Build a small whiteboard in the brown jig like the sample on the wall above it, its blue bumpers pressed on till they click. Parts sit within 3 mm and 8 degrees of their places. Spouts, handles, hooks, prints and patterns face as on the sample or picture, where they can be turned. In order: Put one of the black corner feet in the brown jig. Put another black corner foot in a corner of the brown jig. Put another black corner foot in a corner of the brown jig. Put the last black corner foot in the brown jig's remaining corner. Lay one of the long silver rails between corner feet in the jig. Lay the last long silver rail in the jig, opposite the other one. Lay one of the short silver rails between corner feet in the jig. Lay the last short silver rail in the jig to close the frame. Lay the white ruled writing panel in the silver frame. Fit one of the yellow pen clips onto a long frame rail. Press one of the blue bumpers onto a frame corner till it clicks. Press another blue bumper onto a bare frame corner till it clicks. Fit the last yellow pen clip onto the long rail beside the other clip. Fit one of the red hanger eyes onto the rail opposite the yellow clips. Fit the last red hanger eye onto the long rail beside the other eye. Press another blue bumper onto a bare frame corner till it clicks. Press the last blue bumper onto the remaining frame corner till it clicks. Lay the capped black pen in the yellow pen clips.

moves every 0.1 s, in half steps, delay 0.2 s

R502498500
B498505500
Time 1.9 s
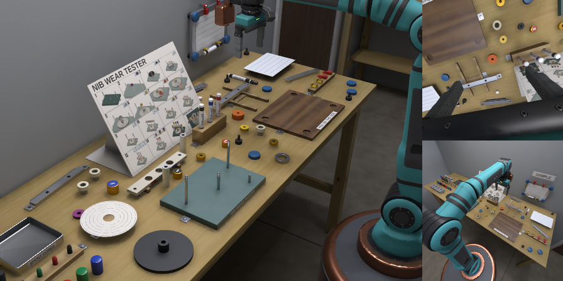C532 R535679683500600500439500421110

B494516500
B488531500
B483544499
B480552499
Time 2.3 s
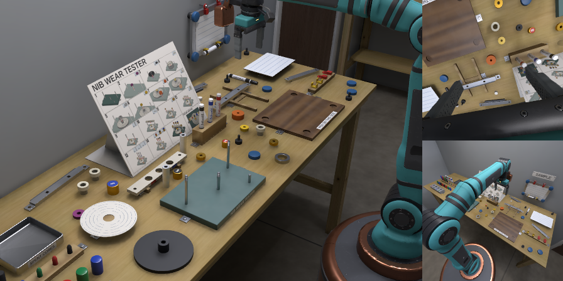C532 R533679677500600500439500421110

B479553499
B481548500
B486537500
B492522500
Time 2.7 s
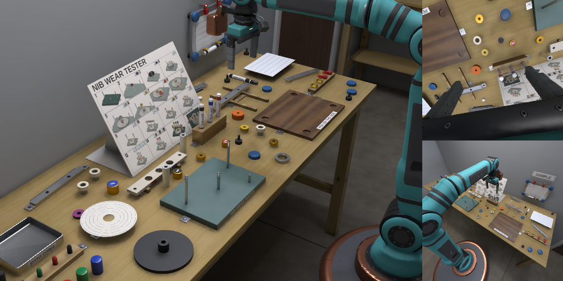C532 R526679653500600500439500421110

hold
hold
hold
hold
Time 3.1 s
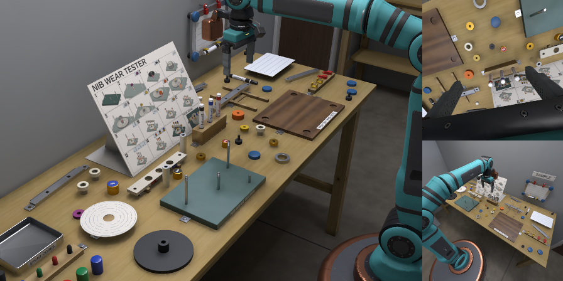C532 R525679650500600500438500421110

hold
hold
hold
R504510497500504500460
R504528497500510500460
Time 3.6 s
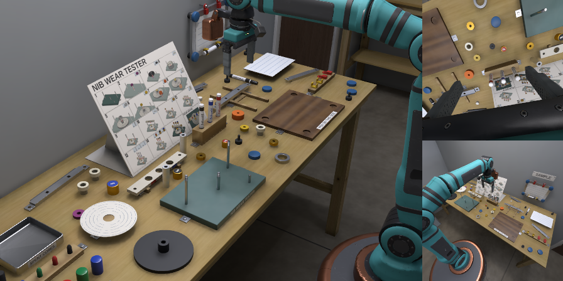C532 R525679650500600500438500421110

R505558495500526500460
R507584495500544500460
R507602493500560500460
R509610493500570500473
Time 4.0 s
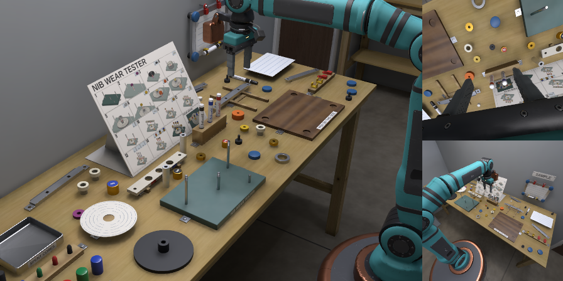C532 R525686649500600500430500429047

R509612493500574500500
R509612493500574502500
R509610493502576502500
R509612493502574500500
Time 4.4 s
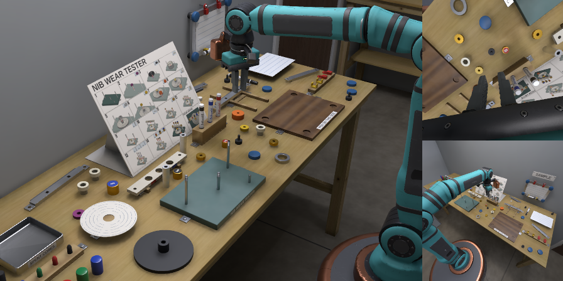C532 R526704648500600500408500461020

R509612493500572500500
R507610493500566500500
R507590495500548500500
R505566495500530500500
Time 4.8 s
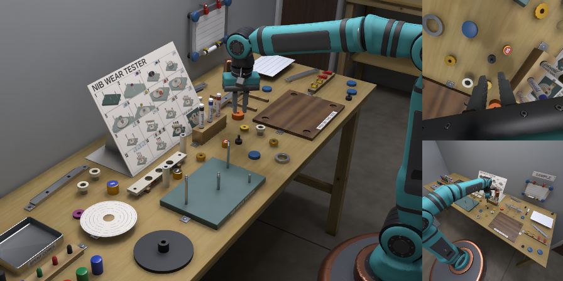C532 R527721647500600500400500496020

R504536497
hold
hold
hold
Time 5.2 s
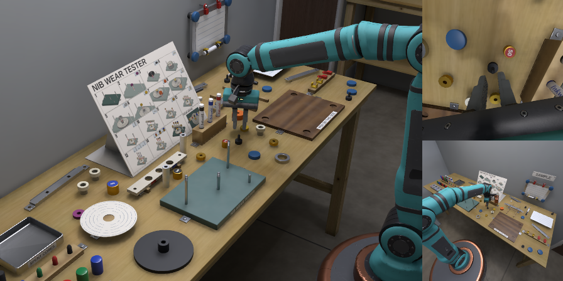C532 R528731647500600500401500514020

hold
hold
hold
R504496497
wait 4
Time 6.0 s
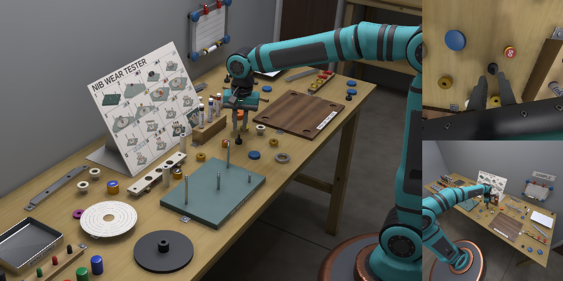C532 R528731647500600500401500514020

R502506500
R500518502
R500536502
R500546502
R500546500
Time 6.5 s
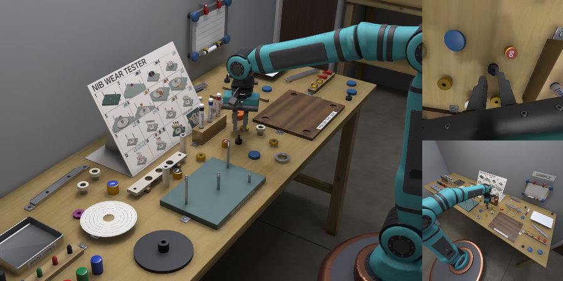C532 R528734647500600500401500514020

R502536500
R502522500
hold
hold
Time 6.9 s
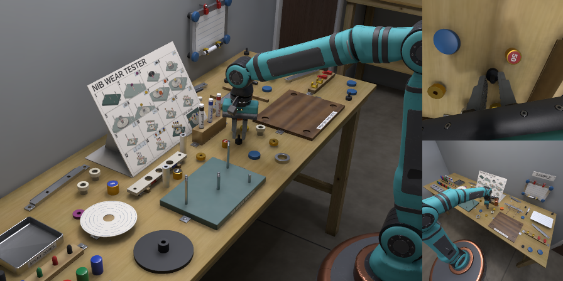C532 R528741647500600500401500514020

R500498500502500500480
hold
hold
hold
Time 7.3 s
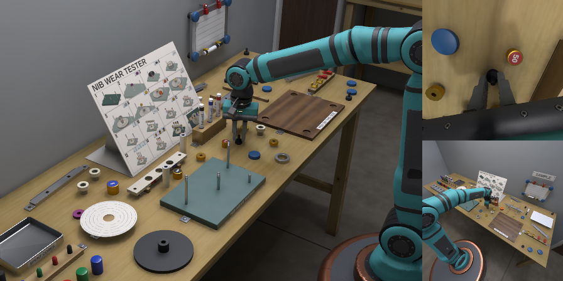C532 R528741647500600500401500514007

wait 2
R502482500
R504464499
R506432501
R517410504
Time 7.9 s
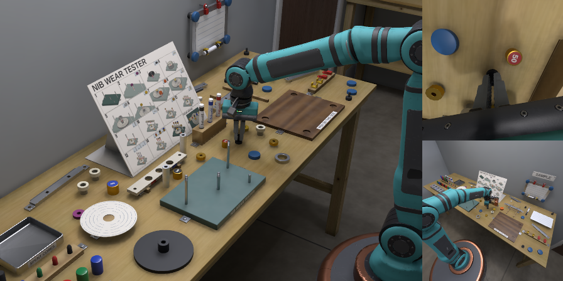C532 R528738647500600501401500514006

R548412511
R582428520
R613456528
R626478534
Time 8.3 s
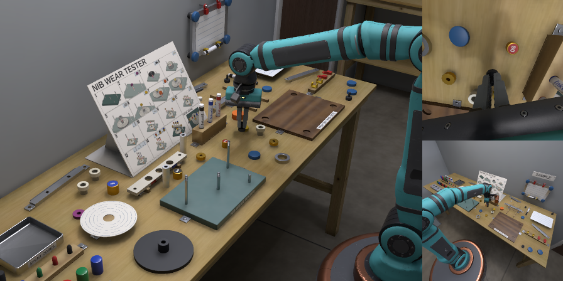C532 R533726649500600501401500514006

R633492535500500500500
R635498535
R635498535
R635498535
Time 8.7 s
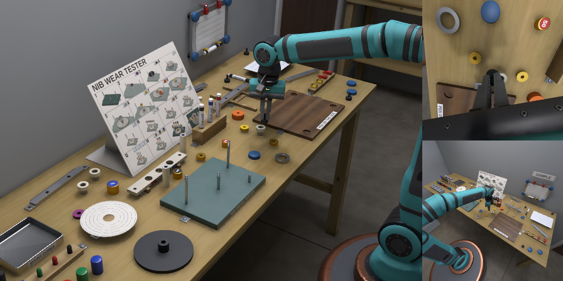C532 R554724654500600500401500514006

R635504535
R631512535
R614538530
R588562523
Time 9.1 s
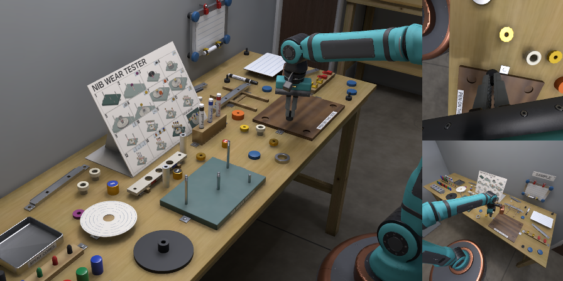C532 R575725660499600500401499514006

R554570512
R527560506
R510538501
hold
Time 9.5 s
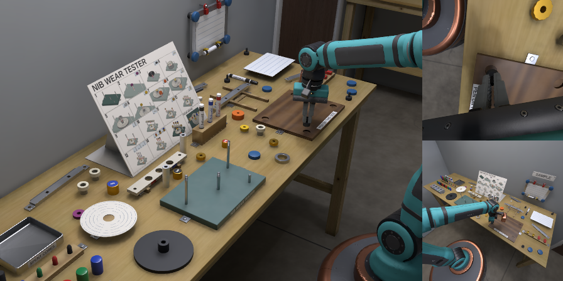C532 R586734663500600500401500514006

hold
hold
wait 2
R500502498
R498504498
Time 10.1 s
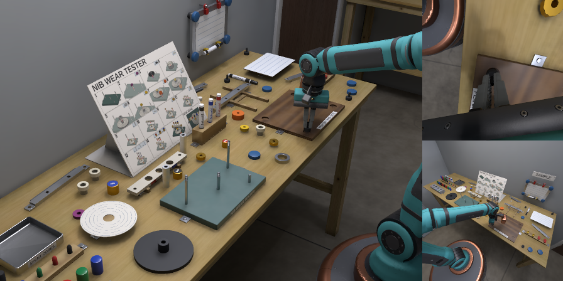C532 R586737663500600500401500514006

R498508498
R500510500
R502512500
R502510500
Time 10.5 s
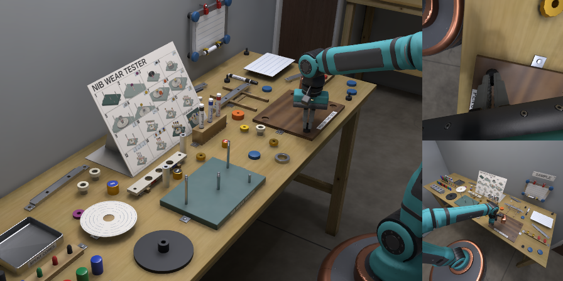C532 R586738663500600500401500514006

hold
hold
hold
hold
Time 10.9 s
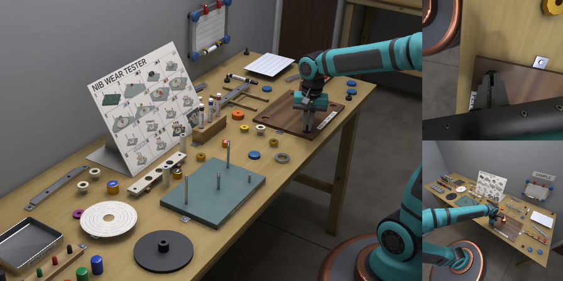C532 R586740663500600500401500514006

R502498498502500500514
hold
hold
R500498498500500500500
hold
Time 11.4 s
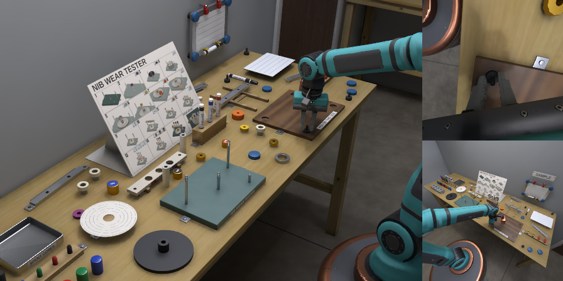C532 R586740663500600501401500514020

hold
hold
R502484500
R504466501
R512442512
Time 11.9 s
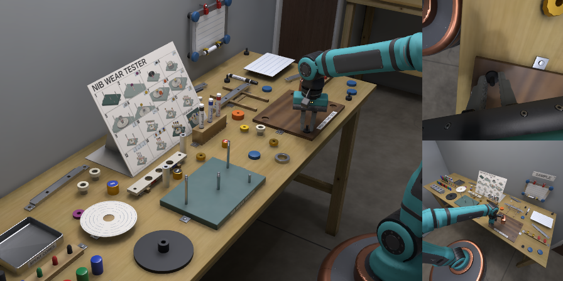C532 R586739663500600501401500514020

R525426531
R545436558
R563458584
R575480600
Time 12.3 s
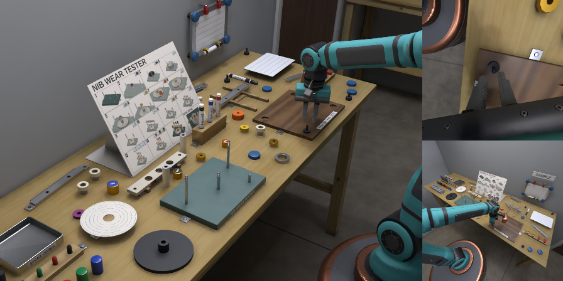C532 R589730667500600501401500514020

R583492609
R585496611
R585498611
R585500611
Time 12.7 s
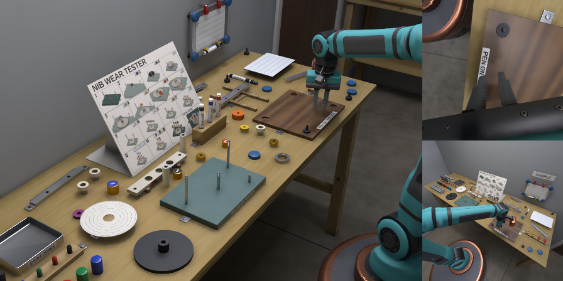C532 R601727683500600500401500514020

R585500611
R587500610
R585498613
R585498611500500500500
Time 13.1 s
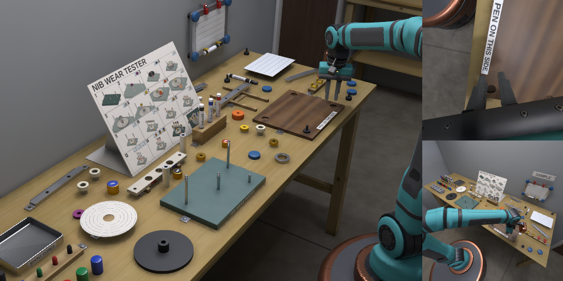C532 R616727703500600500401500514020

R585500611
R583504607
R577510600
R560518576
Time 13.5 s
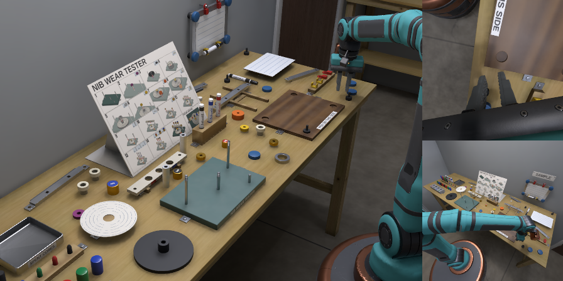C532 R628728719499600500401499514020

R540524549
R520518523
hold
R502502502
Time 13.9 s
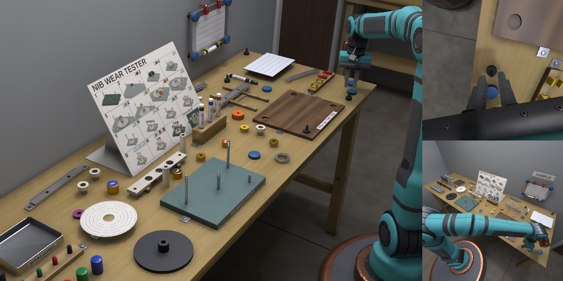C532 R636731729499600500401499514020

hold
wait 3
R497496496
hold
hold
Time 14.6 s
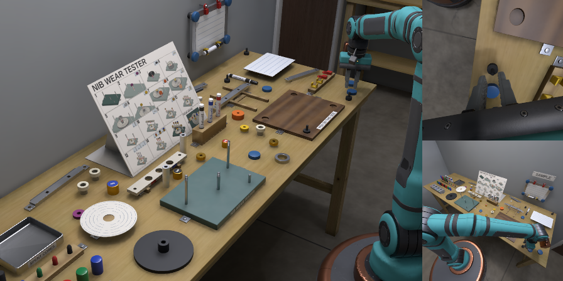C532 R636732730500600500401500514020

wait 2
R502506498
R502518500
R502534500
R502546500
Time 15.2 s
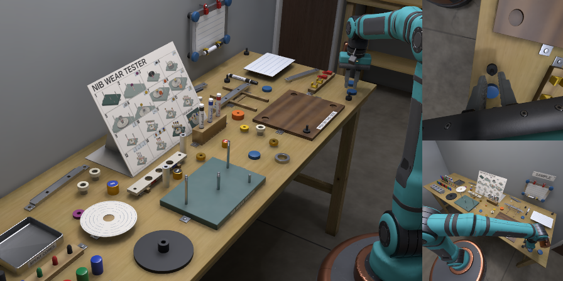C532 R636732730500600500401500514020

R502544500
R502536498
R500520498
R500508498
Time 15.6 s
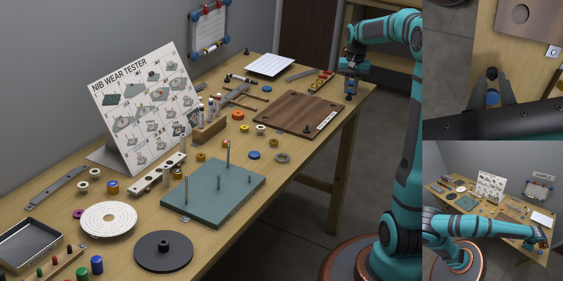C532 R636740730500600500401500514020

hold
R500498498500500500480
hold
hold
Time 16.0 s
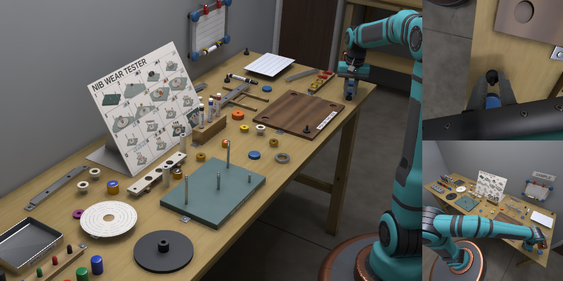C532 R636741730500600500401500514010

hold
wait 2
R502484498
R500466498
R497432494
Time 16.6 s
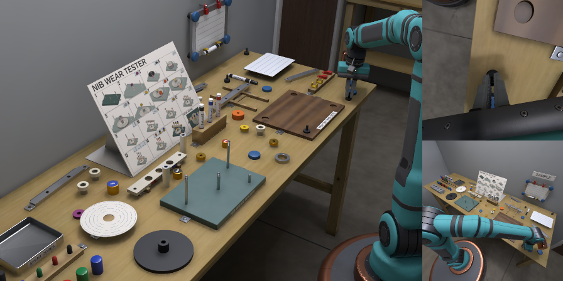C532 R636741730500600500401500514006

R490408487
R468410464
R444428437
R423462416
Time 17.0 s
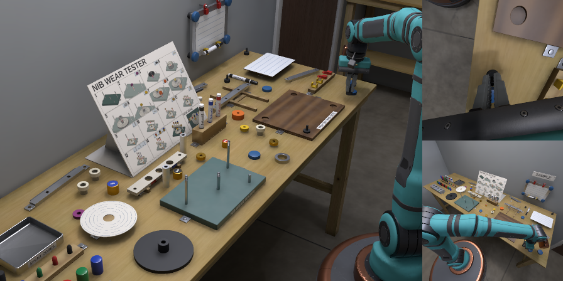C532 R635731729500600500401500514006

R414490408
R423530418
R440558434
R464568459
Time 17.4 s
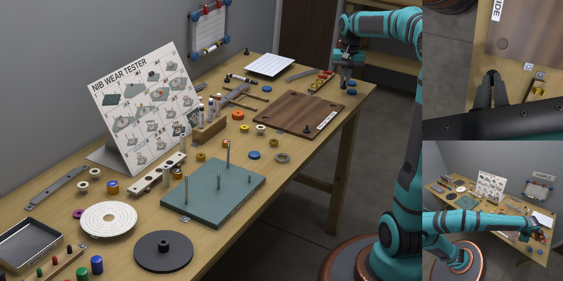C532 R624725717500600500401500514006

R483558478
R495536491
hold
hold
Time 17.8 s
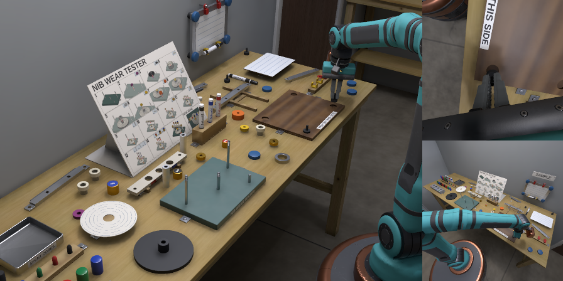C532 R617735711500600500401500514006

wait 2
R502498498
R502500500
R502504500
R502508500
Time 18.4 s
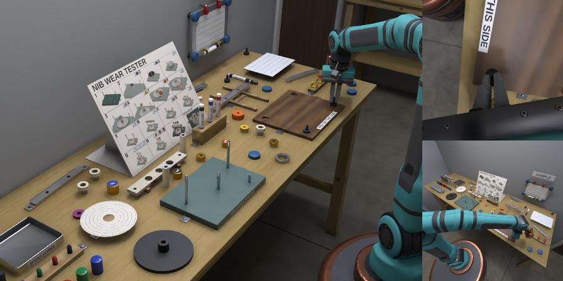C532 R617737711500600500401500514006

R500510498
R500512498
hold
R502506498
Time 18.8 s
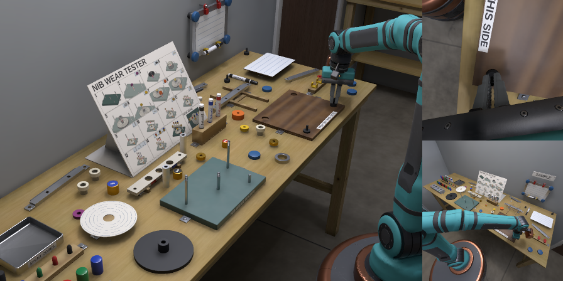C532 R617739711500600500401500514006

hold
hold
R500498498
hold
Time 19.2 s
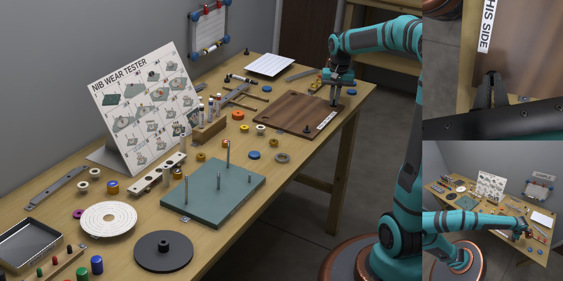C532 R618740711500600500401500514006

R500498498500500498514
hold
hold
hold
hold
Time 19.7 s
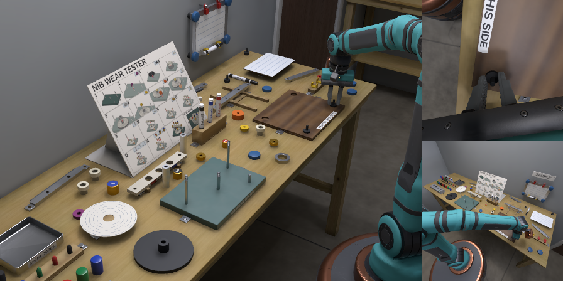C532 R618740711501600500401501514020

hold
R500482498
R498464498
R483440507502502502500
R462426518502504502500
R429436537500508500500
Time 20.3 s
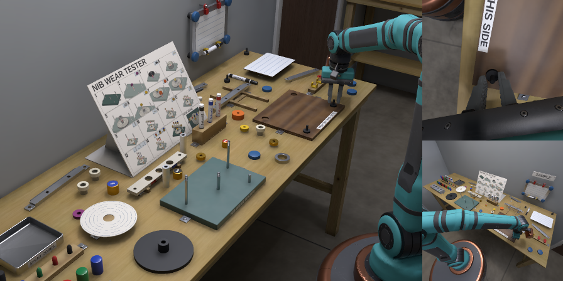C532 R617736711500600500401500514020

R402458551500510500500
R384482562500512500500
R376492565500514500500
R374496565500516500500
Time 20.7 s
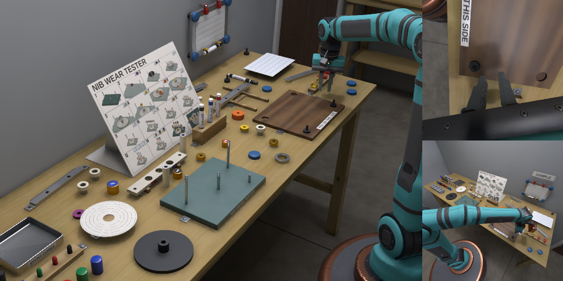C532 R604728718500600500402500519020

R372496565500518500500
R374498565500518502500
R374498565500518502500
R374498565500518502500
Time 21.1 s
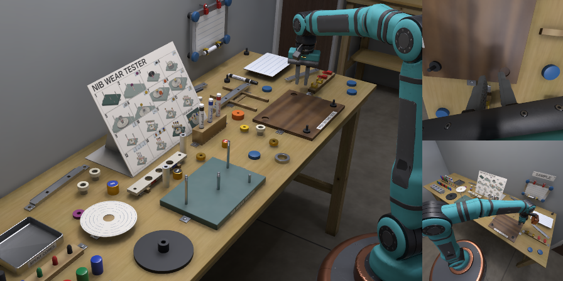C532 R584727729501600500404501528020

R374498565500518502500
R374498565500518500500
R374498565502518500500
R374498565502518500500
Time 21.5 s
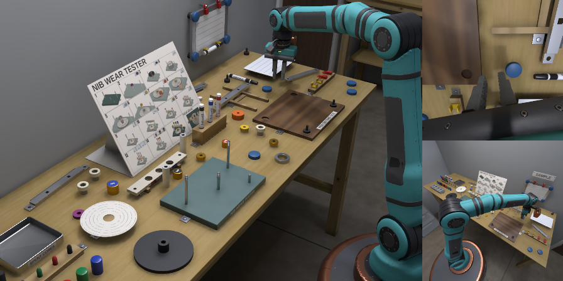C532 R563728740500600500407501537020

R372498565502516502500
R374498565500516502500
R374498565500516502500
R378502563500514502500
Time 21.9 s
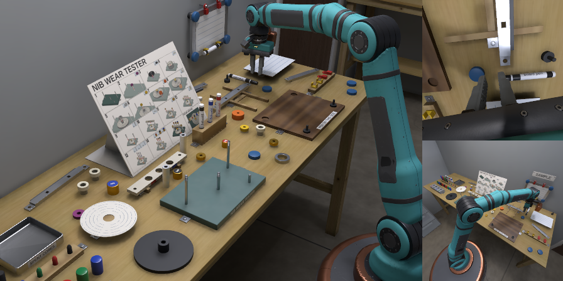C532 R541728753501600500412501547020

R385508557500512502500
R411518543500508500500
R442522529
R470518515
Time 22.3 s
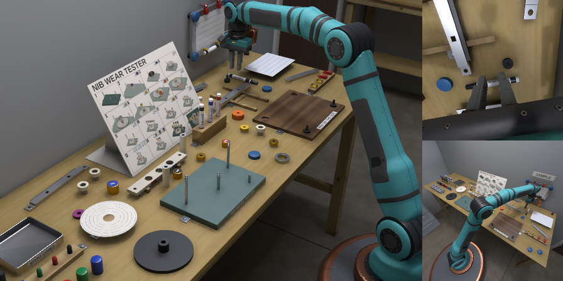C532 R523730762501600500415501552020

hold
hold
R500498498
hold
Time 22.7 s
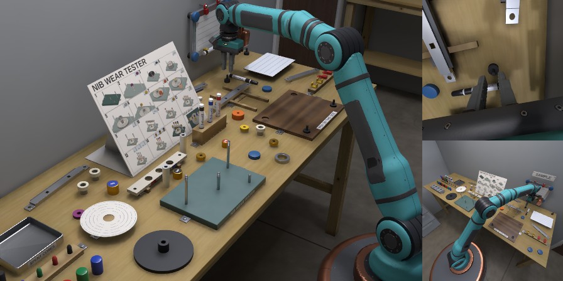C532 R521732763501600500415501553020

hold
R502506498
R502516500
R502534500
R502544500
R500544500
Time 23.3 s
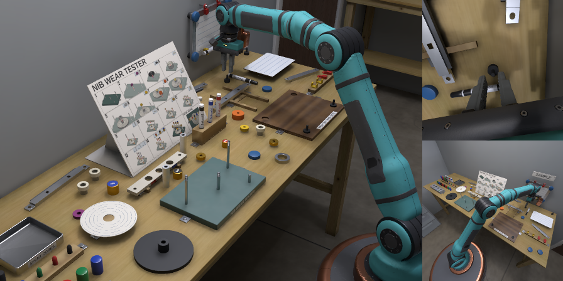C532 R521735763501600500415501553020

R500534500
R500520498
hold
hold
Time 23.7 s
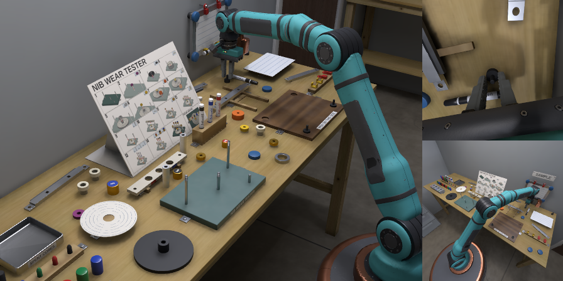C532 R521741764501600500415501553020

R502498498500500502480
hold
hold
R500496498
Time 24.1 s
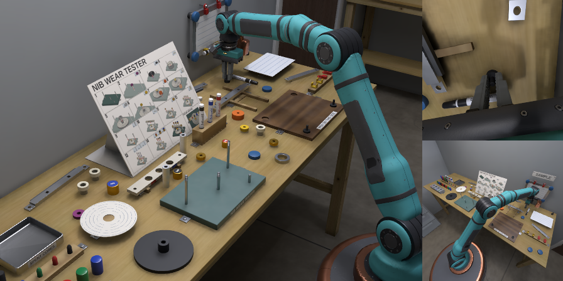C532 R521741764500600500415500553007

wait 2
R500482498
R501464496
R503430492
R507406481
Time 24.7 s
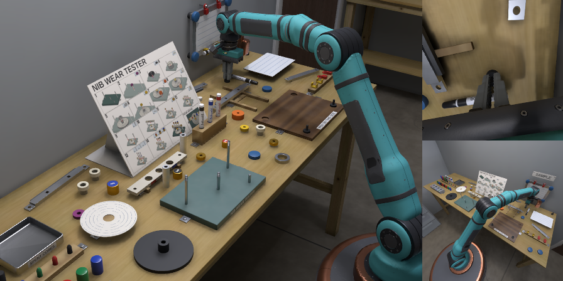C532 R521740764500600500415500553006

R519408449
R534428416
R546458386
R552478373
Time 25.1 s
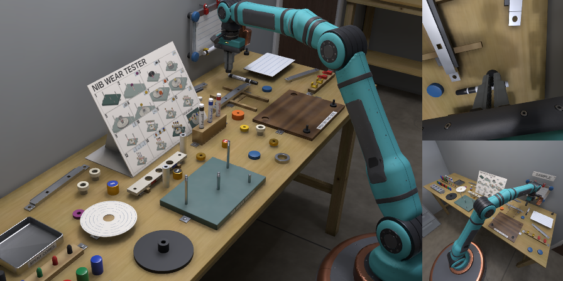C532 R523727758500600500415500553006

R551490369
R551496367
R551496367
R553498367
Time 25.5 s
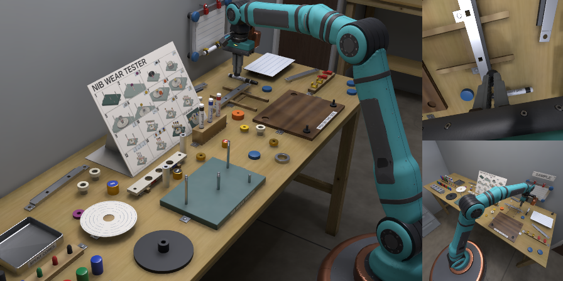C532 R532724735500600500415500553006

R553496369
R553496367
R553496367
R553498367
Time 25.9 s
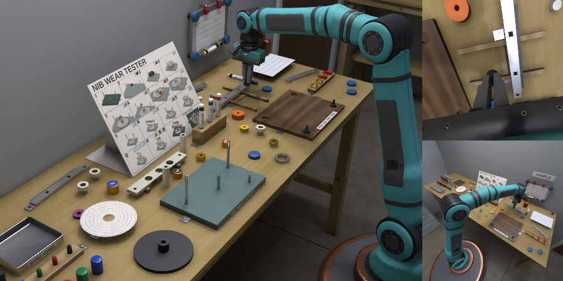C532 R541724714500600500415500553006

R553502369
R552510371
R544536388
R536560412
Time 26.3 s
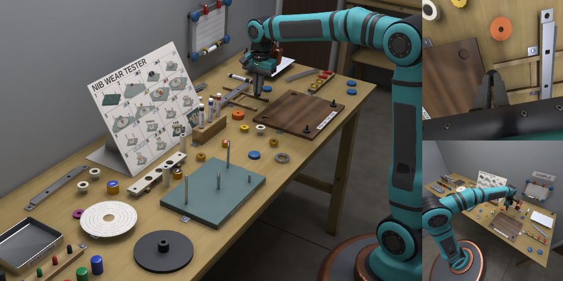C532 R548725696500600500415500553006

R522568446
R512560472
R506536489
hold
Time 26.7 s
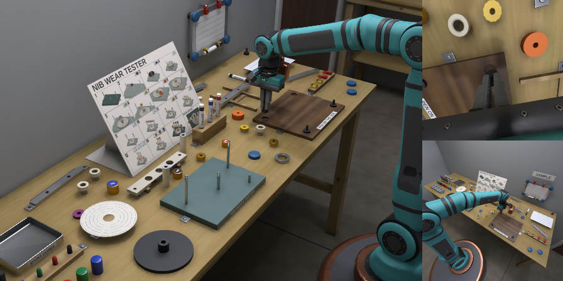C532 R552735685500600500415500553006

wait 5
R502498500
hold
hold
R500500500
R500502500
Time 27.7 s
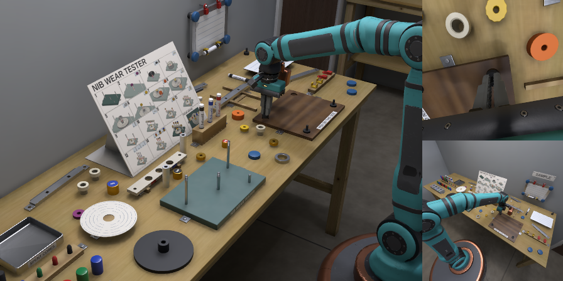C532 R553737685500600500415500553006

R500504498
R502508498
R502510498
R502512500
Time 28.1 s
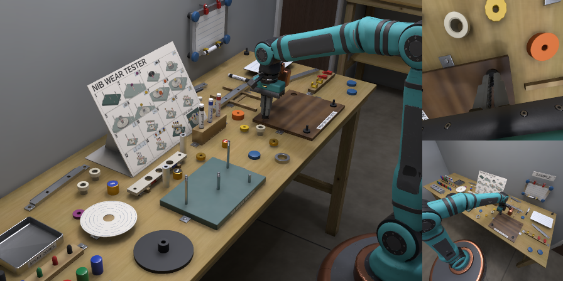C532 R553738685500600500415500553006

R500510500
hold
hold
hold
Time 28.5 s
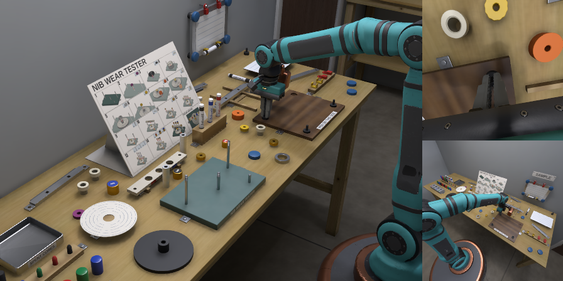C532 R553740685500600500415500553006

R502498498500500500514
hold
hold
hold
hold
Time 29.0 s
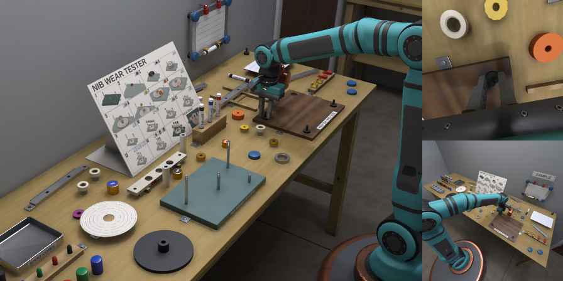C532 R553740685500600500415500553020

hold
R500482498
R500462502
R499434518502494500500
R500418540502482502500
R499432575504460501500
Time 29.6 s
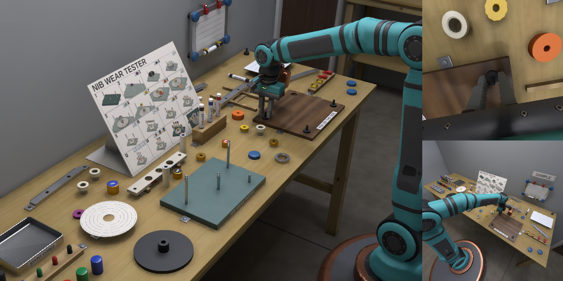C532 R552735685500600500415500552020

R497456602506438501500
R495482616508424501500
R494492620508418501500
R495496616510416501500
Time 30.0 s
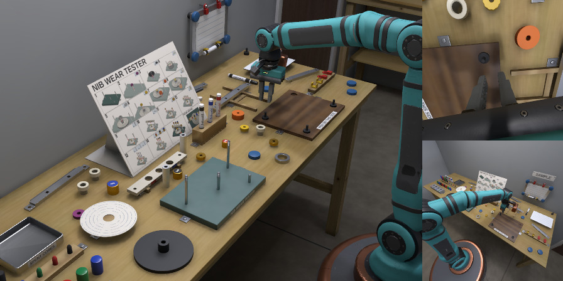C532 R552727699499600502404498527020

R497496614510414501500
R496498610512414498500
R498498607512414498500
R497498604512416496500
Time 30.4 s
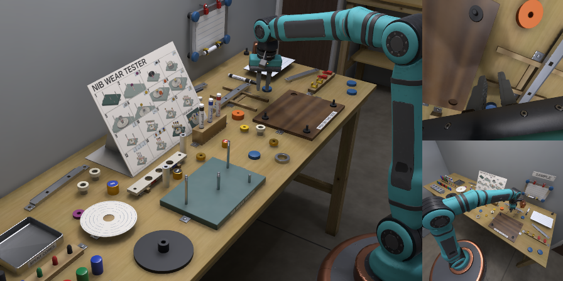C532 R551727716497600506401498486020

R497498602512416496500
R497496600511416494500
R496498598513416494500
R496496598513416494500
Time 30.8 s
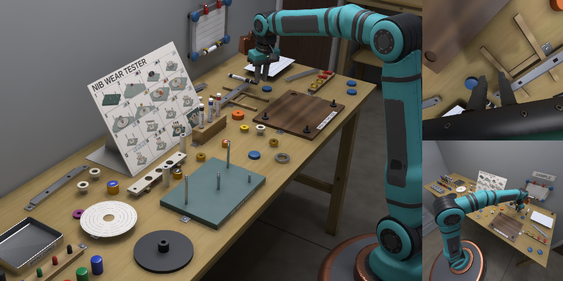C532 R550727735495599510422502438020

R496496596513414492500
R496496598515414492500
R496498596515416490500
R496498596515416490500
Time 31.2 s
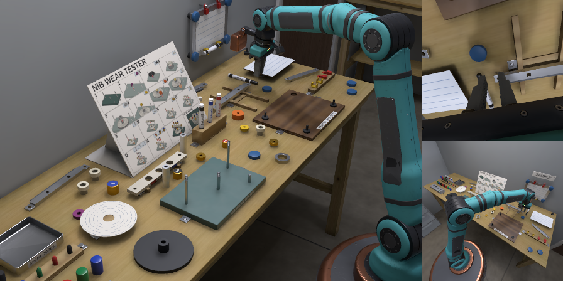C532 R550727749494599514454509412020

R496496596514416488500
R496496596514416488500
R496496596516416487500
R496496596516418485500
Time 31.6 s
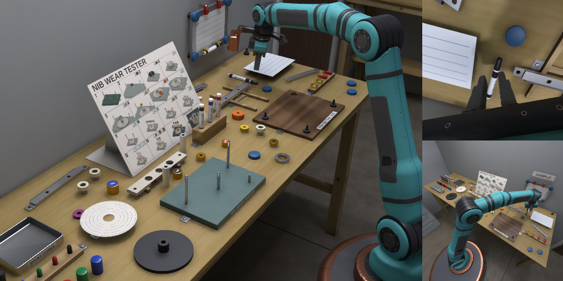C532 R549727764492598518499518402020

R496496598516418485500
R495498600518418483500
R495498600518418483500
R495496602518418483500
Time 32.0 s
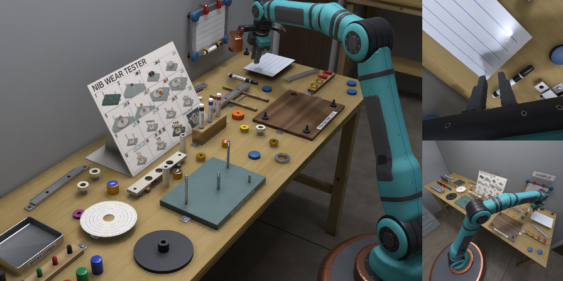C532 R548726780490597522544524414020

R497496604517418481500
R495496606517418481500
R496496608519418479500
R495496614519418479500
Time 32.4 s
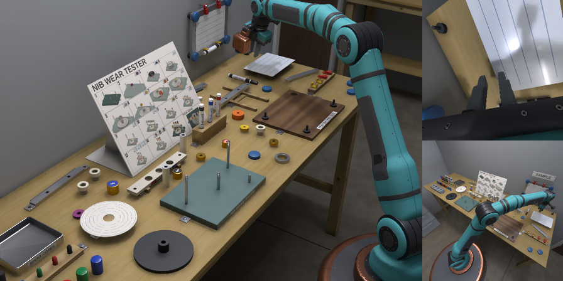C532 R547726797489596526580524445020

R495496618521420479500
R494502622519422479500
R493508618519428479500
R494516596514450484500
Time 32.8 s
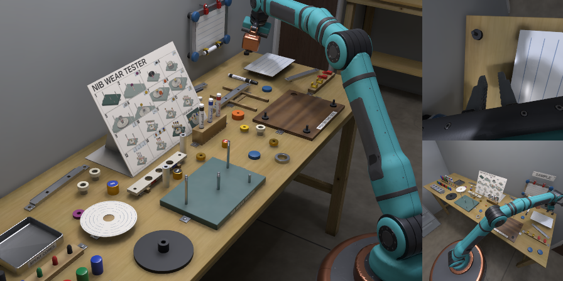C532 R546726818487594530599516494020

R494522568509472491500
R495516535
hold
hold
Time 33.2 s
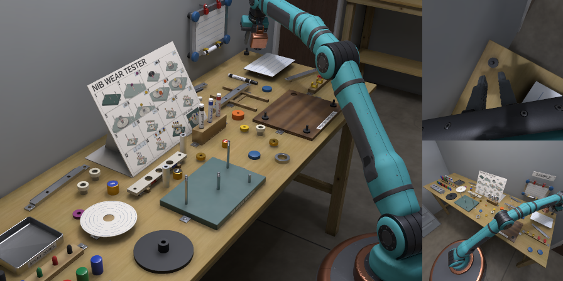C532 R545729831486594532598509516020

hold
hold
hold
hold
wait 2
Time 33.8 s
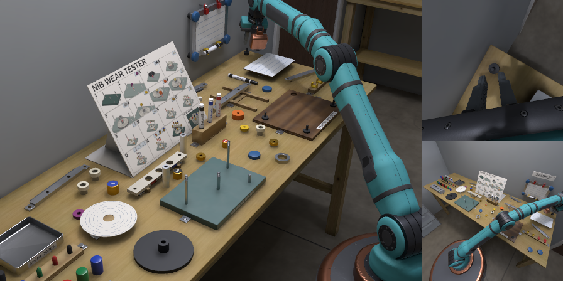C532 R545730832486593533598509517020

hold
R500504502
R499516506
R496534515
R495546519
R494544517
R496534513
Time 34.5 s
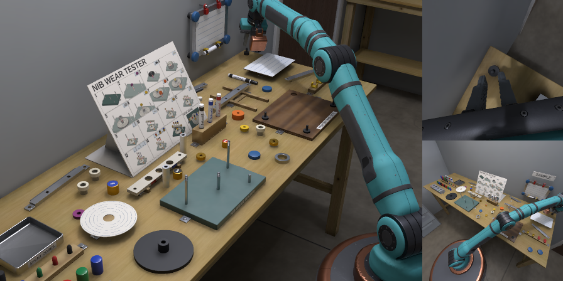C532 R544736835486593533598509517020

hold
R498508500
hold
R500498498500500500480
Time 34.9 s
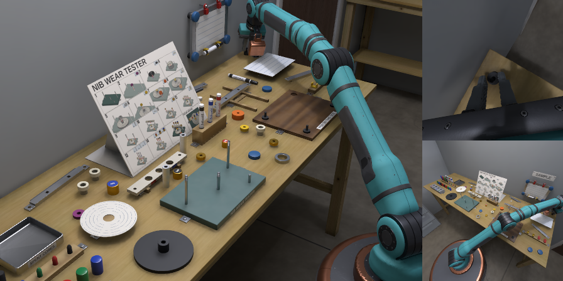C532 R544740836486593533598509517020

hold
R502496498
hold
hold
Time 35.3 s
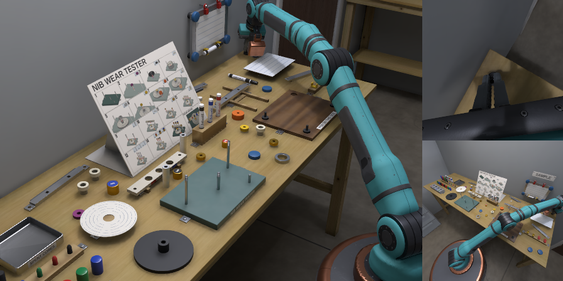C532 R544740836486593533598509517006

hold
R503482492
R506462485
R511428468500504500500
R521406450498508500500
R531406421494524501500
R543424395488538502500
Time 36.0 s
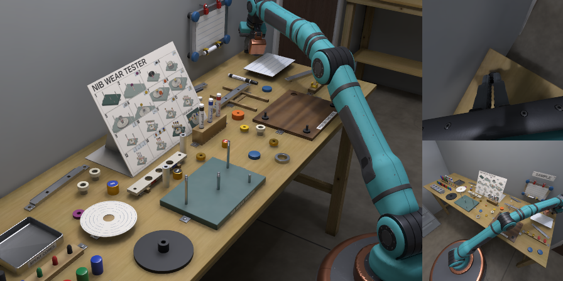C532 R545732833487594533598509515006

R550454371484554500500
R554476361482562501500
R556492356482568499500
R557496354484572498500
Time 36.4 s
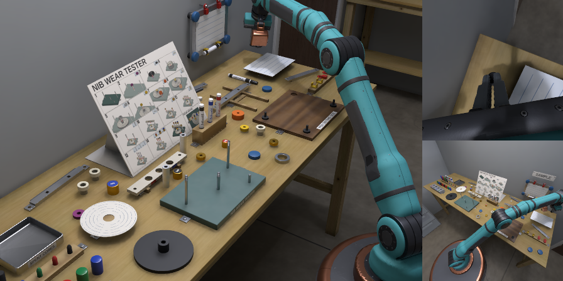C532 R551723817492595530599510494006

R557496354485574496500
R555496354487576494500
R555496354489578492500
R557496354491580491500
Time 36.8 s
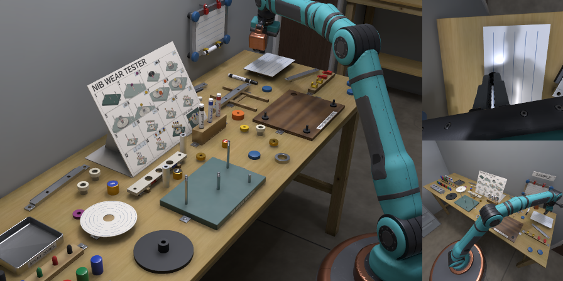C532 R560723795503597522589507456006

R557496354494580489500
R557496354496578488500
R555496354498576486500
R555496354500574486500
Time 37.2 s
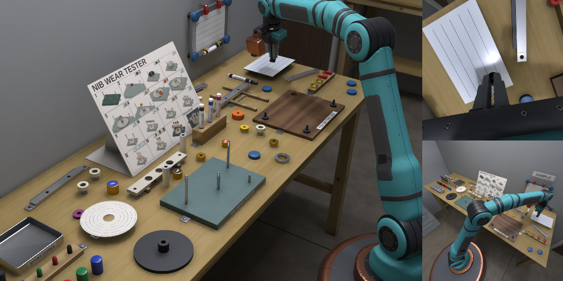C532 R569723772516598514562501422006

R555498354502570486500
R554506359504566485500
R546532376506558485500
R540558399506548487500
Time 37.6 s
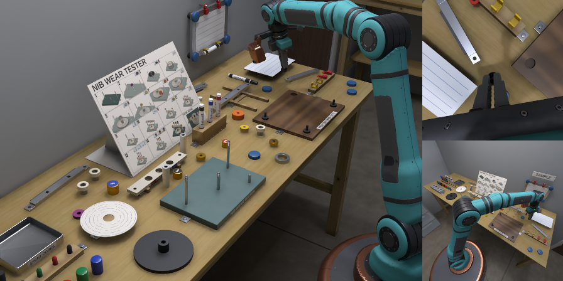C532 R578723749527596505526498403006

R525570436503532492500
R513562466
R504540485
hold
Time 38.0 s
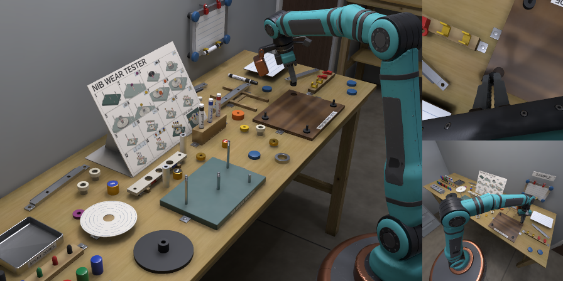C532 R584733733534594500500500400006

hold
hold
hold
R500498500
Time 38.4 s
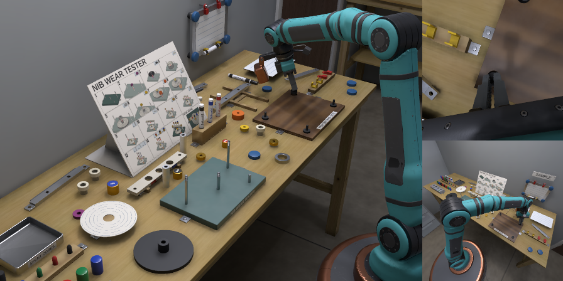C532 R584736733534594499499500400006

R498500500
R498504498
R498506498
R499510496
R500510498
R502508498
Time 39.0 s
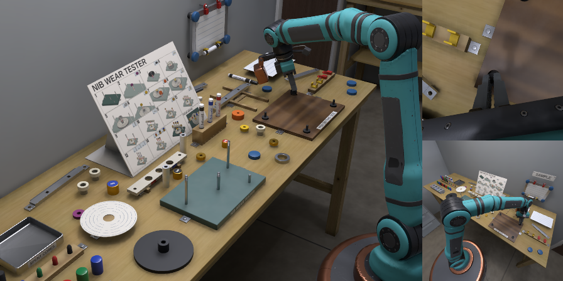C532 R584737733534594499499500400006

R500508498
R500498498
hold
R500498498500500500500
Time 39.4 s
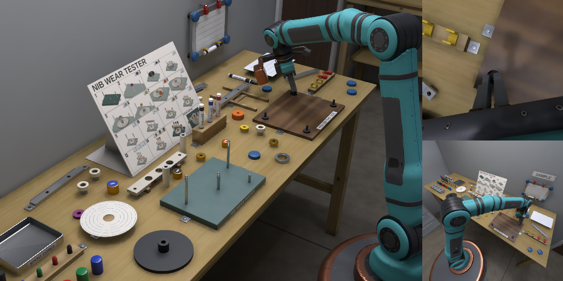C532 R584737733534594500499500400006

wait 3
R502500498
R504500497
R504502497
hold
hold
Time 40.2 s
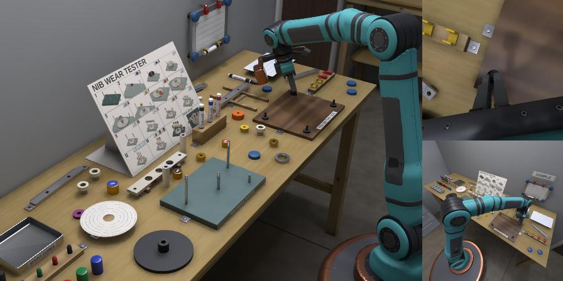C532 R584737733534594500499500400006

R500502498
R498502498
hold
hold
R500502498
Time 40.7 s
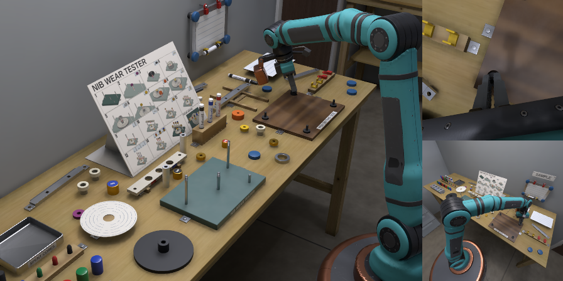C532 R584737733535594500499500400006

R501502496
hold
hold
hold
R499502496
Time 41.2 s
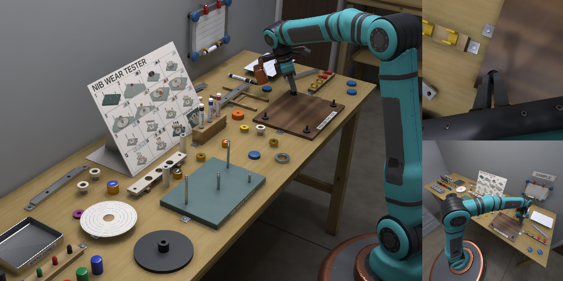C532 R584737733534594500499500400006

hold
hold
R500502500
R500502502
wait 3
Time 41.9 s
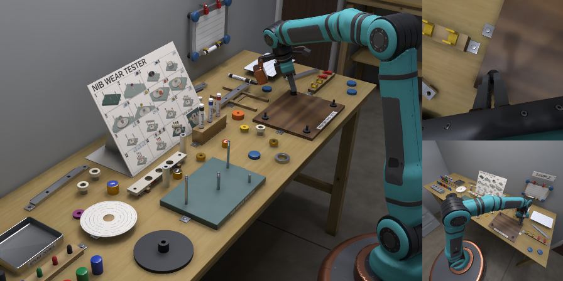C532 R584737733535594500499500400006

hold
R504502499
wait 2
R502498498
R501496496
R503494495
R505494495
hold
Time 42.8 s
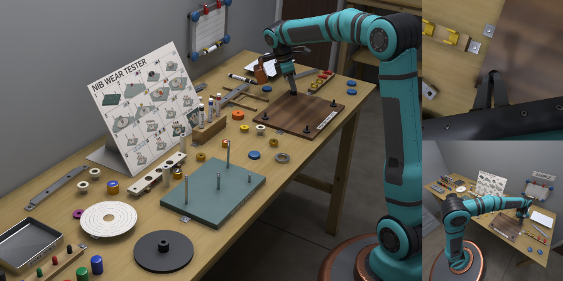C532 R584737733534594500499500400006

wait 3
R500498498
R500500498
R500504498
R500506498
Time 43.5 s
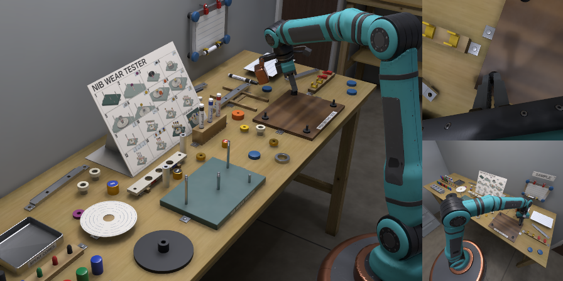C532 R585737733534594500499500400006

R502506498
R502508498
hold
hold
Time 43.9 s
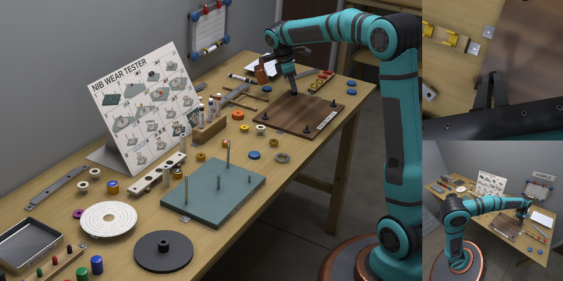C532 R585738733534594500499500400006

hold
R500498498500500500514
hold
hold
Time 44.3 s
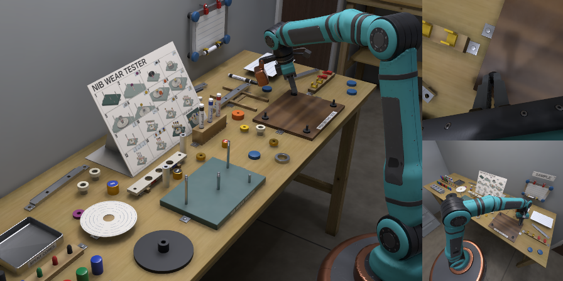C532 R585739733534594500499500400020

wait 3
R502480498
R499462494
R484436476500498502500
R465422455501496504500
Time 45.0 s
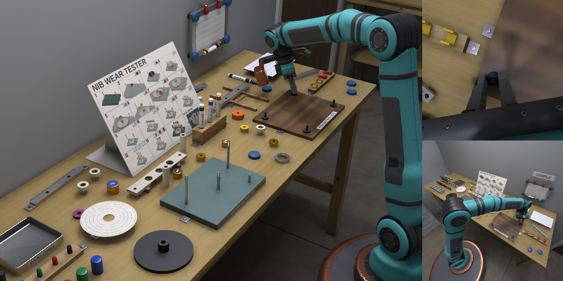C532 R585738733534594499499500400020

R441426426499492506500
R423444404497490508500
R413460388496490511500
R408470382494490511500
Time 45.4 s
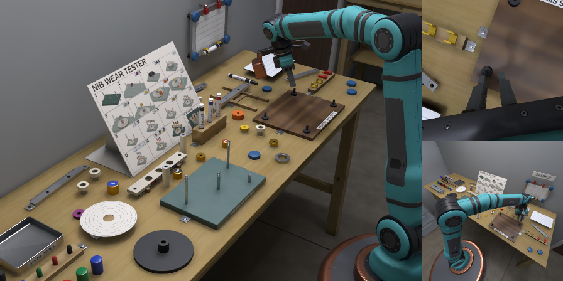C532 R577726724532595500503499400020

R408472380494492513500
R406474381492492513500
R405474379492492515500
R403476379492490515500
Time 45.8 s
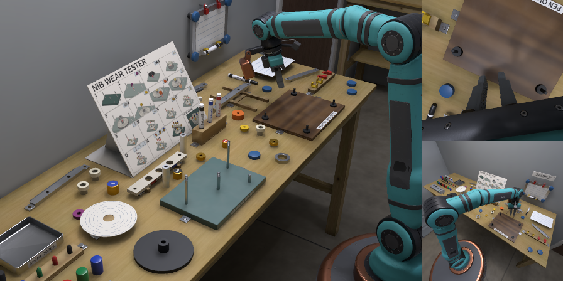C532 R564722708527596499508497400020

R405478379494488513500
R405482379494488511517
R407488378493486507500
R407494378493482505500
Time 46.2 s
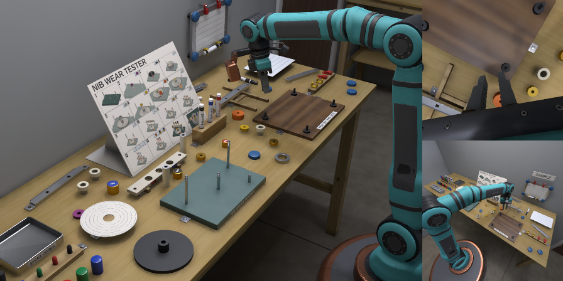C532 R549718689520598497514495401021

R409498378495480505500
R409500376494478503500
R411498376494478503500
R411498376494476503500
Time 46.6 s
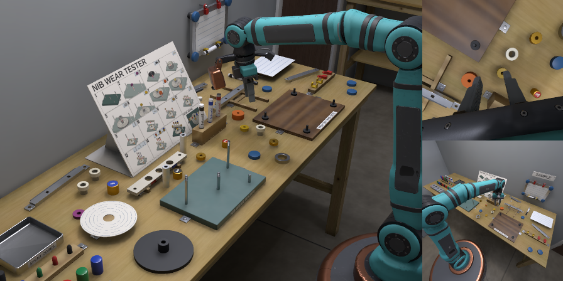C532 R532718667518598496525492404037

R409498378494476503500
R406498381495476505500
R400498385495476505500
R395498390493476505500
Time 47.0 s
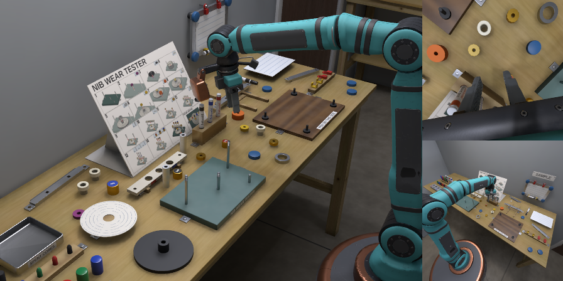C532 R520717650517598496536490407037

R390496397493476505500
R384496402495478507500
R381496406495478507500
R379496409497480507500
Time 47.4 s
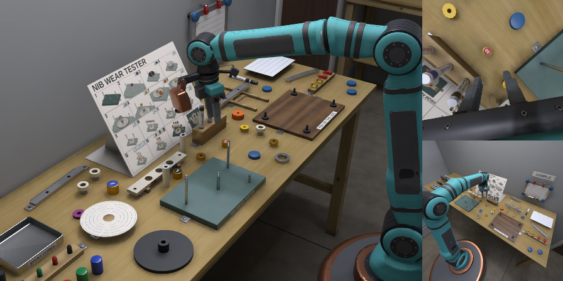C532 R500717631515599496550489414037

R378496411497480507500
R378496411497480507500
R380496411497480507500
R379496409497480505500
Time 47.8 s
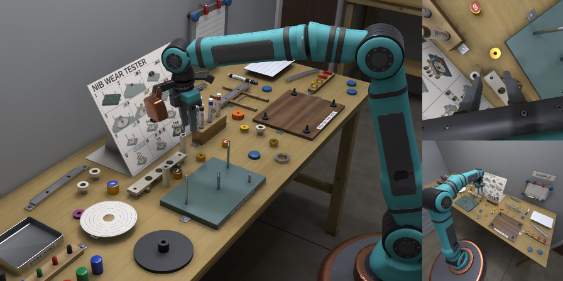C532 R483717618513599496558489420037

R380498411497482505500
R378498413497482505500
R377500417497482507500
R375502421499482506500
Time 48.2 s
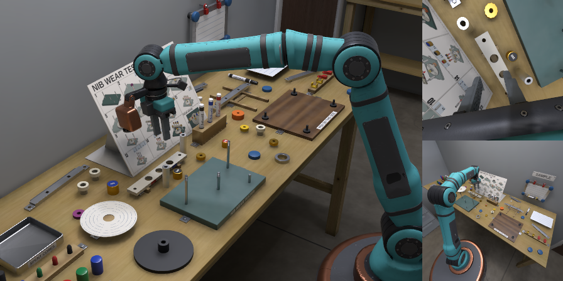C532 R463716604511599496567489427037

R370506428501482506500
R367512437503482506500
R363518449503484506500
R361524462505484505500
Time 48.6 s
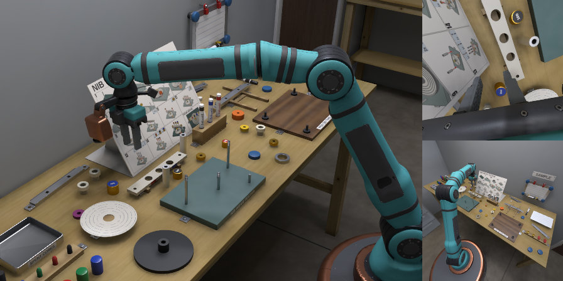C532 R443717592509600497574491434037

R359528474505484505500
R356534485503484508500
R360540494498482512500
R367546503490482518500
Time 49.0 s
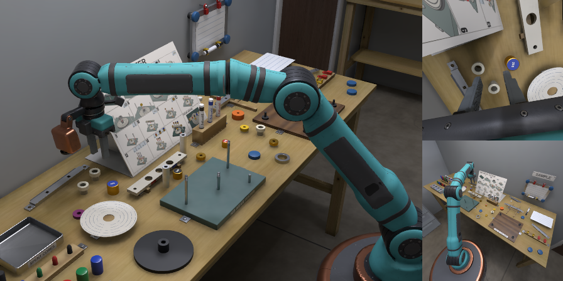C532 R420721585507600500580495441037

R398544507485484518500
R431540510484488516500
R467524507488492512500
R486510504
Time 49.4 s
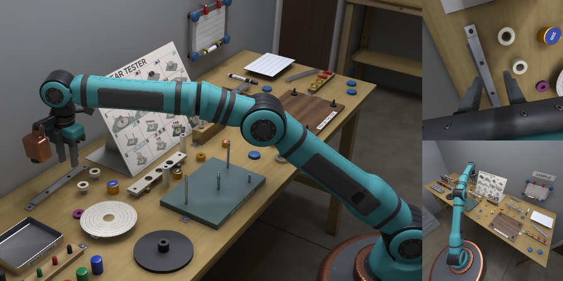C532 R400729585499600495586498449037

hold
hold
hold
hold
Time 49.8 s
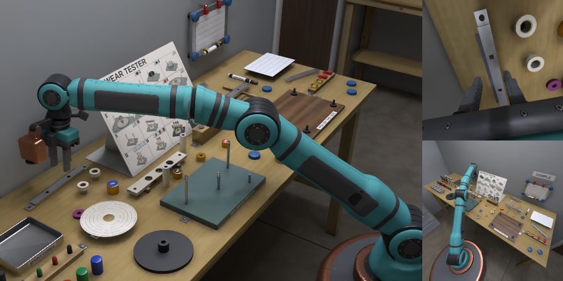C532 R396731586495599491587500451037

hold
hold
R507496503
hold
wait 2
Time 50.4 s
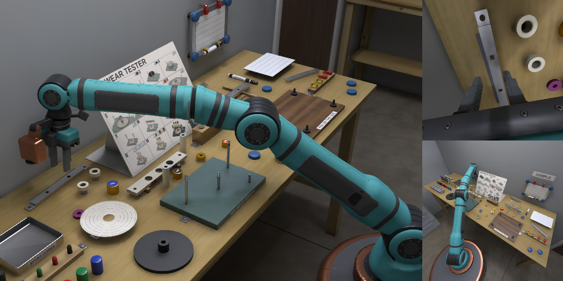C532 R397731586495599491587500451037

hold
R502504500
R502514498
R501530496
R501544494
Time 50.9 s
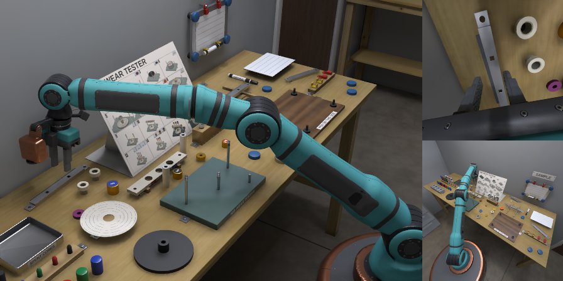C532 R397732586495599491587500451037

R501550494
R501548496
R501538496
R502528498
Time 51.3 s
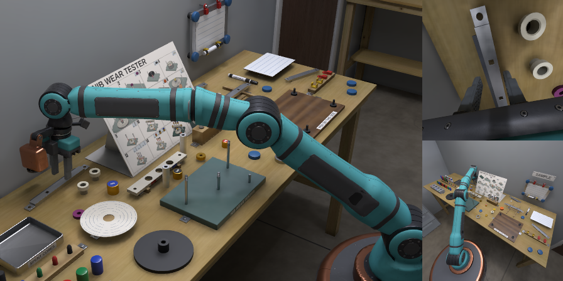C532 R396740585495599491587500451037

hold
hold
hold
R502498500500500500463
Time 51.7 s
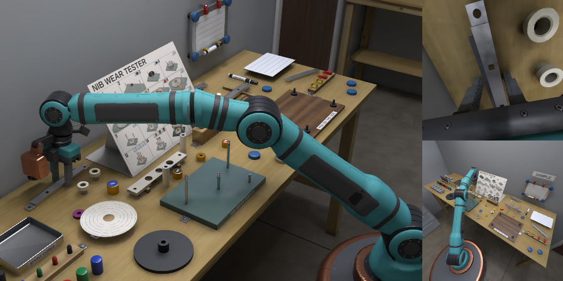C532 R396744585495599491587500451037

hold
hold
hold
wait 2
R504480501
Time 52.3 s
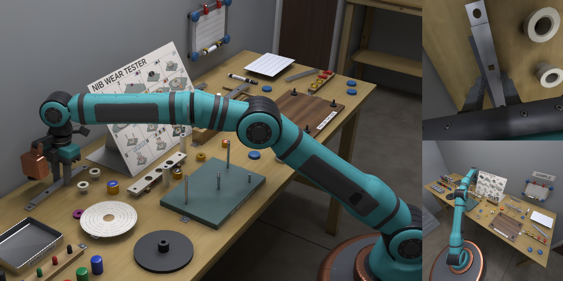C532 R396744585495599491587500451029

R507462503
R516430498500512500500
R531408491500528502500
R557402475498548502500
R586408463494564503500
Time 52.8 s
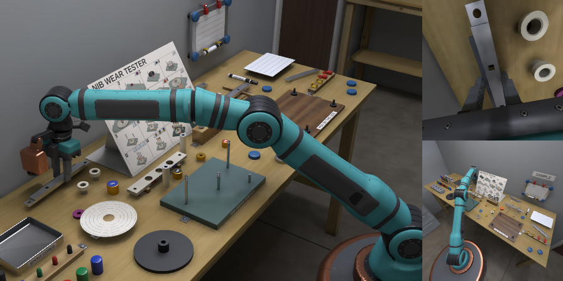C532 R399734584494599491583500444029

R608422462492572503500
R623432474491572505500
R631442499493562505500
R635448525497550505500
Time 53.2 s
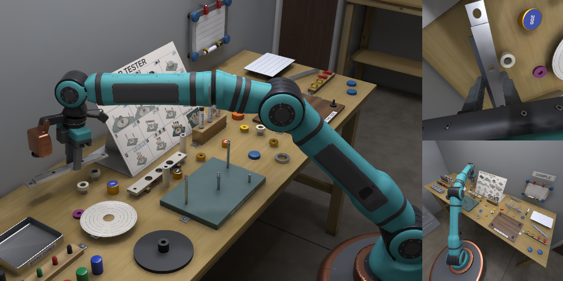C532 R415722579489599491556499417029

R634454545500538502500
R632460555502530502500
R632460559503526504500
R632460559503524506500
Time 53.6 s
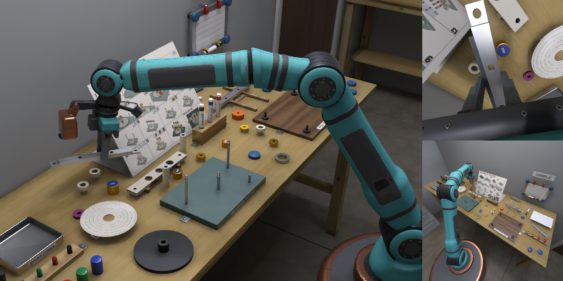C532 R436716586485599493536499407029

R632460561501526506500
R632462561499528504500
R629466566498534502500
R628470572498540500500
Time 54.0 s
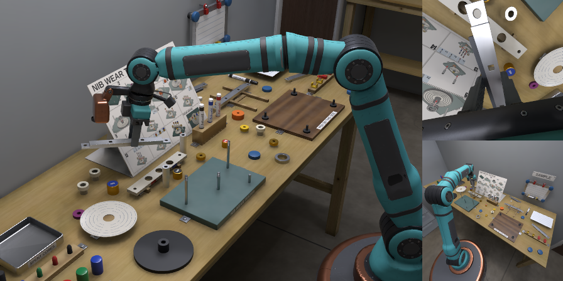C532 R454711594482598495524500403029

R623474581499548496500
R620480589499556494500
R615486596499564492500
R614490600499568492500
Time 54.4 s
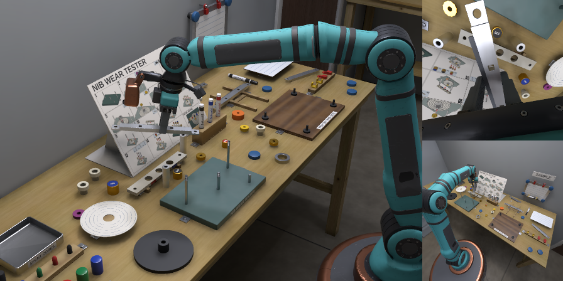C532 R474707606482598499499499400029

R611492605499572492500
R609494607501572492500
R607496610503574493500
R607498610503574495500
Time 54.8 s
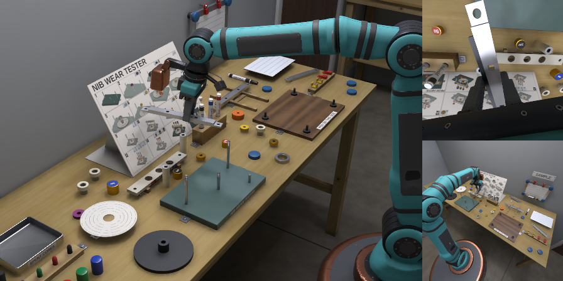C532 R493706625487599504457498410029

R607496610506572497500
R607496610506572499500
R607498610506570501500
R607502610507570503500
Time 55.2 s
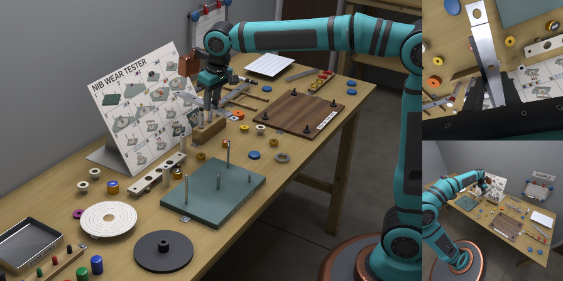C532 R510706642491599511425500434029

R605510610505568503500
R603518608502566502500
R601528608498564500500
R599534607496564501500
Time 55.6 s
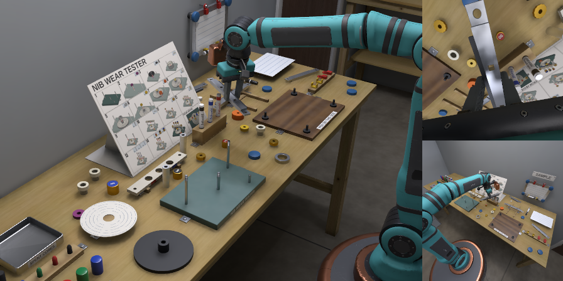C532 R525707657493599515407499462029

R597540607496562501500
R596544605496560499500
R594548603498558498500
R594550603498558498500
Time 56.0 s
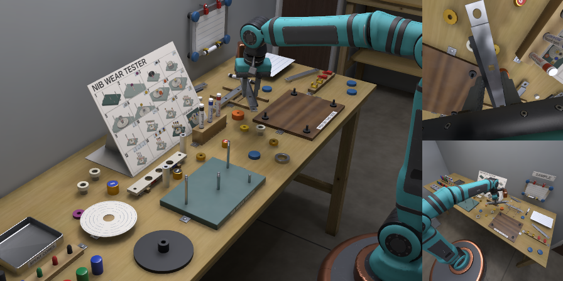C532 R540714674498599513400498496029

R592550604498558498500
R592550606498556498500
R588554602498556498500
R583558595500552498500
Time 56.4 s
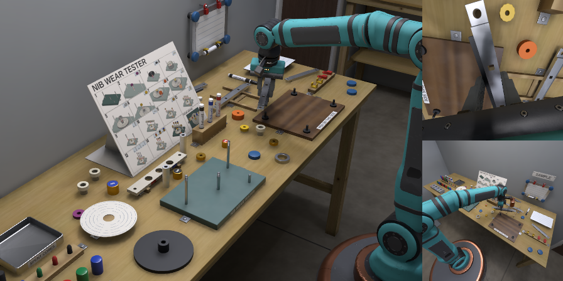C532 R555722690502599511404499528029

R563554572500544498500
R542548548500532498500
R520530525
R508516511500508500500
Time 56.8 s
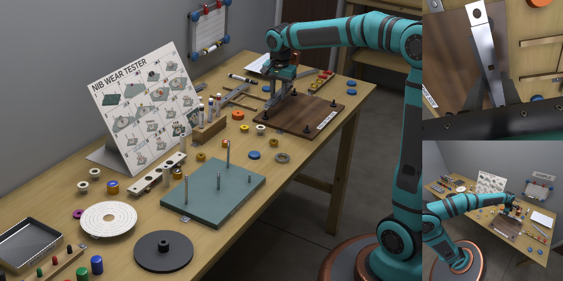C532 R567732704506599509415500553029

hold
hold
hold
hold
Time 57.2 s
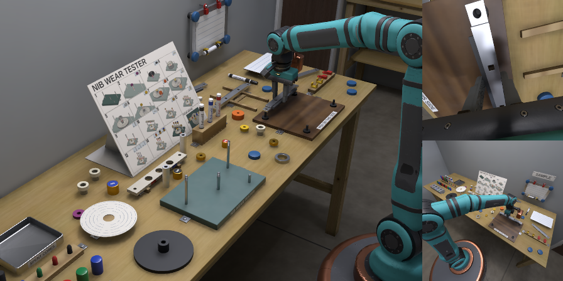C532 R567733705506599509416500555029

hold
R497498496
hold
hold
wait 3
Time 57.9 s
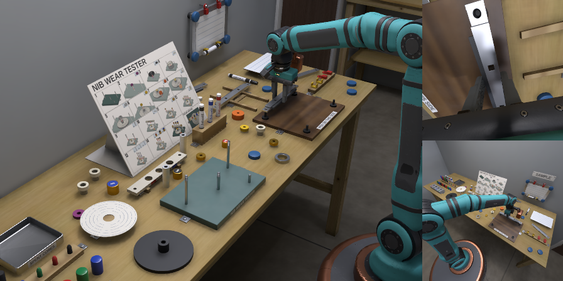C532 R567733705506599509416500555029

R502500498
R502504498
R502508498
R500510498
R500512498
R500512498
R502512498
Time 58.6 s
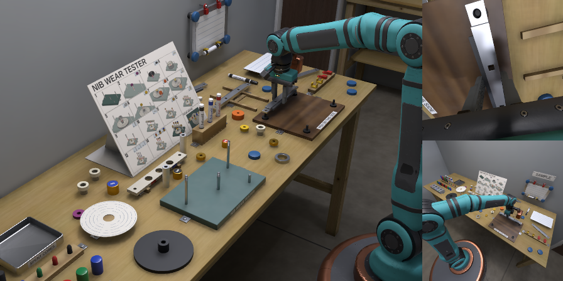C532 R567735705506599509416500555029

R502510498
R502510498
R500510498
R500512498
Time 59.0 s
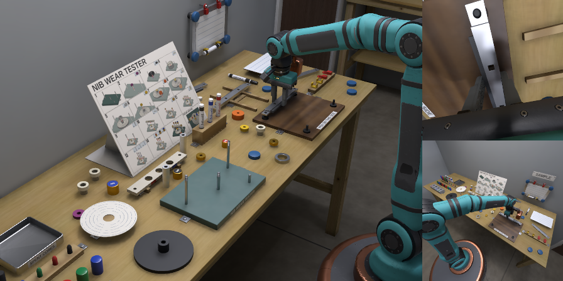C532 R567737705506599509416500555029

R500510498
hold
hold
hold
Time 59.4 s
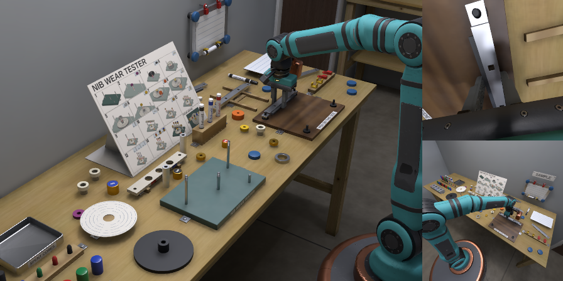C532 R567740704506599509416500555029

R500500498500500500513
hold
hold
hold
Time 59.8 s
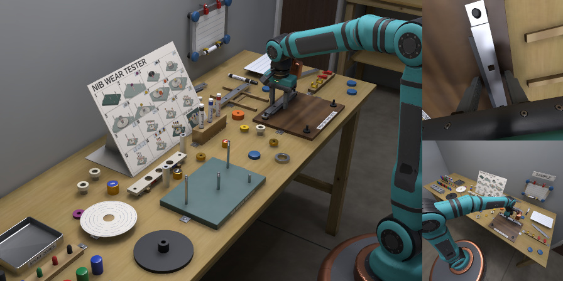C532 R566740704506599509416500555042

R502496500
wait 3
R499484496
R497468496
R484442500
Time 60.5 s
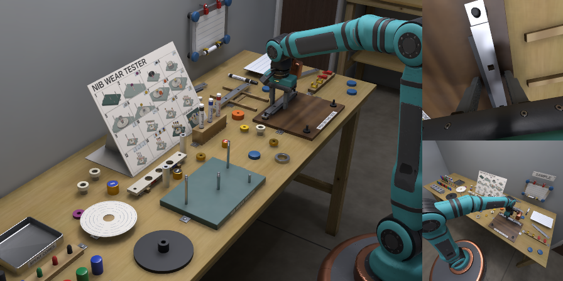C532 R567740705506599509416500555042

R467426507498500500500
R437434523496500503500
R411454541494500503496
R393478554493500505500
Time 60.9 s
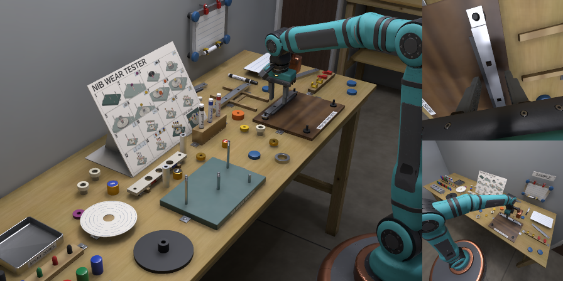C532 R563731705505599508416500555042

R384492562493500505500
R382496562493500505500
R382498562493500505500
R385504559493500505500
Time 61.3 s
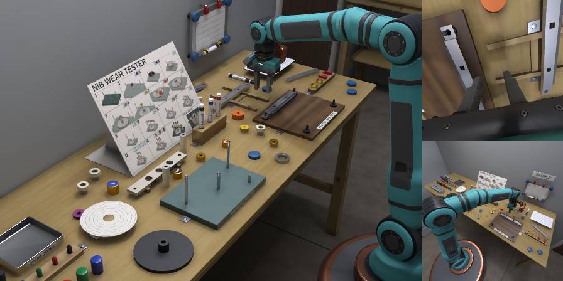C532 R547727714504600505416500555038

R395510556495500505500
R419520540497500505500
R447524526
R475518512
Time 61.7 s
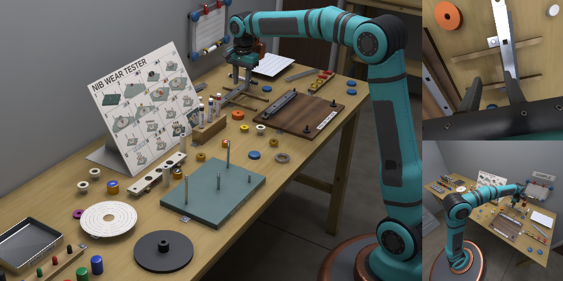C532 R529728724501600501416501555038

R490510503
hold
hold
hold
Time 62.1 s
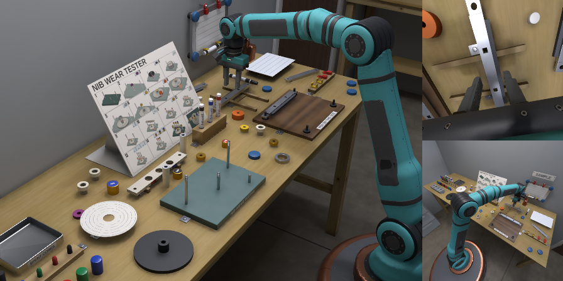C532 R524732726500600500416500555038

R502506498
R502516498
R502534498
R502546500
R500544500
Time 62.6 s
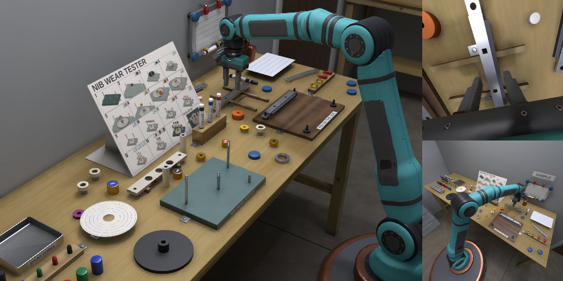C532 R524733726500600500416500555038

R500536498
R500520498
hold
hold
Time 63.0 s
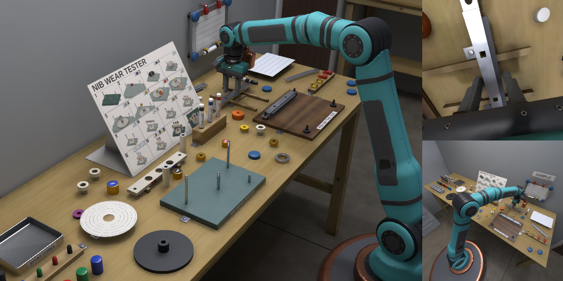C532 R524740726500600500416500555038

R502498498500500500462
hold
hold
hold
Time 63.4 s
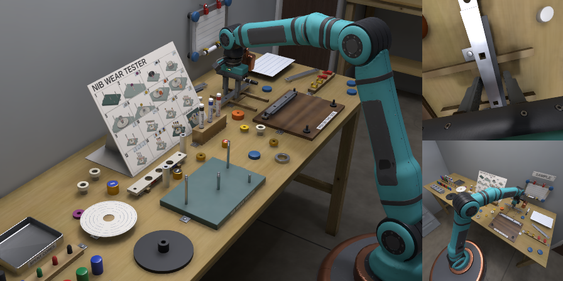C532 R524741726500600500416500555029

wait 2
R500482498
R504462497
R517434491
R538416480
R569424463
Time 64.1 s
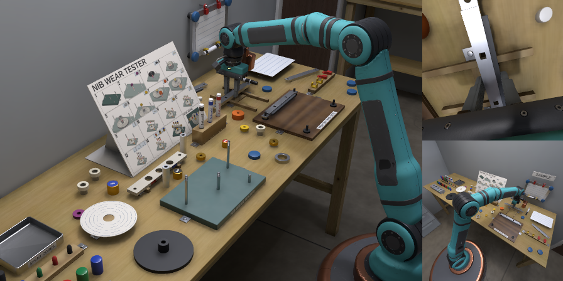C532 R524737726500600500416500555029

R599446447
R618474438
R628488435
R630494434
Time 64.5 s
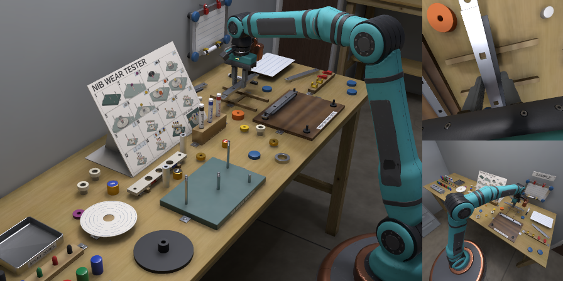C532 R535728720500600500416500555029

R630496432
R631496432
R630498432
R630498432
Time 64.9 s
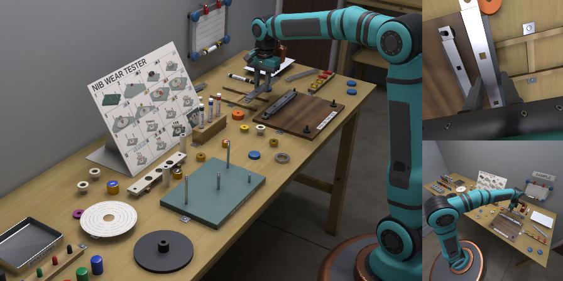C532 R556727710500600500416500555029

R630498432
R631496432
R630498432
R626506435
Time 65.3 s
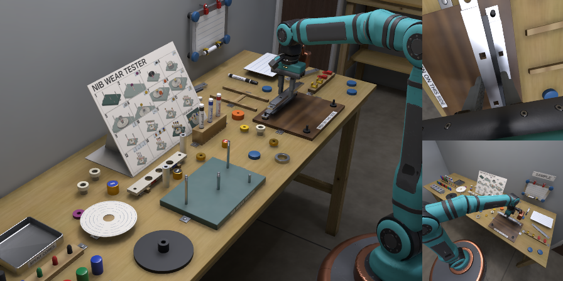C532 R576727700500600500416500555029

R617518440
R586530455
R554534472
R524526486
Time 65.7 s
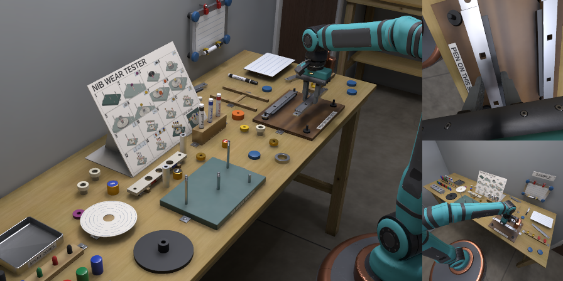C532 R596729690500600500416500555029

R509514495
hold
hold
hold
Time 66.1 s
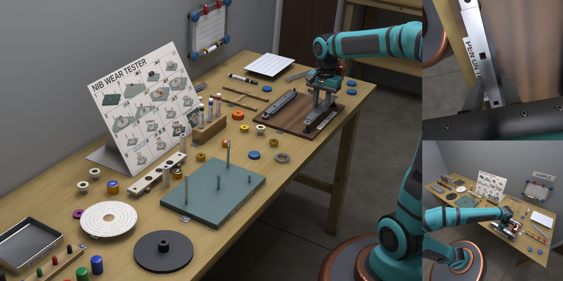C532 R601733688500600500416500555029

R500498498
R500500498
R500502498
R502506498
R502510498
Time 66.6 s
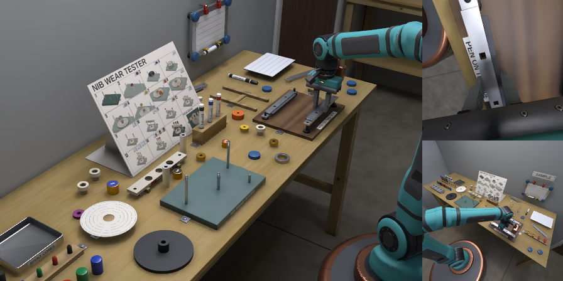C532 R601734687500600500416500555029

R502512498
R500512498
R502512498
R502512498
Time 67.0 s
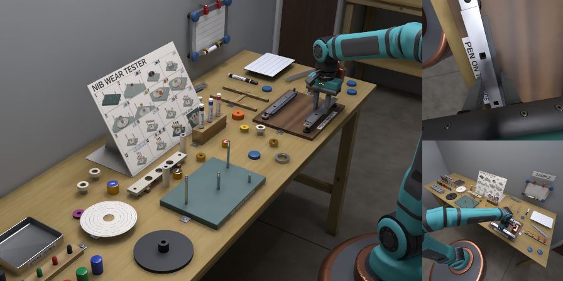C532 R601736687500600500416500555029

R502512498
R502512498
R502512498
R502510498
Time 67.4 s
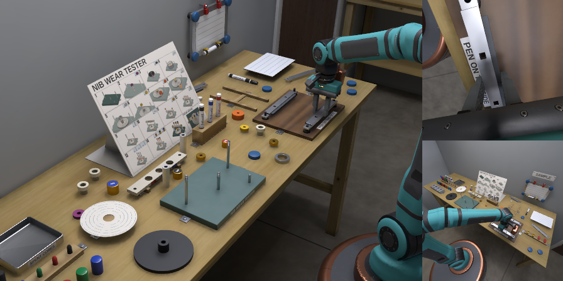C532 R601738687500600500416500555029

R500506498
R500502498
hold
hold
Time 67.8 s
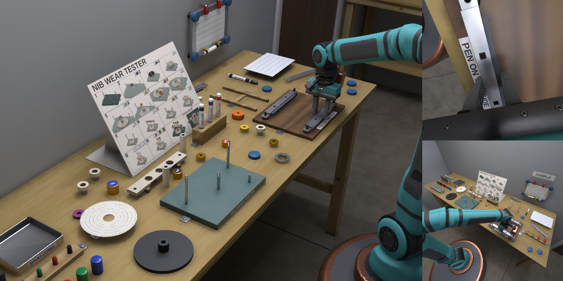C532 R601740687500600500416500555029

R502500498500500500513
hold
hold
hold
hold
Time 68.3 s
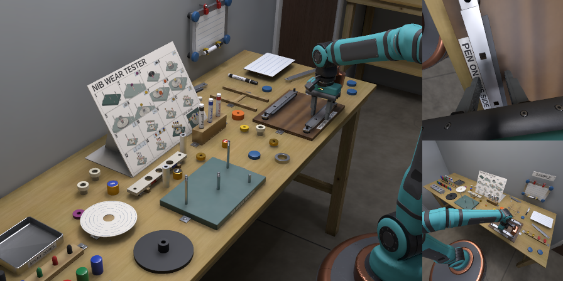C532 R601740687500600500416500555042

hold
R500482498
R498462500
R482434505500502502500
R464418513
R429430529501502504500
R399454541501504504500
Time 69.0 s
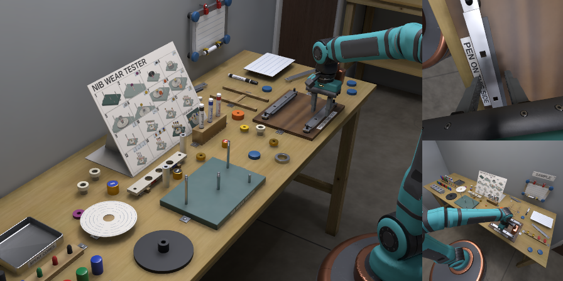C532 R599732688500600500417500555042

R378478550501504504500
R366492554501506506500
R364496554501506506500
R366498554501506508496
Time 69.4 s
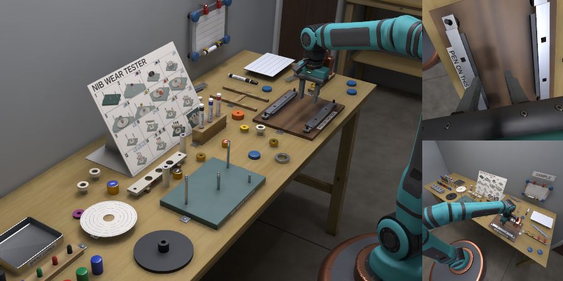C532 R582726696498600501418498557042

R367498556501506508500
R365498556501506508500
R365498556503508508500
R364498554503508508500
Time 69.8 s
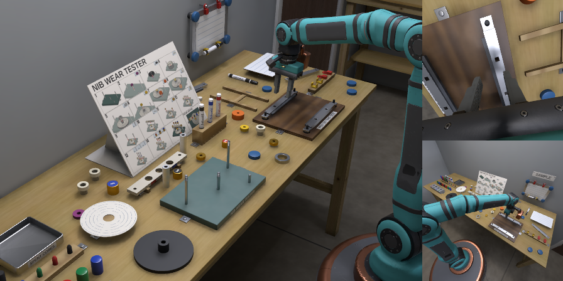C532 R563726704495600501420495559038

R364498554503508508500
R364498554501506508500
R365498556501506508500
R364498554501506508500
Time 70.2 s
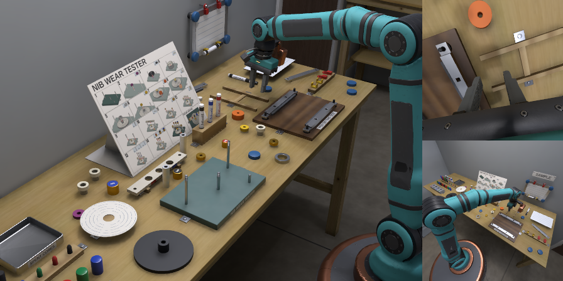C532 R541726713492600503422492562038

R366498554501506508500
R364498554501506506500
R367498556501506506500
R365498556501506506500
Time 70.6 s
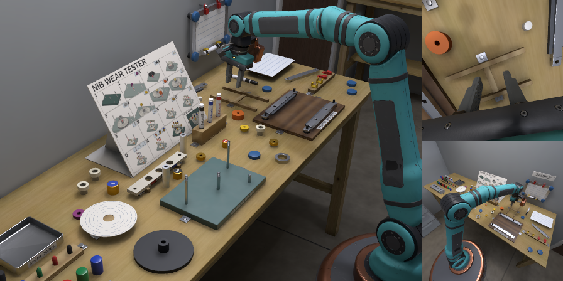C532 R519726722488599503425489565038

R368502554503506506500
R378508550503504506500
R405518538
R435524526501502504500
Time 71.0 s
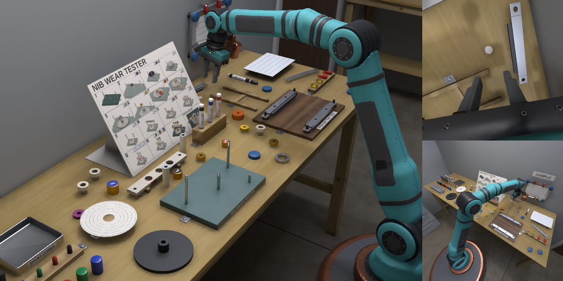C532 R495727732486599504427487567038

R468518513
R486508504
hold
hold
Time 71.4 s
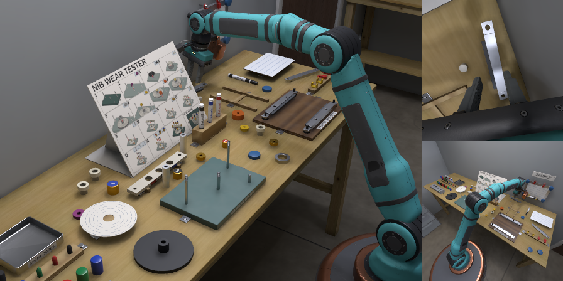C532 R487730736485599504428486568038

hold
R500506500
R498514500
R496532501
R494544501500502500500
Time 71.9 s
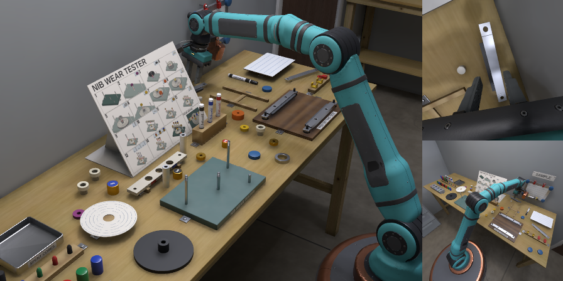C532 R487731736484599505428485568038

R492552501
R492548501
R494538499
R496528499
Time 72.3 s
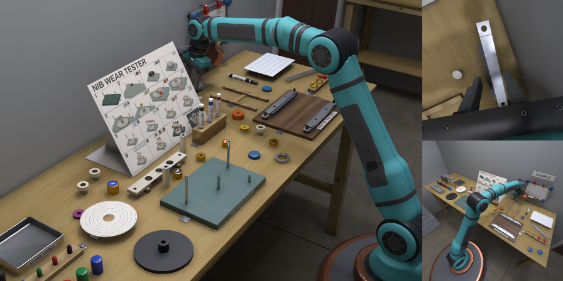C532 R486738736484599505429486569038

hold
hold
hold
R502498498500500500462
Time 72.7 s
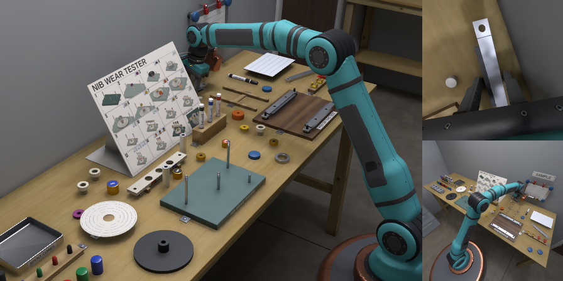C532 R485743736484599505429485569038

hold
hold
hold
hold
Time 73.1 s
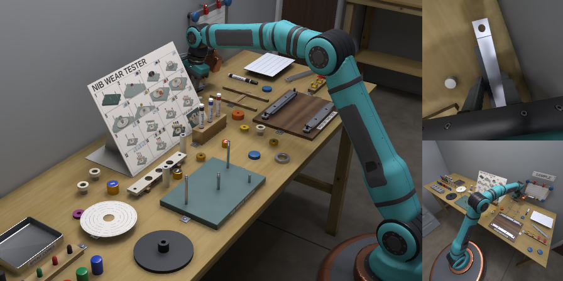C532 R485743736484599505429486569029

hold
R504484497
R508464497
R518430495
R531406491502504500500
R563406489500516500500
R595426484498528498500
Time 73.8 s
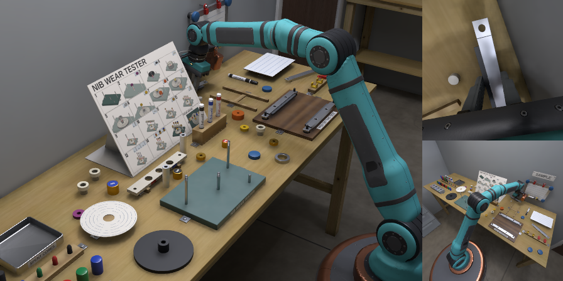C532 R486737736484599505429486569029

R623456482498538498500
R637478480497544496500
R640490479497548496500
R643496481497550496500
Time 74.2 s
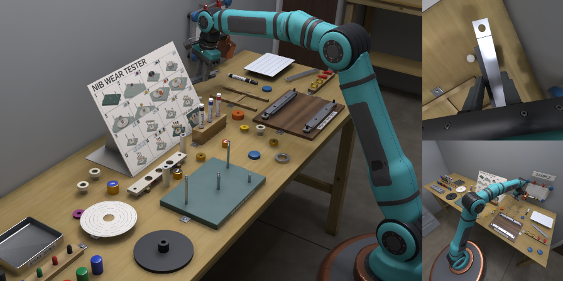C532 R501726734486599506440486579029

R643498481497552496500
R645498481497554496500
R644498479497554496500
R644496479500556498500
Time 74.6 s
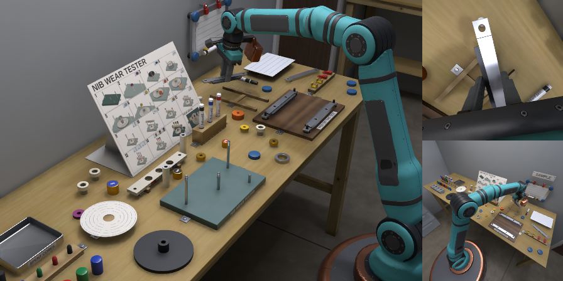C532 R523726731489599508464488593029

R642496479500556498500
R643496481500556498500
R643498481500554498500
R642498479500554498500
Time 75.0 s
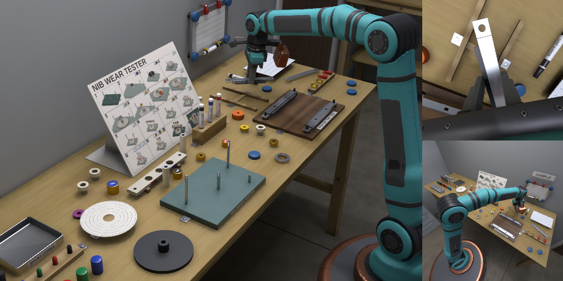C532 R546726728492599510494489599029

R644496479502552498500
R644496479502552498500
R642496479502550498500
R640500479502548500500
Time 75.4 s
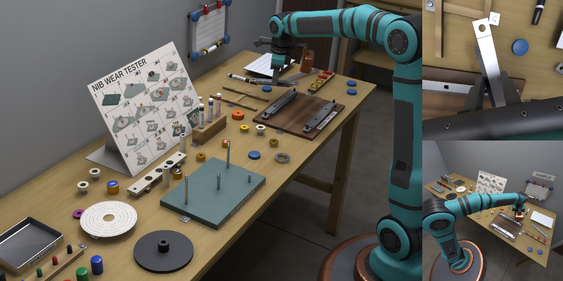C532 R569726725496599512523489597029

R635512482504544499500
R621528484504538499500
R587540487502526500500
R549542491
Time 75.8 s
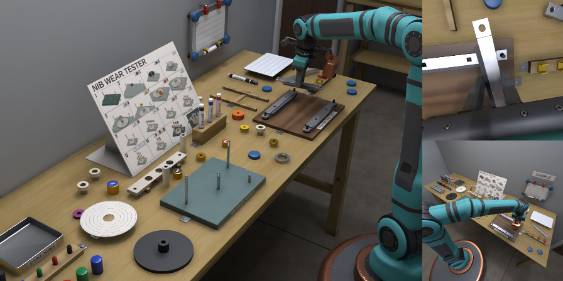C532 R592727722499599514548488587029

R521530495500506498500
hold
hold
hold
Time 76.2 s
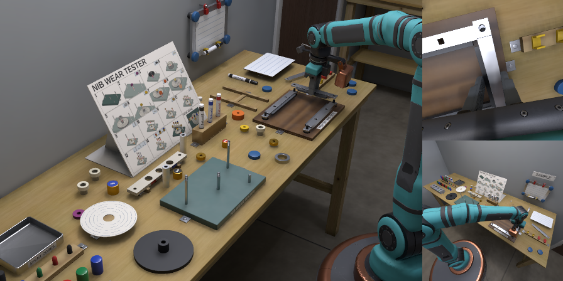C532 R600734721501599514556487582029

hold
R500498498
R500502498498498502500
R500504498
R500508498
R500508498498500502500
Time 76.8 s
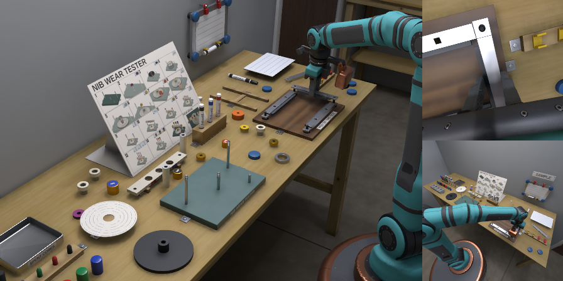C532 R600734721501599514555488582029

R502510498
R502510498
R502510498
R500508498
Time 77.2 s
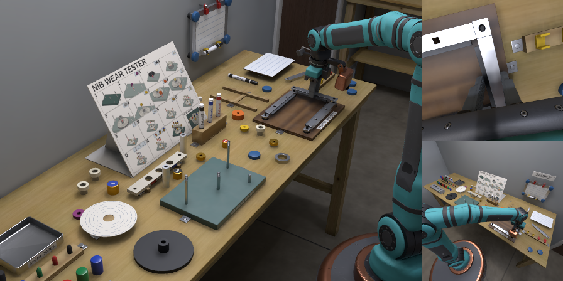C532 R600736721500599513555489583029

R500508498
R500508498
hold
hold
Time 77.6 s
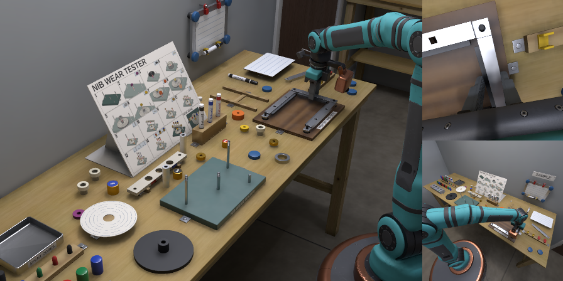C532 R600738721500599513555489583029

R500498498
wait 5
R502498498500500500513
hold
hold
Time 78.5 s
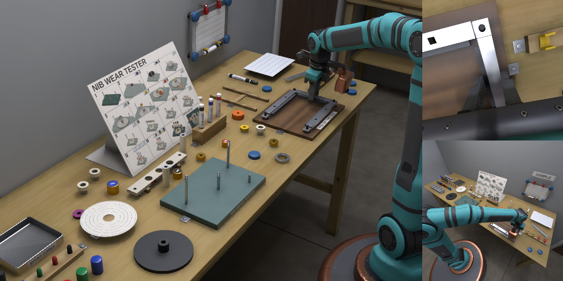C532 R600738721500599513555489583042

hold
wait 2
R499480496
R499464496502498500500
R500438512500490498500
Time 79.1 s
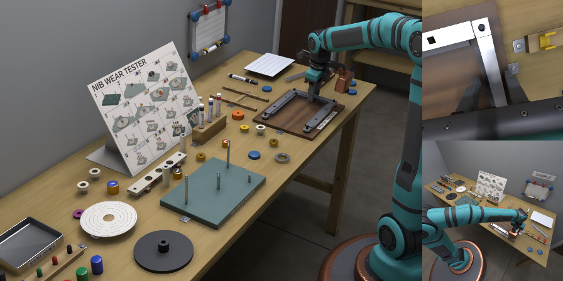C532 R600738721500599513555490583042

R499426536500478498500
R497438575495458495500
R495462606493440493496
R494484624493426493500
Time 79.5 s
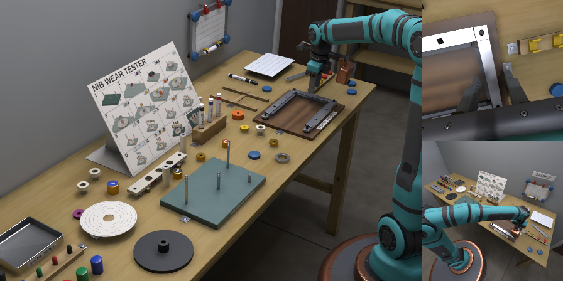C532 R600728726500599512547489588042

R495496628493420493500
R494498626493418495500
R494498624493418495500
R494498626493418495500
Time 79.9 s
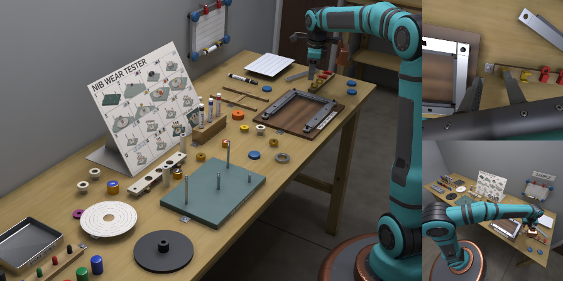C532 R599727749499600507500493600038

R495498628493418495500
R495504628493422497500
R494512622494430499500
R498522593496448501500
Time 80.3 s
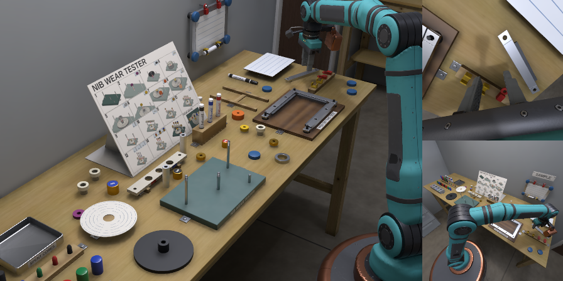C532 R598727767500600502461498592038

R499528561498468500500
R500522528
R499510510500494500500
hold
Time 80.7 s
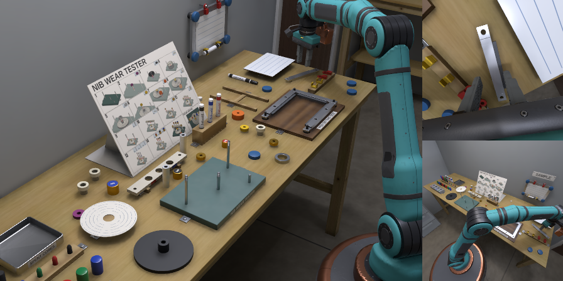C532 R598731780500600500441500580038

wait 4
R499496496
hold
hold
R501504496
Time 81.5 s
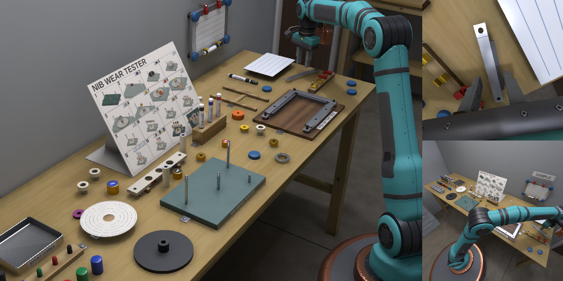C532 R598732780500600500440500580038

R502514498
R502530498
R500544500
R500550498
R500546500
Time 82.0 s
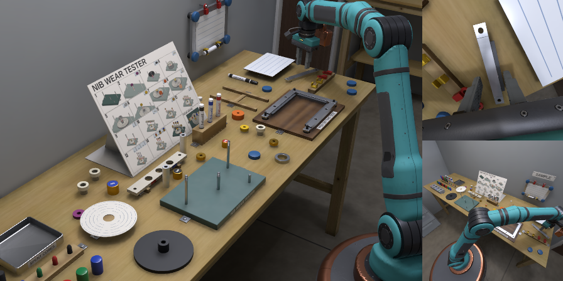C532 R598735780500600500440500580038

R502536498
R502528498
hold
hold
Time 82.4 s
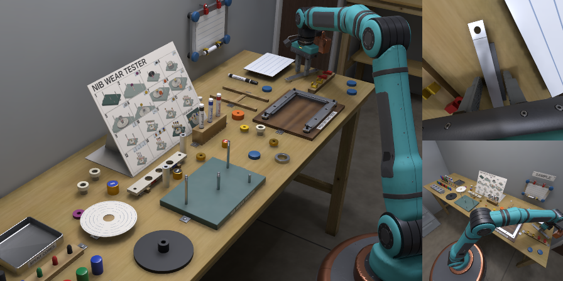C532 R598743780500600500440500580038

hold
R500498498502500500462
hold
hold
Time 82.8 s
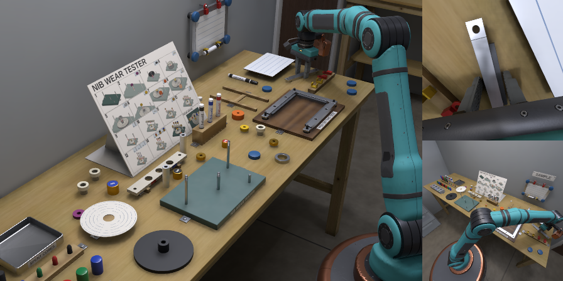C532 R598744780500600500440500580038

R500498498500500500500
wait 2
R500480498
R499460496
R498424488500502500500
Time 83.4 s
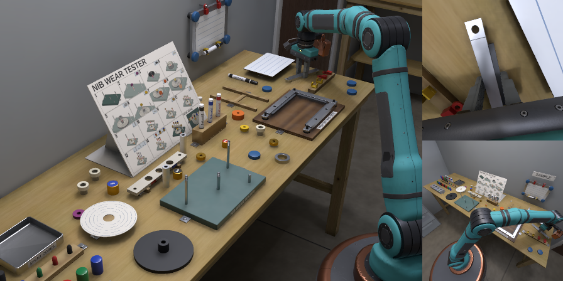C532 R598744780500600500440500580029

R494400473500506500500
R484406436500516500500
R475430399500528500500
R467462371500538500500
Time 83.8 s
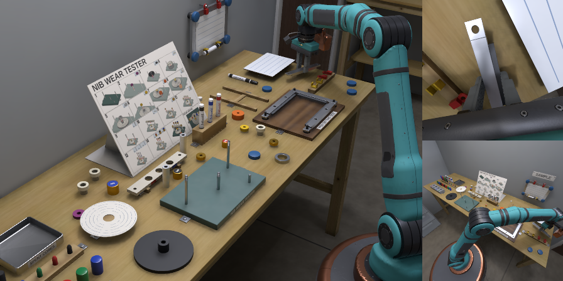C532 R597733778500600500442500581029

R465480360500544500500
R462492354500546500500
R462496354500548500500
R462496352498550500500
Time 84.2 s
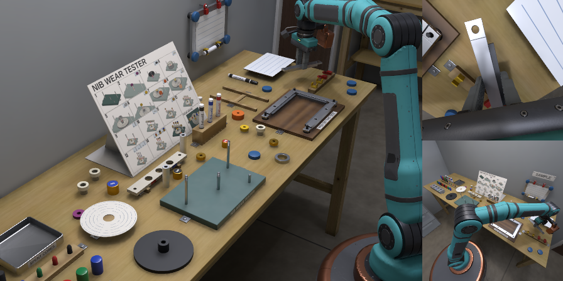C532 R592727759500600501459499591029

R462496354498552500500
R462496352498552500500
R462498352500554500500
R462498352500554500500
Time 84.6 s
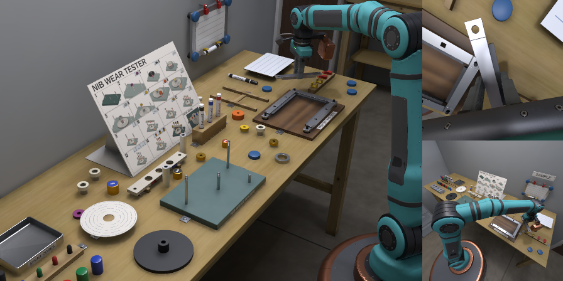C532 R586727736500600501486499599029

R462498354500552500500
R462496354498550500500
R462496354498550500500
R462496354498548500500
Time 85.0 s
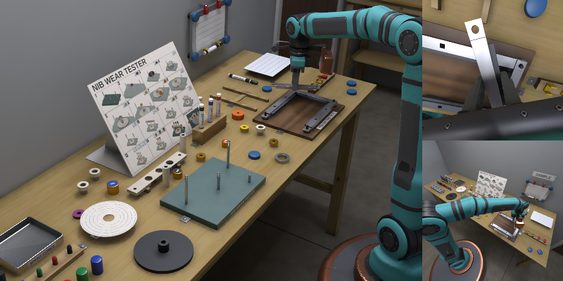C532 R580727713500600501516499599029

R462500354498546500500
R465512360498542502500
R467526371498538502500
R476538405498526500500
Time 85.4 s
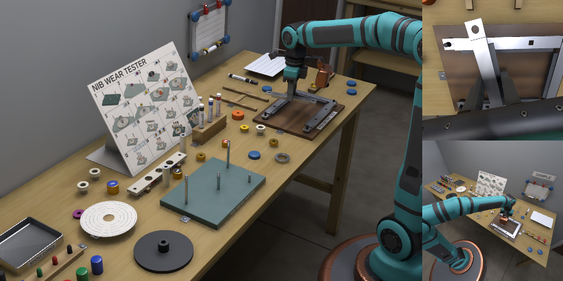C532 R573727687501600501544499590029

R485542442498516500500
R494532473
hold
hold
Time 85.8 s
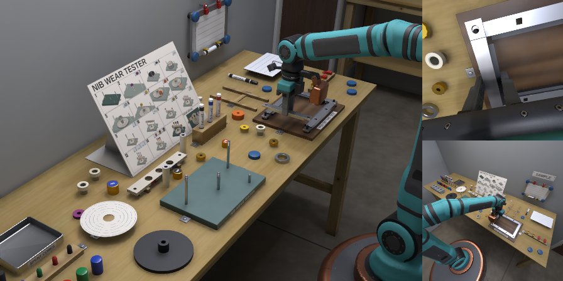C532 R570734675500600500555500584029

hold
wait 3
R502498502
hold
hold
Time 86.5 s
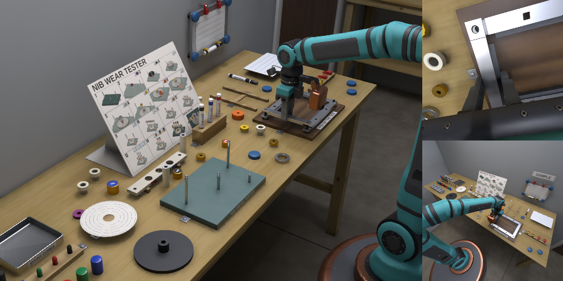C532 R570735674500600500555500583029

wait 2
R500500498
R502502498502498500500
R502504498
R502508498
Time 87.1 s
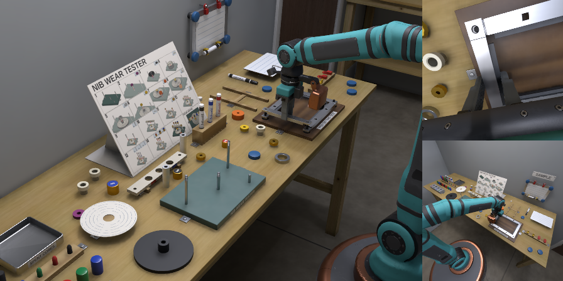C532 R570735675500600500555500584029

R502510498
R500512498
R500510498
R500510498
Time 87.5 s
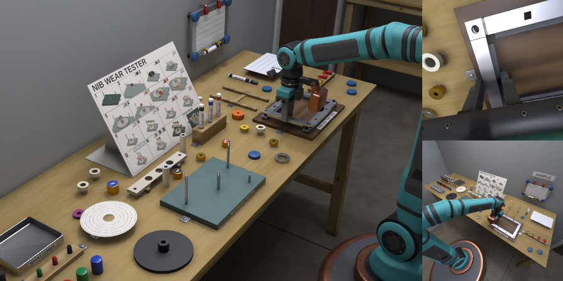C532 R570737674500600500554499584029

R500510498
R500512498
R502510498
hold
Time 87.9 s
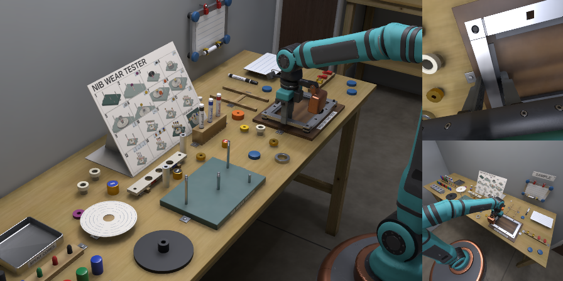C532 R570739674500600501555499584029

hold
hold
R500498498500500500513
hold
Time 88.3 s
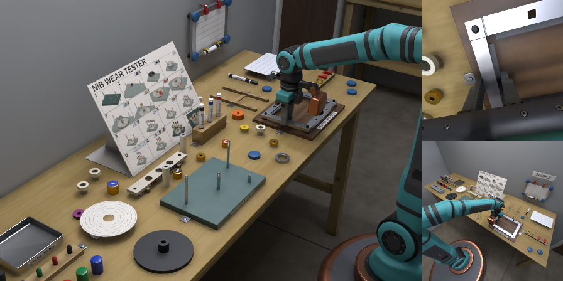C532 R570740674500600501555499584029

hold
hold
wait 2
R502480498
R502460500
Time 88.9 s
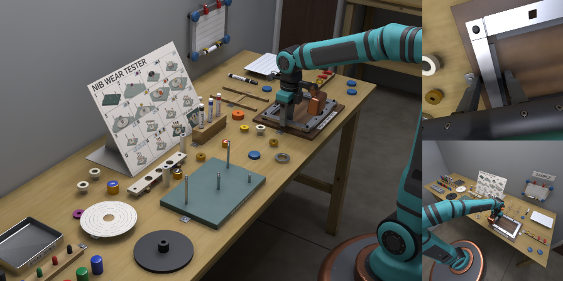C532 R570740674500600501555499584042

R501424510503494506500
R502398528507486509500
R505400564515470518500
R509420602522458525500
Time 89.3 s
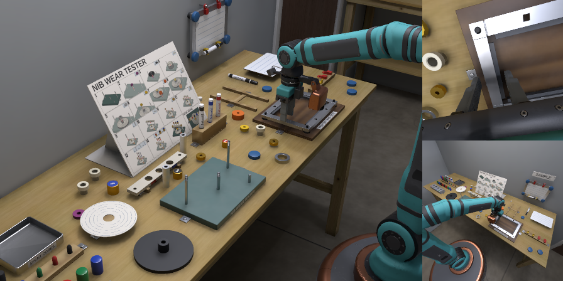C532 R570731676498600502552500585042

R512452634529448530500
R514474650535442533540
R515486655543438532540
R515492655549438531538
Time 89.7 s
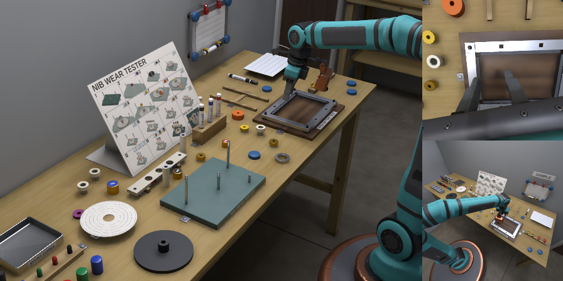C532 R571720694481598512529494595046

R515492654553440529500
R516492649556442526500
R515492645558446524500
R517490639560450521500
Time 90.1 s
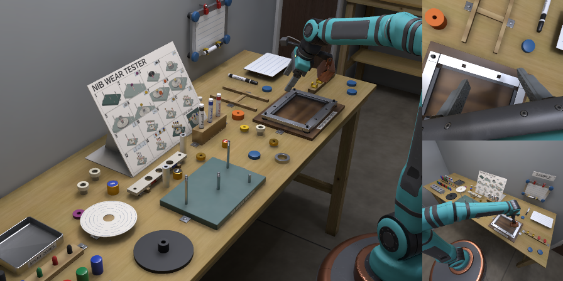C532 R573719721456586527495467594084

R514490637561454519500
R516490635563458517500
R516490637565460517500
R519490641567464514500
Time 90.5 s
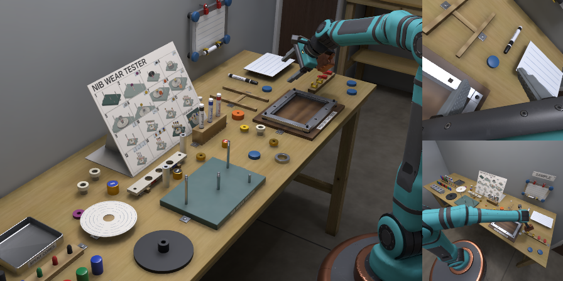C532 R575718741441571538479441578084

R519488645569466514500
R520488649570470512500
R520496647566474510500
R518516635556482510500
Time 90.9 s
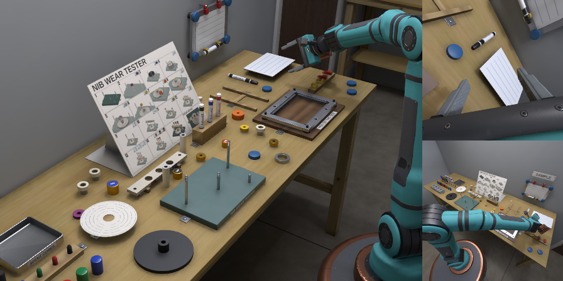C532 R578717763428551546471417547084

R517536613544488508500
R511550571
R505548536
R501532510
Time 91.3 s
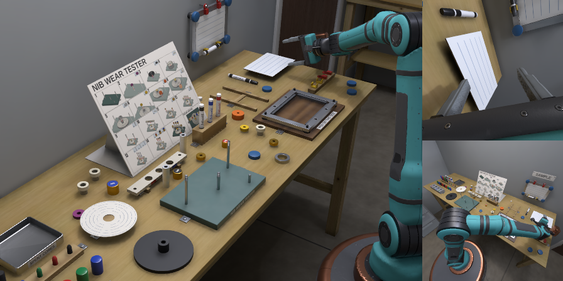C532 R580721783421535551471407521084

hold
hold
hold
hold
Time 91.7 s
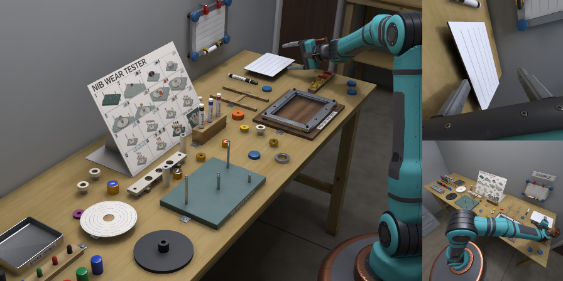C532 R580725784421534551472406519084

R496502501
R492508503
R485516510
R480520513502500500500
R476520516
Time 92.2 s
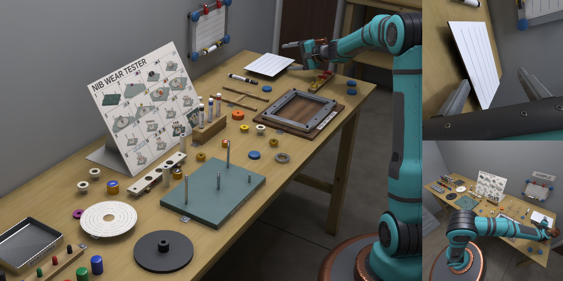C532 R580726785421534551472406519084

R476516514
R478512513
R481506511
R487502506
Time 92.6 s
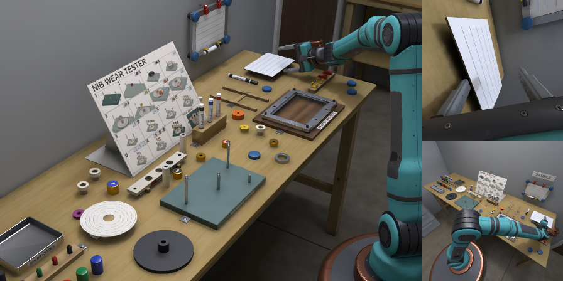C532 R576730787421534552472406518084

hold
hold
hold
R500496498500500500460
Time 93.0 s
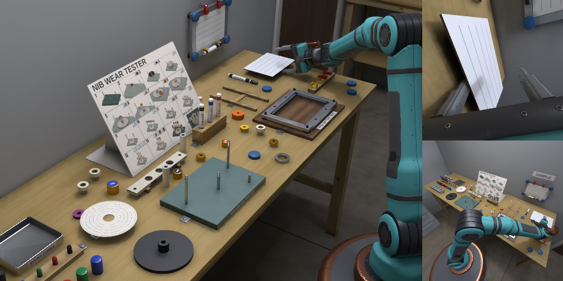C532 R574731789421534552472406518084

R500496498500500500460
R500496498500500500460
R502496498500500500460
R502496498500500500460
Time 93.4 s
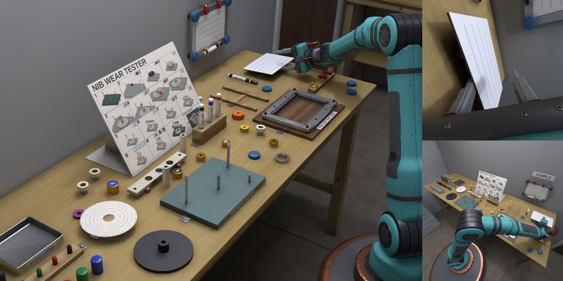C532 R574731789421534552472406518040

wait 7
R499496496
hold
hold
R499478496
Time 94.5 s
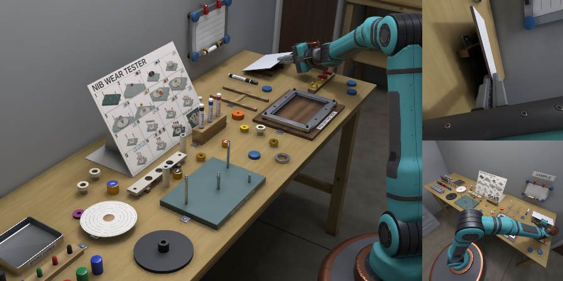C532 R574731789421534552472406518003

R501458496
R502420490500500498500
R504394475499500496500
R510386446497500494500
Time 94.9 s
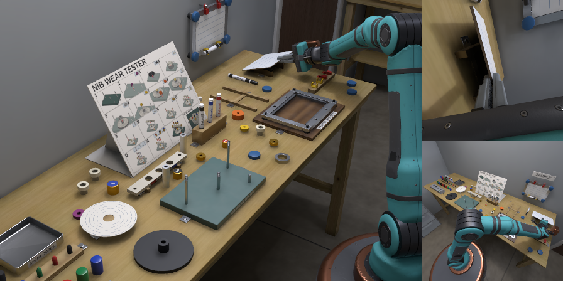C532 R574726789421534551471406519003

R515396413497500492500
R521426384495500491500
R525452365492500489500
R525478355492500489500
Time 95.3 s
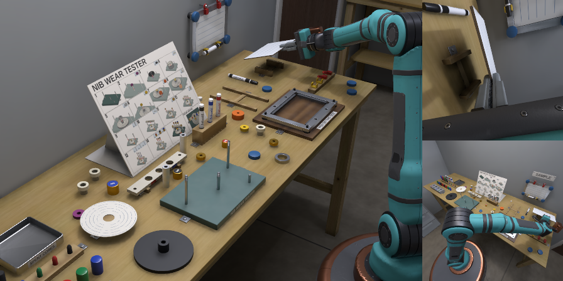C532 R575711780423538551468407520003

R526490351492498489500
R526498349492498487500
R526500349492498487500
R526502349492500487500
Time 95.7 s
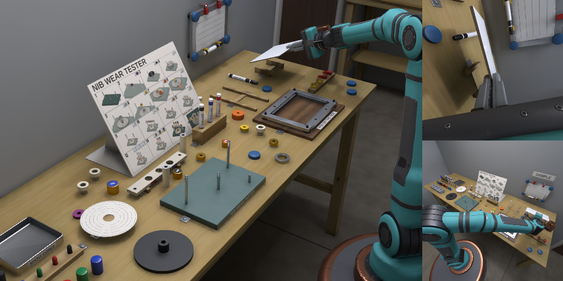C532 R579707757425544549463410524003

R526500347492500487500
R528500346492500487500
R528500346492498487500
R528502348492498487500
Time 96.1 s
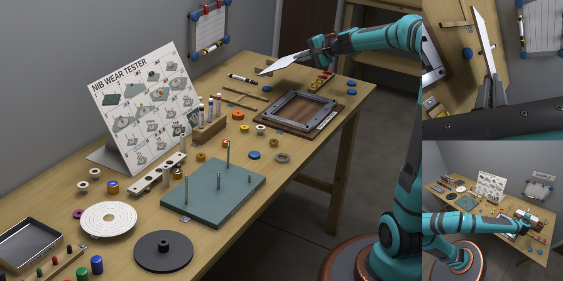C532 R584708730429552547456415528003

R526504351492498489500
R525510355493500491500
R525522365493500491500
R518534400
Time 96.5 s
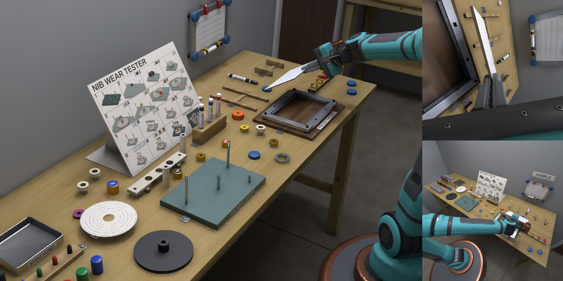C532 R588709709432558545451419531003

R512542442
R505532477
R503518493
hold
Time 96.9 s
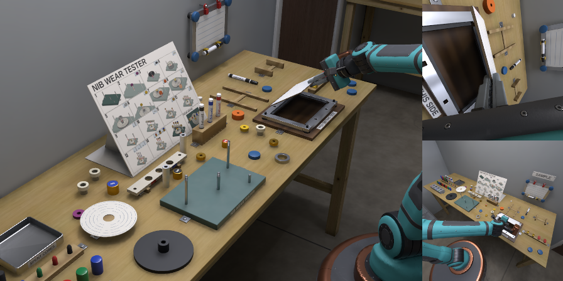C532 R591715694434561543448421534003

hold
hold
hold
hold
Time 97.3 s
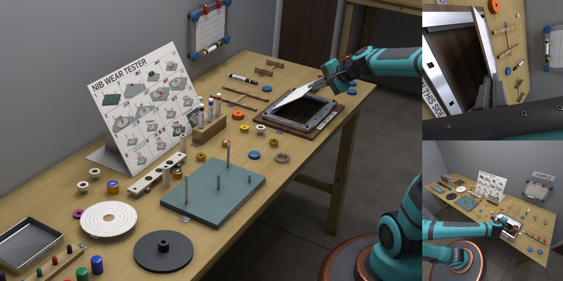C532 R591716694434562543448421534003

hold
R500498500
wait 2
R500504500
R500508500
R500514500
R502514498
R502512498
R502510498
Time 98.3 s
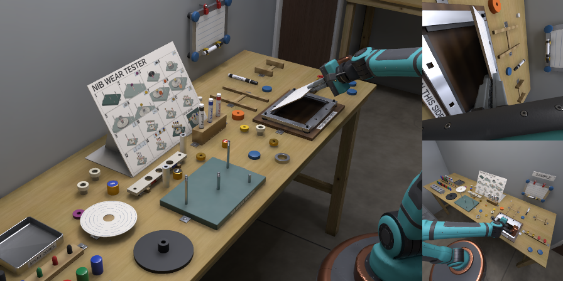C532 R590718694434562543448421534003

hold
R502502498500500500511
hold
hold
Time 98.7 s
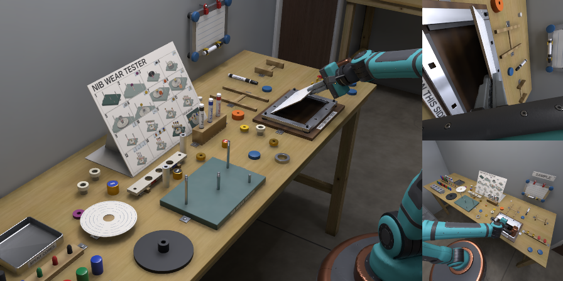C532 R591719694434562543448421534011

hold
R500498500500500500505
R502500500497500496500
R504504497495500493504
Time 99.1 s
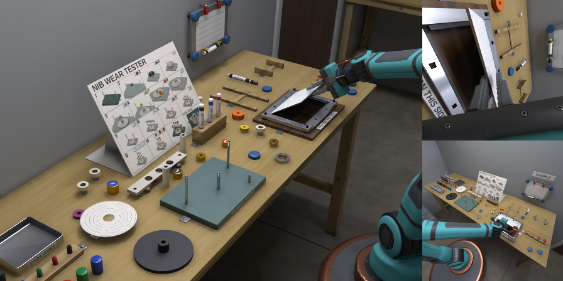C532 R591719694434562543448421534019

R507514495492500487500
R511526490489500483505
R513534490489500481500
R515540490487500482500
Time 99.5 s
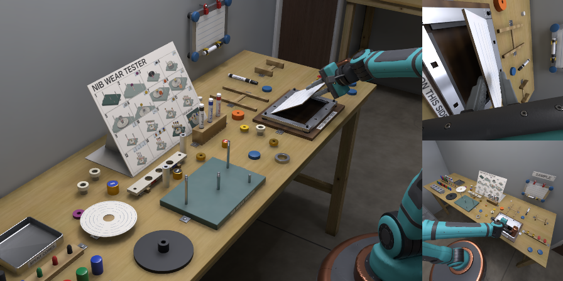C532 R591722694438567540444426536028

R515542492487500482500
R513542492487500482500
R511540492489500481500
R509534493491500483500
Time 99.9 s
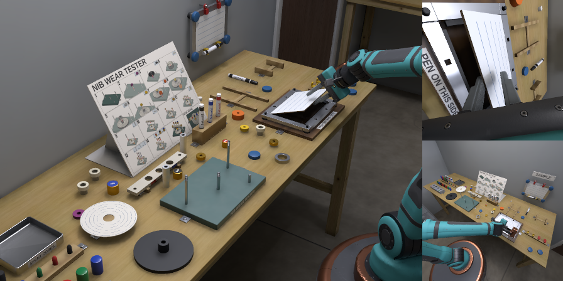C532 R593728693444574536438433541028

R511522492
R513512490
R515502490
R515500490
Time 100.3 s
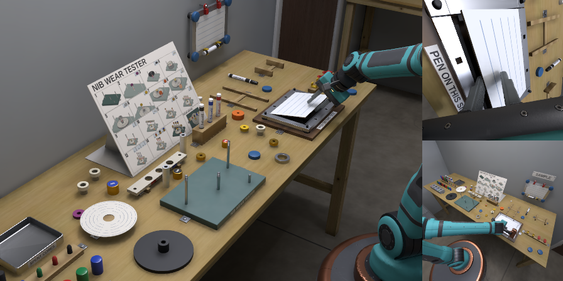C532 R595733691451581533432441544028

R515498490
R515498490
R511498490
R507498493
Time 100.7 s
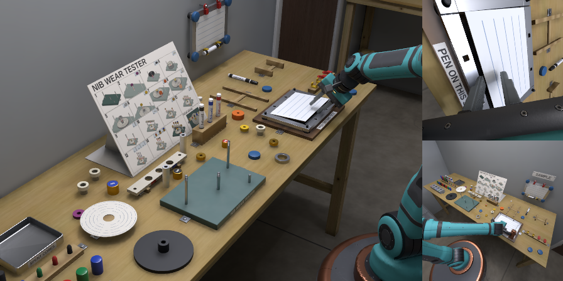C532 R597733690451581532432441544028

hold
hold
R502498500
hold
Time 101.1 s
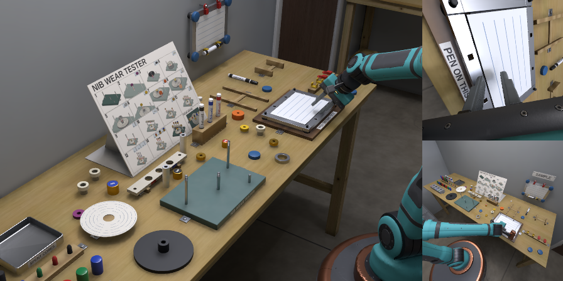C532 R598733689451581532432441544028

R504490497
R505476495
R509458507498500498500
R514442526495500495500
R515444560490500487500
R516462593487500480500
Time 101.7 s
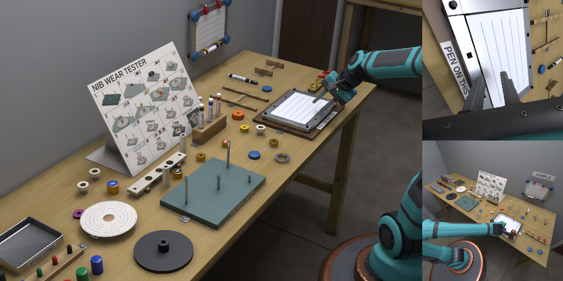C532 R599727691452582531431443545028

R513482617482500472512
R515496629479500467500
R514502633476500463500
R516502633476502461500
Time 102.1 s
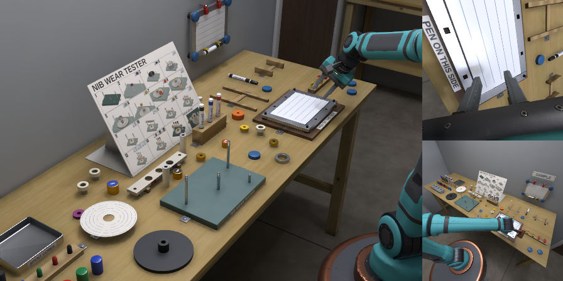C532 R601724707463590524425456549040

R513502631476502461500
R515500631476502463500
R513508628477500465500
R514520621479500467500
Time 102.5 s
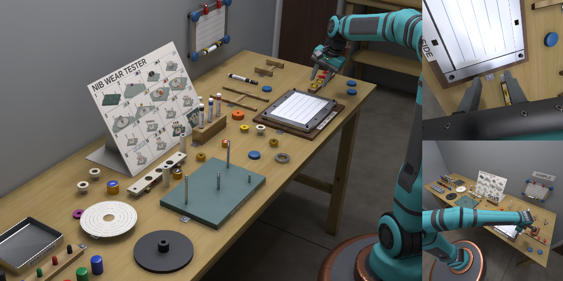C532 R603724728483598511418479554040

R511532600484500474500
R508538566489500481500
R505532532
R501518510499500496500
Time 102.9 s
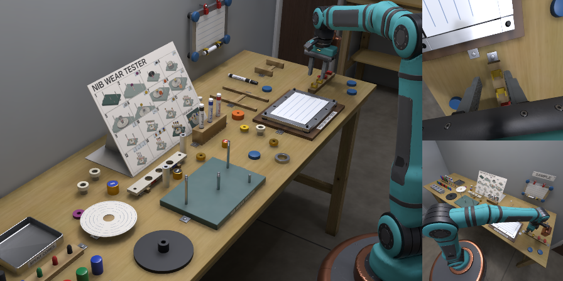C532 R605729746498600500417498555040

hold
hold
hold
R500506498
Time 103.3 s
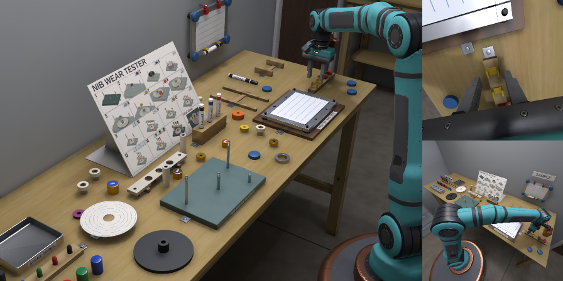C532 R605732747500600500417500555040

R500516498
R500530498
R500540498500498500500
R502538498
R502532498
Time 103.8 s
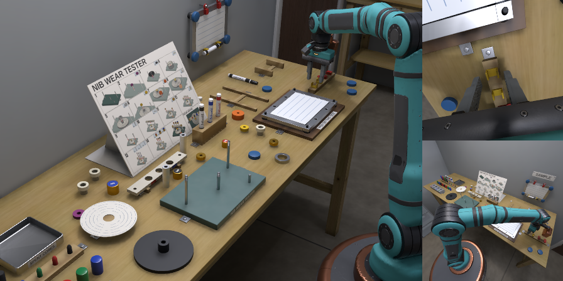C532 R605736747500600500416500555040

R502518498
hold
hold
R500496498500500500460
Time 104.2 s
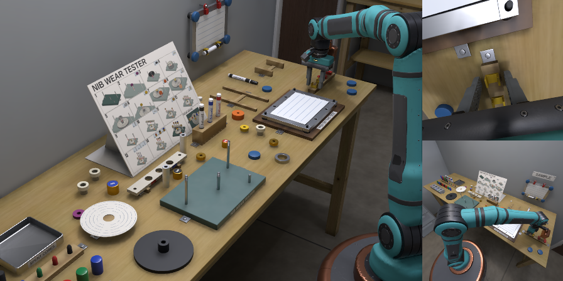C532 R606740747500600500416500554040

hold
hold
hold
hold
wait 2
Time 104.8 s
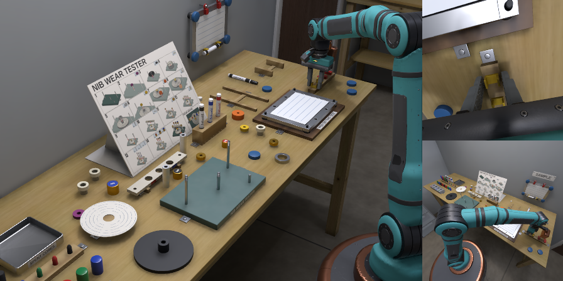C532 R605740748500600500416500554023

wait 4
R500482498
R499462496
R498430486
R498408470
R492416434
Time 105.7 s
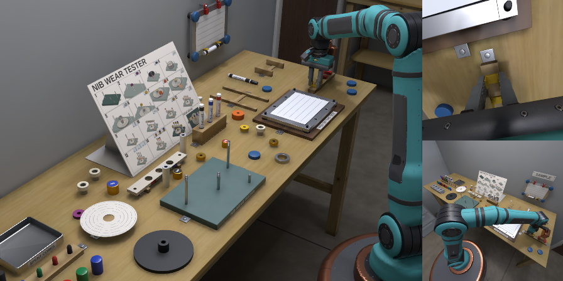C532 R605736747500600500416500554023

R487438399
R483468371
R481484357
R481494355
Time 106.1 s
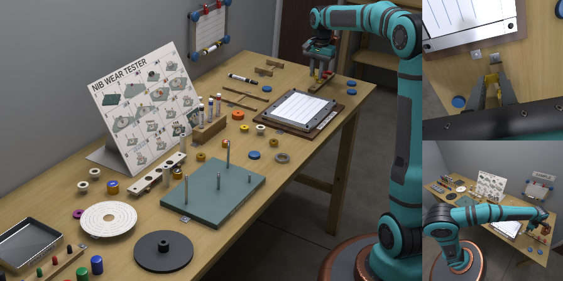C532 R604725734500600500416500554023

R481496355
R481498355
R480496353
R480498353
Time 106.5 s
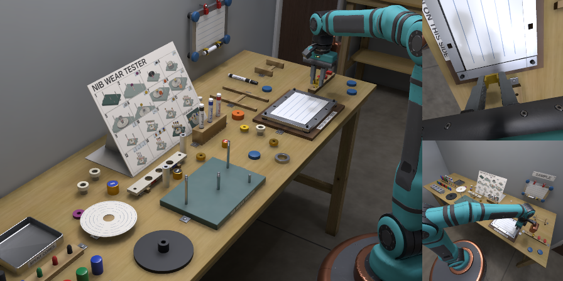C532 R601725714500600500416500554023

R481500355
R482514363
R484530377
R489542411
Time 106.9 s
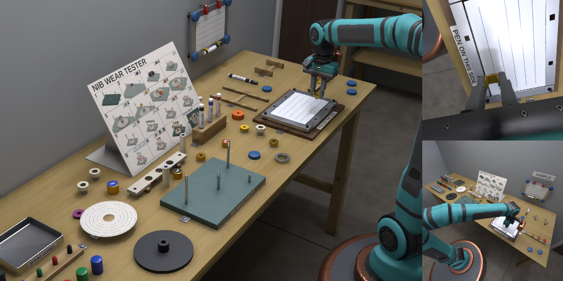C532 R598725691500600500416500554023

R494544446
R499532478
hold
hold
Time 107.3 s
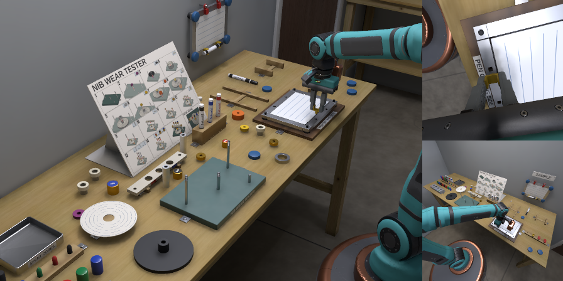C532 R596732678500600500416500554023

R502500498
hold
hold
hold
hold
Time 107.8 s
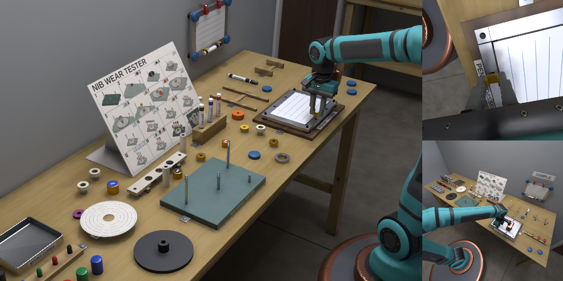C532 R596733677500600500416500554023

R502500500
R502502500
R502506500
R502508498
R502510498
R500510498
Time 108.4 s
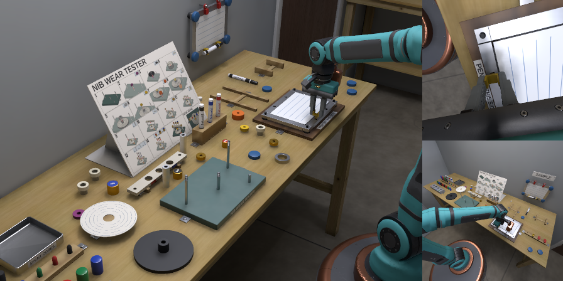C532 R596734677500600500416500554023

R500510498
R500512498
R502514498
R502516498
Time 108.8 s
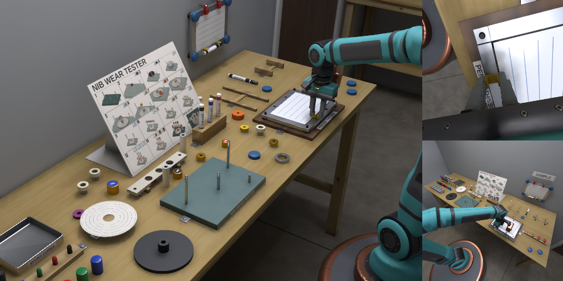C532 R596735677500600500416500554023

R502516498
R502518498
R502518498
R502520498
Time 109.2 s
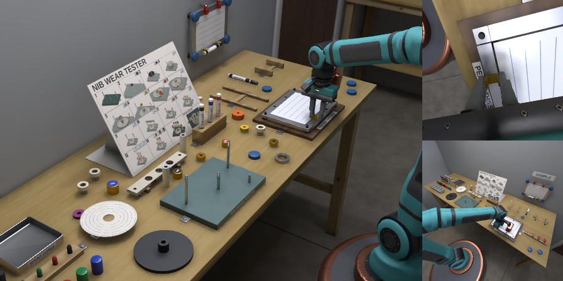C532 R596737677500600500416500554023

hold
R500498498
hold
hold
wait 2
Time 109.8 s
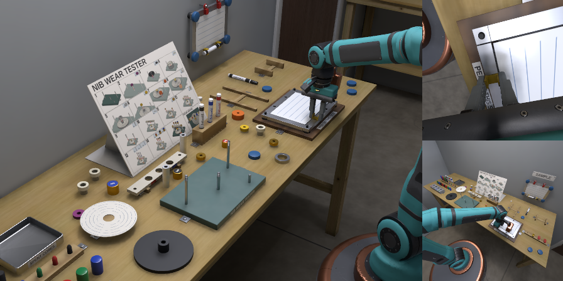C532 R596737677500600500416500554023

hold
R502498498500500500513
hold
hold
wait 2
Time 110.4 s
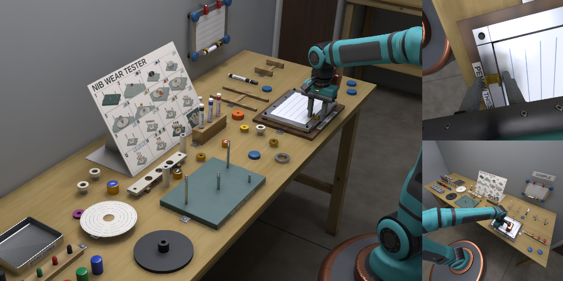C532 R596737677500600500416500554036

hold
R502484498
R499468504
R486450526
R472444555
R454456588
R443474607500500500510
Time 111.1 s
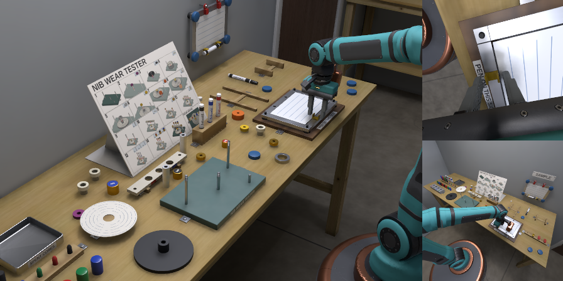C532 R595732679500600500416500554036

R437488621
R433496623
R434498625
R434498625
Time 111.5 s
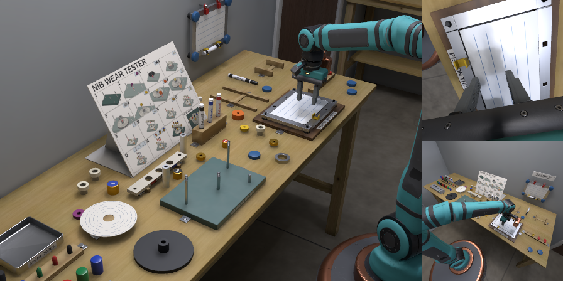C532 R585728699500600500416500554046

R434498625
R434498625
R434498625
R433498623
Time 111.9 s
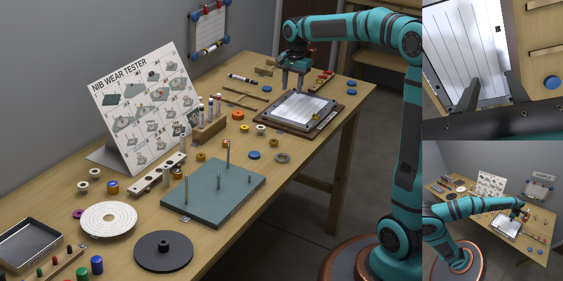C532 R575728717500600499416500554046

R437502621
R440508612
R454518588
R470524557
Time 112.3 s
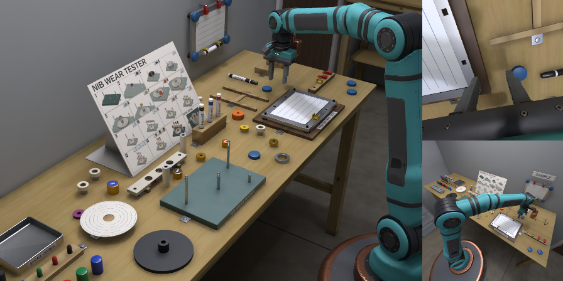C532 R565728737500600499416500554046

R486518526
hold
hold
hold
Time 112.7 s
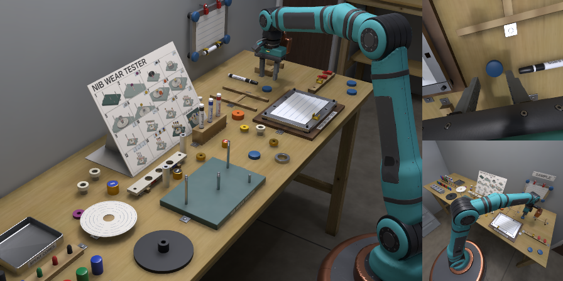C532 R560732746500600499416500554046

R500498498
hold
hold
R499498496
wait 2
R500504498
R500512498
R500530500
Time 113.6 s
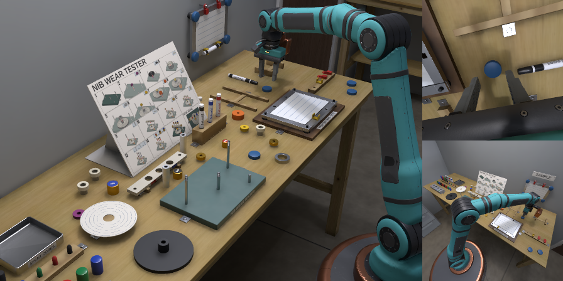C532 R559732746500600500416500554046

R500544500
R500550500
R502548498
R502538498
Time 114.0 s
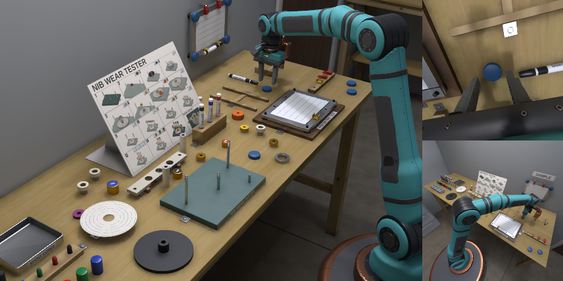C532 R559738747500600500416500554046

R502526498502500500500
R500514498
hold
hold
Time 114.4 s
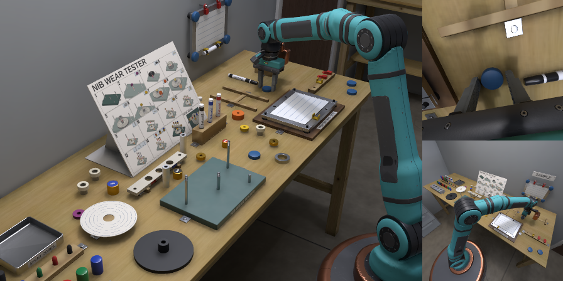C532 R559744747500600500416500554046

R500498498500500500460
R500498498500500500460
R500498498500500500462
hold
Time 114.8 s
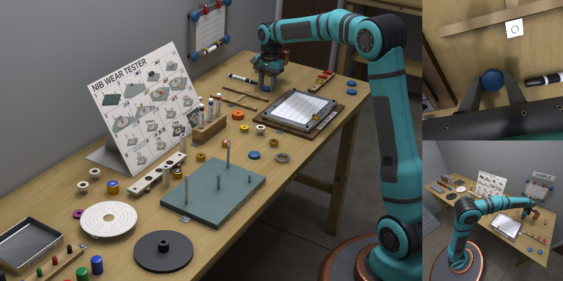C532 R559744747500600500416500554037

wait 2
R502480498
R501460496
R500424488
R498402472
R493408436
R489434397
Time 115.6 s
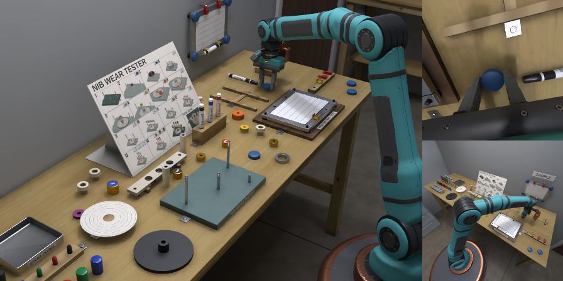C532 R559738746500600500416500554037

R484464367
R485482355
R484492351
R486496350
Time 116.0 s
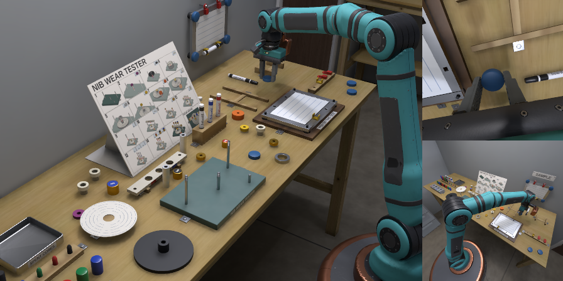C532 R557727728500600501416500554037

R486496348
R484498349
R484506353
R486518365
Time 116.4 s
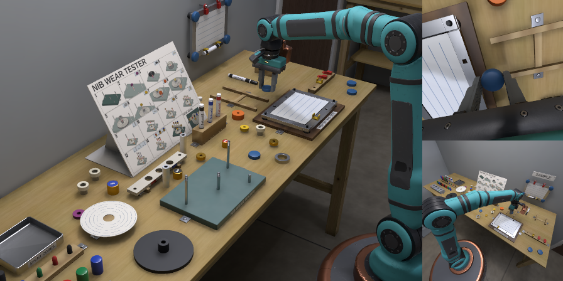C532 R555727707500600501416500554037

R491530398
R495536436
R498530470
hold
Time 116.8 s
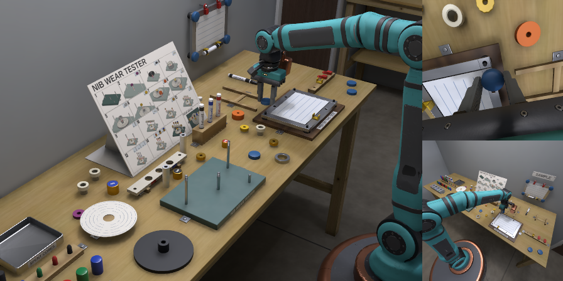C532 R553730687500600501416500554037

hold
hold
hold
R502500498
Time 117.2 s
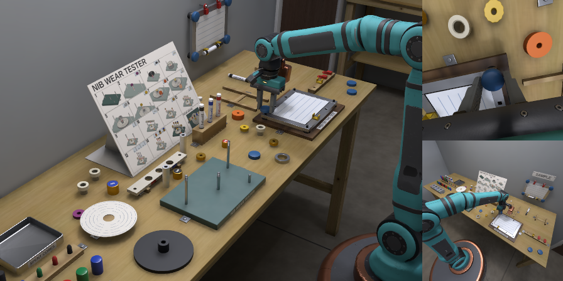C532 R552734685500600500416500554037

R502504498
R502508498
R500512498
R500514498
R502516498
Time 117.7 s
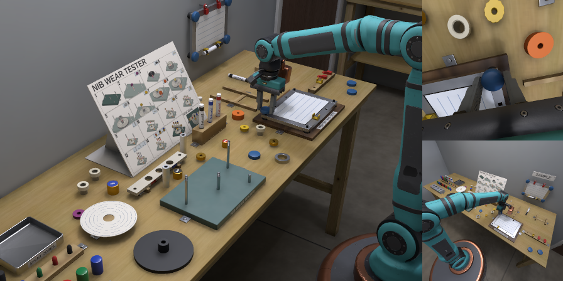C532 R552735684500600500416500554037

R502516498
R502516498
R502520500
R502526500
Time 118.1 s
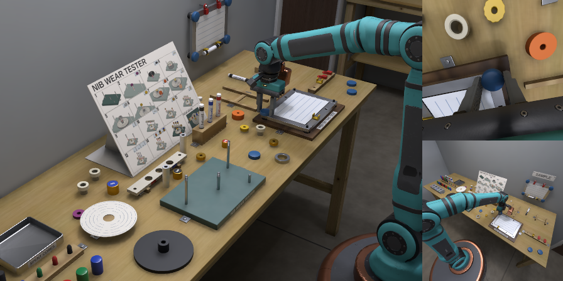C532 R552737684500600501416499554037

hold
R500524498
R500512498
R500502498
R502500498500500500500
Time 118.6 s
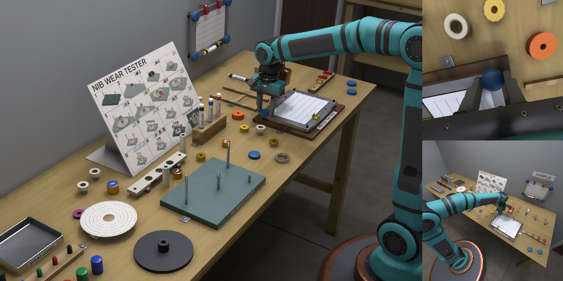C532 R552737684500600501416500554037

hold
R502500498
hold
hold
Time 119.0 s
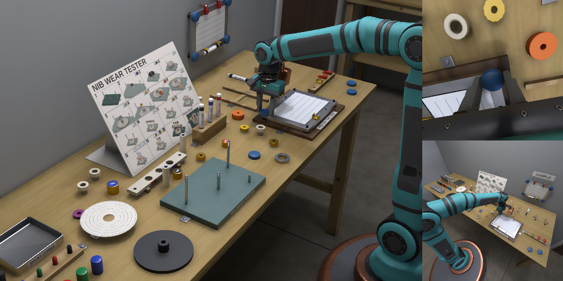C532 R552737684500600501416500554037

R502498498
hold
hold
hold
R502498498500500500514
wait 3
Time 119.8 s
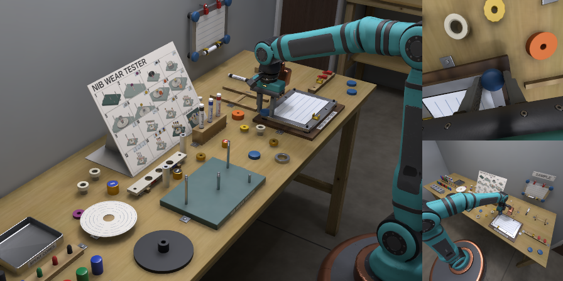C532 R553737684500600501416500554051

R500496500
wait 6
R502498500
hold
hold
R502498498
hold
R502498498
hold
R502486500
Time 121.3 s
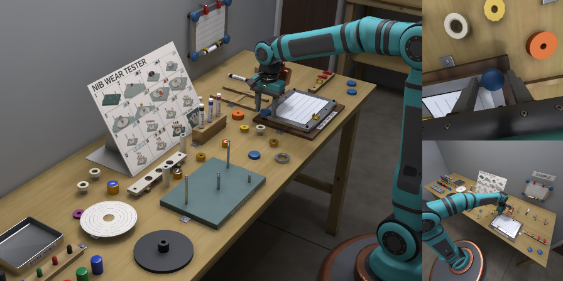C532 R553737685500600501416500554051

R499470496
R494452471
R486444435
R479452398
R473470373500500500495
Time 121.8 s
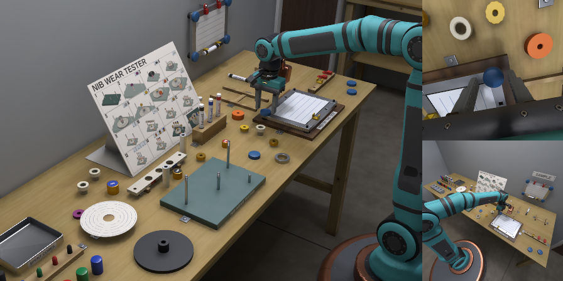C532 R551730679500600501416500554051

R469486359
R468496353
R468498351
R470498351
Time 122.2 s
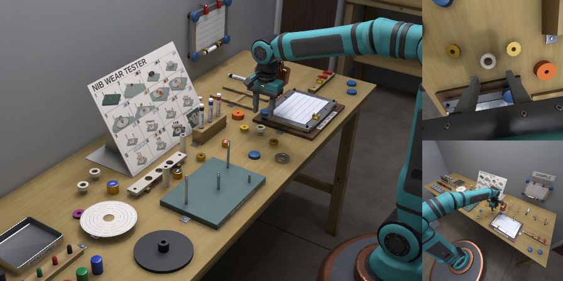C532 R547728660500600501416500554046

R468502353
R471506359
R475516386
R484524419
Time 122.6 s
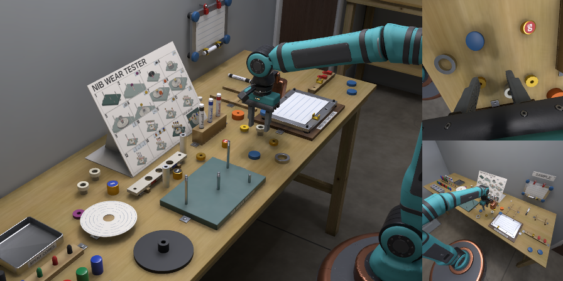C532 R541728634500600501416500555046

R491522455
R497514478
hold
hold
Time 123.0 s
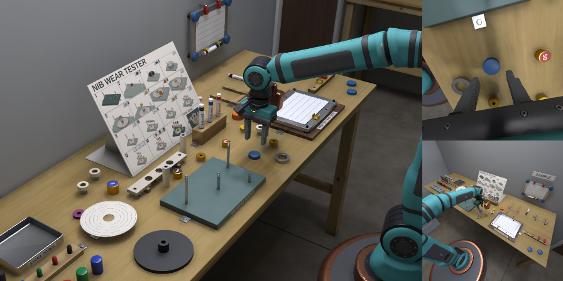C532 R540731627500600501416500555046

hold
R502506500
R502514500
R502532500
R500544500498500500500
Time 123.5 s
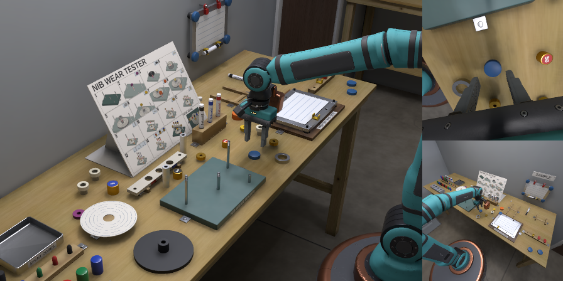C532 R540733627500600501416500554046

R500550500
R502550500
R502540500
R502528500
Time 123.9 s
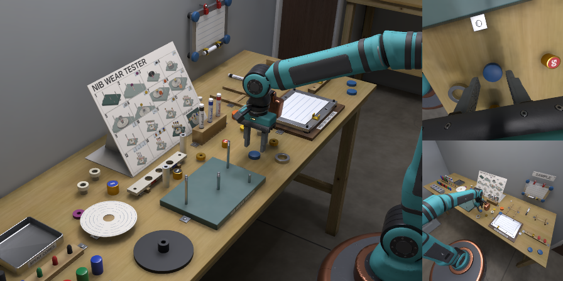C532 R539739627500600500416500554046

R502516500
hold
hold
R502498500500500500460
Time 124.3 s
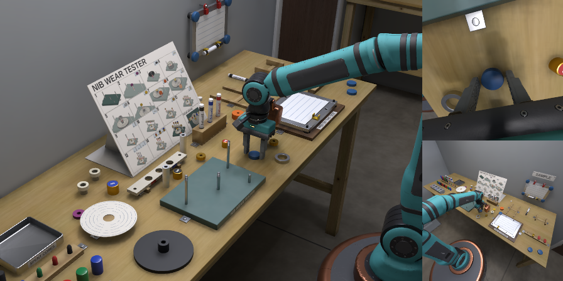C532 R539744627500600500416500554046

R502498500500500500460
R502498500500500500460
R502498500500500502490
R500498500500500502490
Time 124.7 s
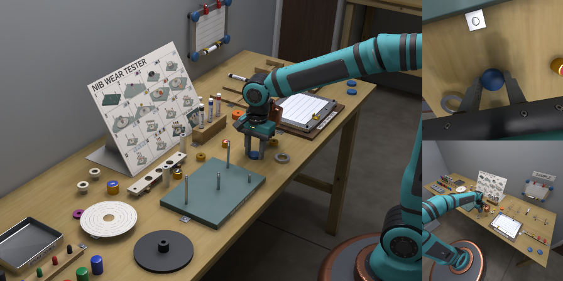C532 R540744627500600500416500554037

R500498500500500500490
hold
hold
hold
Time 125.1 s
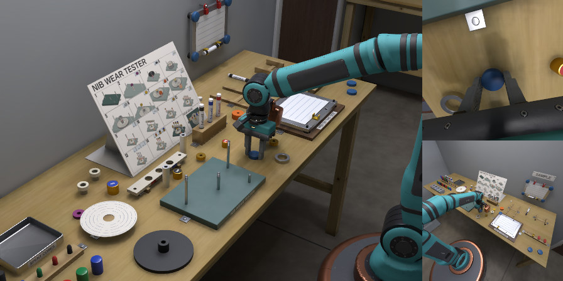C532 R539744627500600500416500554037

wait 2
R502482498
R504462499
R508428503
R518406512
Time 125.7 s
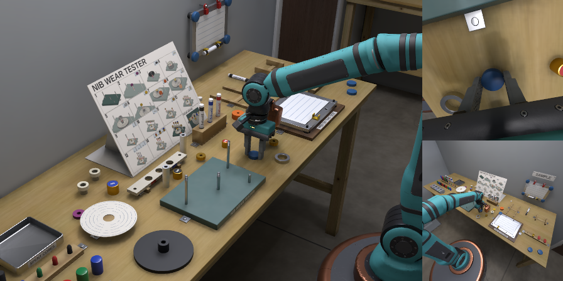C532 R539742627500600500416500554037

R545408534
R575432558
R600460574
R612482585
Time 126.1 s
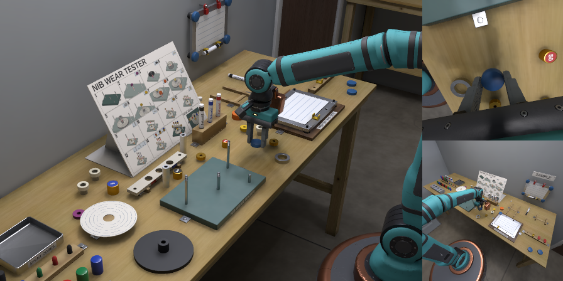C532 R545729631500600499416500554037

R614492586502500500500
R616498588
R616500588
R616502588
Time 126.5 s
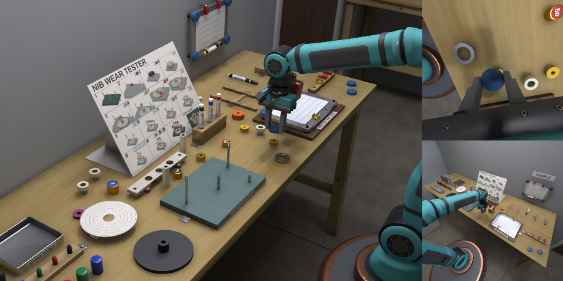C532 R560727643499600499416500554037

R614510586
R607520579
R579532559
R550536535
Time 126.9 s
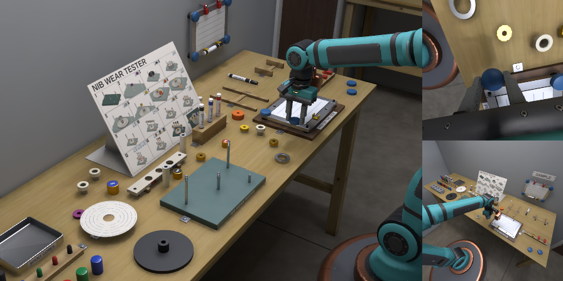C532 R580728658499600499416500554037

R522530515
hold
hold
R502500500
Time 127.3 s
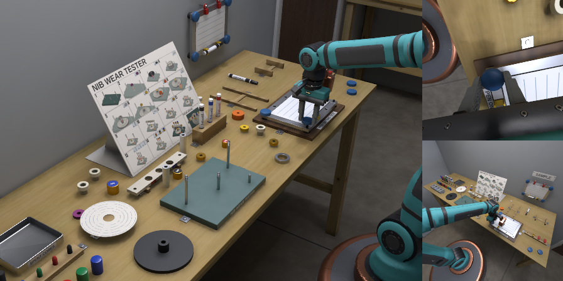C532 R586733663500600500416500554037

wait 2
R500500500
R500504498
R502510498
R502514498
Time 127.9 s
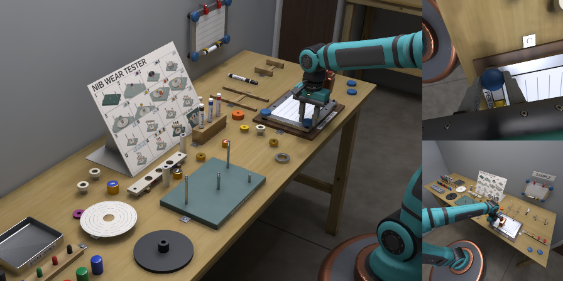C532 R586734663500600500416500554037

R502516500
R502516500
R502516498
R502516498
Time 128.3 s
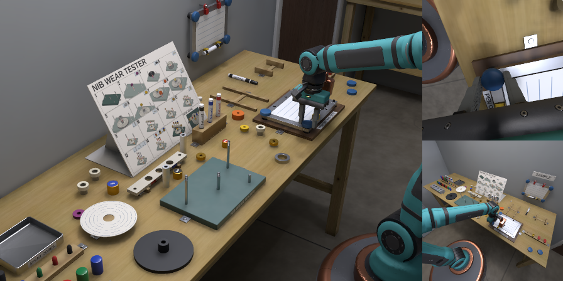C532 R586736663500600500416500554037

R502520498
R502526498
hold
hold
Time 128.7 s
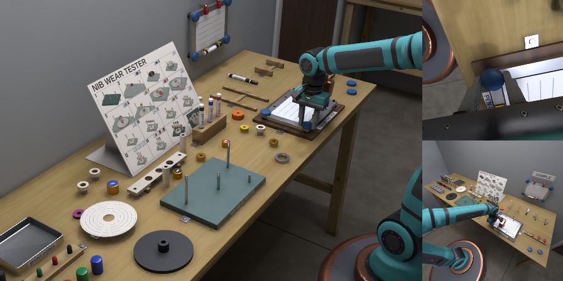C532 R586737663500600500416500554037

R502512500
R502502500
R502500500
hold
R502500498
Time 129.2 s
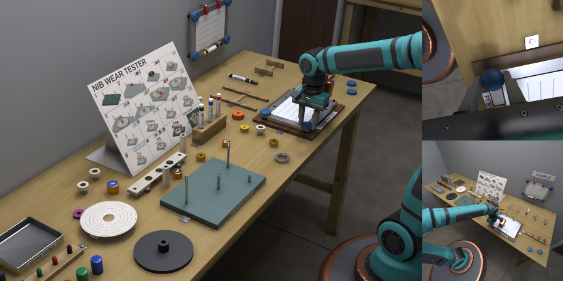C532 R586737663500600500416500554037

hold
hold
R502498500
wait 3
R502498498500500500514
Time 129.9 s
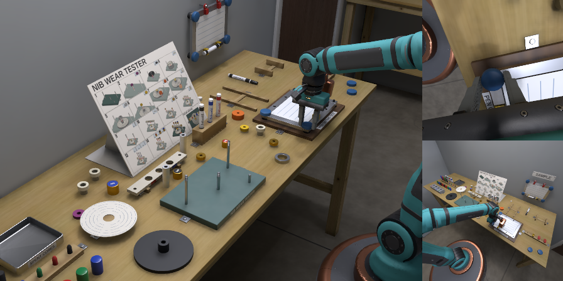C532 R586737663500600500416500554037

hold
hold
hold
hold
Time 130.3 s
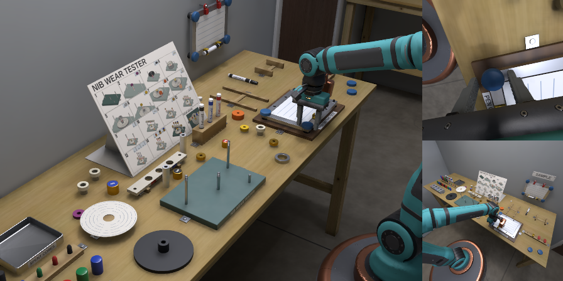C532 R586737663500600500416500554051

hold
R500484500
R501470504
R508452527
R516444556
R526454591
R533472612
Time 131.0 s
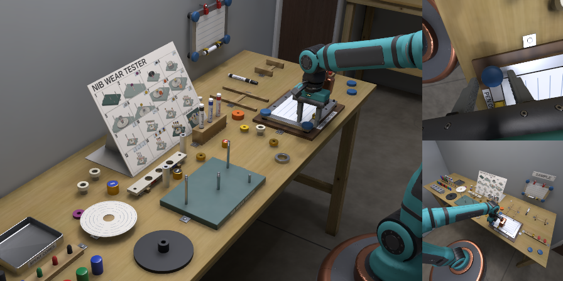C532 R587732665500600500416500554051

R537488628
R540496632502500500489
R540498634
R540498634502502500500
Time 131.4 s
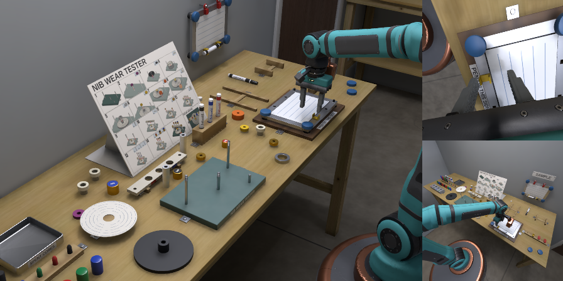C532 R592727685500600499416500554047

R540498636
R538500636
R538500636
R538500634
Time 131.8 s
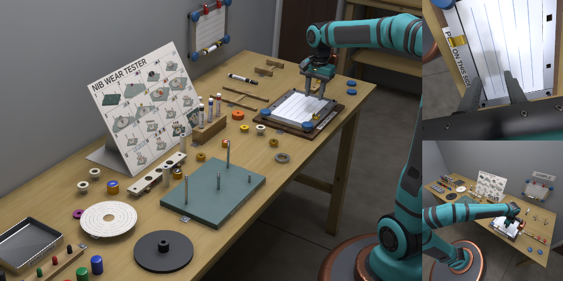C532 R598727704500600500417500555040

R538498634
R538498632
R540498632
R538498632
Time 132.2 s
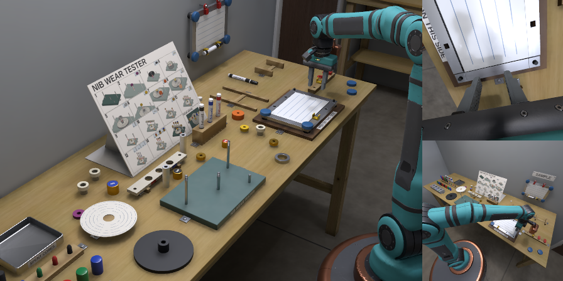C532 R604728726500600500417500555040

R537502630
R534508620
R528518591
R519522560
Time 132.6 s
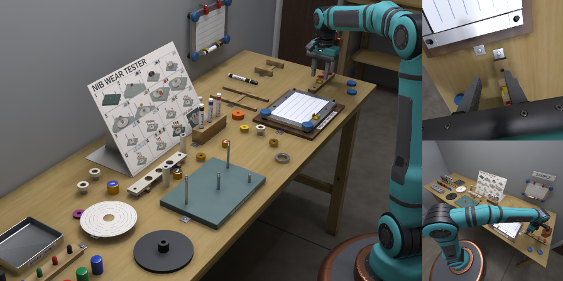C532 R610728750500600500417500555040

R508518529502502500500
hold
hold
R502498498500500500500
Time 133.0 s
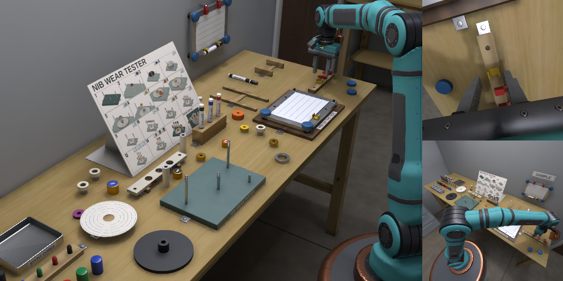C532 R612731758500600500417500555040

hold
hold
R500506498
R500514498500498500500
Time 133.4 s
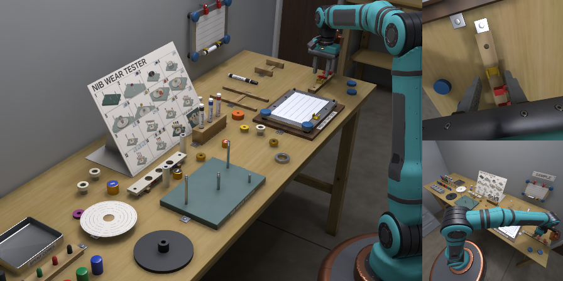C532 R613732758500600500417500556040

R500530498
R500540498
R500540498500498500500
R500530498
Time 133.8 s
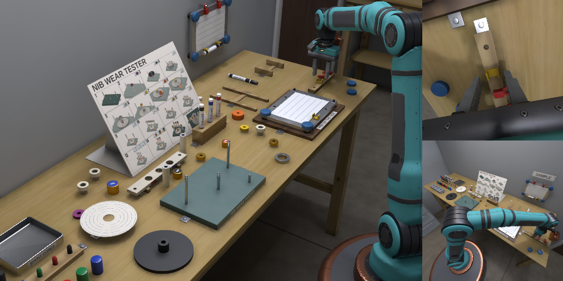C532 R612736758500600500416500555040

R500516498
hold
hold
R502498498500500500460
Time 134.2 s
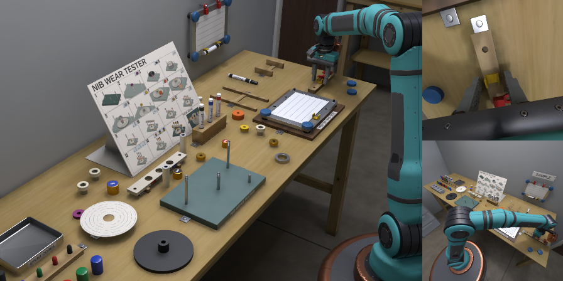C532 R612740758500600500416500554040

hold
hold
hold
hold
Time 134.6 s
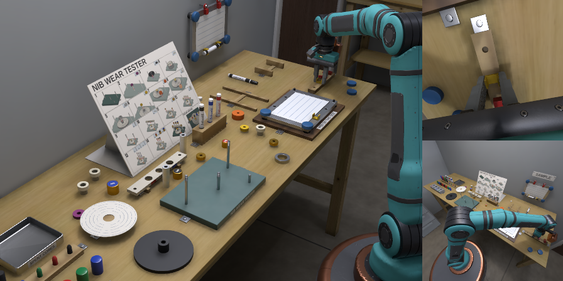C532 R613740758500600499416500554023

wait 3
R499496496
hold
hold
R499480496
R499460496
R500428484
R497406466
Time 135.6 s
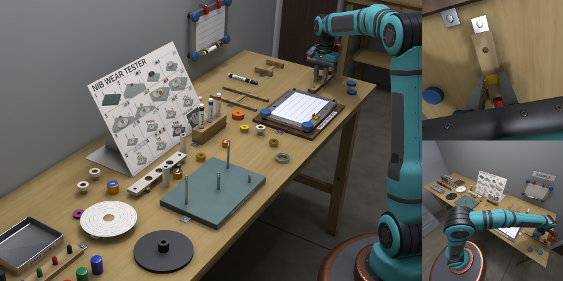C532 R612738758500600499416500554023

R495414428
R492440392
R492470364
R491486354
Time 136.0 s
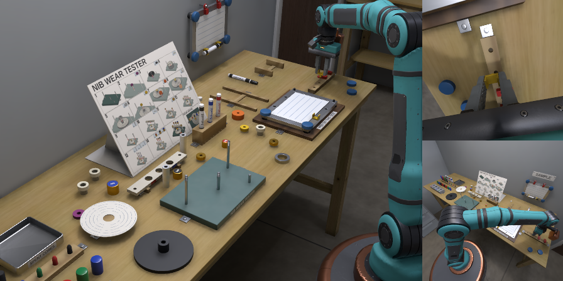C532 R612726749500600500416500554023

R490494352500500500500
R490496350
R490498350
R492500350
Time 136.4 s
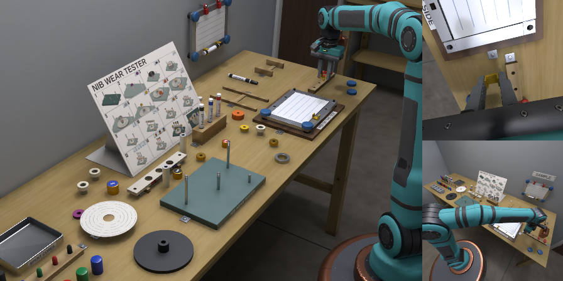C532 R610724729500600500416500554023

R491514358
R493528370
R494542406
R498544444
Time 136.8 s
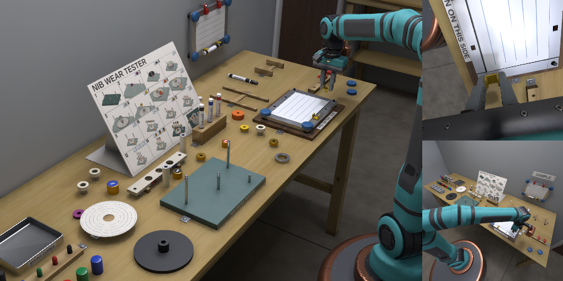C532 R609726706500600500416500554023

R498532476
R501518490
hold
hold
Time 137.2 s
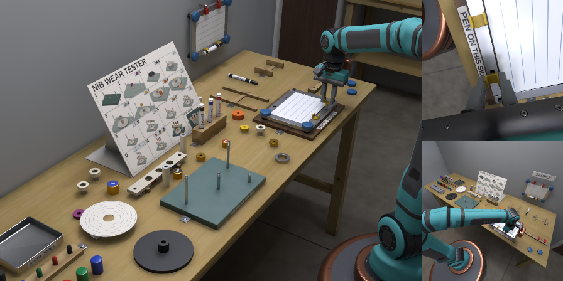C532 R608732696500600500416500554023

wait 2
R500500500
R500502500
R500504500
R500508498
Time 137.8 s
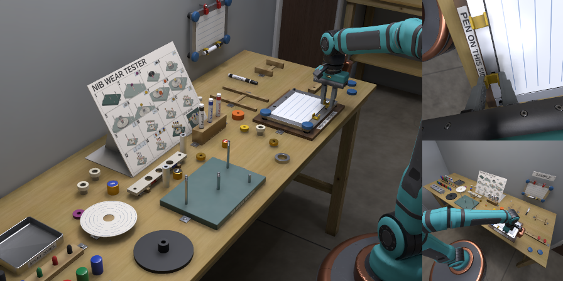C532 R608733696500600500416500554023

R500510498
R500510498
R500510498
R502510498
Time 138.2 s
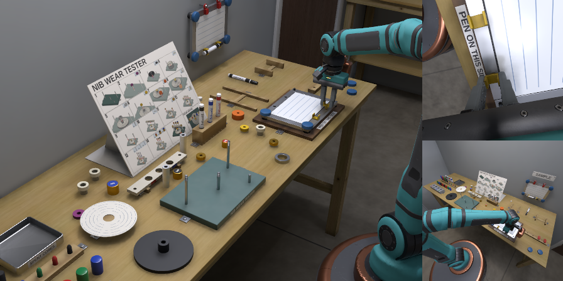C532 R608735696500600500416500554023

R502512498
R502514498
R500516498
R500516498
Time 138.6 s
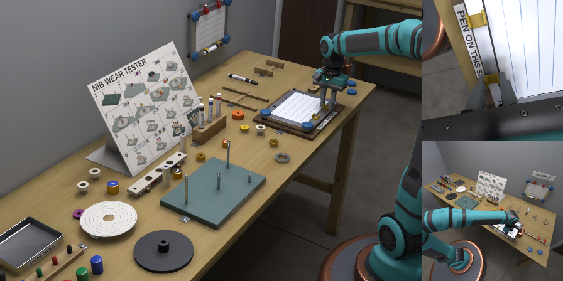C532 R608736696500600500416500554023

R500518498
R502518498
R502520498
R500498498
hold
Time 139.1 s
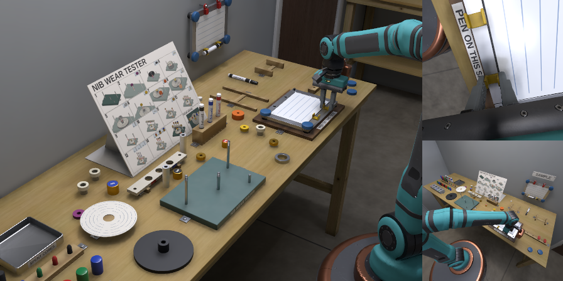C532 R608737696500600500416500554023

hold
hold
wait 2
R502498498502500500513
hold
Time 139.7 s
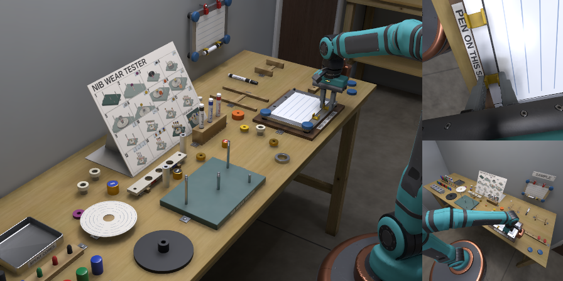C532 R608737696500600500416500554023

hold
hold
hold
hold
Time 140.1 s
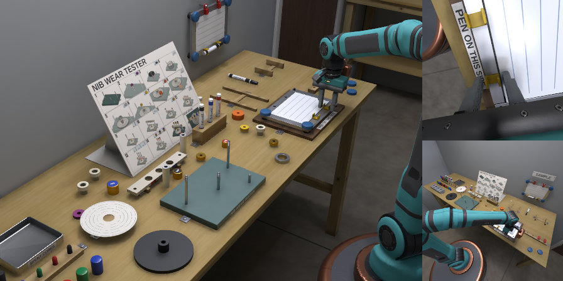C532 R608737696500600500416500554036

R500482498
R500468502500498500500
R504450528500486500500
R509444559500470500500
R516456595500450500500
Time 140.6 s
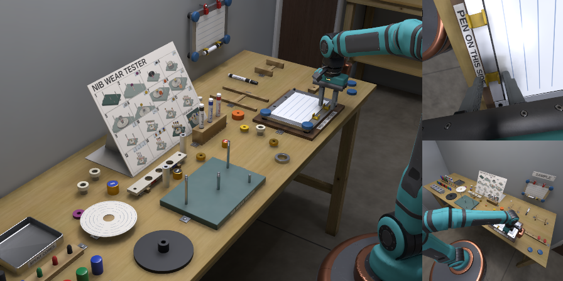C532 R608733697500600500415500553036

R519472616500436500496
R521488626500426500500
R521496626500422500500
R520498622500420500500
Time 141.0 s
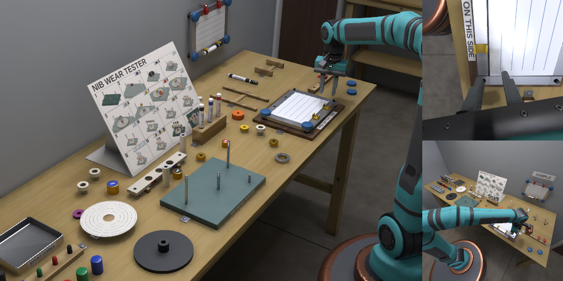C532 R611728717500600500402500519032

R520498620500418500500
R520498620500418500500
R520498620502418500500
R520498624502418502500
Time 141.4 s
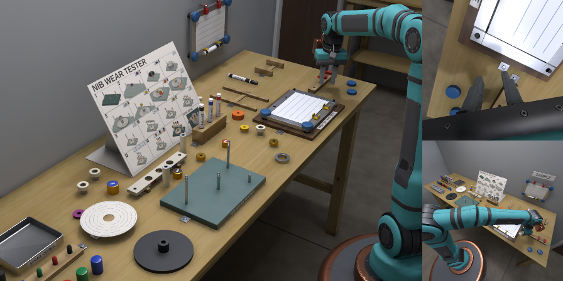C532 R614728736500600499403500474032

R521498626502420502500
R519502629500424500500
R520508622500430500500
R514516595500448500500
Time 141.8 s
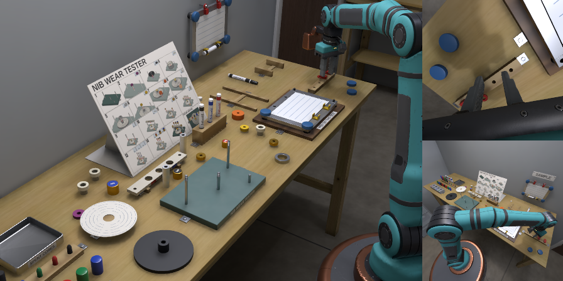C532 R617728757500600500424500435032

R511522563502470500500
R506516529502486500500
hold
R500500502
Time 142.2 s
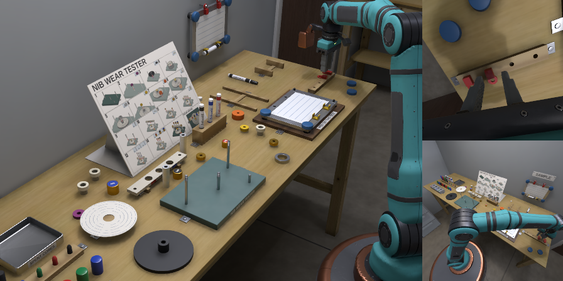C532 R619731767500600500437500423032

hold
hold
R500504498500496500500
R500512498500490500500
R502528500500486500500
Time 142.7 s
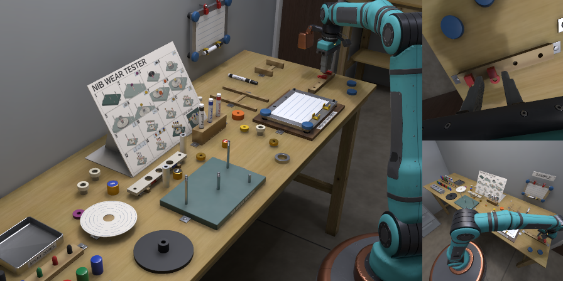C532 R619732768500600500437500422032

R502540500500484500500
R502542500
R500534498
R500520498
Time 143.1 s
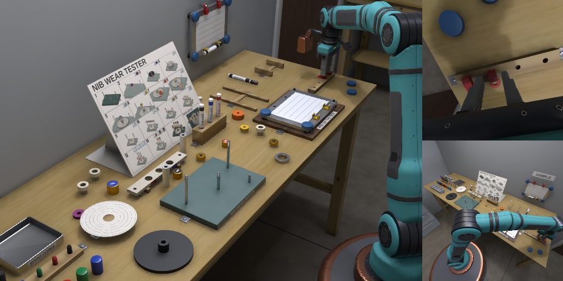C532 R619738768500600500444500417032

hold
hold
R502498498500500500468
hold
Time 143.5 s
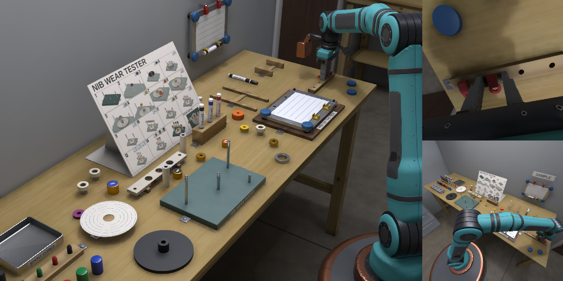C532 R619740768500600500444500417032

hold
R500496498
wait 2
R500480498
R499458496
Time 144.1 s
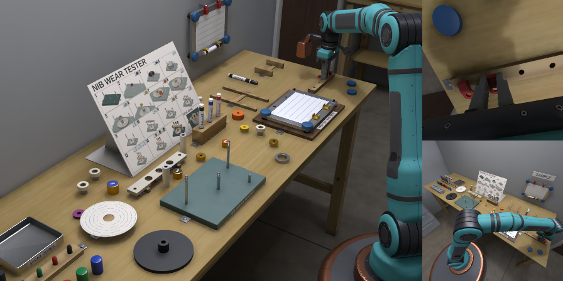C532 R619740768500600499444500417015

R489426483
R475406467
R450418437
R428442412
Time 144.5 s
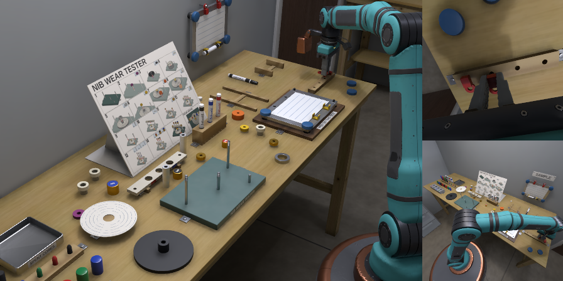C532 R618732767500600500444500417015

R413472392500498500500
R406486383
R404494381
R403496379500500502500
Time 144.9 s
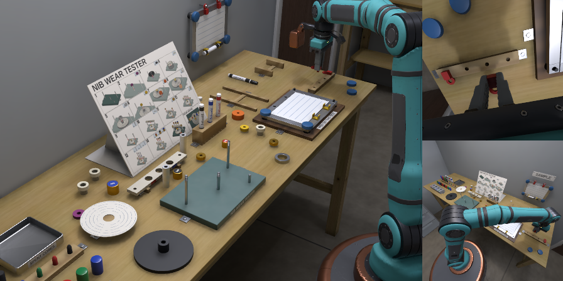C532 R605725752501600500445500417015

R403498379
R403498379
R403498379
R403496379
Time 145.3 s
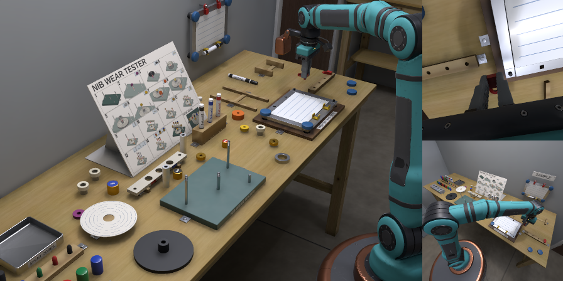C532 R590725733500600500445501417015

R404496381
R404500381
R406512384
R414528393
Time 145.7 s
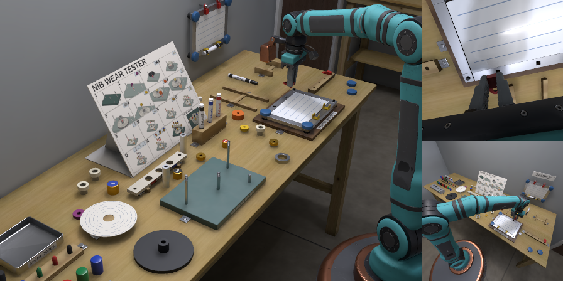C532 R574725714500600500445501417015

R438542422
R463544453
R485534480
R495518493
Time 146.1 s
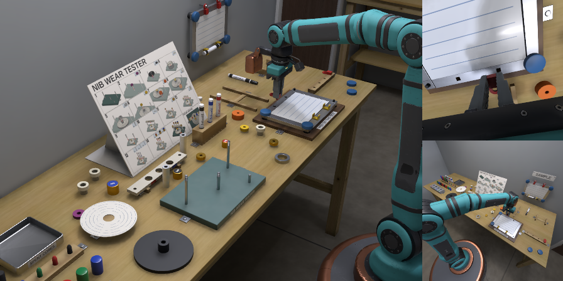C532 R562731700500600500445500417015

R499506496500498500500
hold
hold
hold
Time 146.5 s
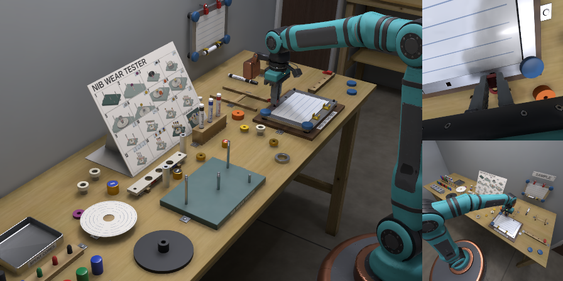C532 R562733699500600500445500416015

hold
R500500500
R500504500
R500508500
R500510498
R500510498
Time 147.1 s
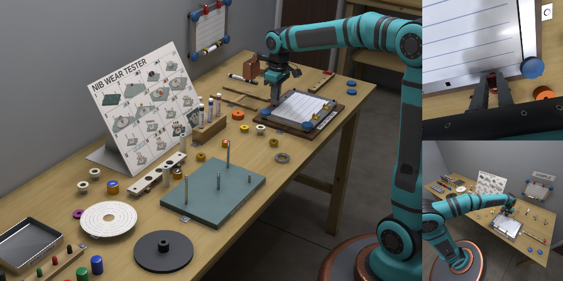C532 R562734700500600500446500416015

R500510498
R500512498
R500514498
R500516498
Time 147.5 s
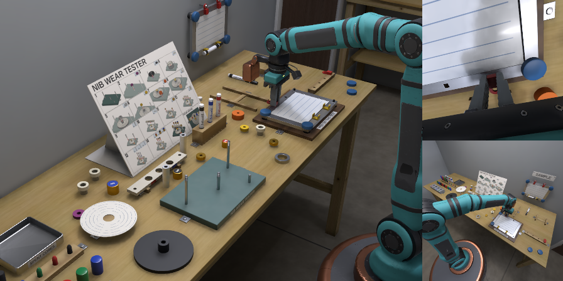C532 R562736700500600500446500416015

R500516498
R500518498
R500520498
R502520498
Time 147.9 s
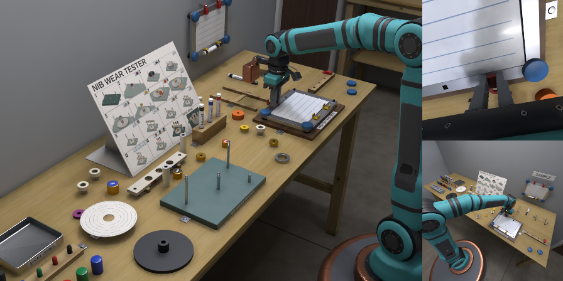C532 R562737700500600500446500416015

R502520498
hold
R500498498
hold
hold
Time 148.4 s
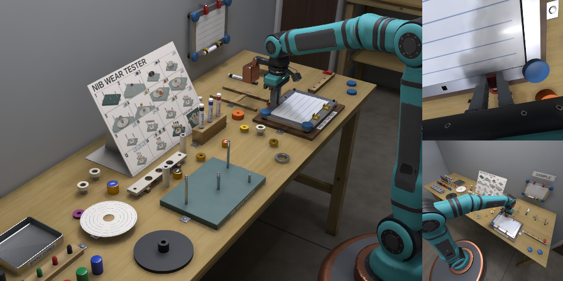C532 R562737700500600500446500416015

hold
hold
hold
R502498498500500500513
hold
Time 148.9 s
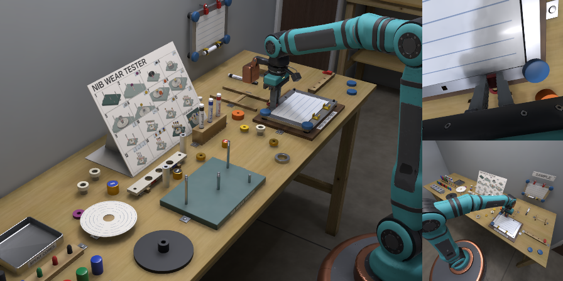C532 R562737700500600500446500416015

hold
hold
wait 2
R500482498
R504466501
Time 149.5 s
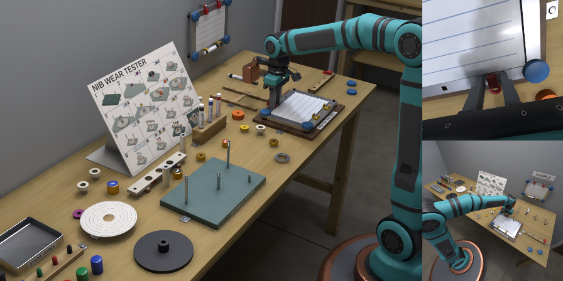C532 R562737699500600500446500416028

R519448521
R539442547
R562454576
R579472596
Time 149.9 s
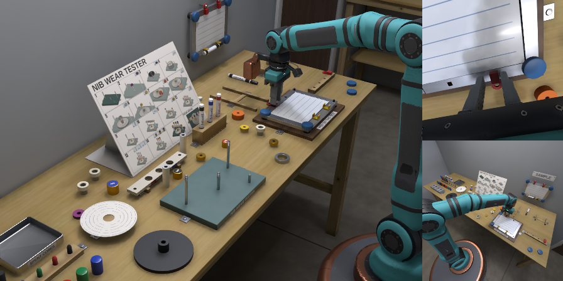C532 R564731702500600500446500416028

R588488606
R591496610500500500504
R593498610
R593498612
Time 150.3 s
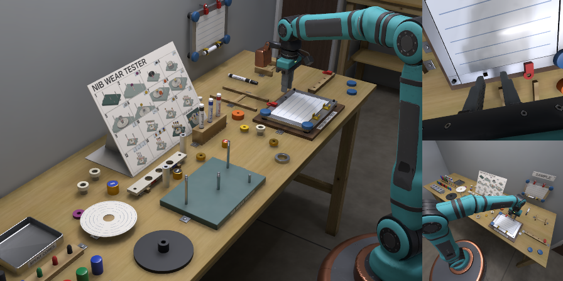C532 R577728718500600499446499416029

R593498612
R591496612
R591498610
R591498610
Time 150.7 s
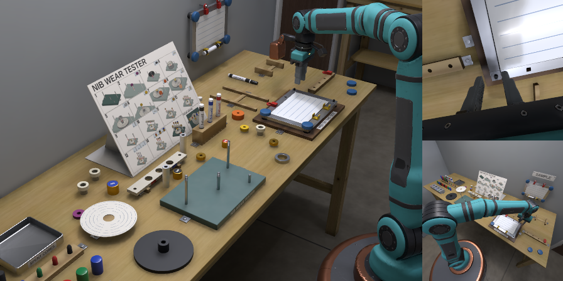C532 R592728736499600499446499416032

R591498610
R591498610
R591496610
R591498608
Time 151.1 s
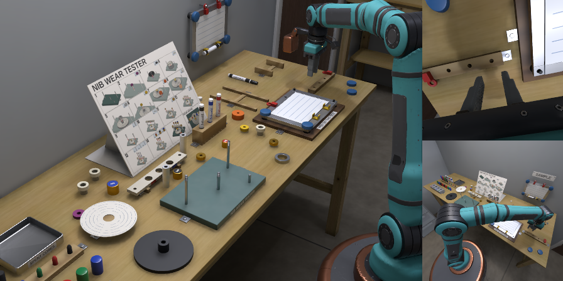C532 R608728757499600499446499416032

R590502606
R586508601
R566516577502502500500
R542522550
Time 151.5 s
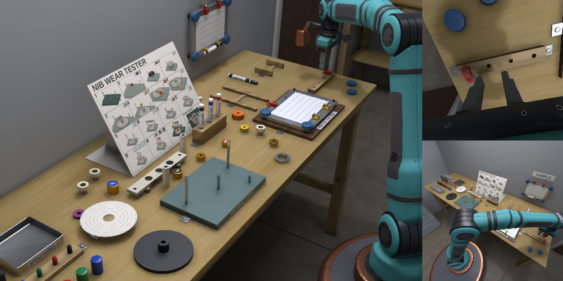C532 R622729774500600499446499416032

R522518523
hold
hold
hold
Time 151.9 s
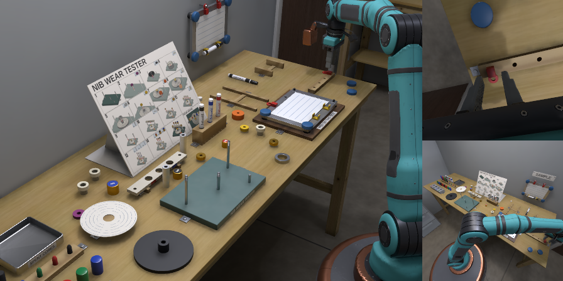C532 R626732779500600500445500417032

hold
R500504498
R500514498
R502530498
R502540498
R502540498
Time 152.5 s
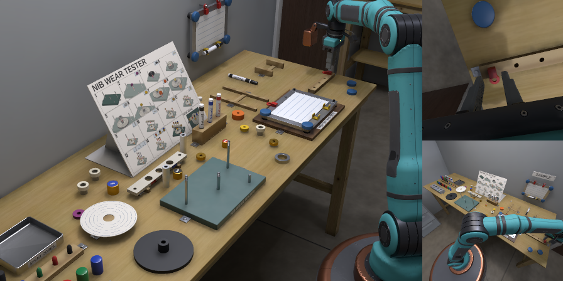C532 R626733779500600500445500417032

R500532498
R500518498
hold
hold
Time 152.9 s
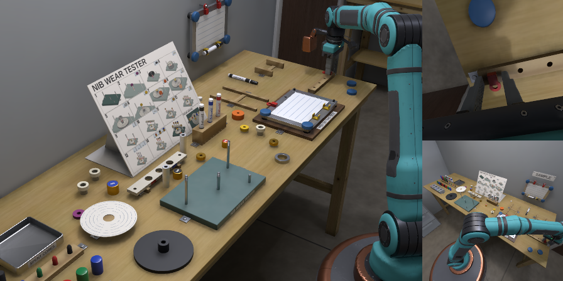C532 R626740779500600500445500417032

R500498498500500500468
hold
hold
R502496498
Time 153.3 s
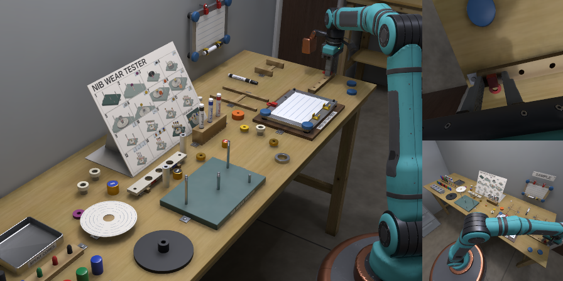C532 R626741779500600500445500417019

hold
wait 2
R500482498
R499462496
R492432489
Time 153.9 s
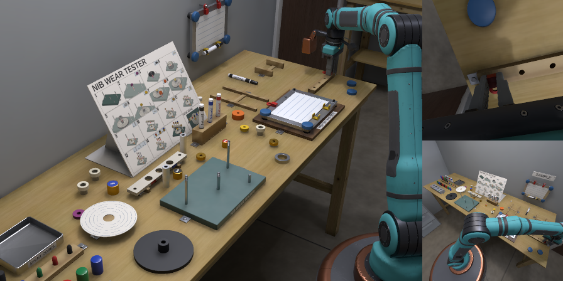C532 R626740779500600500445500417015

R483410478
R460416451
R438438424
R419464403
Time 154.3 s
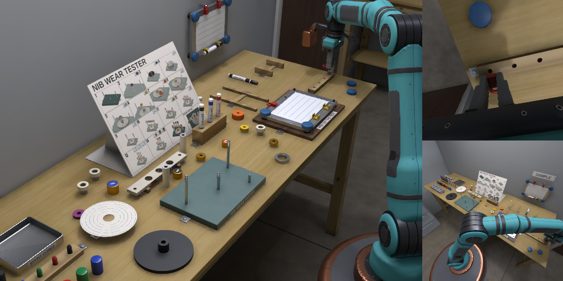C532 R623728775500600500445500417015

R412484394
R409492392
R409496392500498500500
R409496392
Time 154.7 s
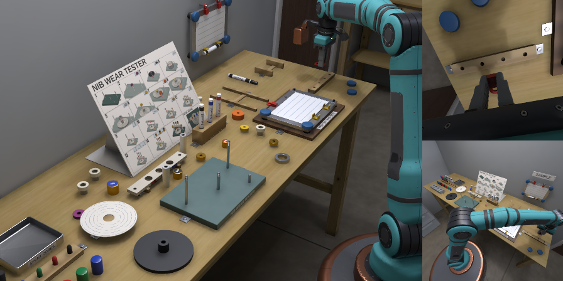C532 R610725761500600500445500417015

R409496390
R409496390
R409496390
R409498390
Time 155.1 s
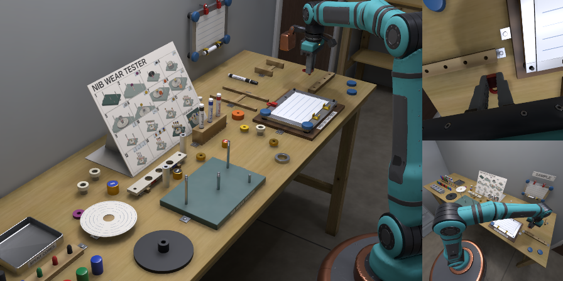C532 R596725744501600500446501416015

R409500392
R416516397
R424532408
R446542433
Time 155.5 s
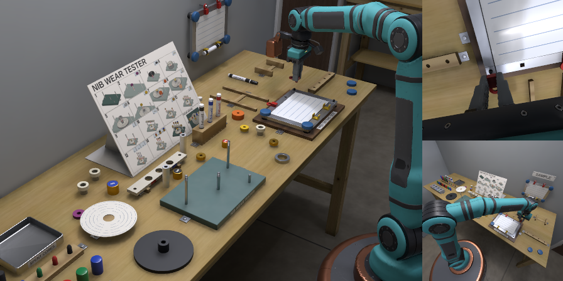C532 R580726725501600500446501416015

R470542460
R489530481
hold
hold
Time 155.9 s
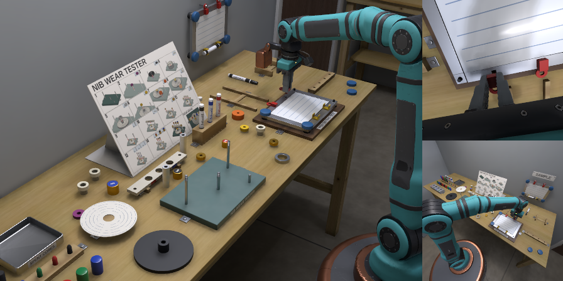C532 R574733718500600500446500416015

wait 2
R500498498
R498502498
R498504498
R500508498
R500508498
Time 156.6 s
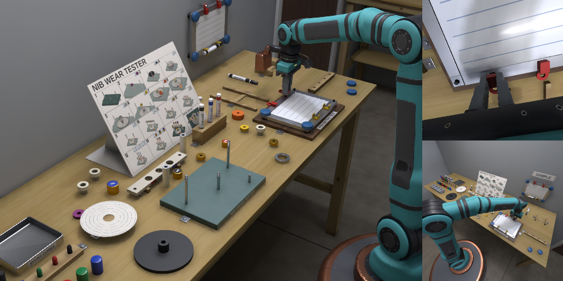C532 R574733718500600500446500416015

R502510498
R500510498
R500512498
R500512498
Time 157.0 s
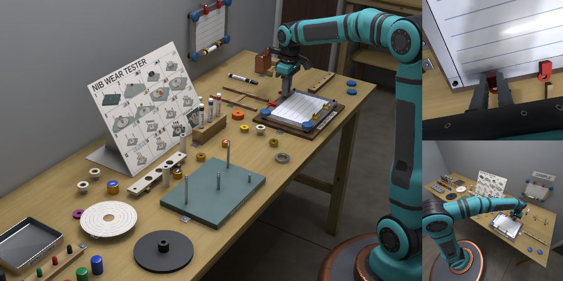C532 R574735718500600500446500416015

R500514498
R500516498
R500518498
R500520498
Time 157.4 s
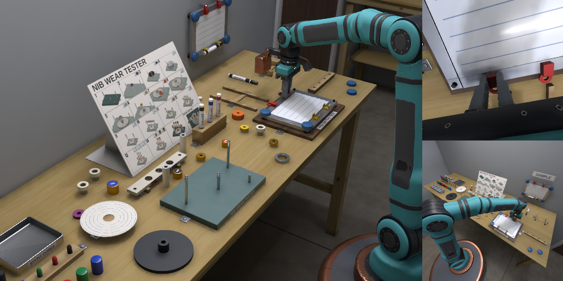C532 R574736718500600500446500416015

R500520498
R500520498
R500498498
hold
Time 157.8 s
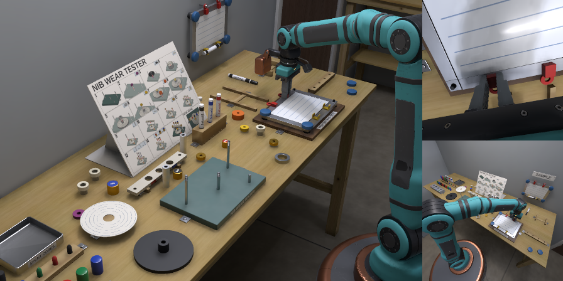C532 R574737718500600500446500416015

hold
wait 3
R500498498500500500513
hold
hold
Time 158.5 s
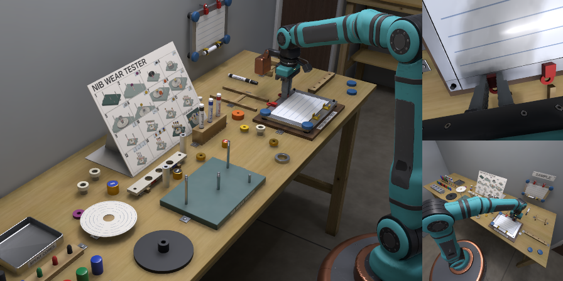C532 R574737718500600500446500416021

hold
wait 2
R502480498
R506462501
R531446516
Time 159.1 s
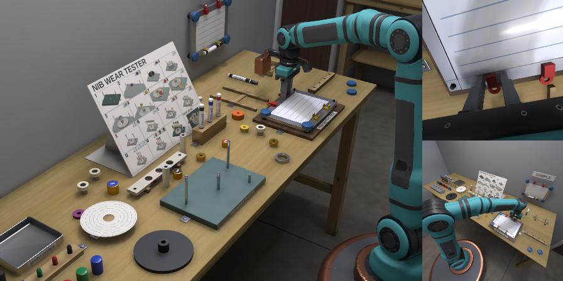C532 R574737719500600500446500416028

R562442535
R593456555
R613474568500500500518
R624488575
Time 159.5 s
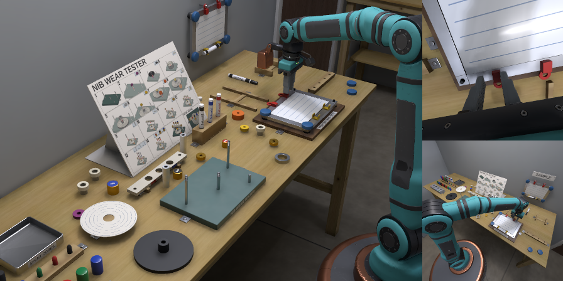C532 R579730722500600500446500416028

R629496578
R631496578
R631498578
R631498578
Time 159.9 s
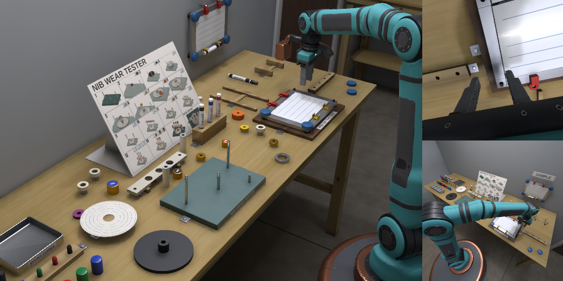C532 R601728736500600499446499416046

R631498578
R631496578
R630498576
R628502576
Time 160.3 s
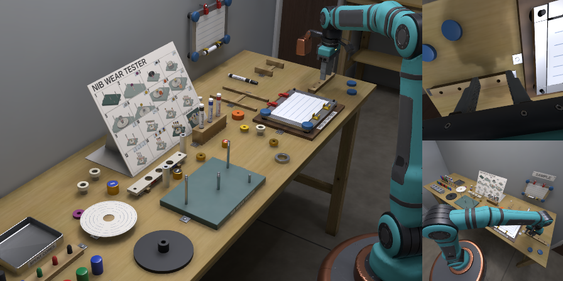C532 R622728748500600499446499416046

R622506571
R595516557
R564522537
R533520517
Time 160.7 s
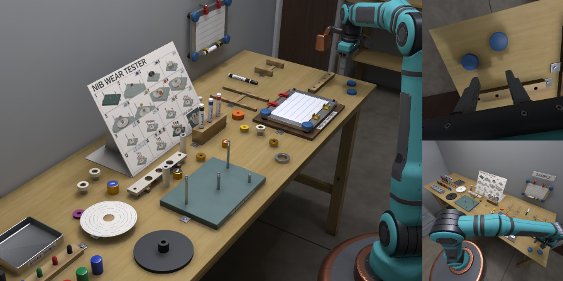C532 R640728759500600499446499416046

R513510506
hold
hold
hold
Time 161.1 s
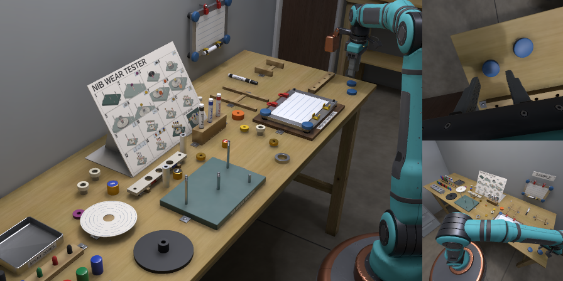C532 R646732763500600500446500416046

R500504498
R502514500
R502530500
R502544502
R502550500
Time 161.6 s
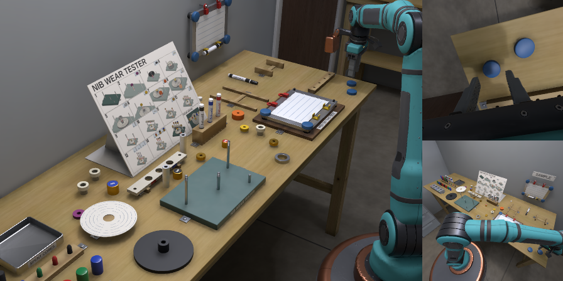C532 R646734763500600500446500416046

R502548500
R502538498
R502528498
hold
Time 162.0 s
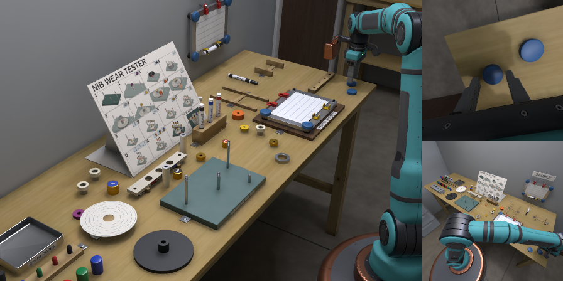C532 R646742763500600500446500416046

R500506498
hold
R500498498502502500460
R500496498502502500460
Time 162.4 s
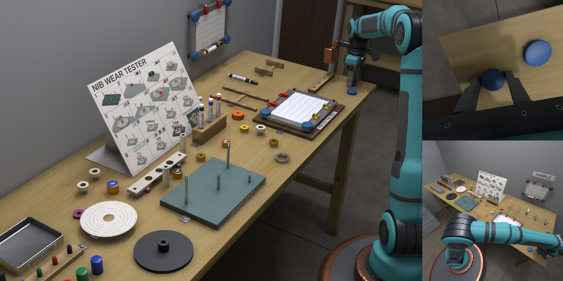C532 R646744763500600500446500416046

R500496498500500500460
hold
hold
hold
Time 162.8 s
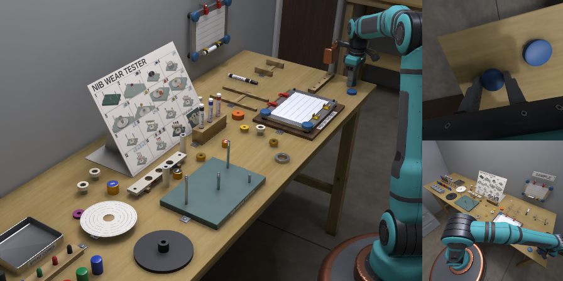C532 R646744763500600500445500416037

R502482498
R499462496
R495428495
R482406488
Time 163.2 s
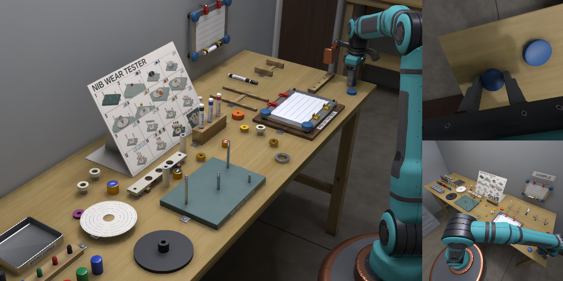C532 R646743763500600500445500416037

R452410475
R419430459
R393460445
R380478439
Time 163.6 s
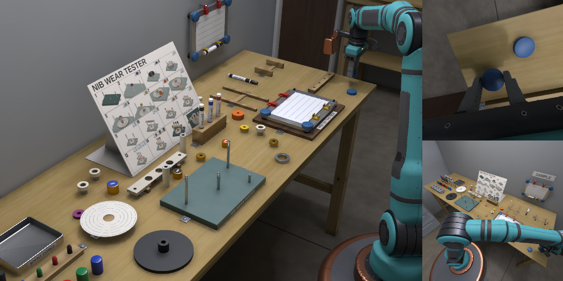C532 R642731761500600500445500416037

R375490436
R373496436
R373498434
R373498434
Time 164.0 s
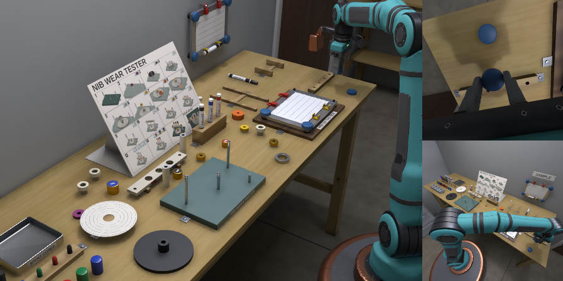C532 R623727752501600500445500416037

R373496436
R373498436
R378508437
R388518442
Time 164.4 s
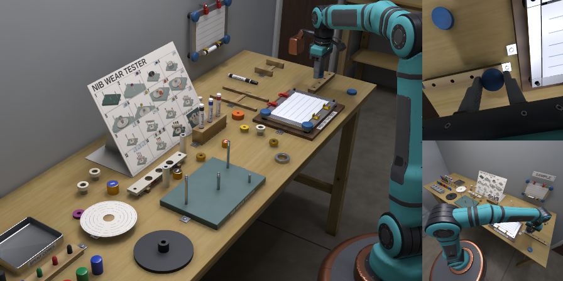C532 R600727741501600500446500416037

R417530456
R450534473
R478528487
hold
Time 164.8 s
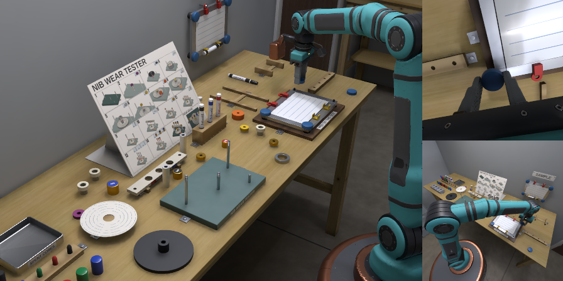C532 R586731734501600500446500416037

hold
hold
hold
R500500498
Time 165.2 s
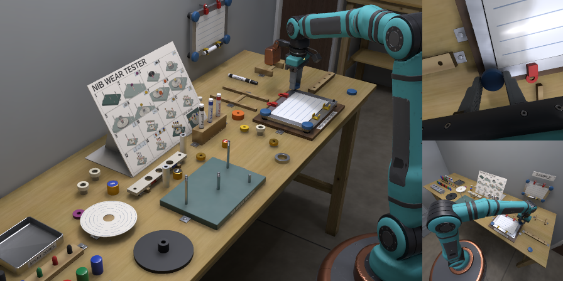C532 R584734733500600500445500416037

R502502498
R502508498
R502512498
R502514498
R500514498
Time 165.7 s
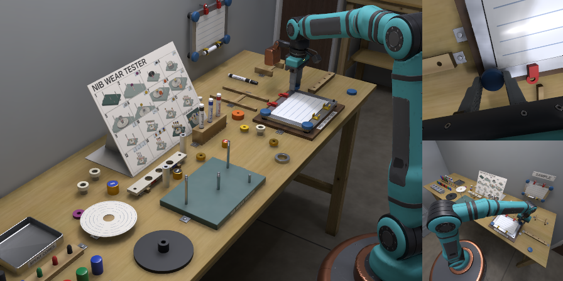C532 R584735733500600500445500416037

R499514496
R499514496
R500520498
R500524498
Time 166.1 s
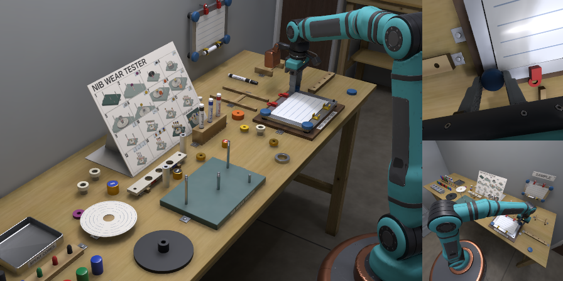C532 R584737733500600500445500416037

R500526498
R502522498
R502512498
R502502498
R502498498
hold
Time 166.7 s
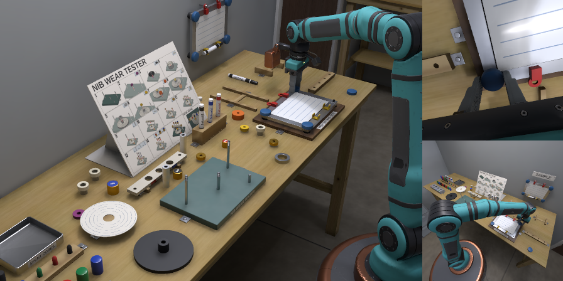C532 R584737733500600500445500416037

hold
hold
R502496498
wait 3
R500496498500500500514
hold
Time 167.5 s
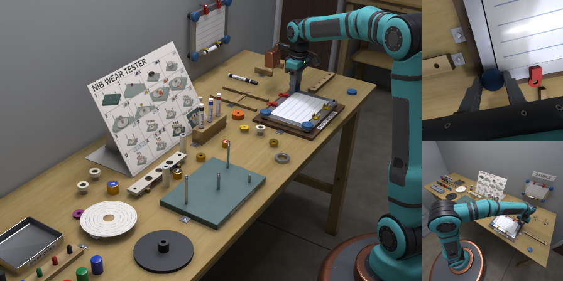C532 R584737733500600500445500416037

hold
hold
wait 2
R499482496
R506466497502500500500
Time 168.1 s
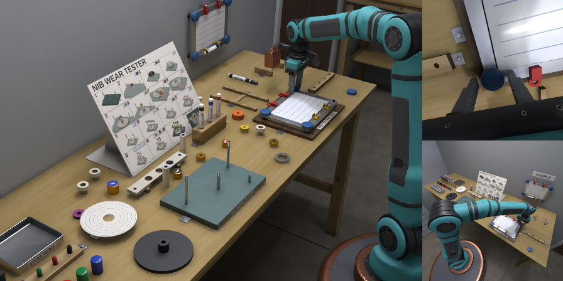C532 R584737733500600499445500416051

R535448503
R570444510
R606456519
R629474521500500500495
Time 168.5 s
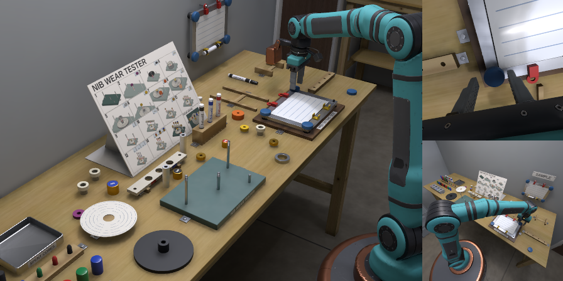C532 R588731734500600500446500416051

R641488524
R647494523
R647496523
R647498523
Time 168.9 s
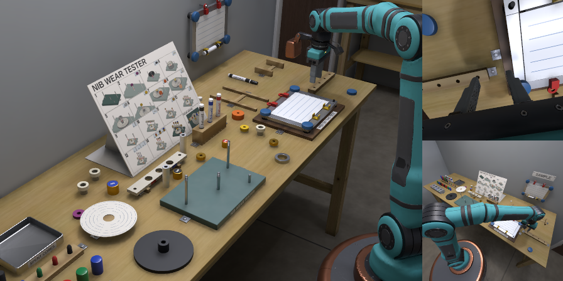C532 R609728738500600500446500416046

R645502523
R637508522
R608516518
R572522512
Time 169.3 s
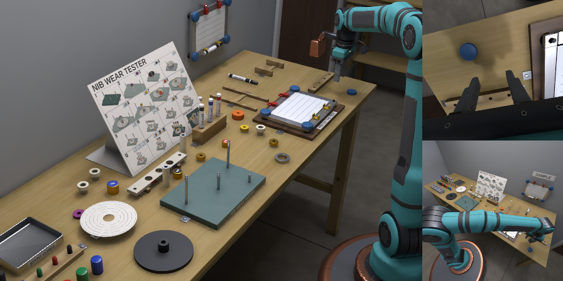C532 R632728742500600500446500416046

R537518505
R516510500
hold
hold
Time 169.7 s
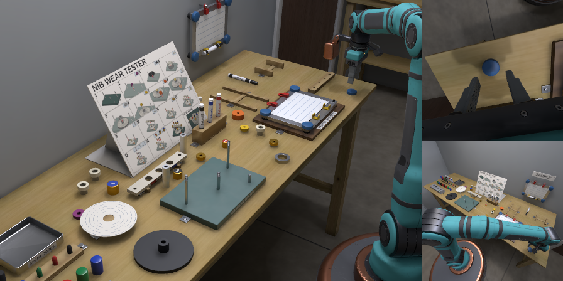C532 R642731743500600500446500416046

hold
R500506500
R500514500
R502532500
R502544500
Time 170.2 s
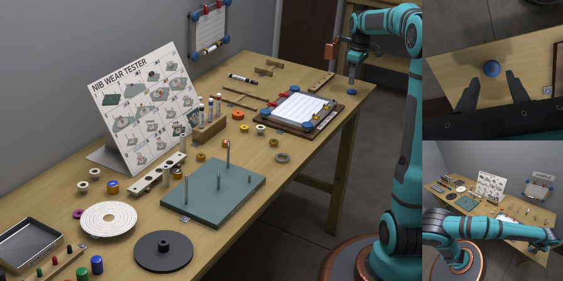C532 R642733744500600500446500416046

R502550500
R502546500
R502538498
R499528496
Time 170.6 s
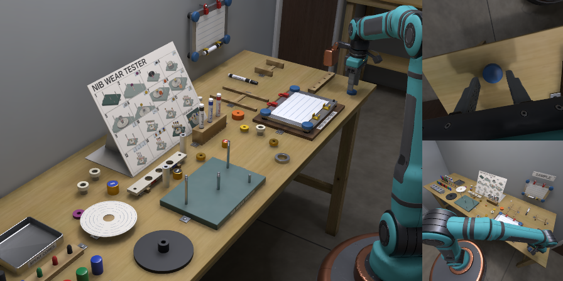C532 R642741744500600500446500416046

R500516498
hold
hold
R500498498500500502460
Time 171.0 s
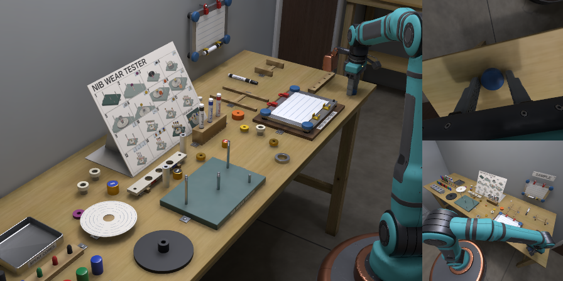C532 R642744744500600500446500416046

R500498498500500502460
R500498498500500500460
R502498498500500500490
R502498498500500500490
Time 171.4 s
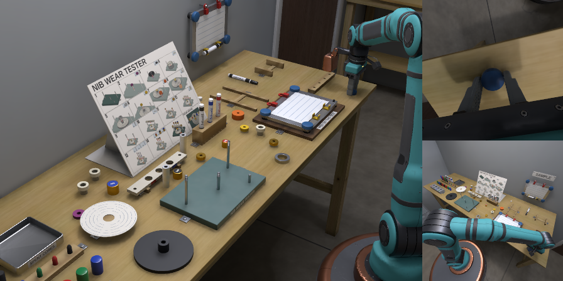C532 R642744744500600500446500416038

R502496498500500500490
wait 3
R500498498
hold
hold
R500484498
R499466496
R497436494
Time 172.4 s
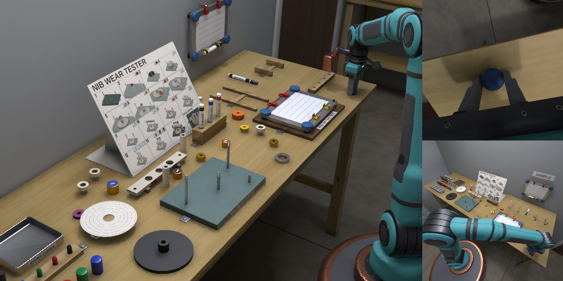C532 R642744744500600500446500416037

R494412489
R475410465
R456424438
R437452412
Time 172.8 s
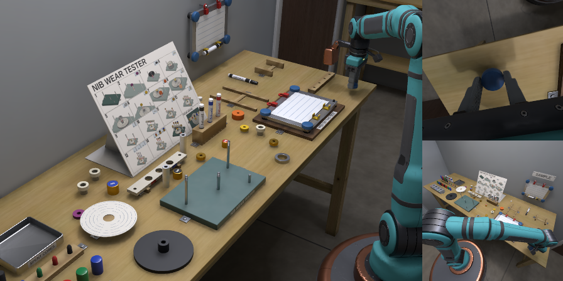C532 R640731741500600500445500416037

R426474398
R423490392
R423498392
R426508398
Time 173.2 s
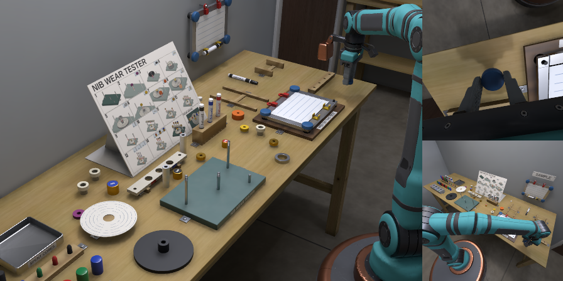C532 R630727728500600500446501416037

R432520407
R452530432
R472534458
R489524479
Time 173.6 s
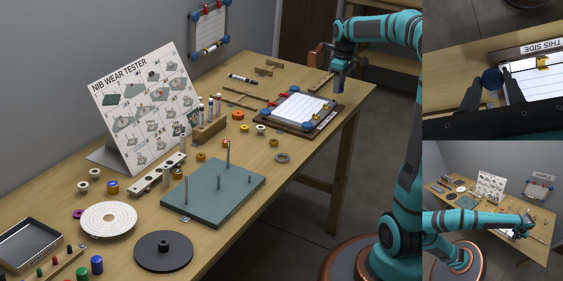C532 R619730713500600500446500416037

hold
R497502496
hold
R500498498
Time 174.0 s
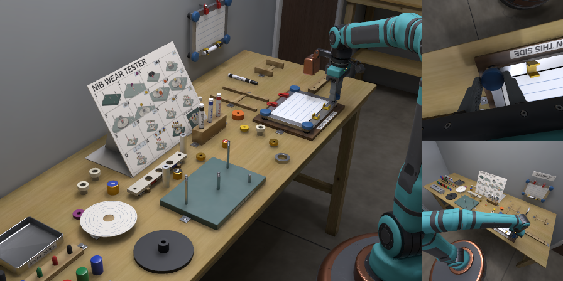C532 R618733711500600500446500416037

hold
R502498498
R500502498
R500506498
R500510498
R502512498
R502514498
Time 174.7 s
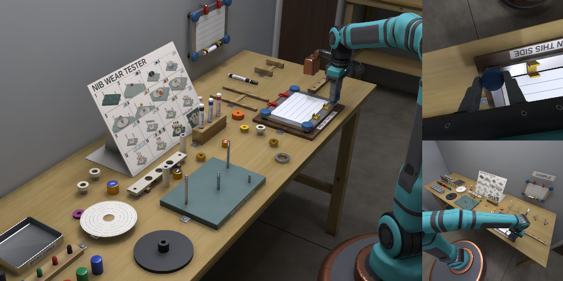C532 R618734711500600500446500416037

R500516498
R500516498
R500516498
R500522498
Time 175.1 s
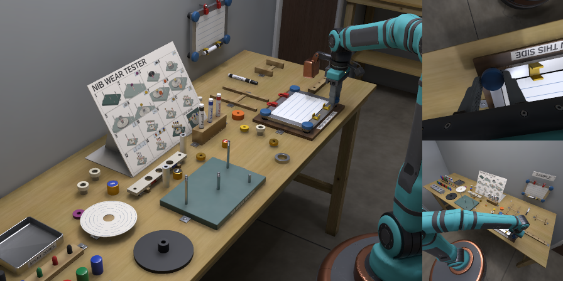C532 R618736711500600500446500416037

R500524498
hold
R502518498
R502506498
R502500498
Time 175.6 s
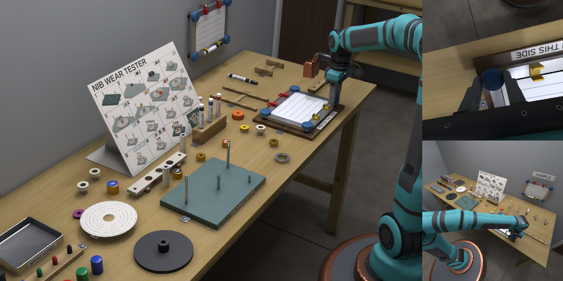C532 R618737711500600500446500416037

R502498498
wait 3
R500498498500500500514
hold
R500498498
hold
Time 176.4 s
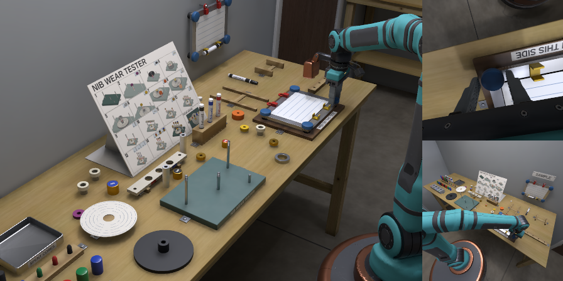C532 R618737711500600500446500416051

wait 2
R500482498
R498466500502504500500
R480450513502516500500
R459444526500534500500
R437456542500554500500
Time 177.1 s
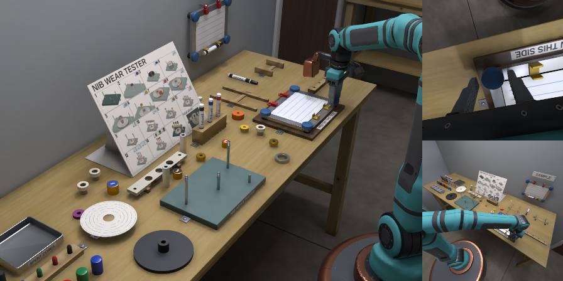C532 R617734711500600500445500417051

R426472549500568500500
R422488550500578500500
R422494550500582500500
R424496548500582500500
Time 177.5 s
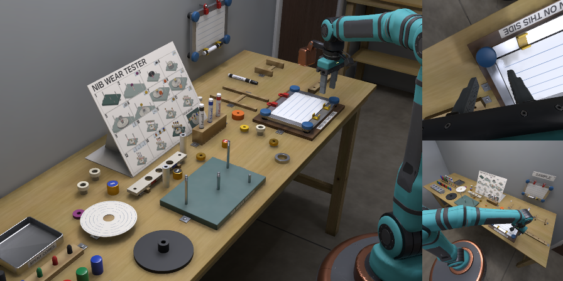C532 R608728718500600500423500436051

R428498547500582500473
R430498545502582500500
R432498544502584500500
R432496544502584500500
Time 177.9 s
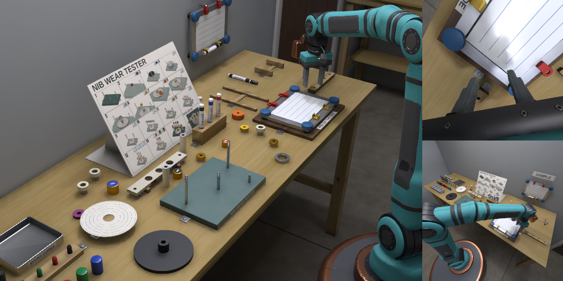C532 R596728726500600500403500477035

R434498544500584500500
R433498542500582500500
R435498542500582500500
R435498542502582500500
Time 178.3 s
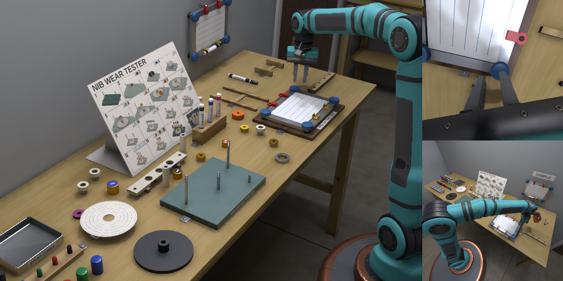C532 R585728734501600500403501523024

R435496542502582500500
R435498542502582500500
R435496542500582502500
R433498542500584502500
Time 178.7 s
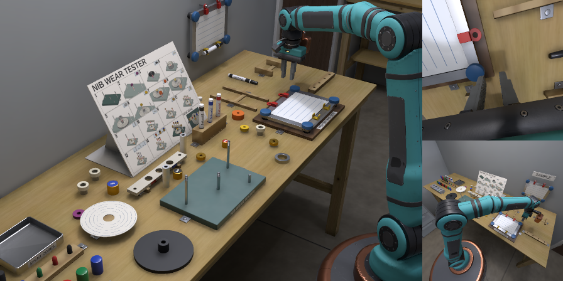C532 R575728741501600500423501563024

R433496542500584500500
R434498544500584500500
R432498544500582500500
R430498547500582500500
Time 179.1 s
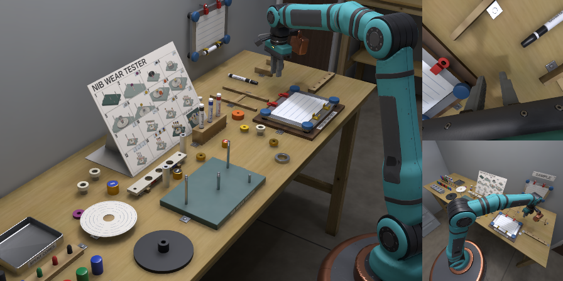C532 R563728749501600500465501594024

R428498547500582500500
R426496549500584500500
R422498550502582500500
R420502550502582500500
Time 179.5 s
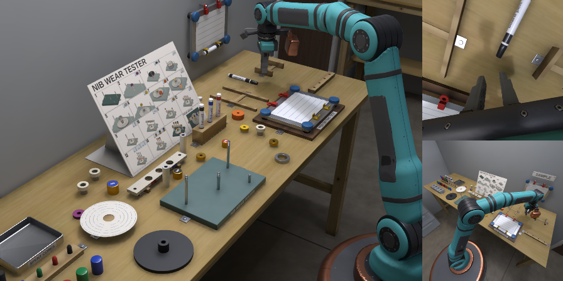C532 R553728756501600499504501600024

R422508550502576500500
R437516542500556502500
R456522529500532502500
R476518514
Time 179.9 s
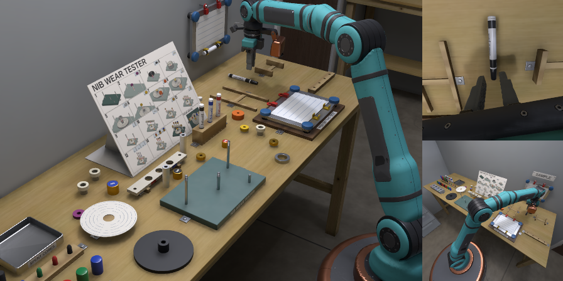C532 R539729765501600500550500587024

hold
hold
hold
R500504498
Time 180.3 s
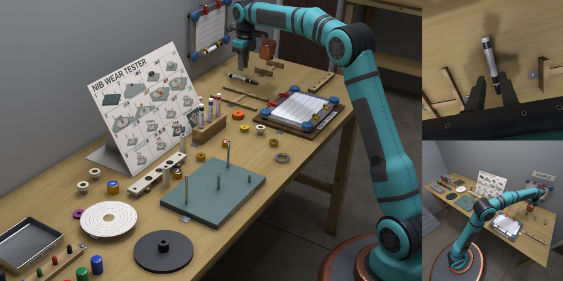C532 R536732767500600500555500584024

R500514500
R500530500
R500544500
R500550498
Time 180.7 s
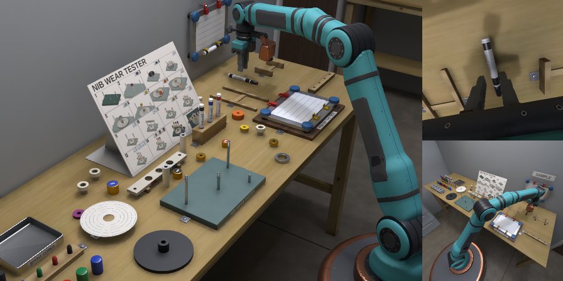C532 R536735767500600500555500584024

R500546498
R502538498
R502528498
hold
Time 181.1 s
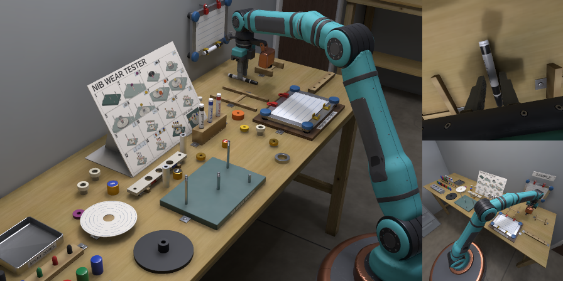C532 R536742767500600500555500584024

hold
hold
R500498498500500500476
hold
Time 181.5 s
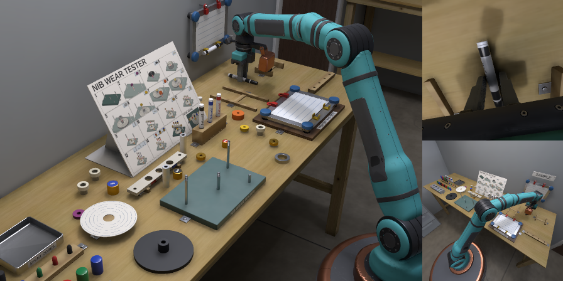C532 R536744767500600500555500584024

hold
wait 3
R500482498
R501464496
R505430491
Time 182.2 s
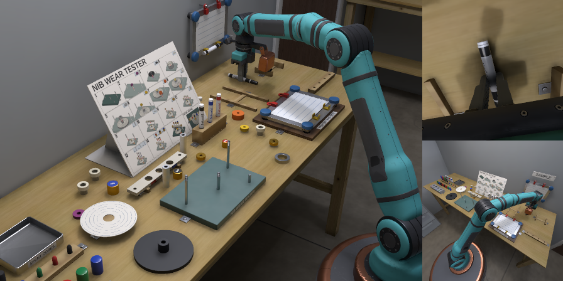C532 R536743768500600499555500584014

R512404482500494500500
R532406457500480500500
R556426429500464500500
R577458404500452500500
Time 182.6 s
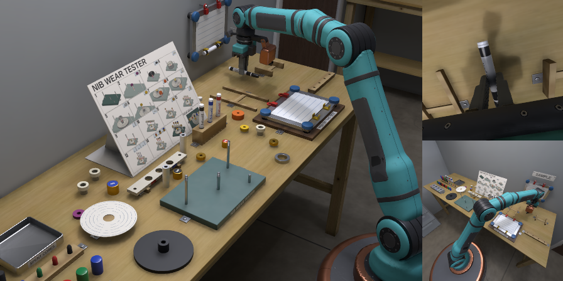C532 R538732765500600499552500585014

R585476392500446500500
R589490388500440500500
R589496388500436500500
R591498388500434500500
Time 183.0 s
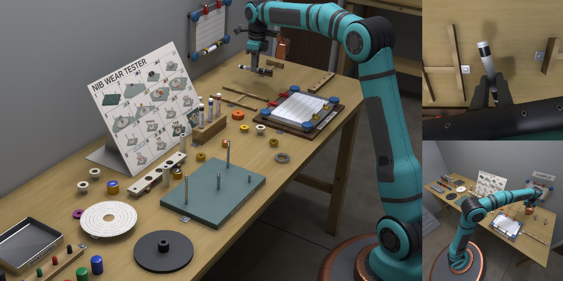C532 R550727750500600500526500597014

R591496388500432498500
R591496388500432498500
R588496386500432498500
R588498386500432500500
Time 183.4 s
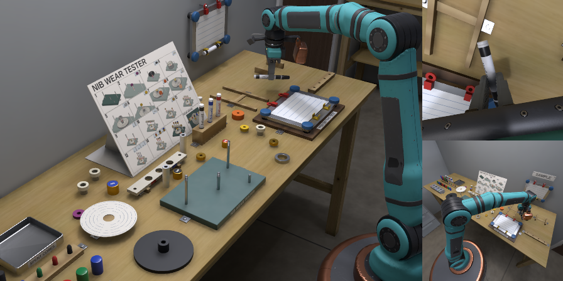C532 R566727730500600500484500599014

R588498386500432500500
R591496388500432500500
R589496388500434500500
R591496388500436500500
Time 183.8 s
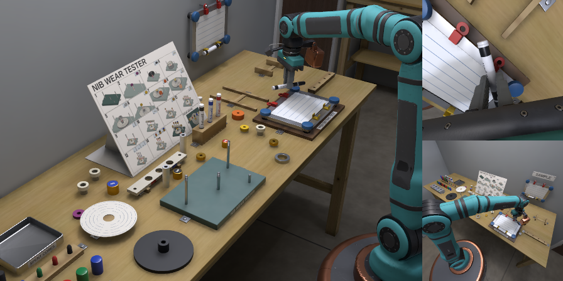C532 R579727714500600500453500588014

R589498388500440500500
R587502390500444500500
R580508397500450498500
R563518420500466498500
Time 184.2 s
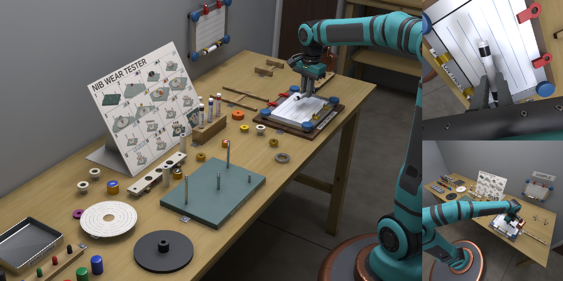C532 R593727697500600500426500567014

R541522447
R520520473500494500500
hold
R503502495
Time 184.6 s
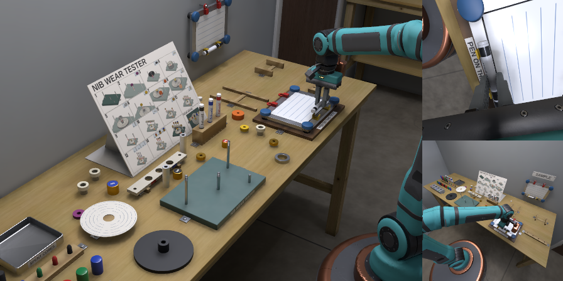C532 R601731686500600500417500555014

hold
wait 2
R502500498
R502502498
R502506498
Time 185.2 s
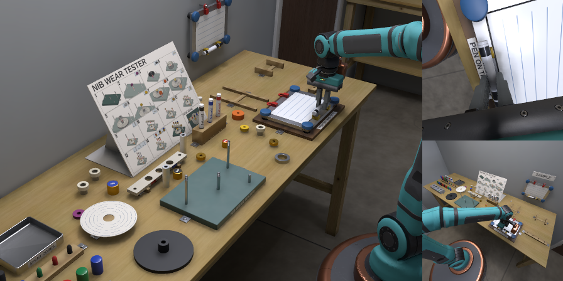C532 R601731686500600500417500555014

R502510498
R502512500
R502512500
R500510500
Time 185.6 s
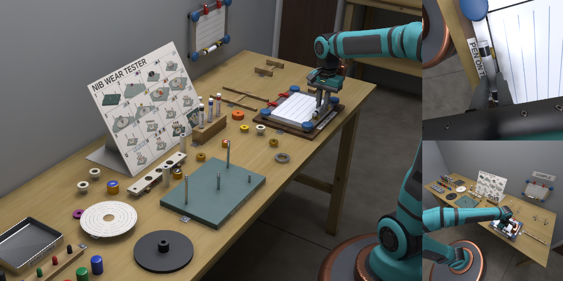C532 R602733686500600500417500555014

R500510498
R500514498
R500516498
R500516498
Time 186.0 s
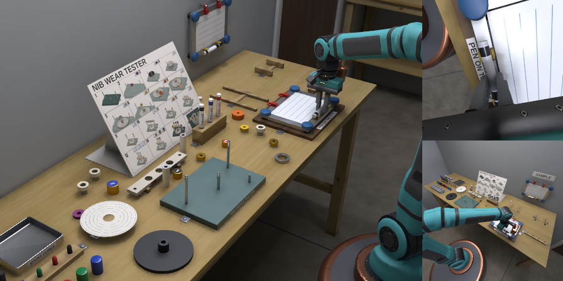C532 R602734686500600500416500555014

R500516498
R502516498
R502518498
R502520498
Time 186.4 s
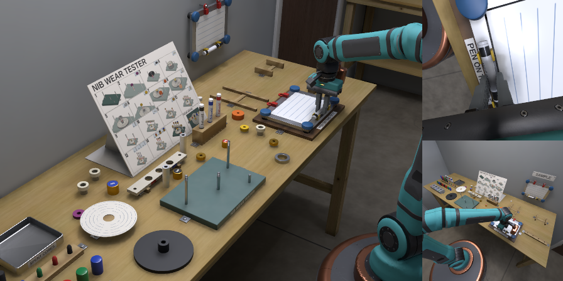C532 R601735686500600500417500555014

R500498500500500500500
R502498498
hold
R502498498
hold
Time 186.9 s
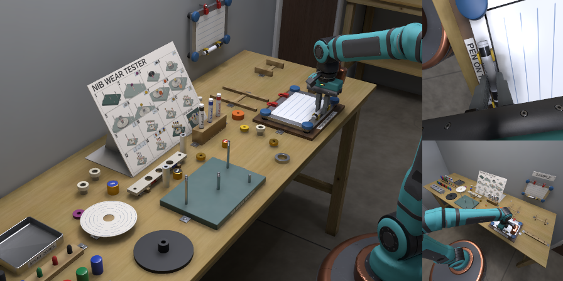C532 R601735686500600500417500555014

hold
R500498498500500500514
hold
hold
R502498498
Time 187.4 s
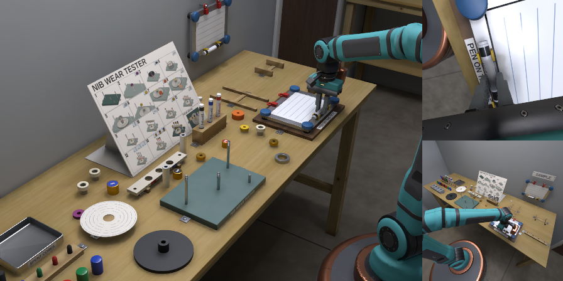C532 R601735686500600500417500555028

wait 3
R500486498
R500470498
R500440498
R502412498500500500522
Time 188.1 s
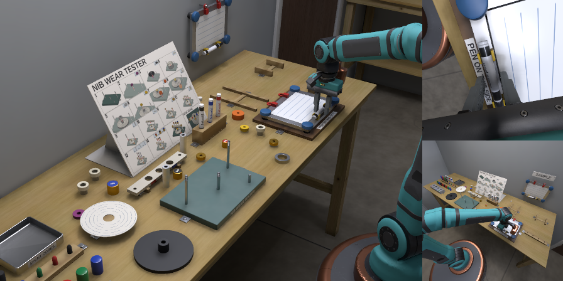C532 R601734686500600500417500555028

R502394500
R502390498
R500408500
R500432498
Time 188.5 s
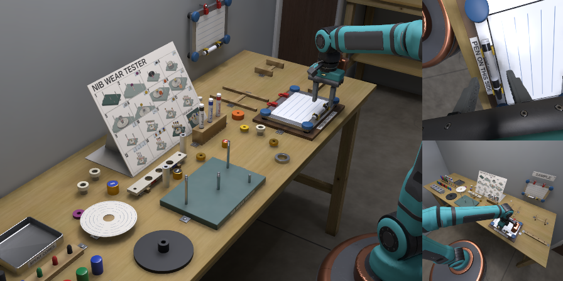C532 R602722686500600500417500555050

R500460498
hold
hold
hold
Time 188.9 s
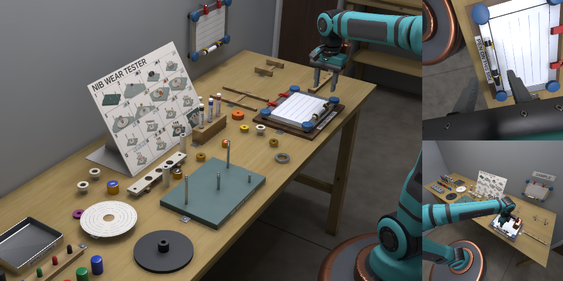C532 R601711686500600500417500555050

hold
hold
hold
hold
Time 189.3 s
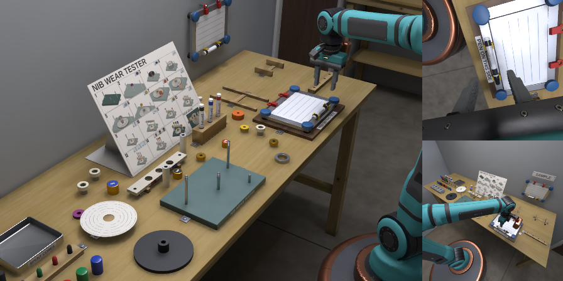C532 R601711686500600500417500555050

hold
hold
hold
hold
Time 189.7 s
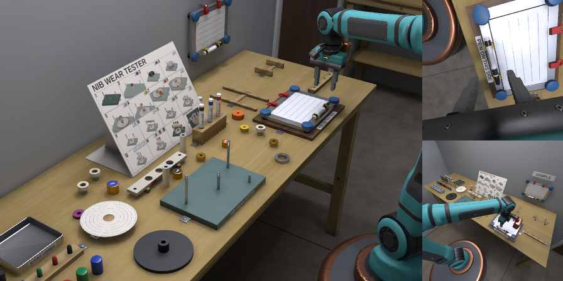C532 R601711686500600500417500555050

done
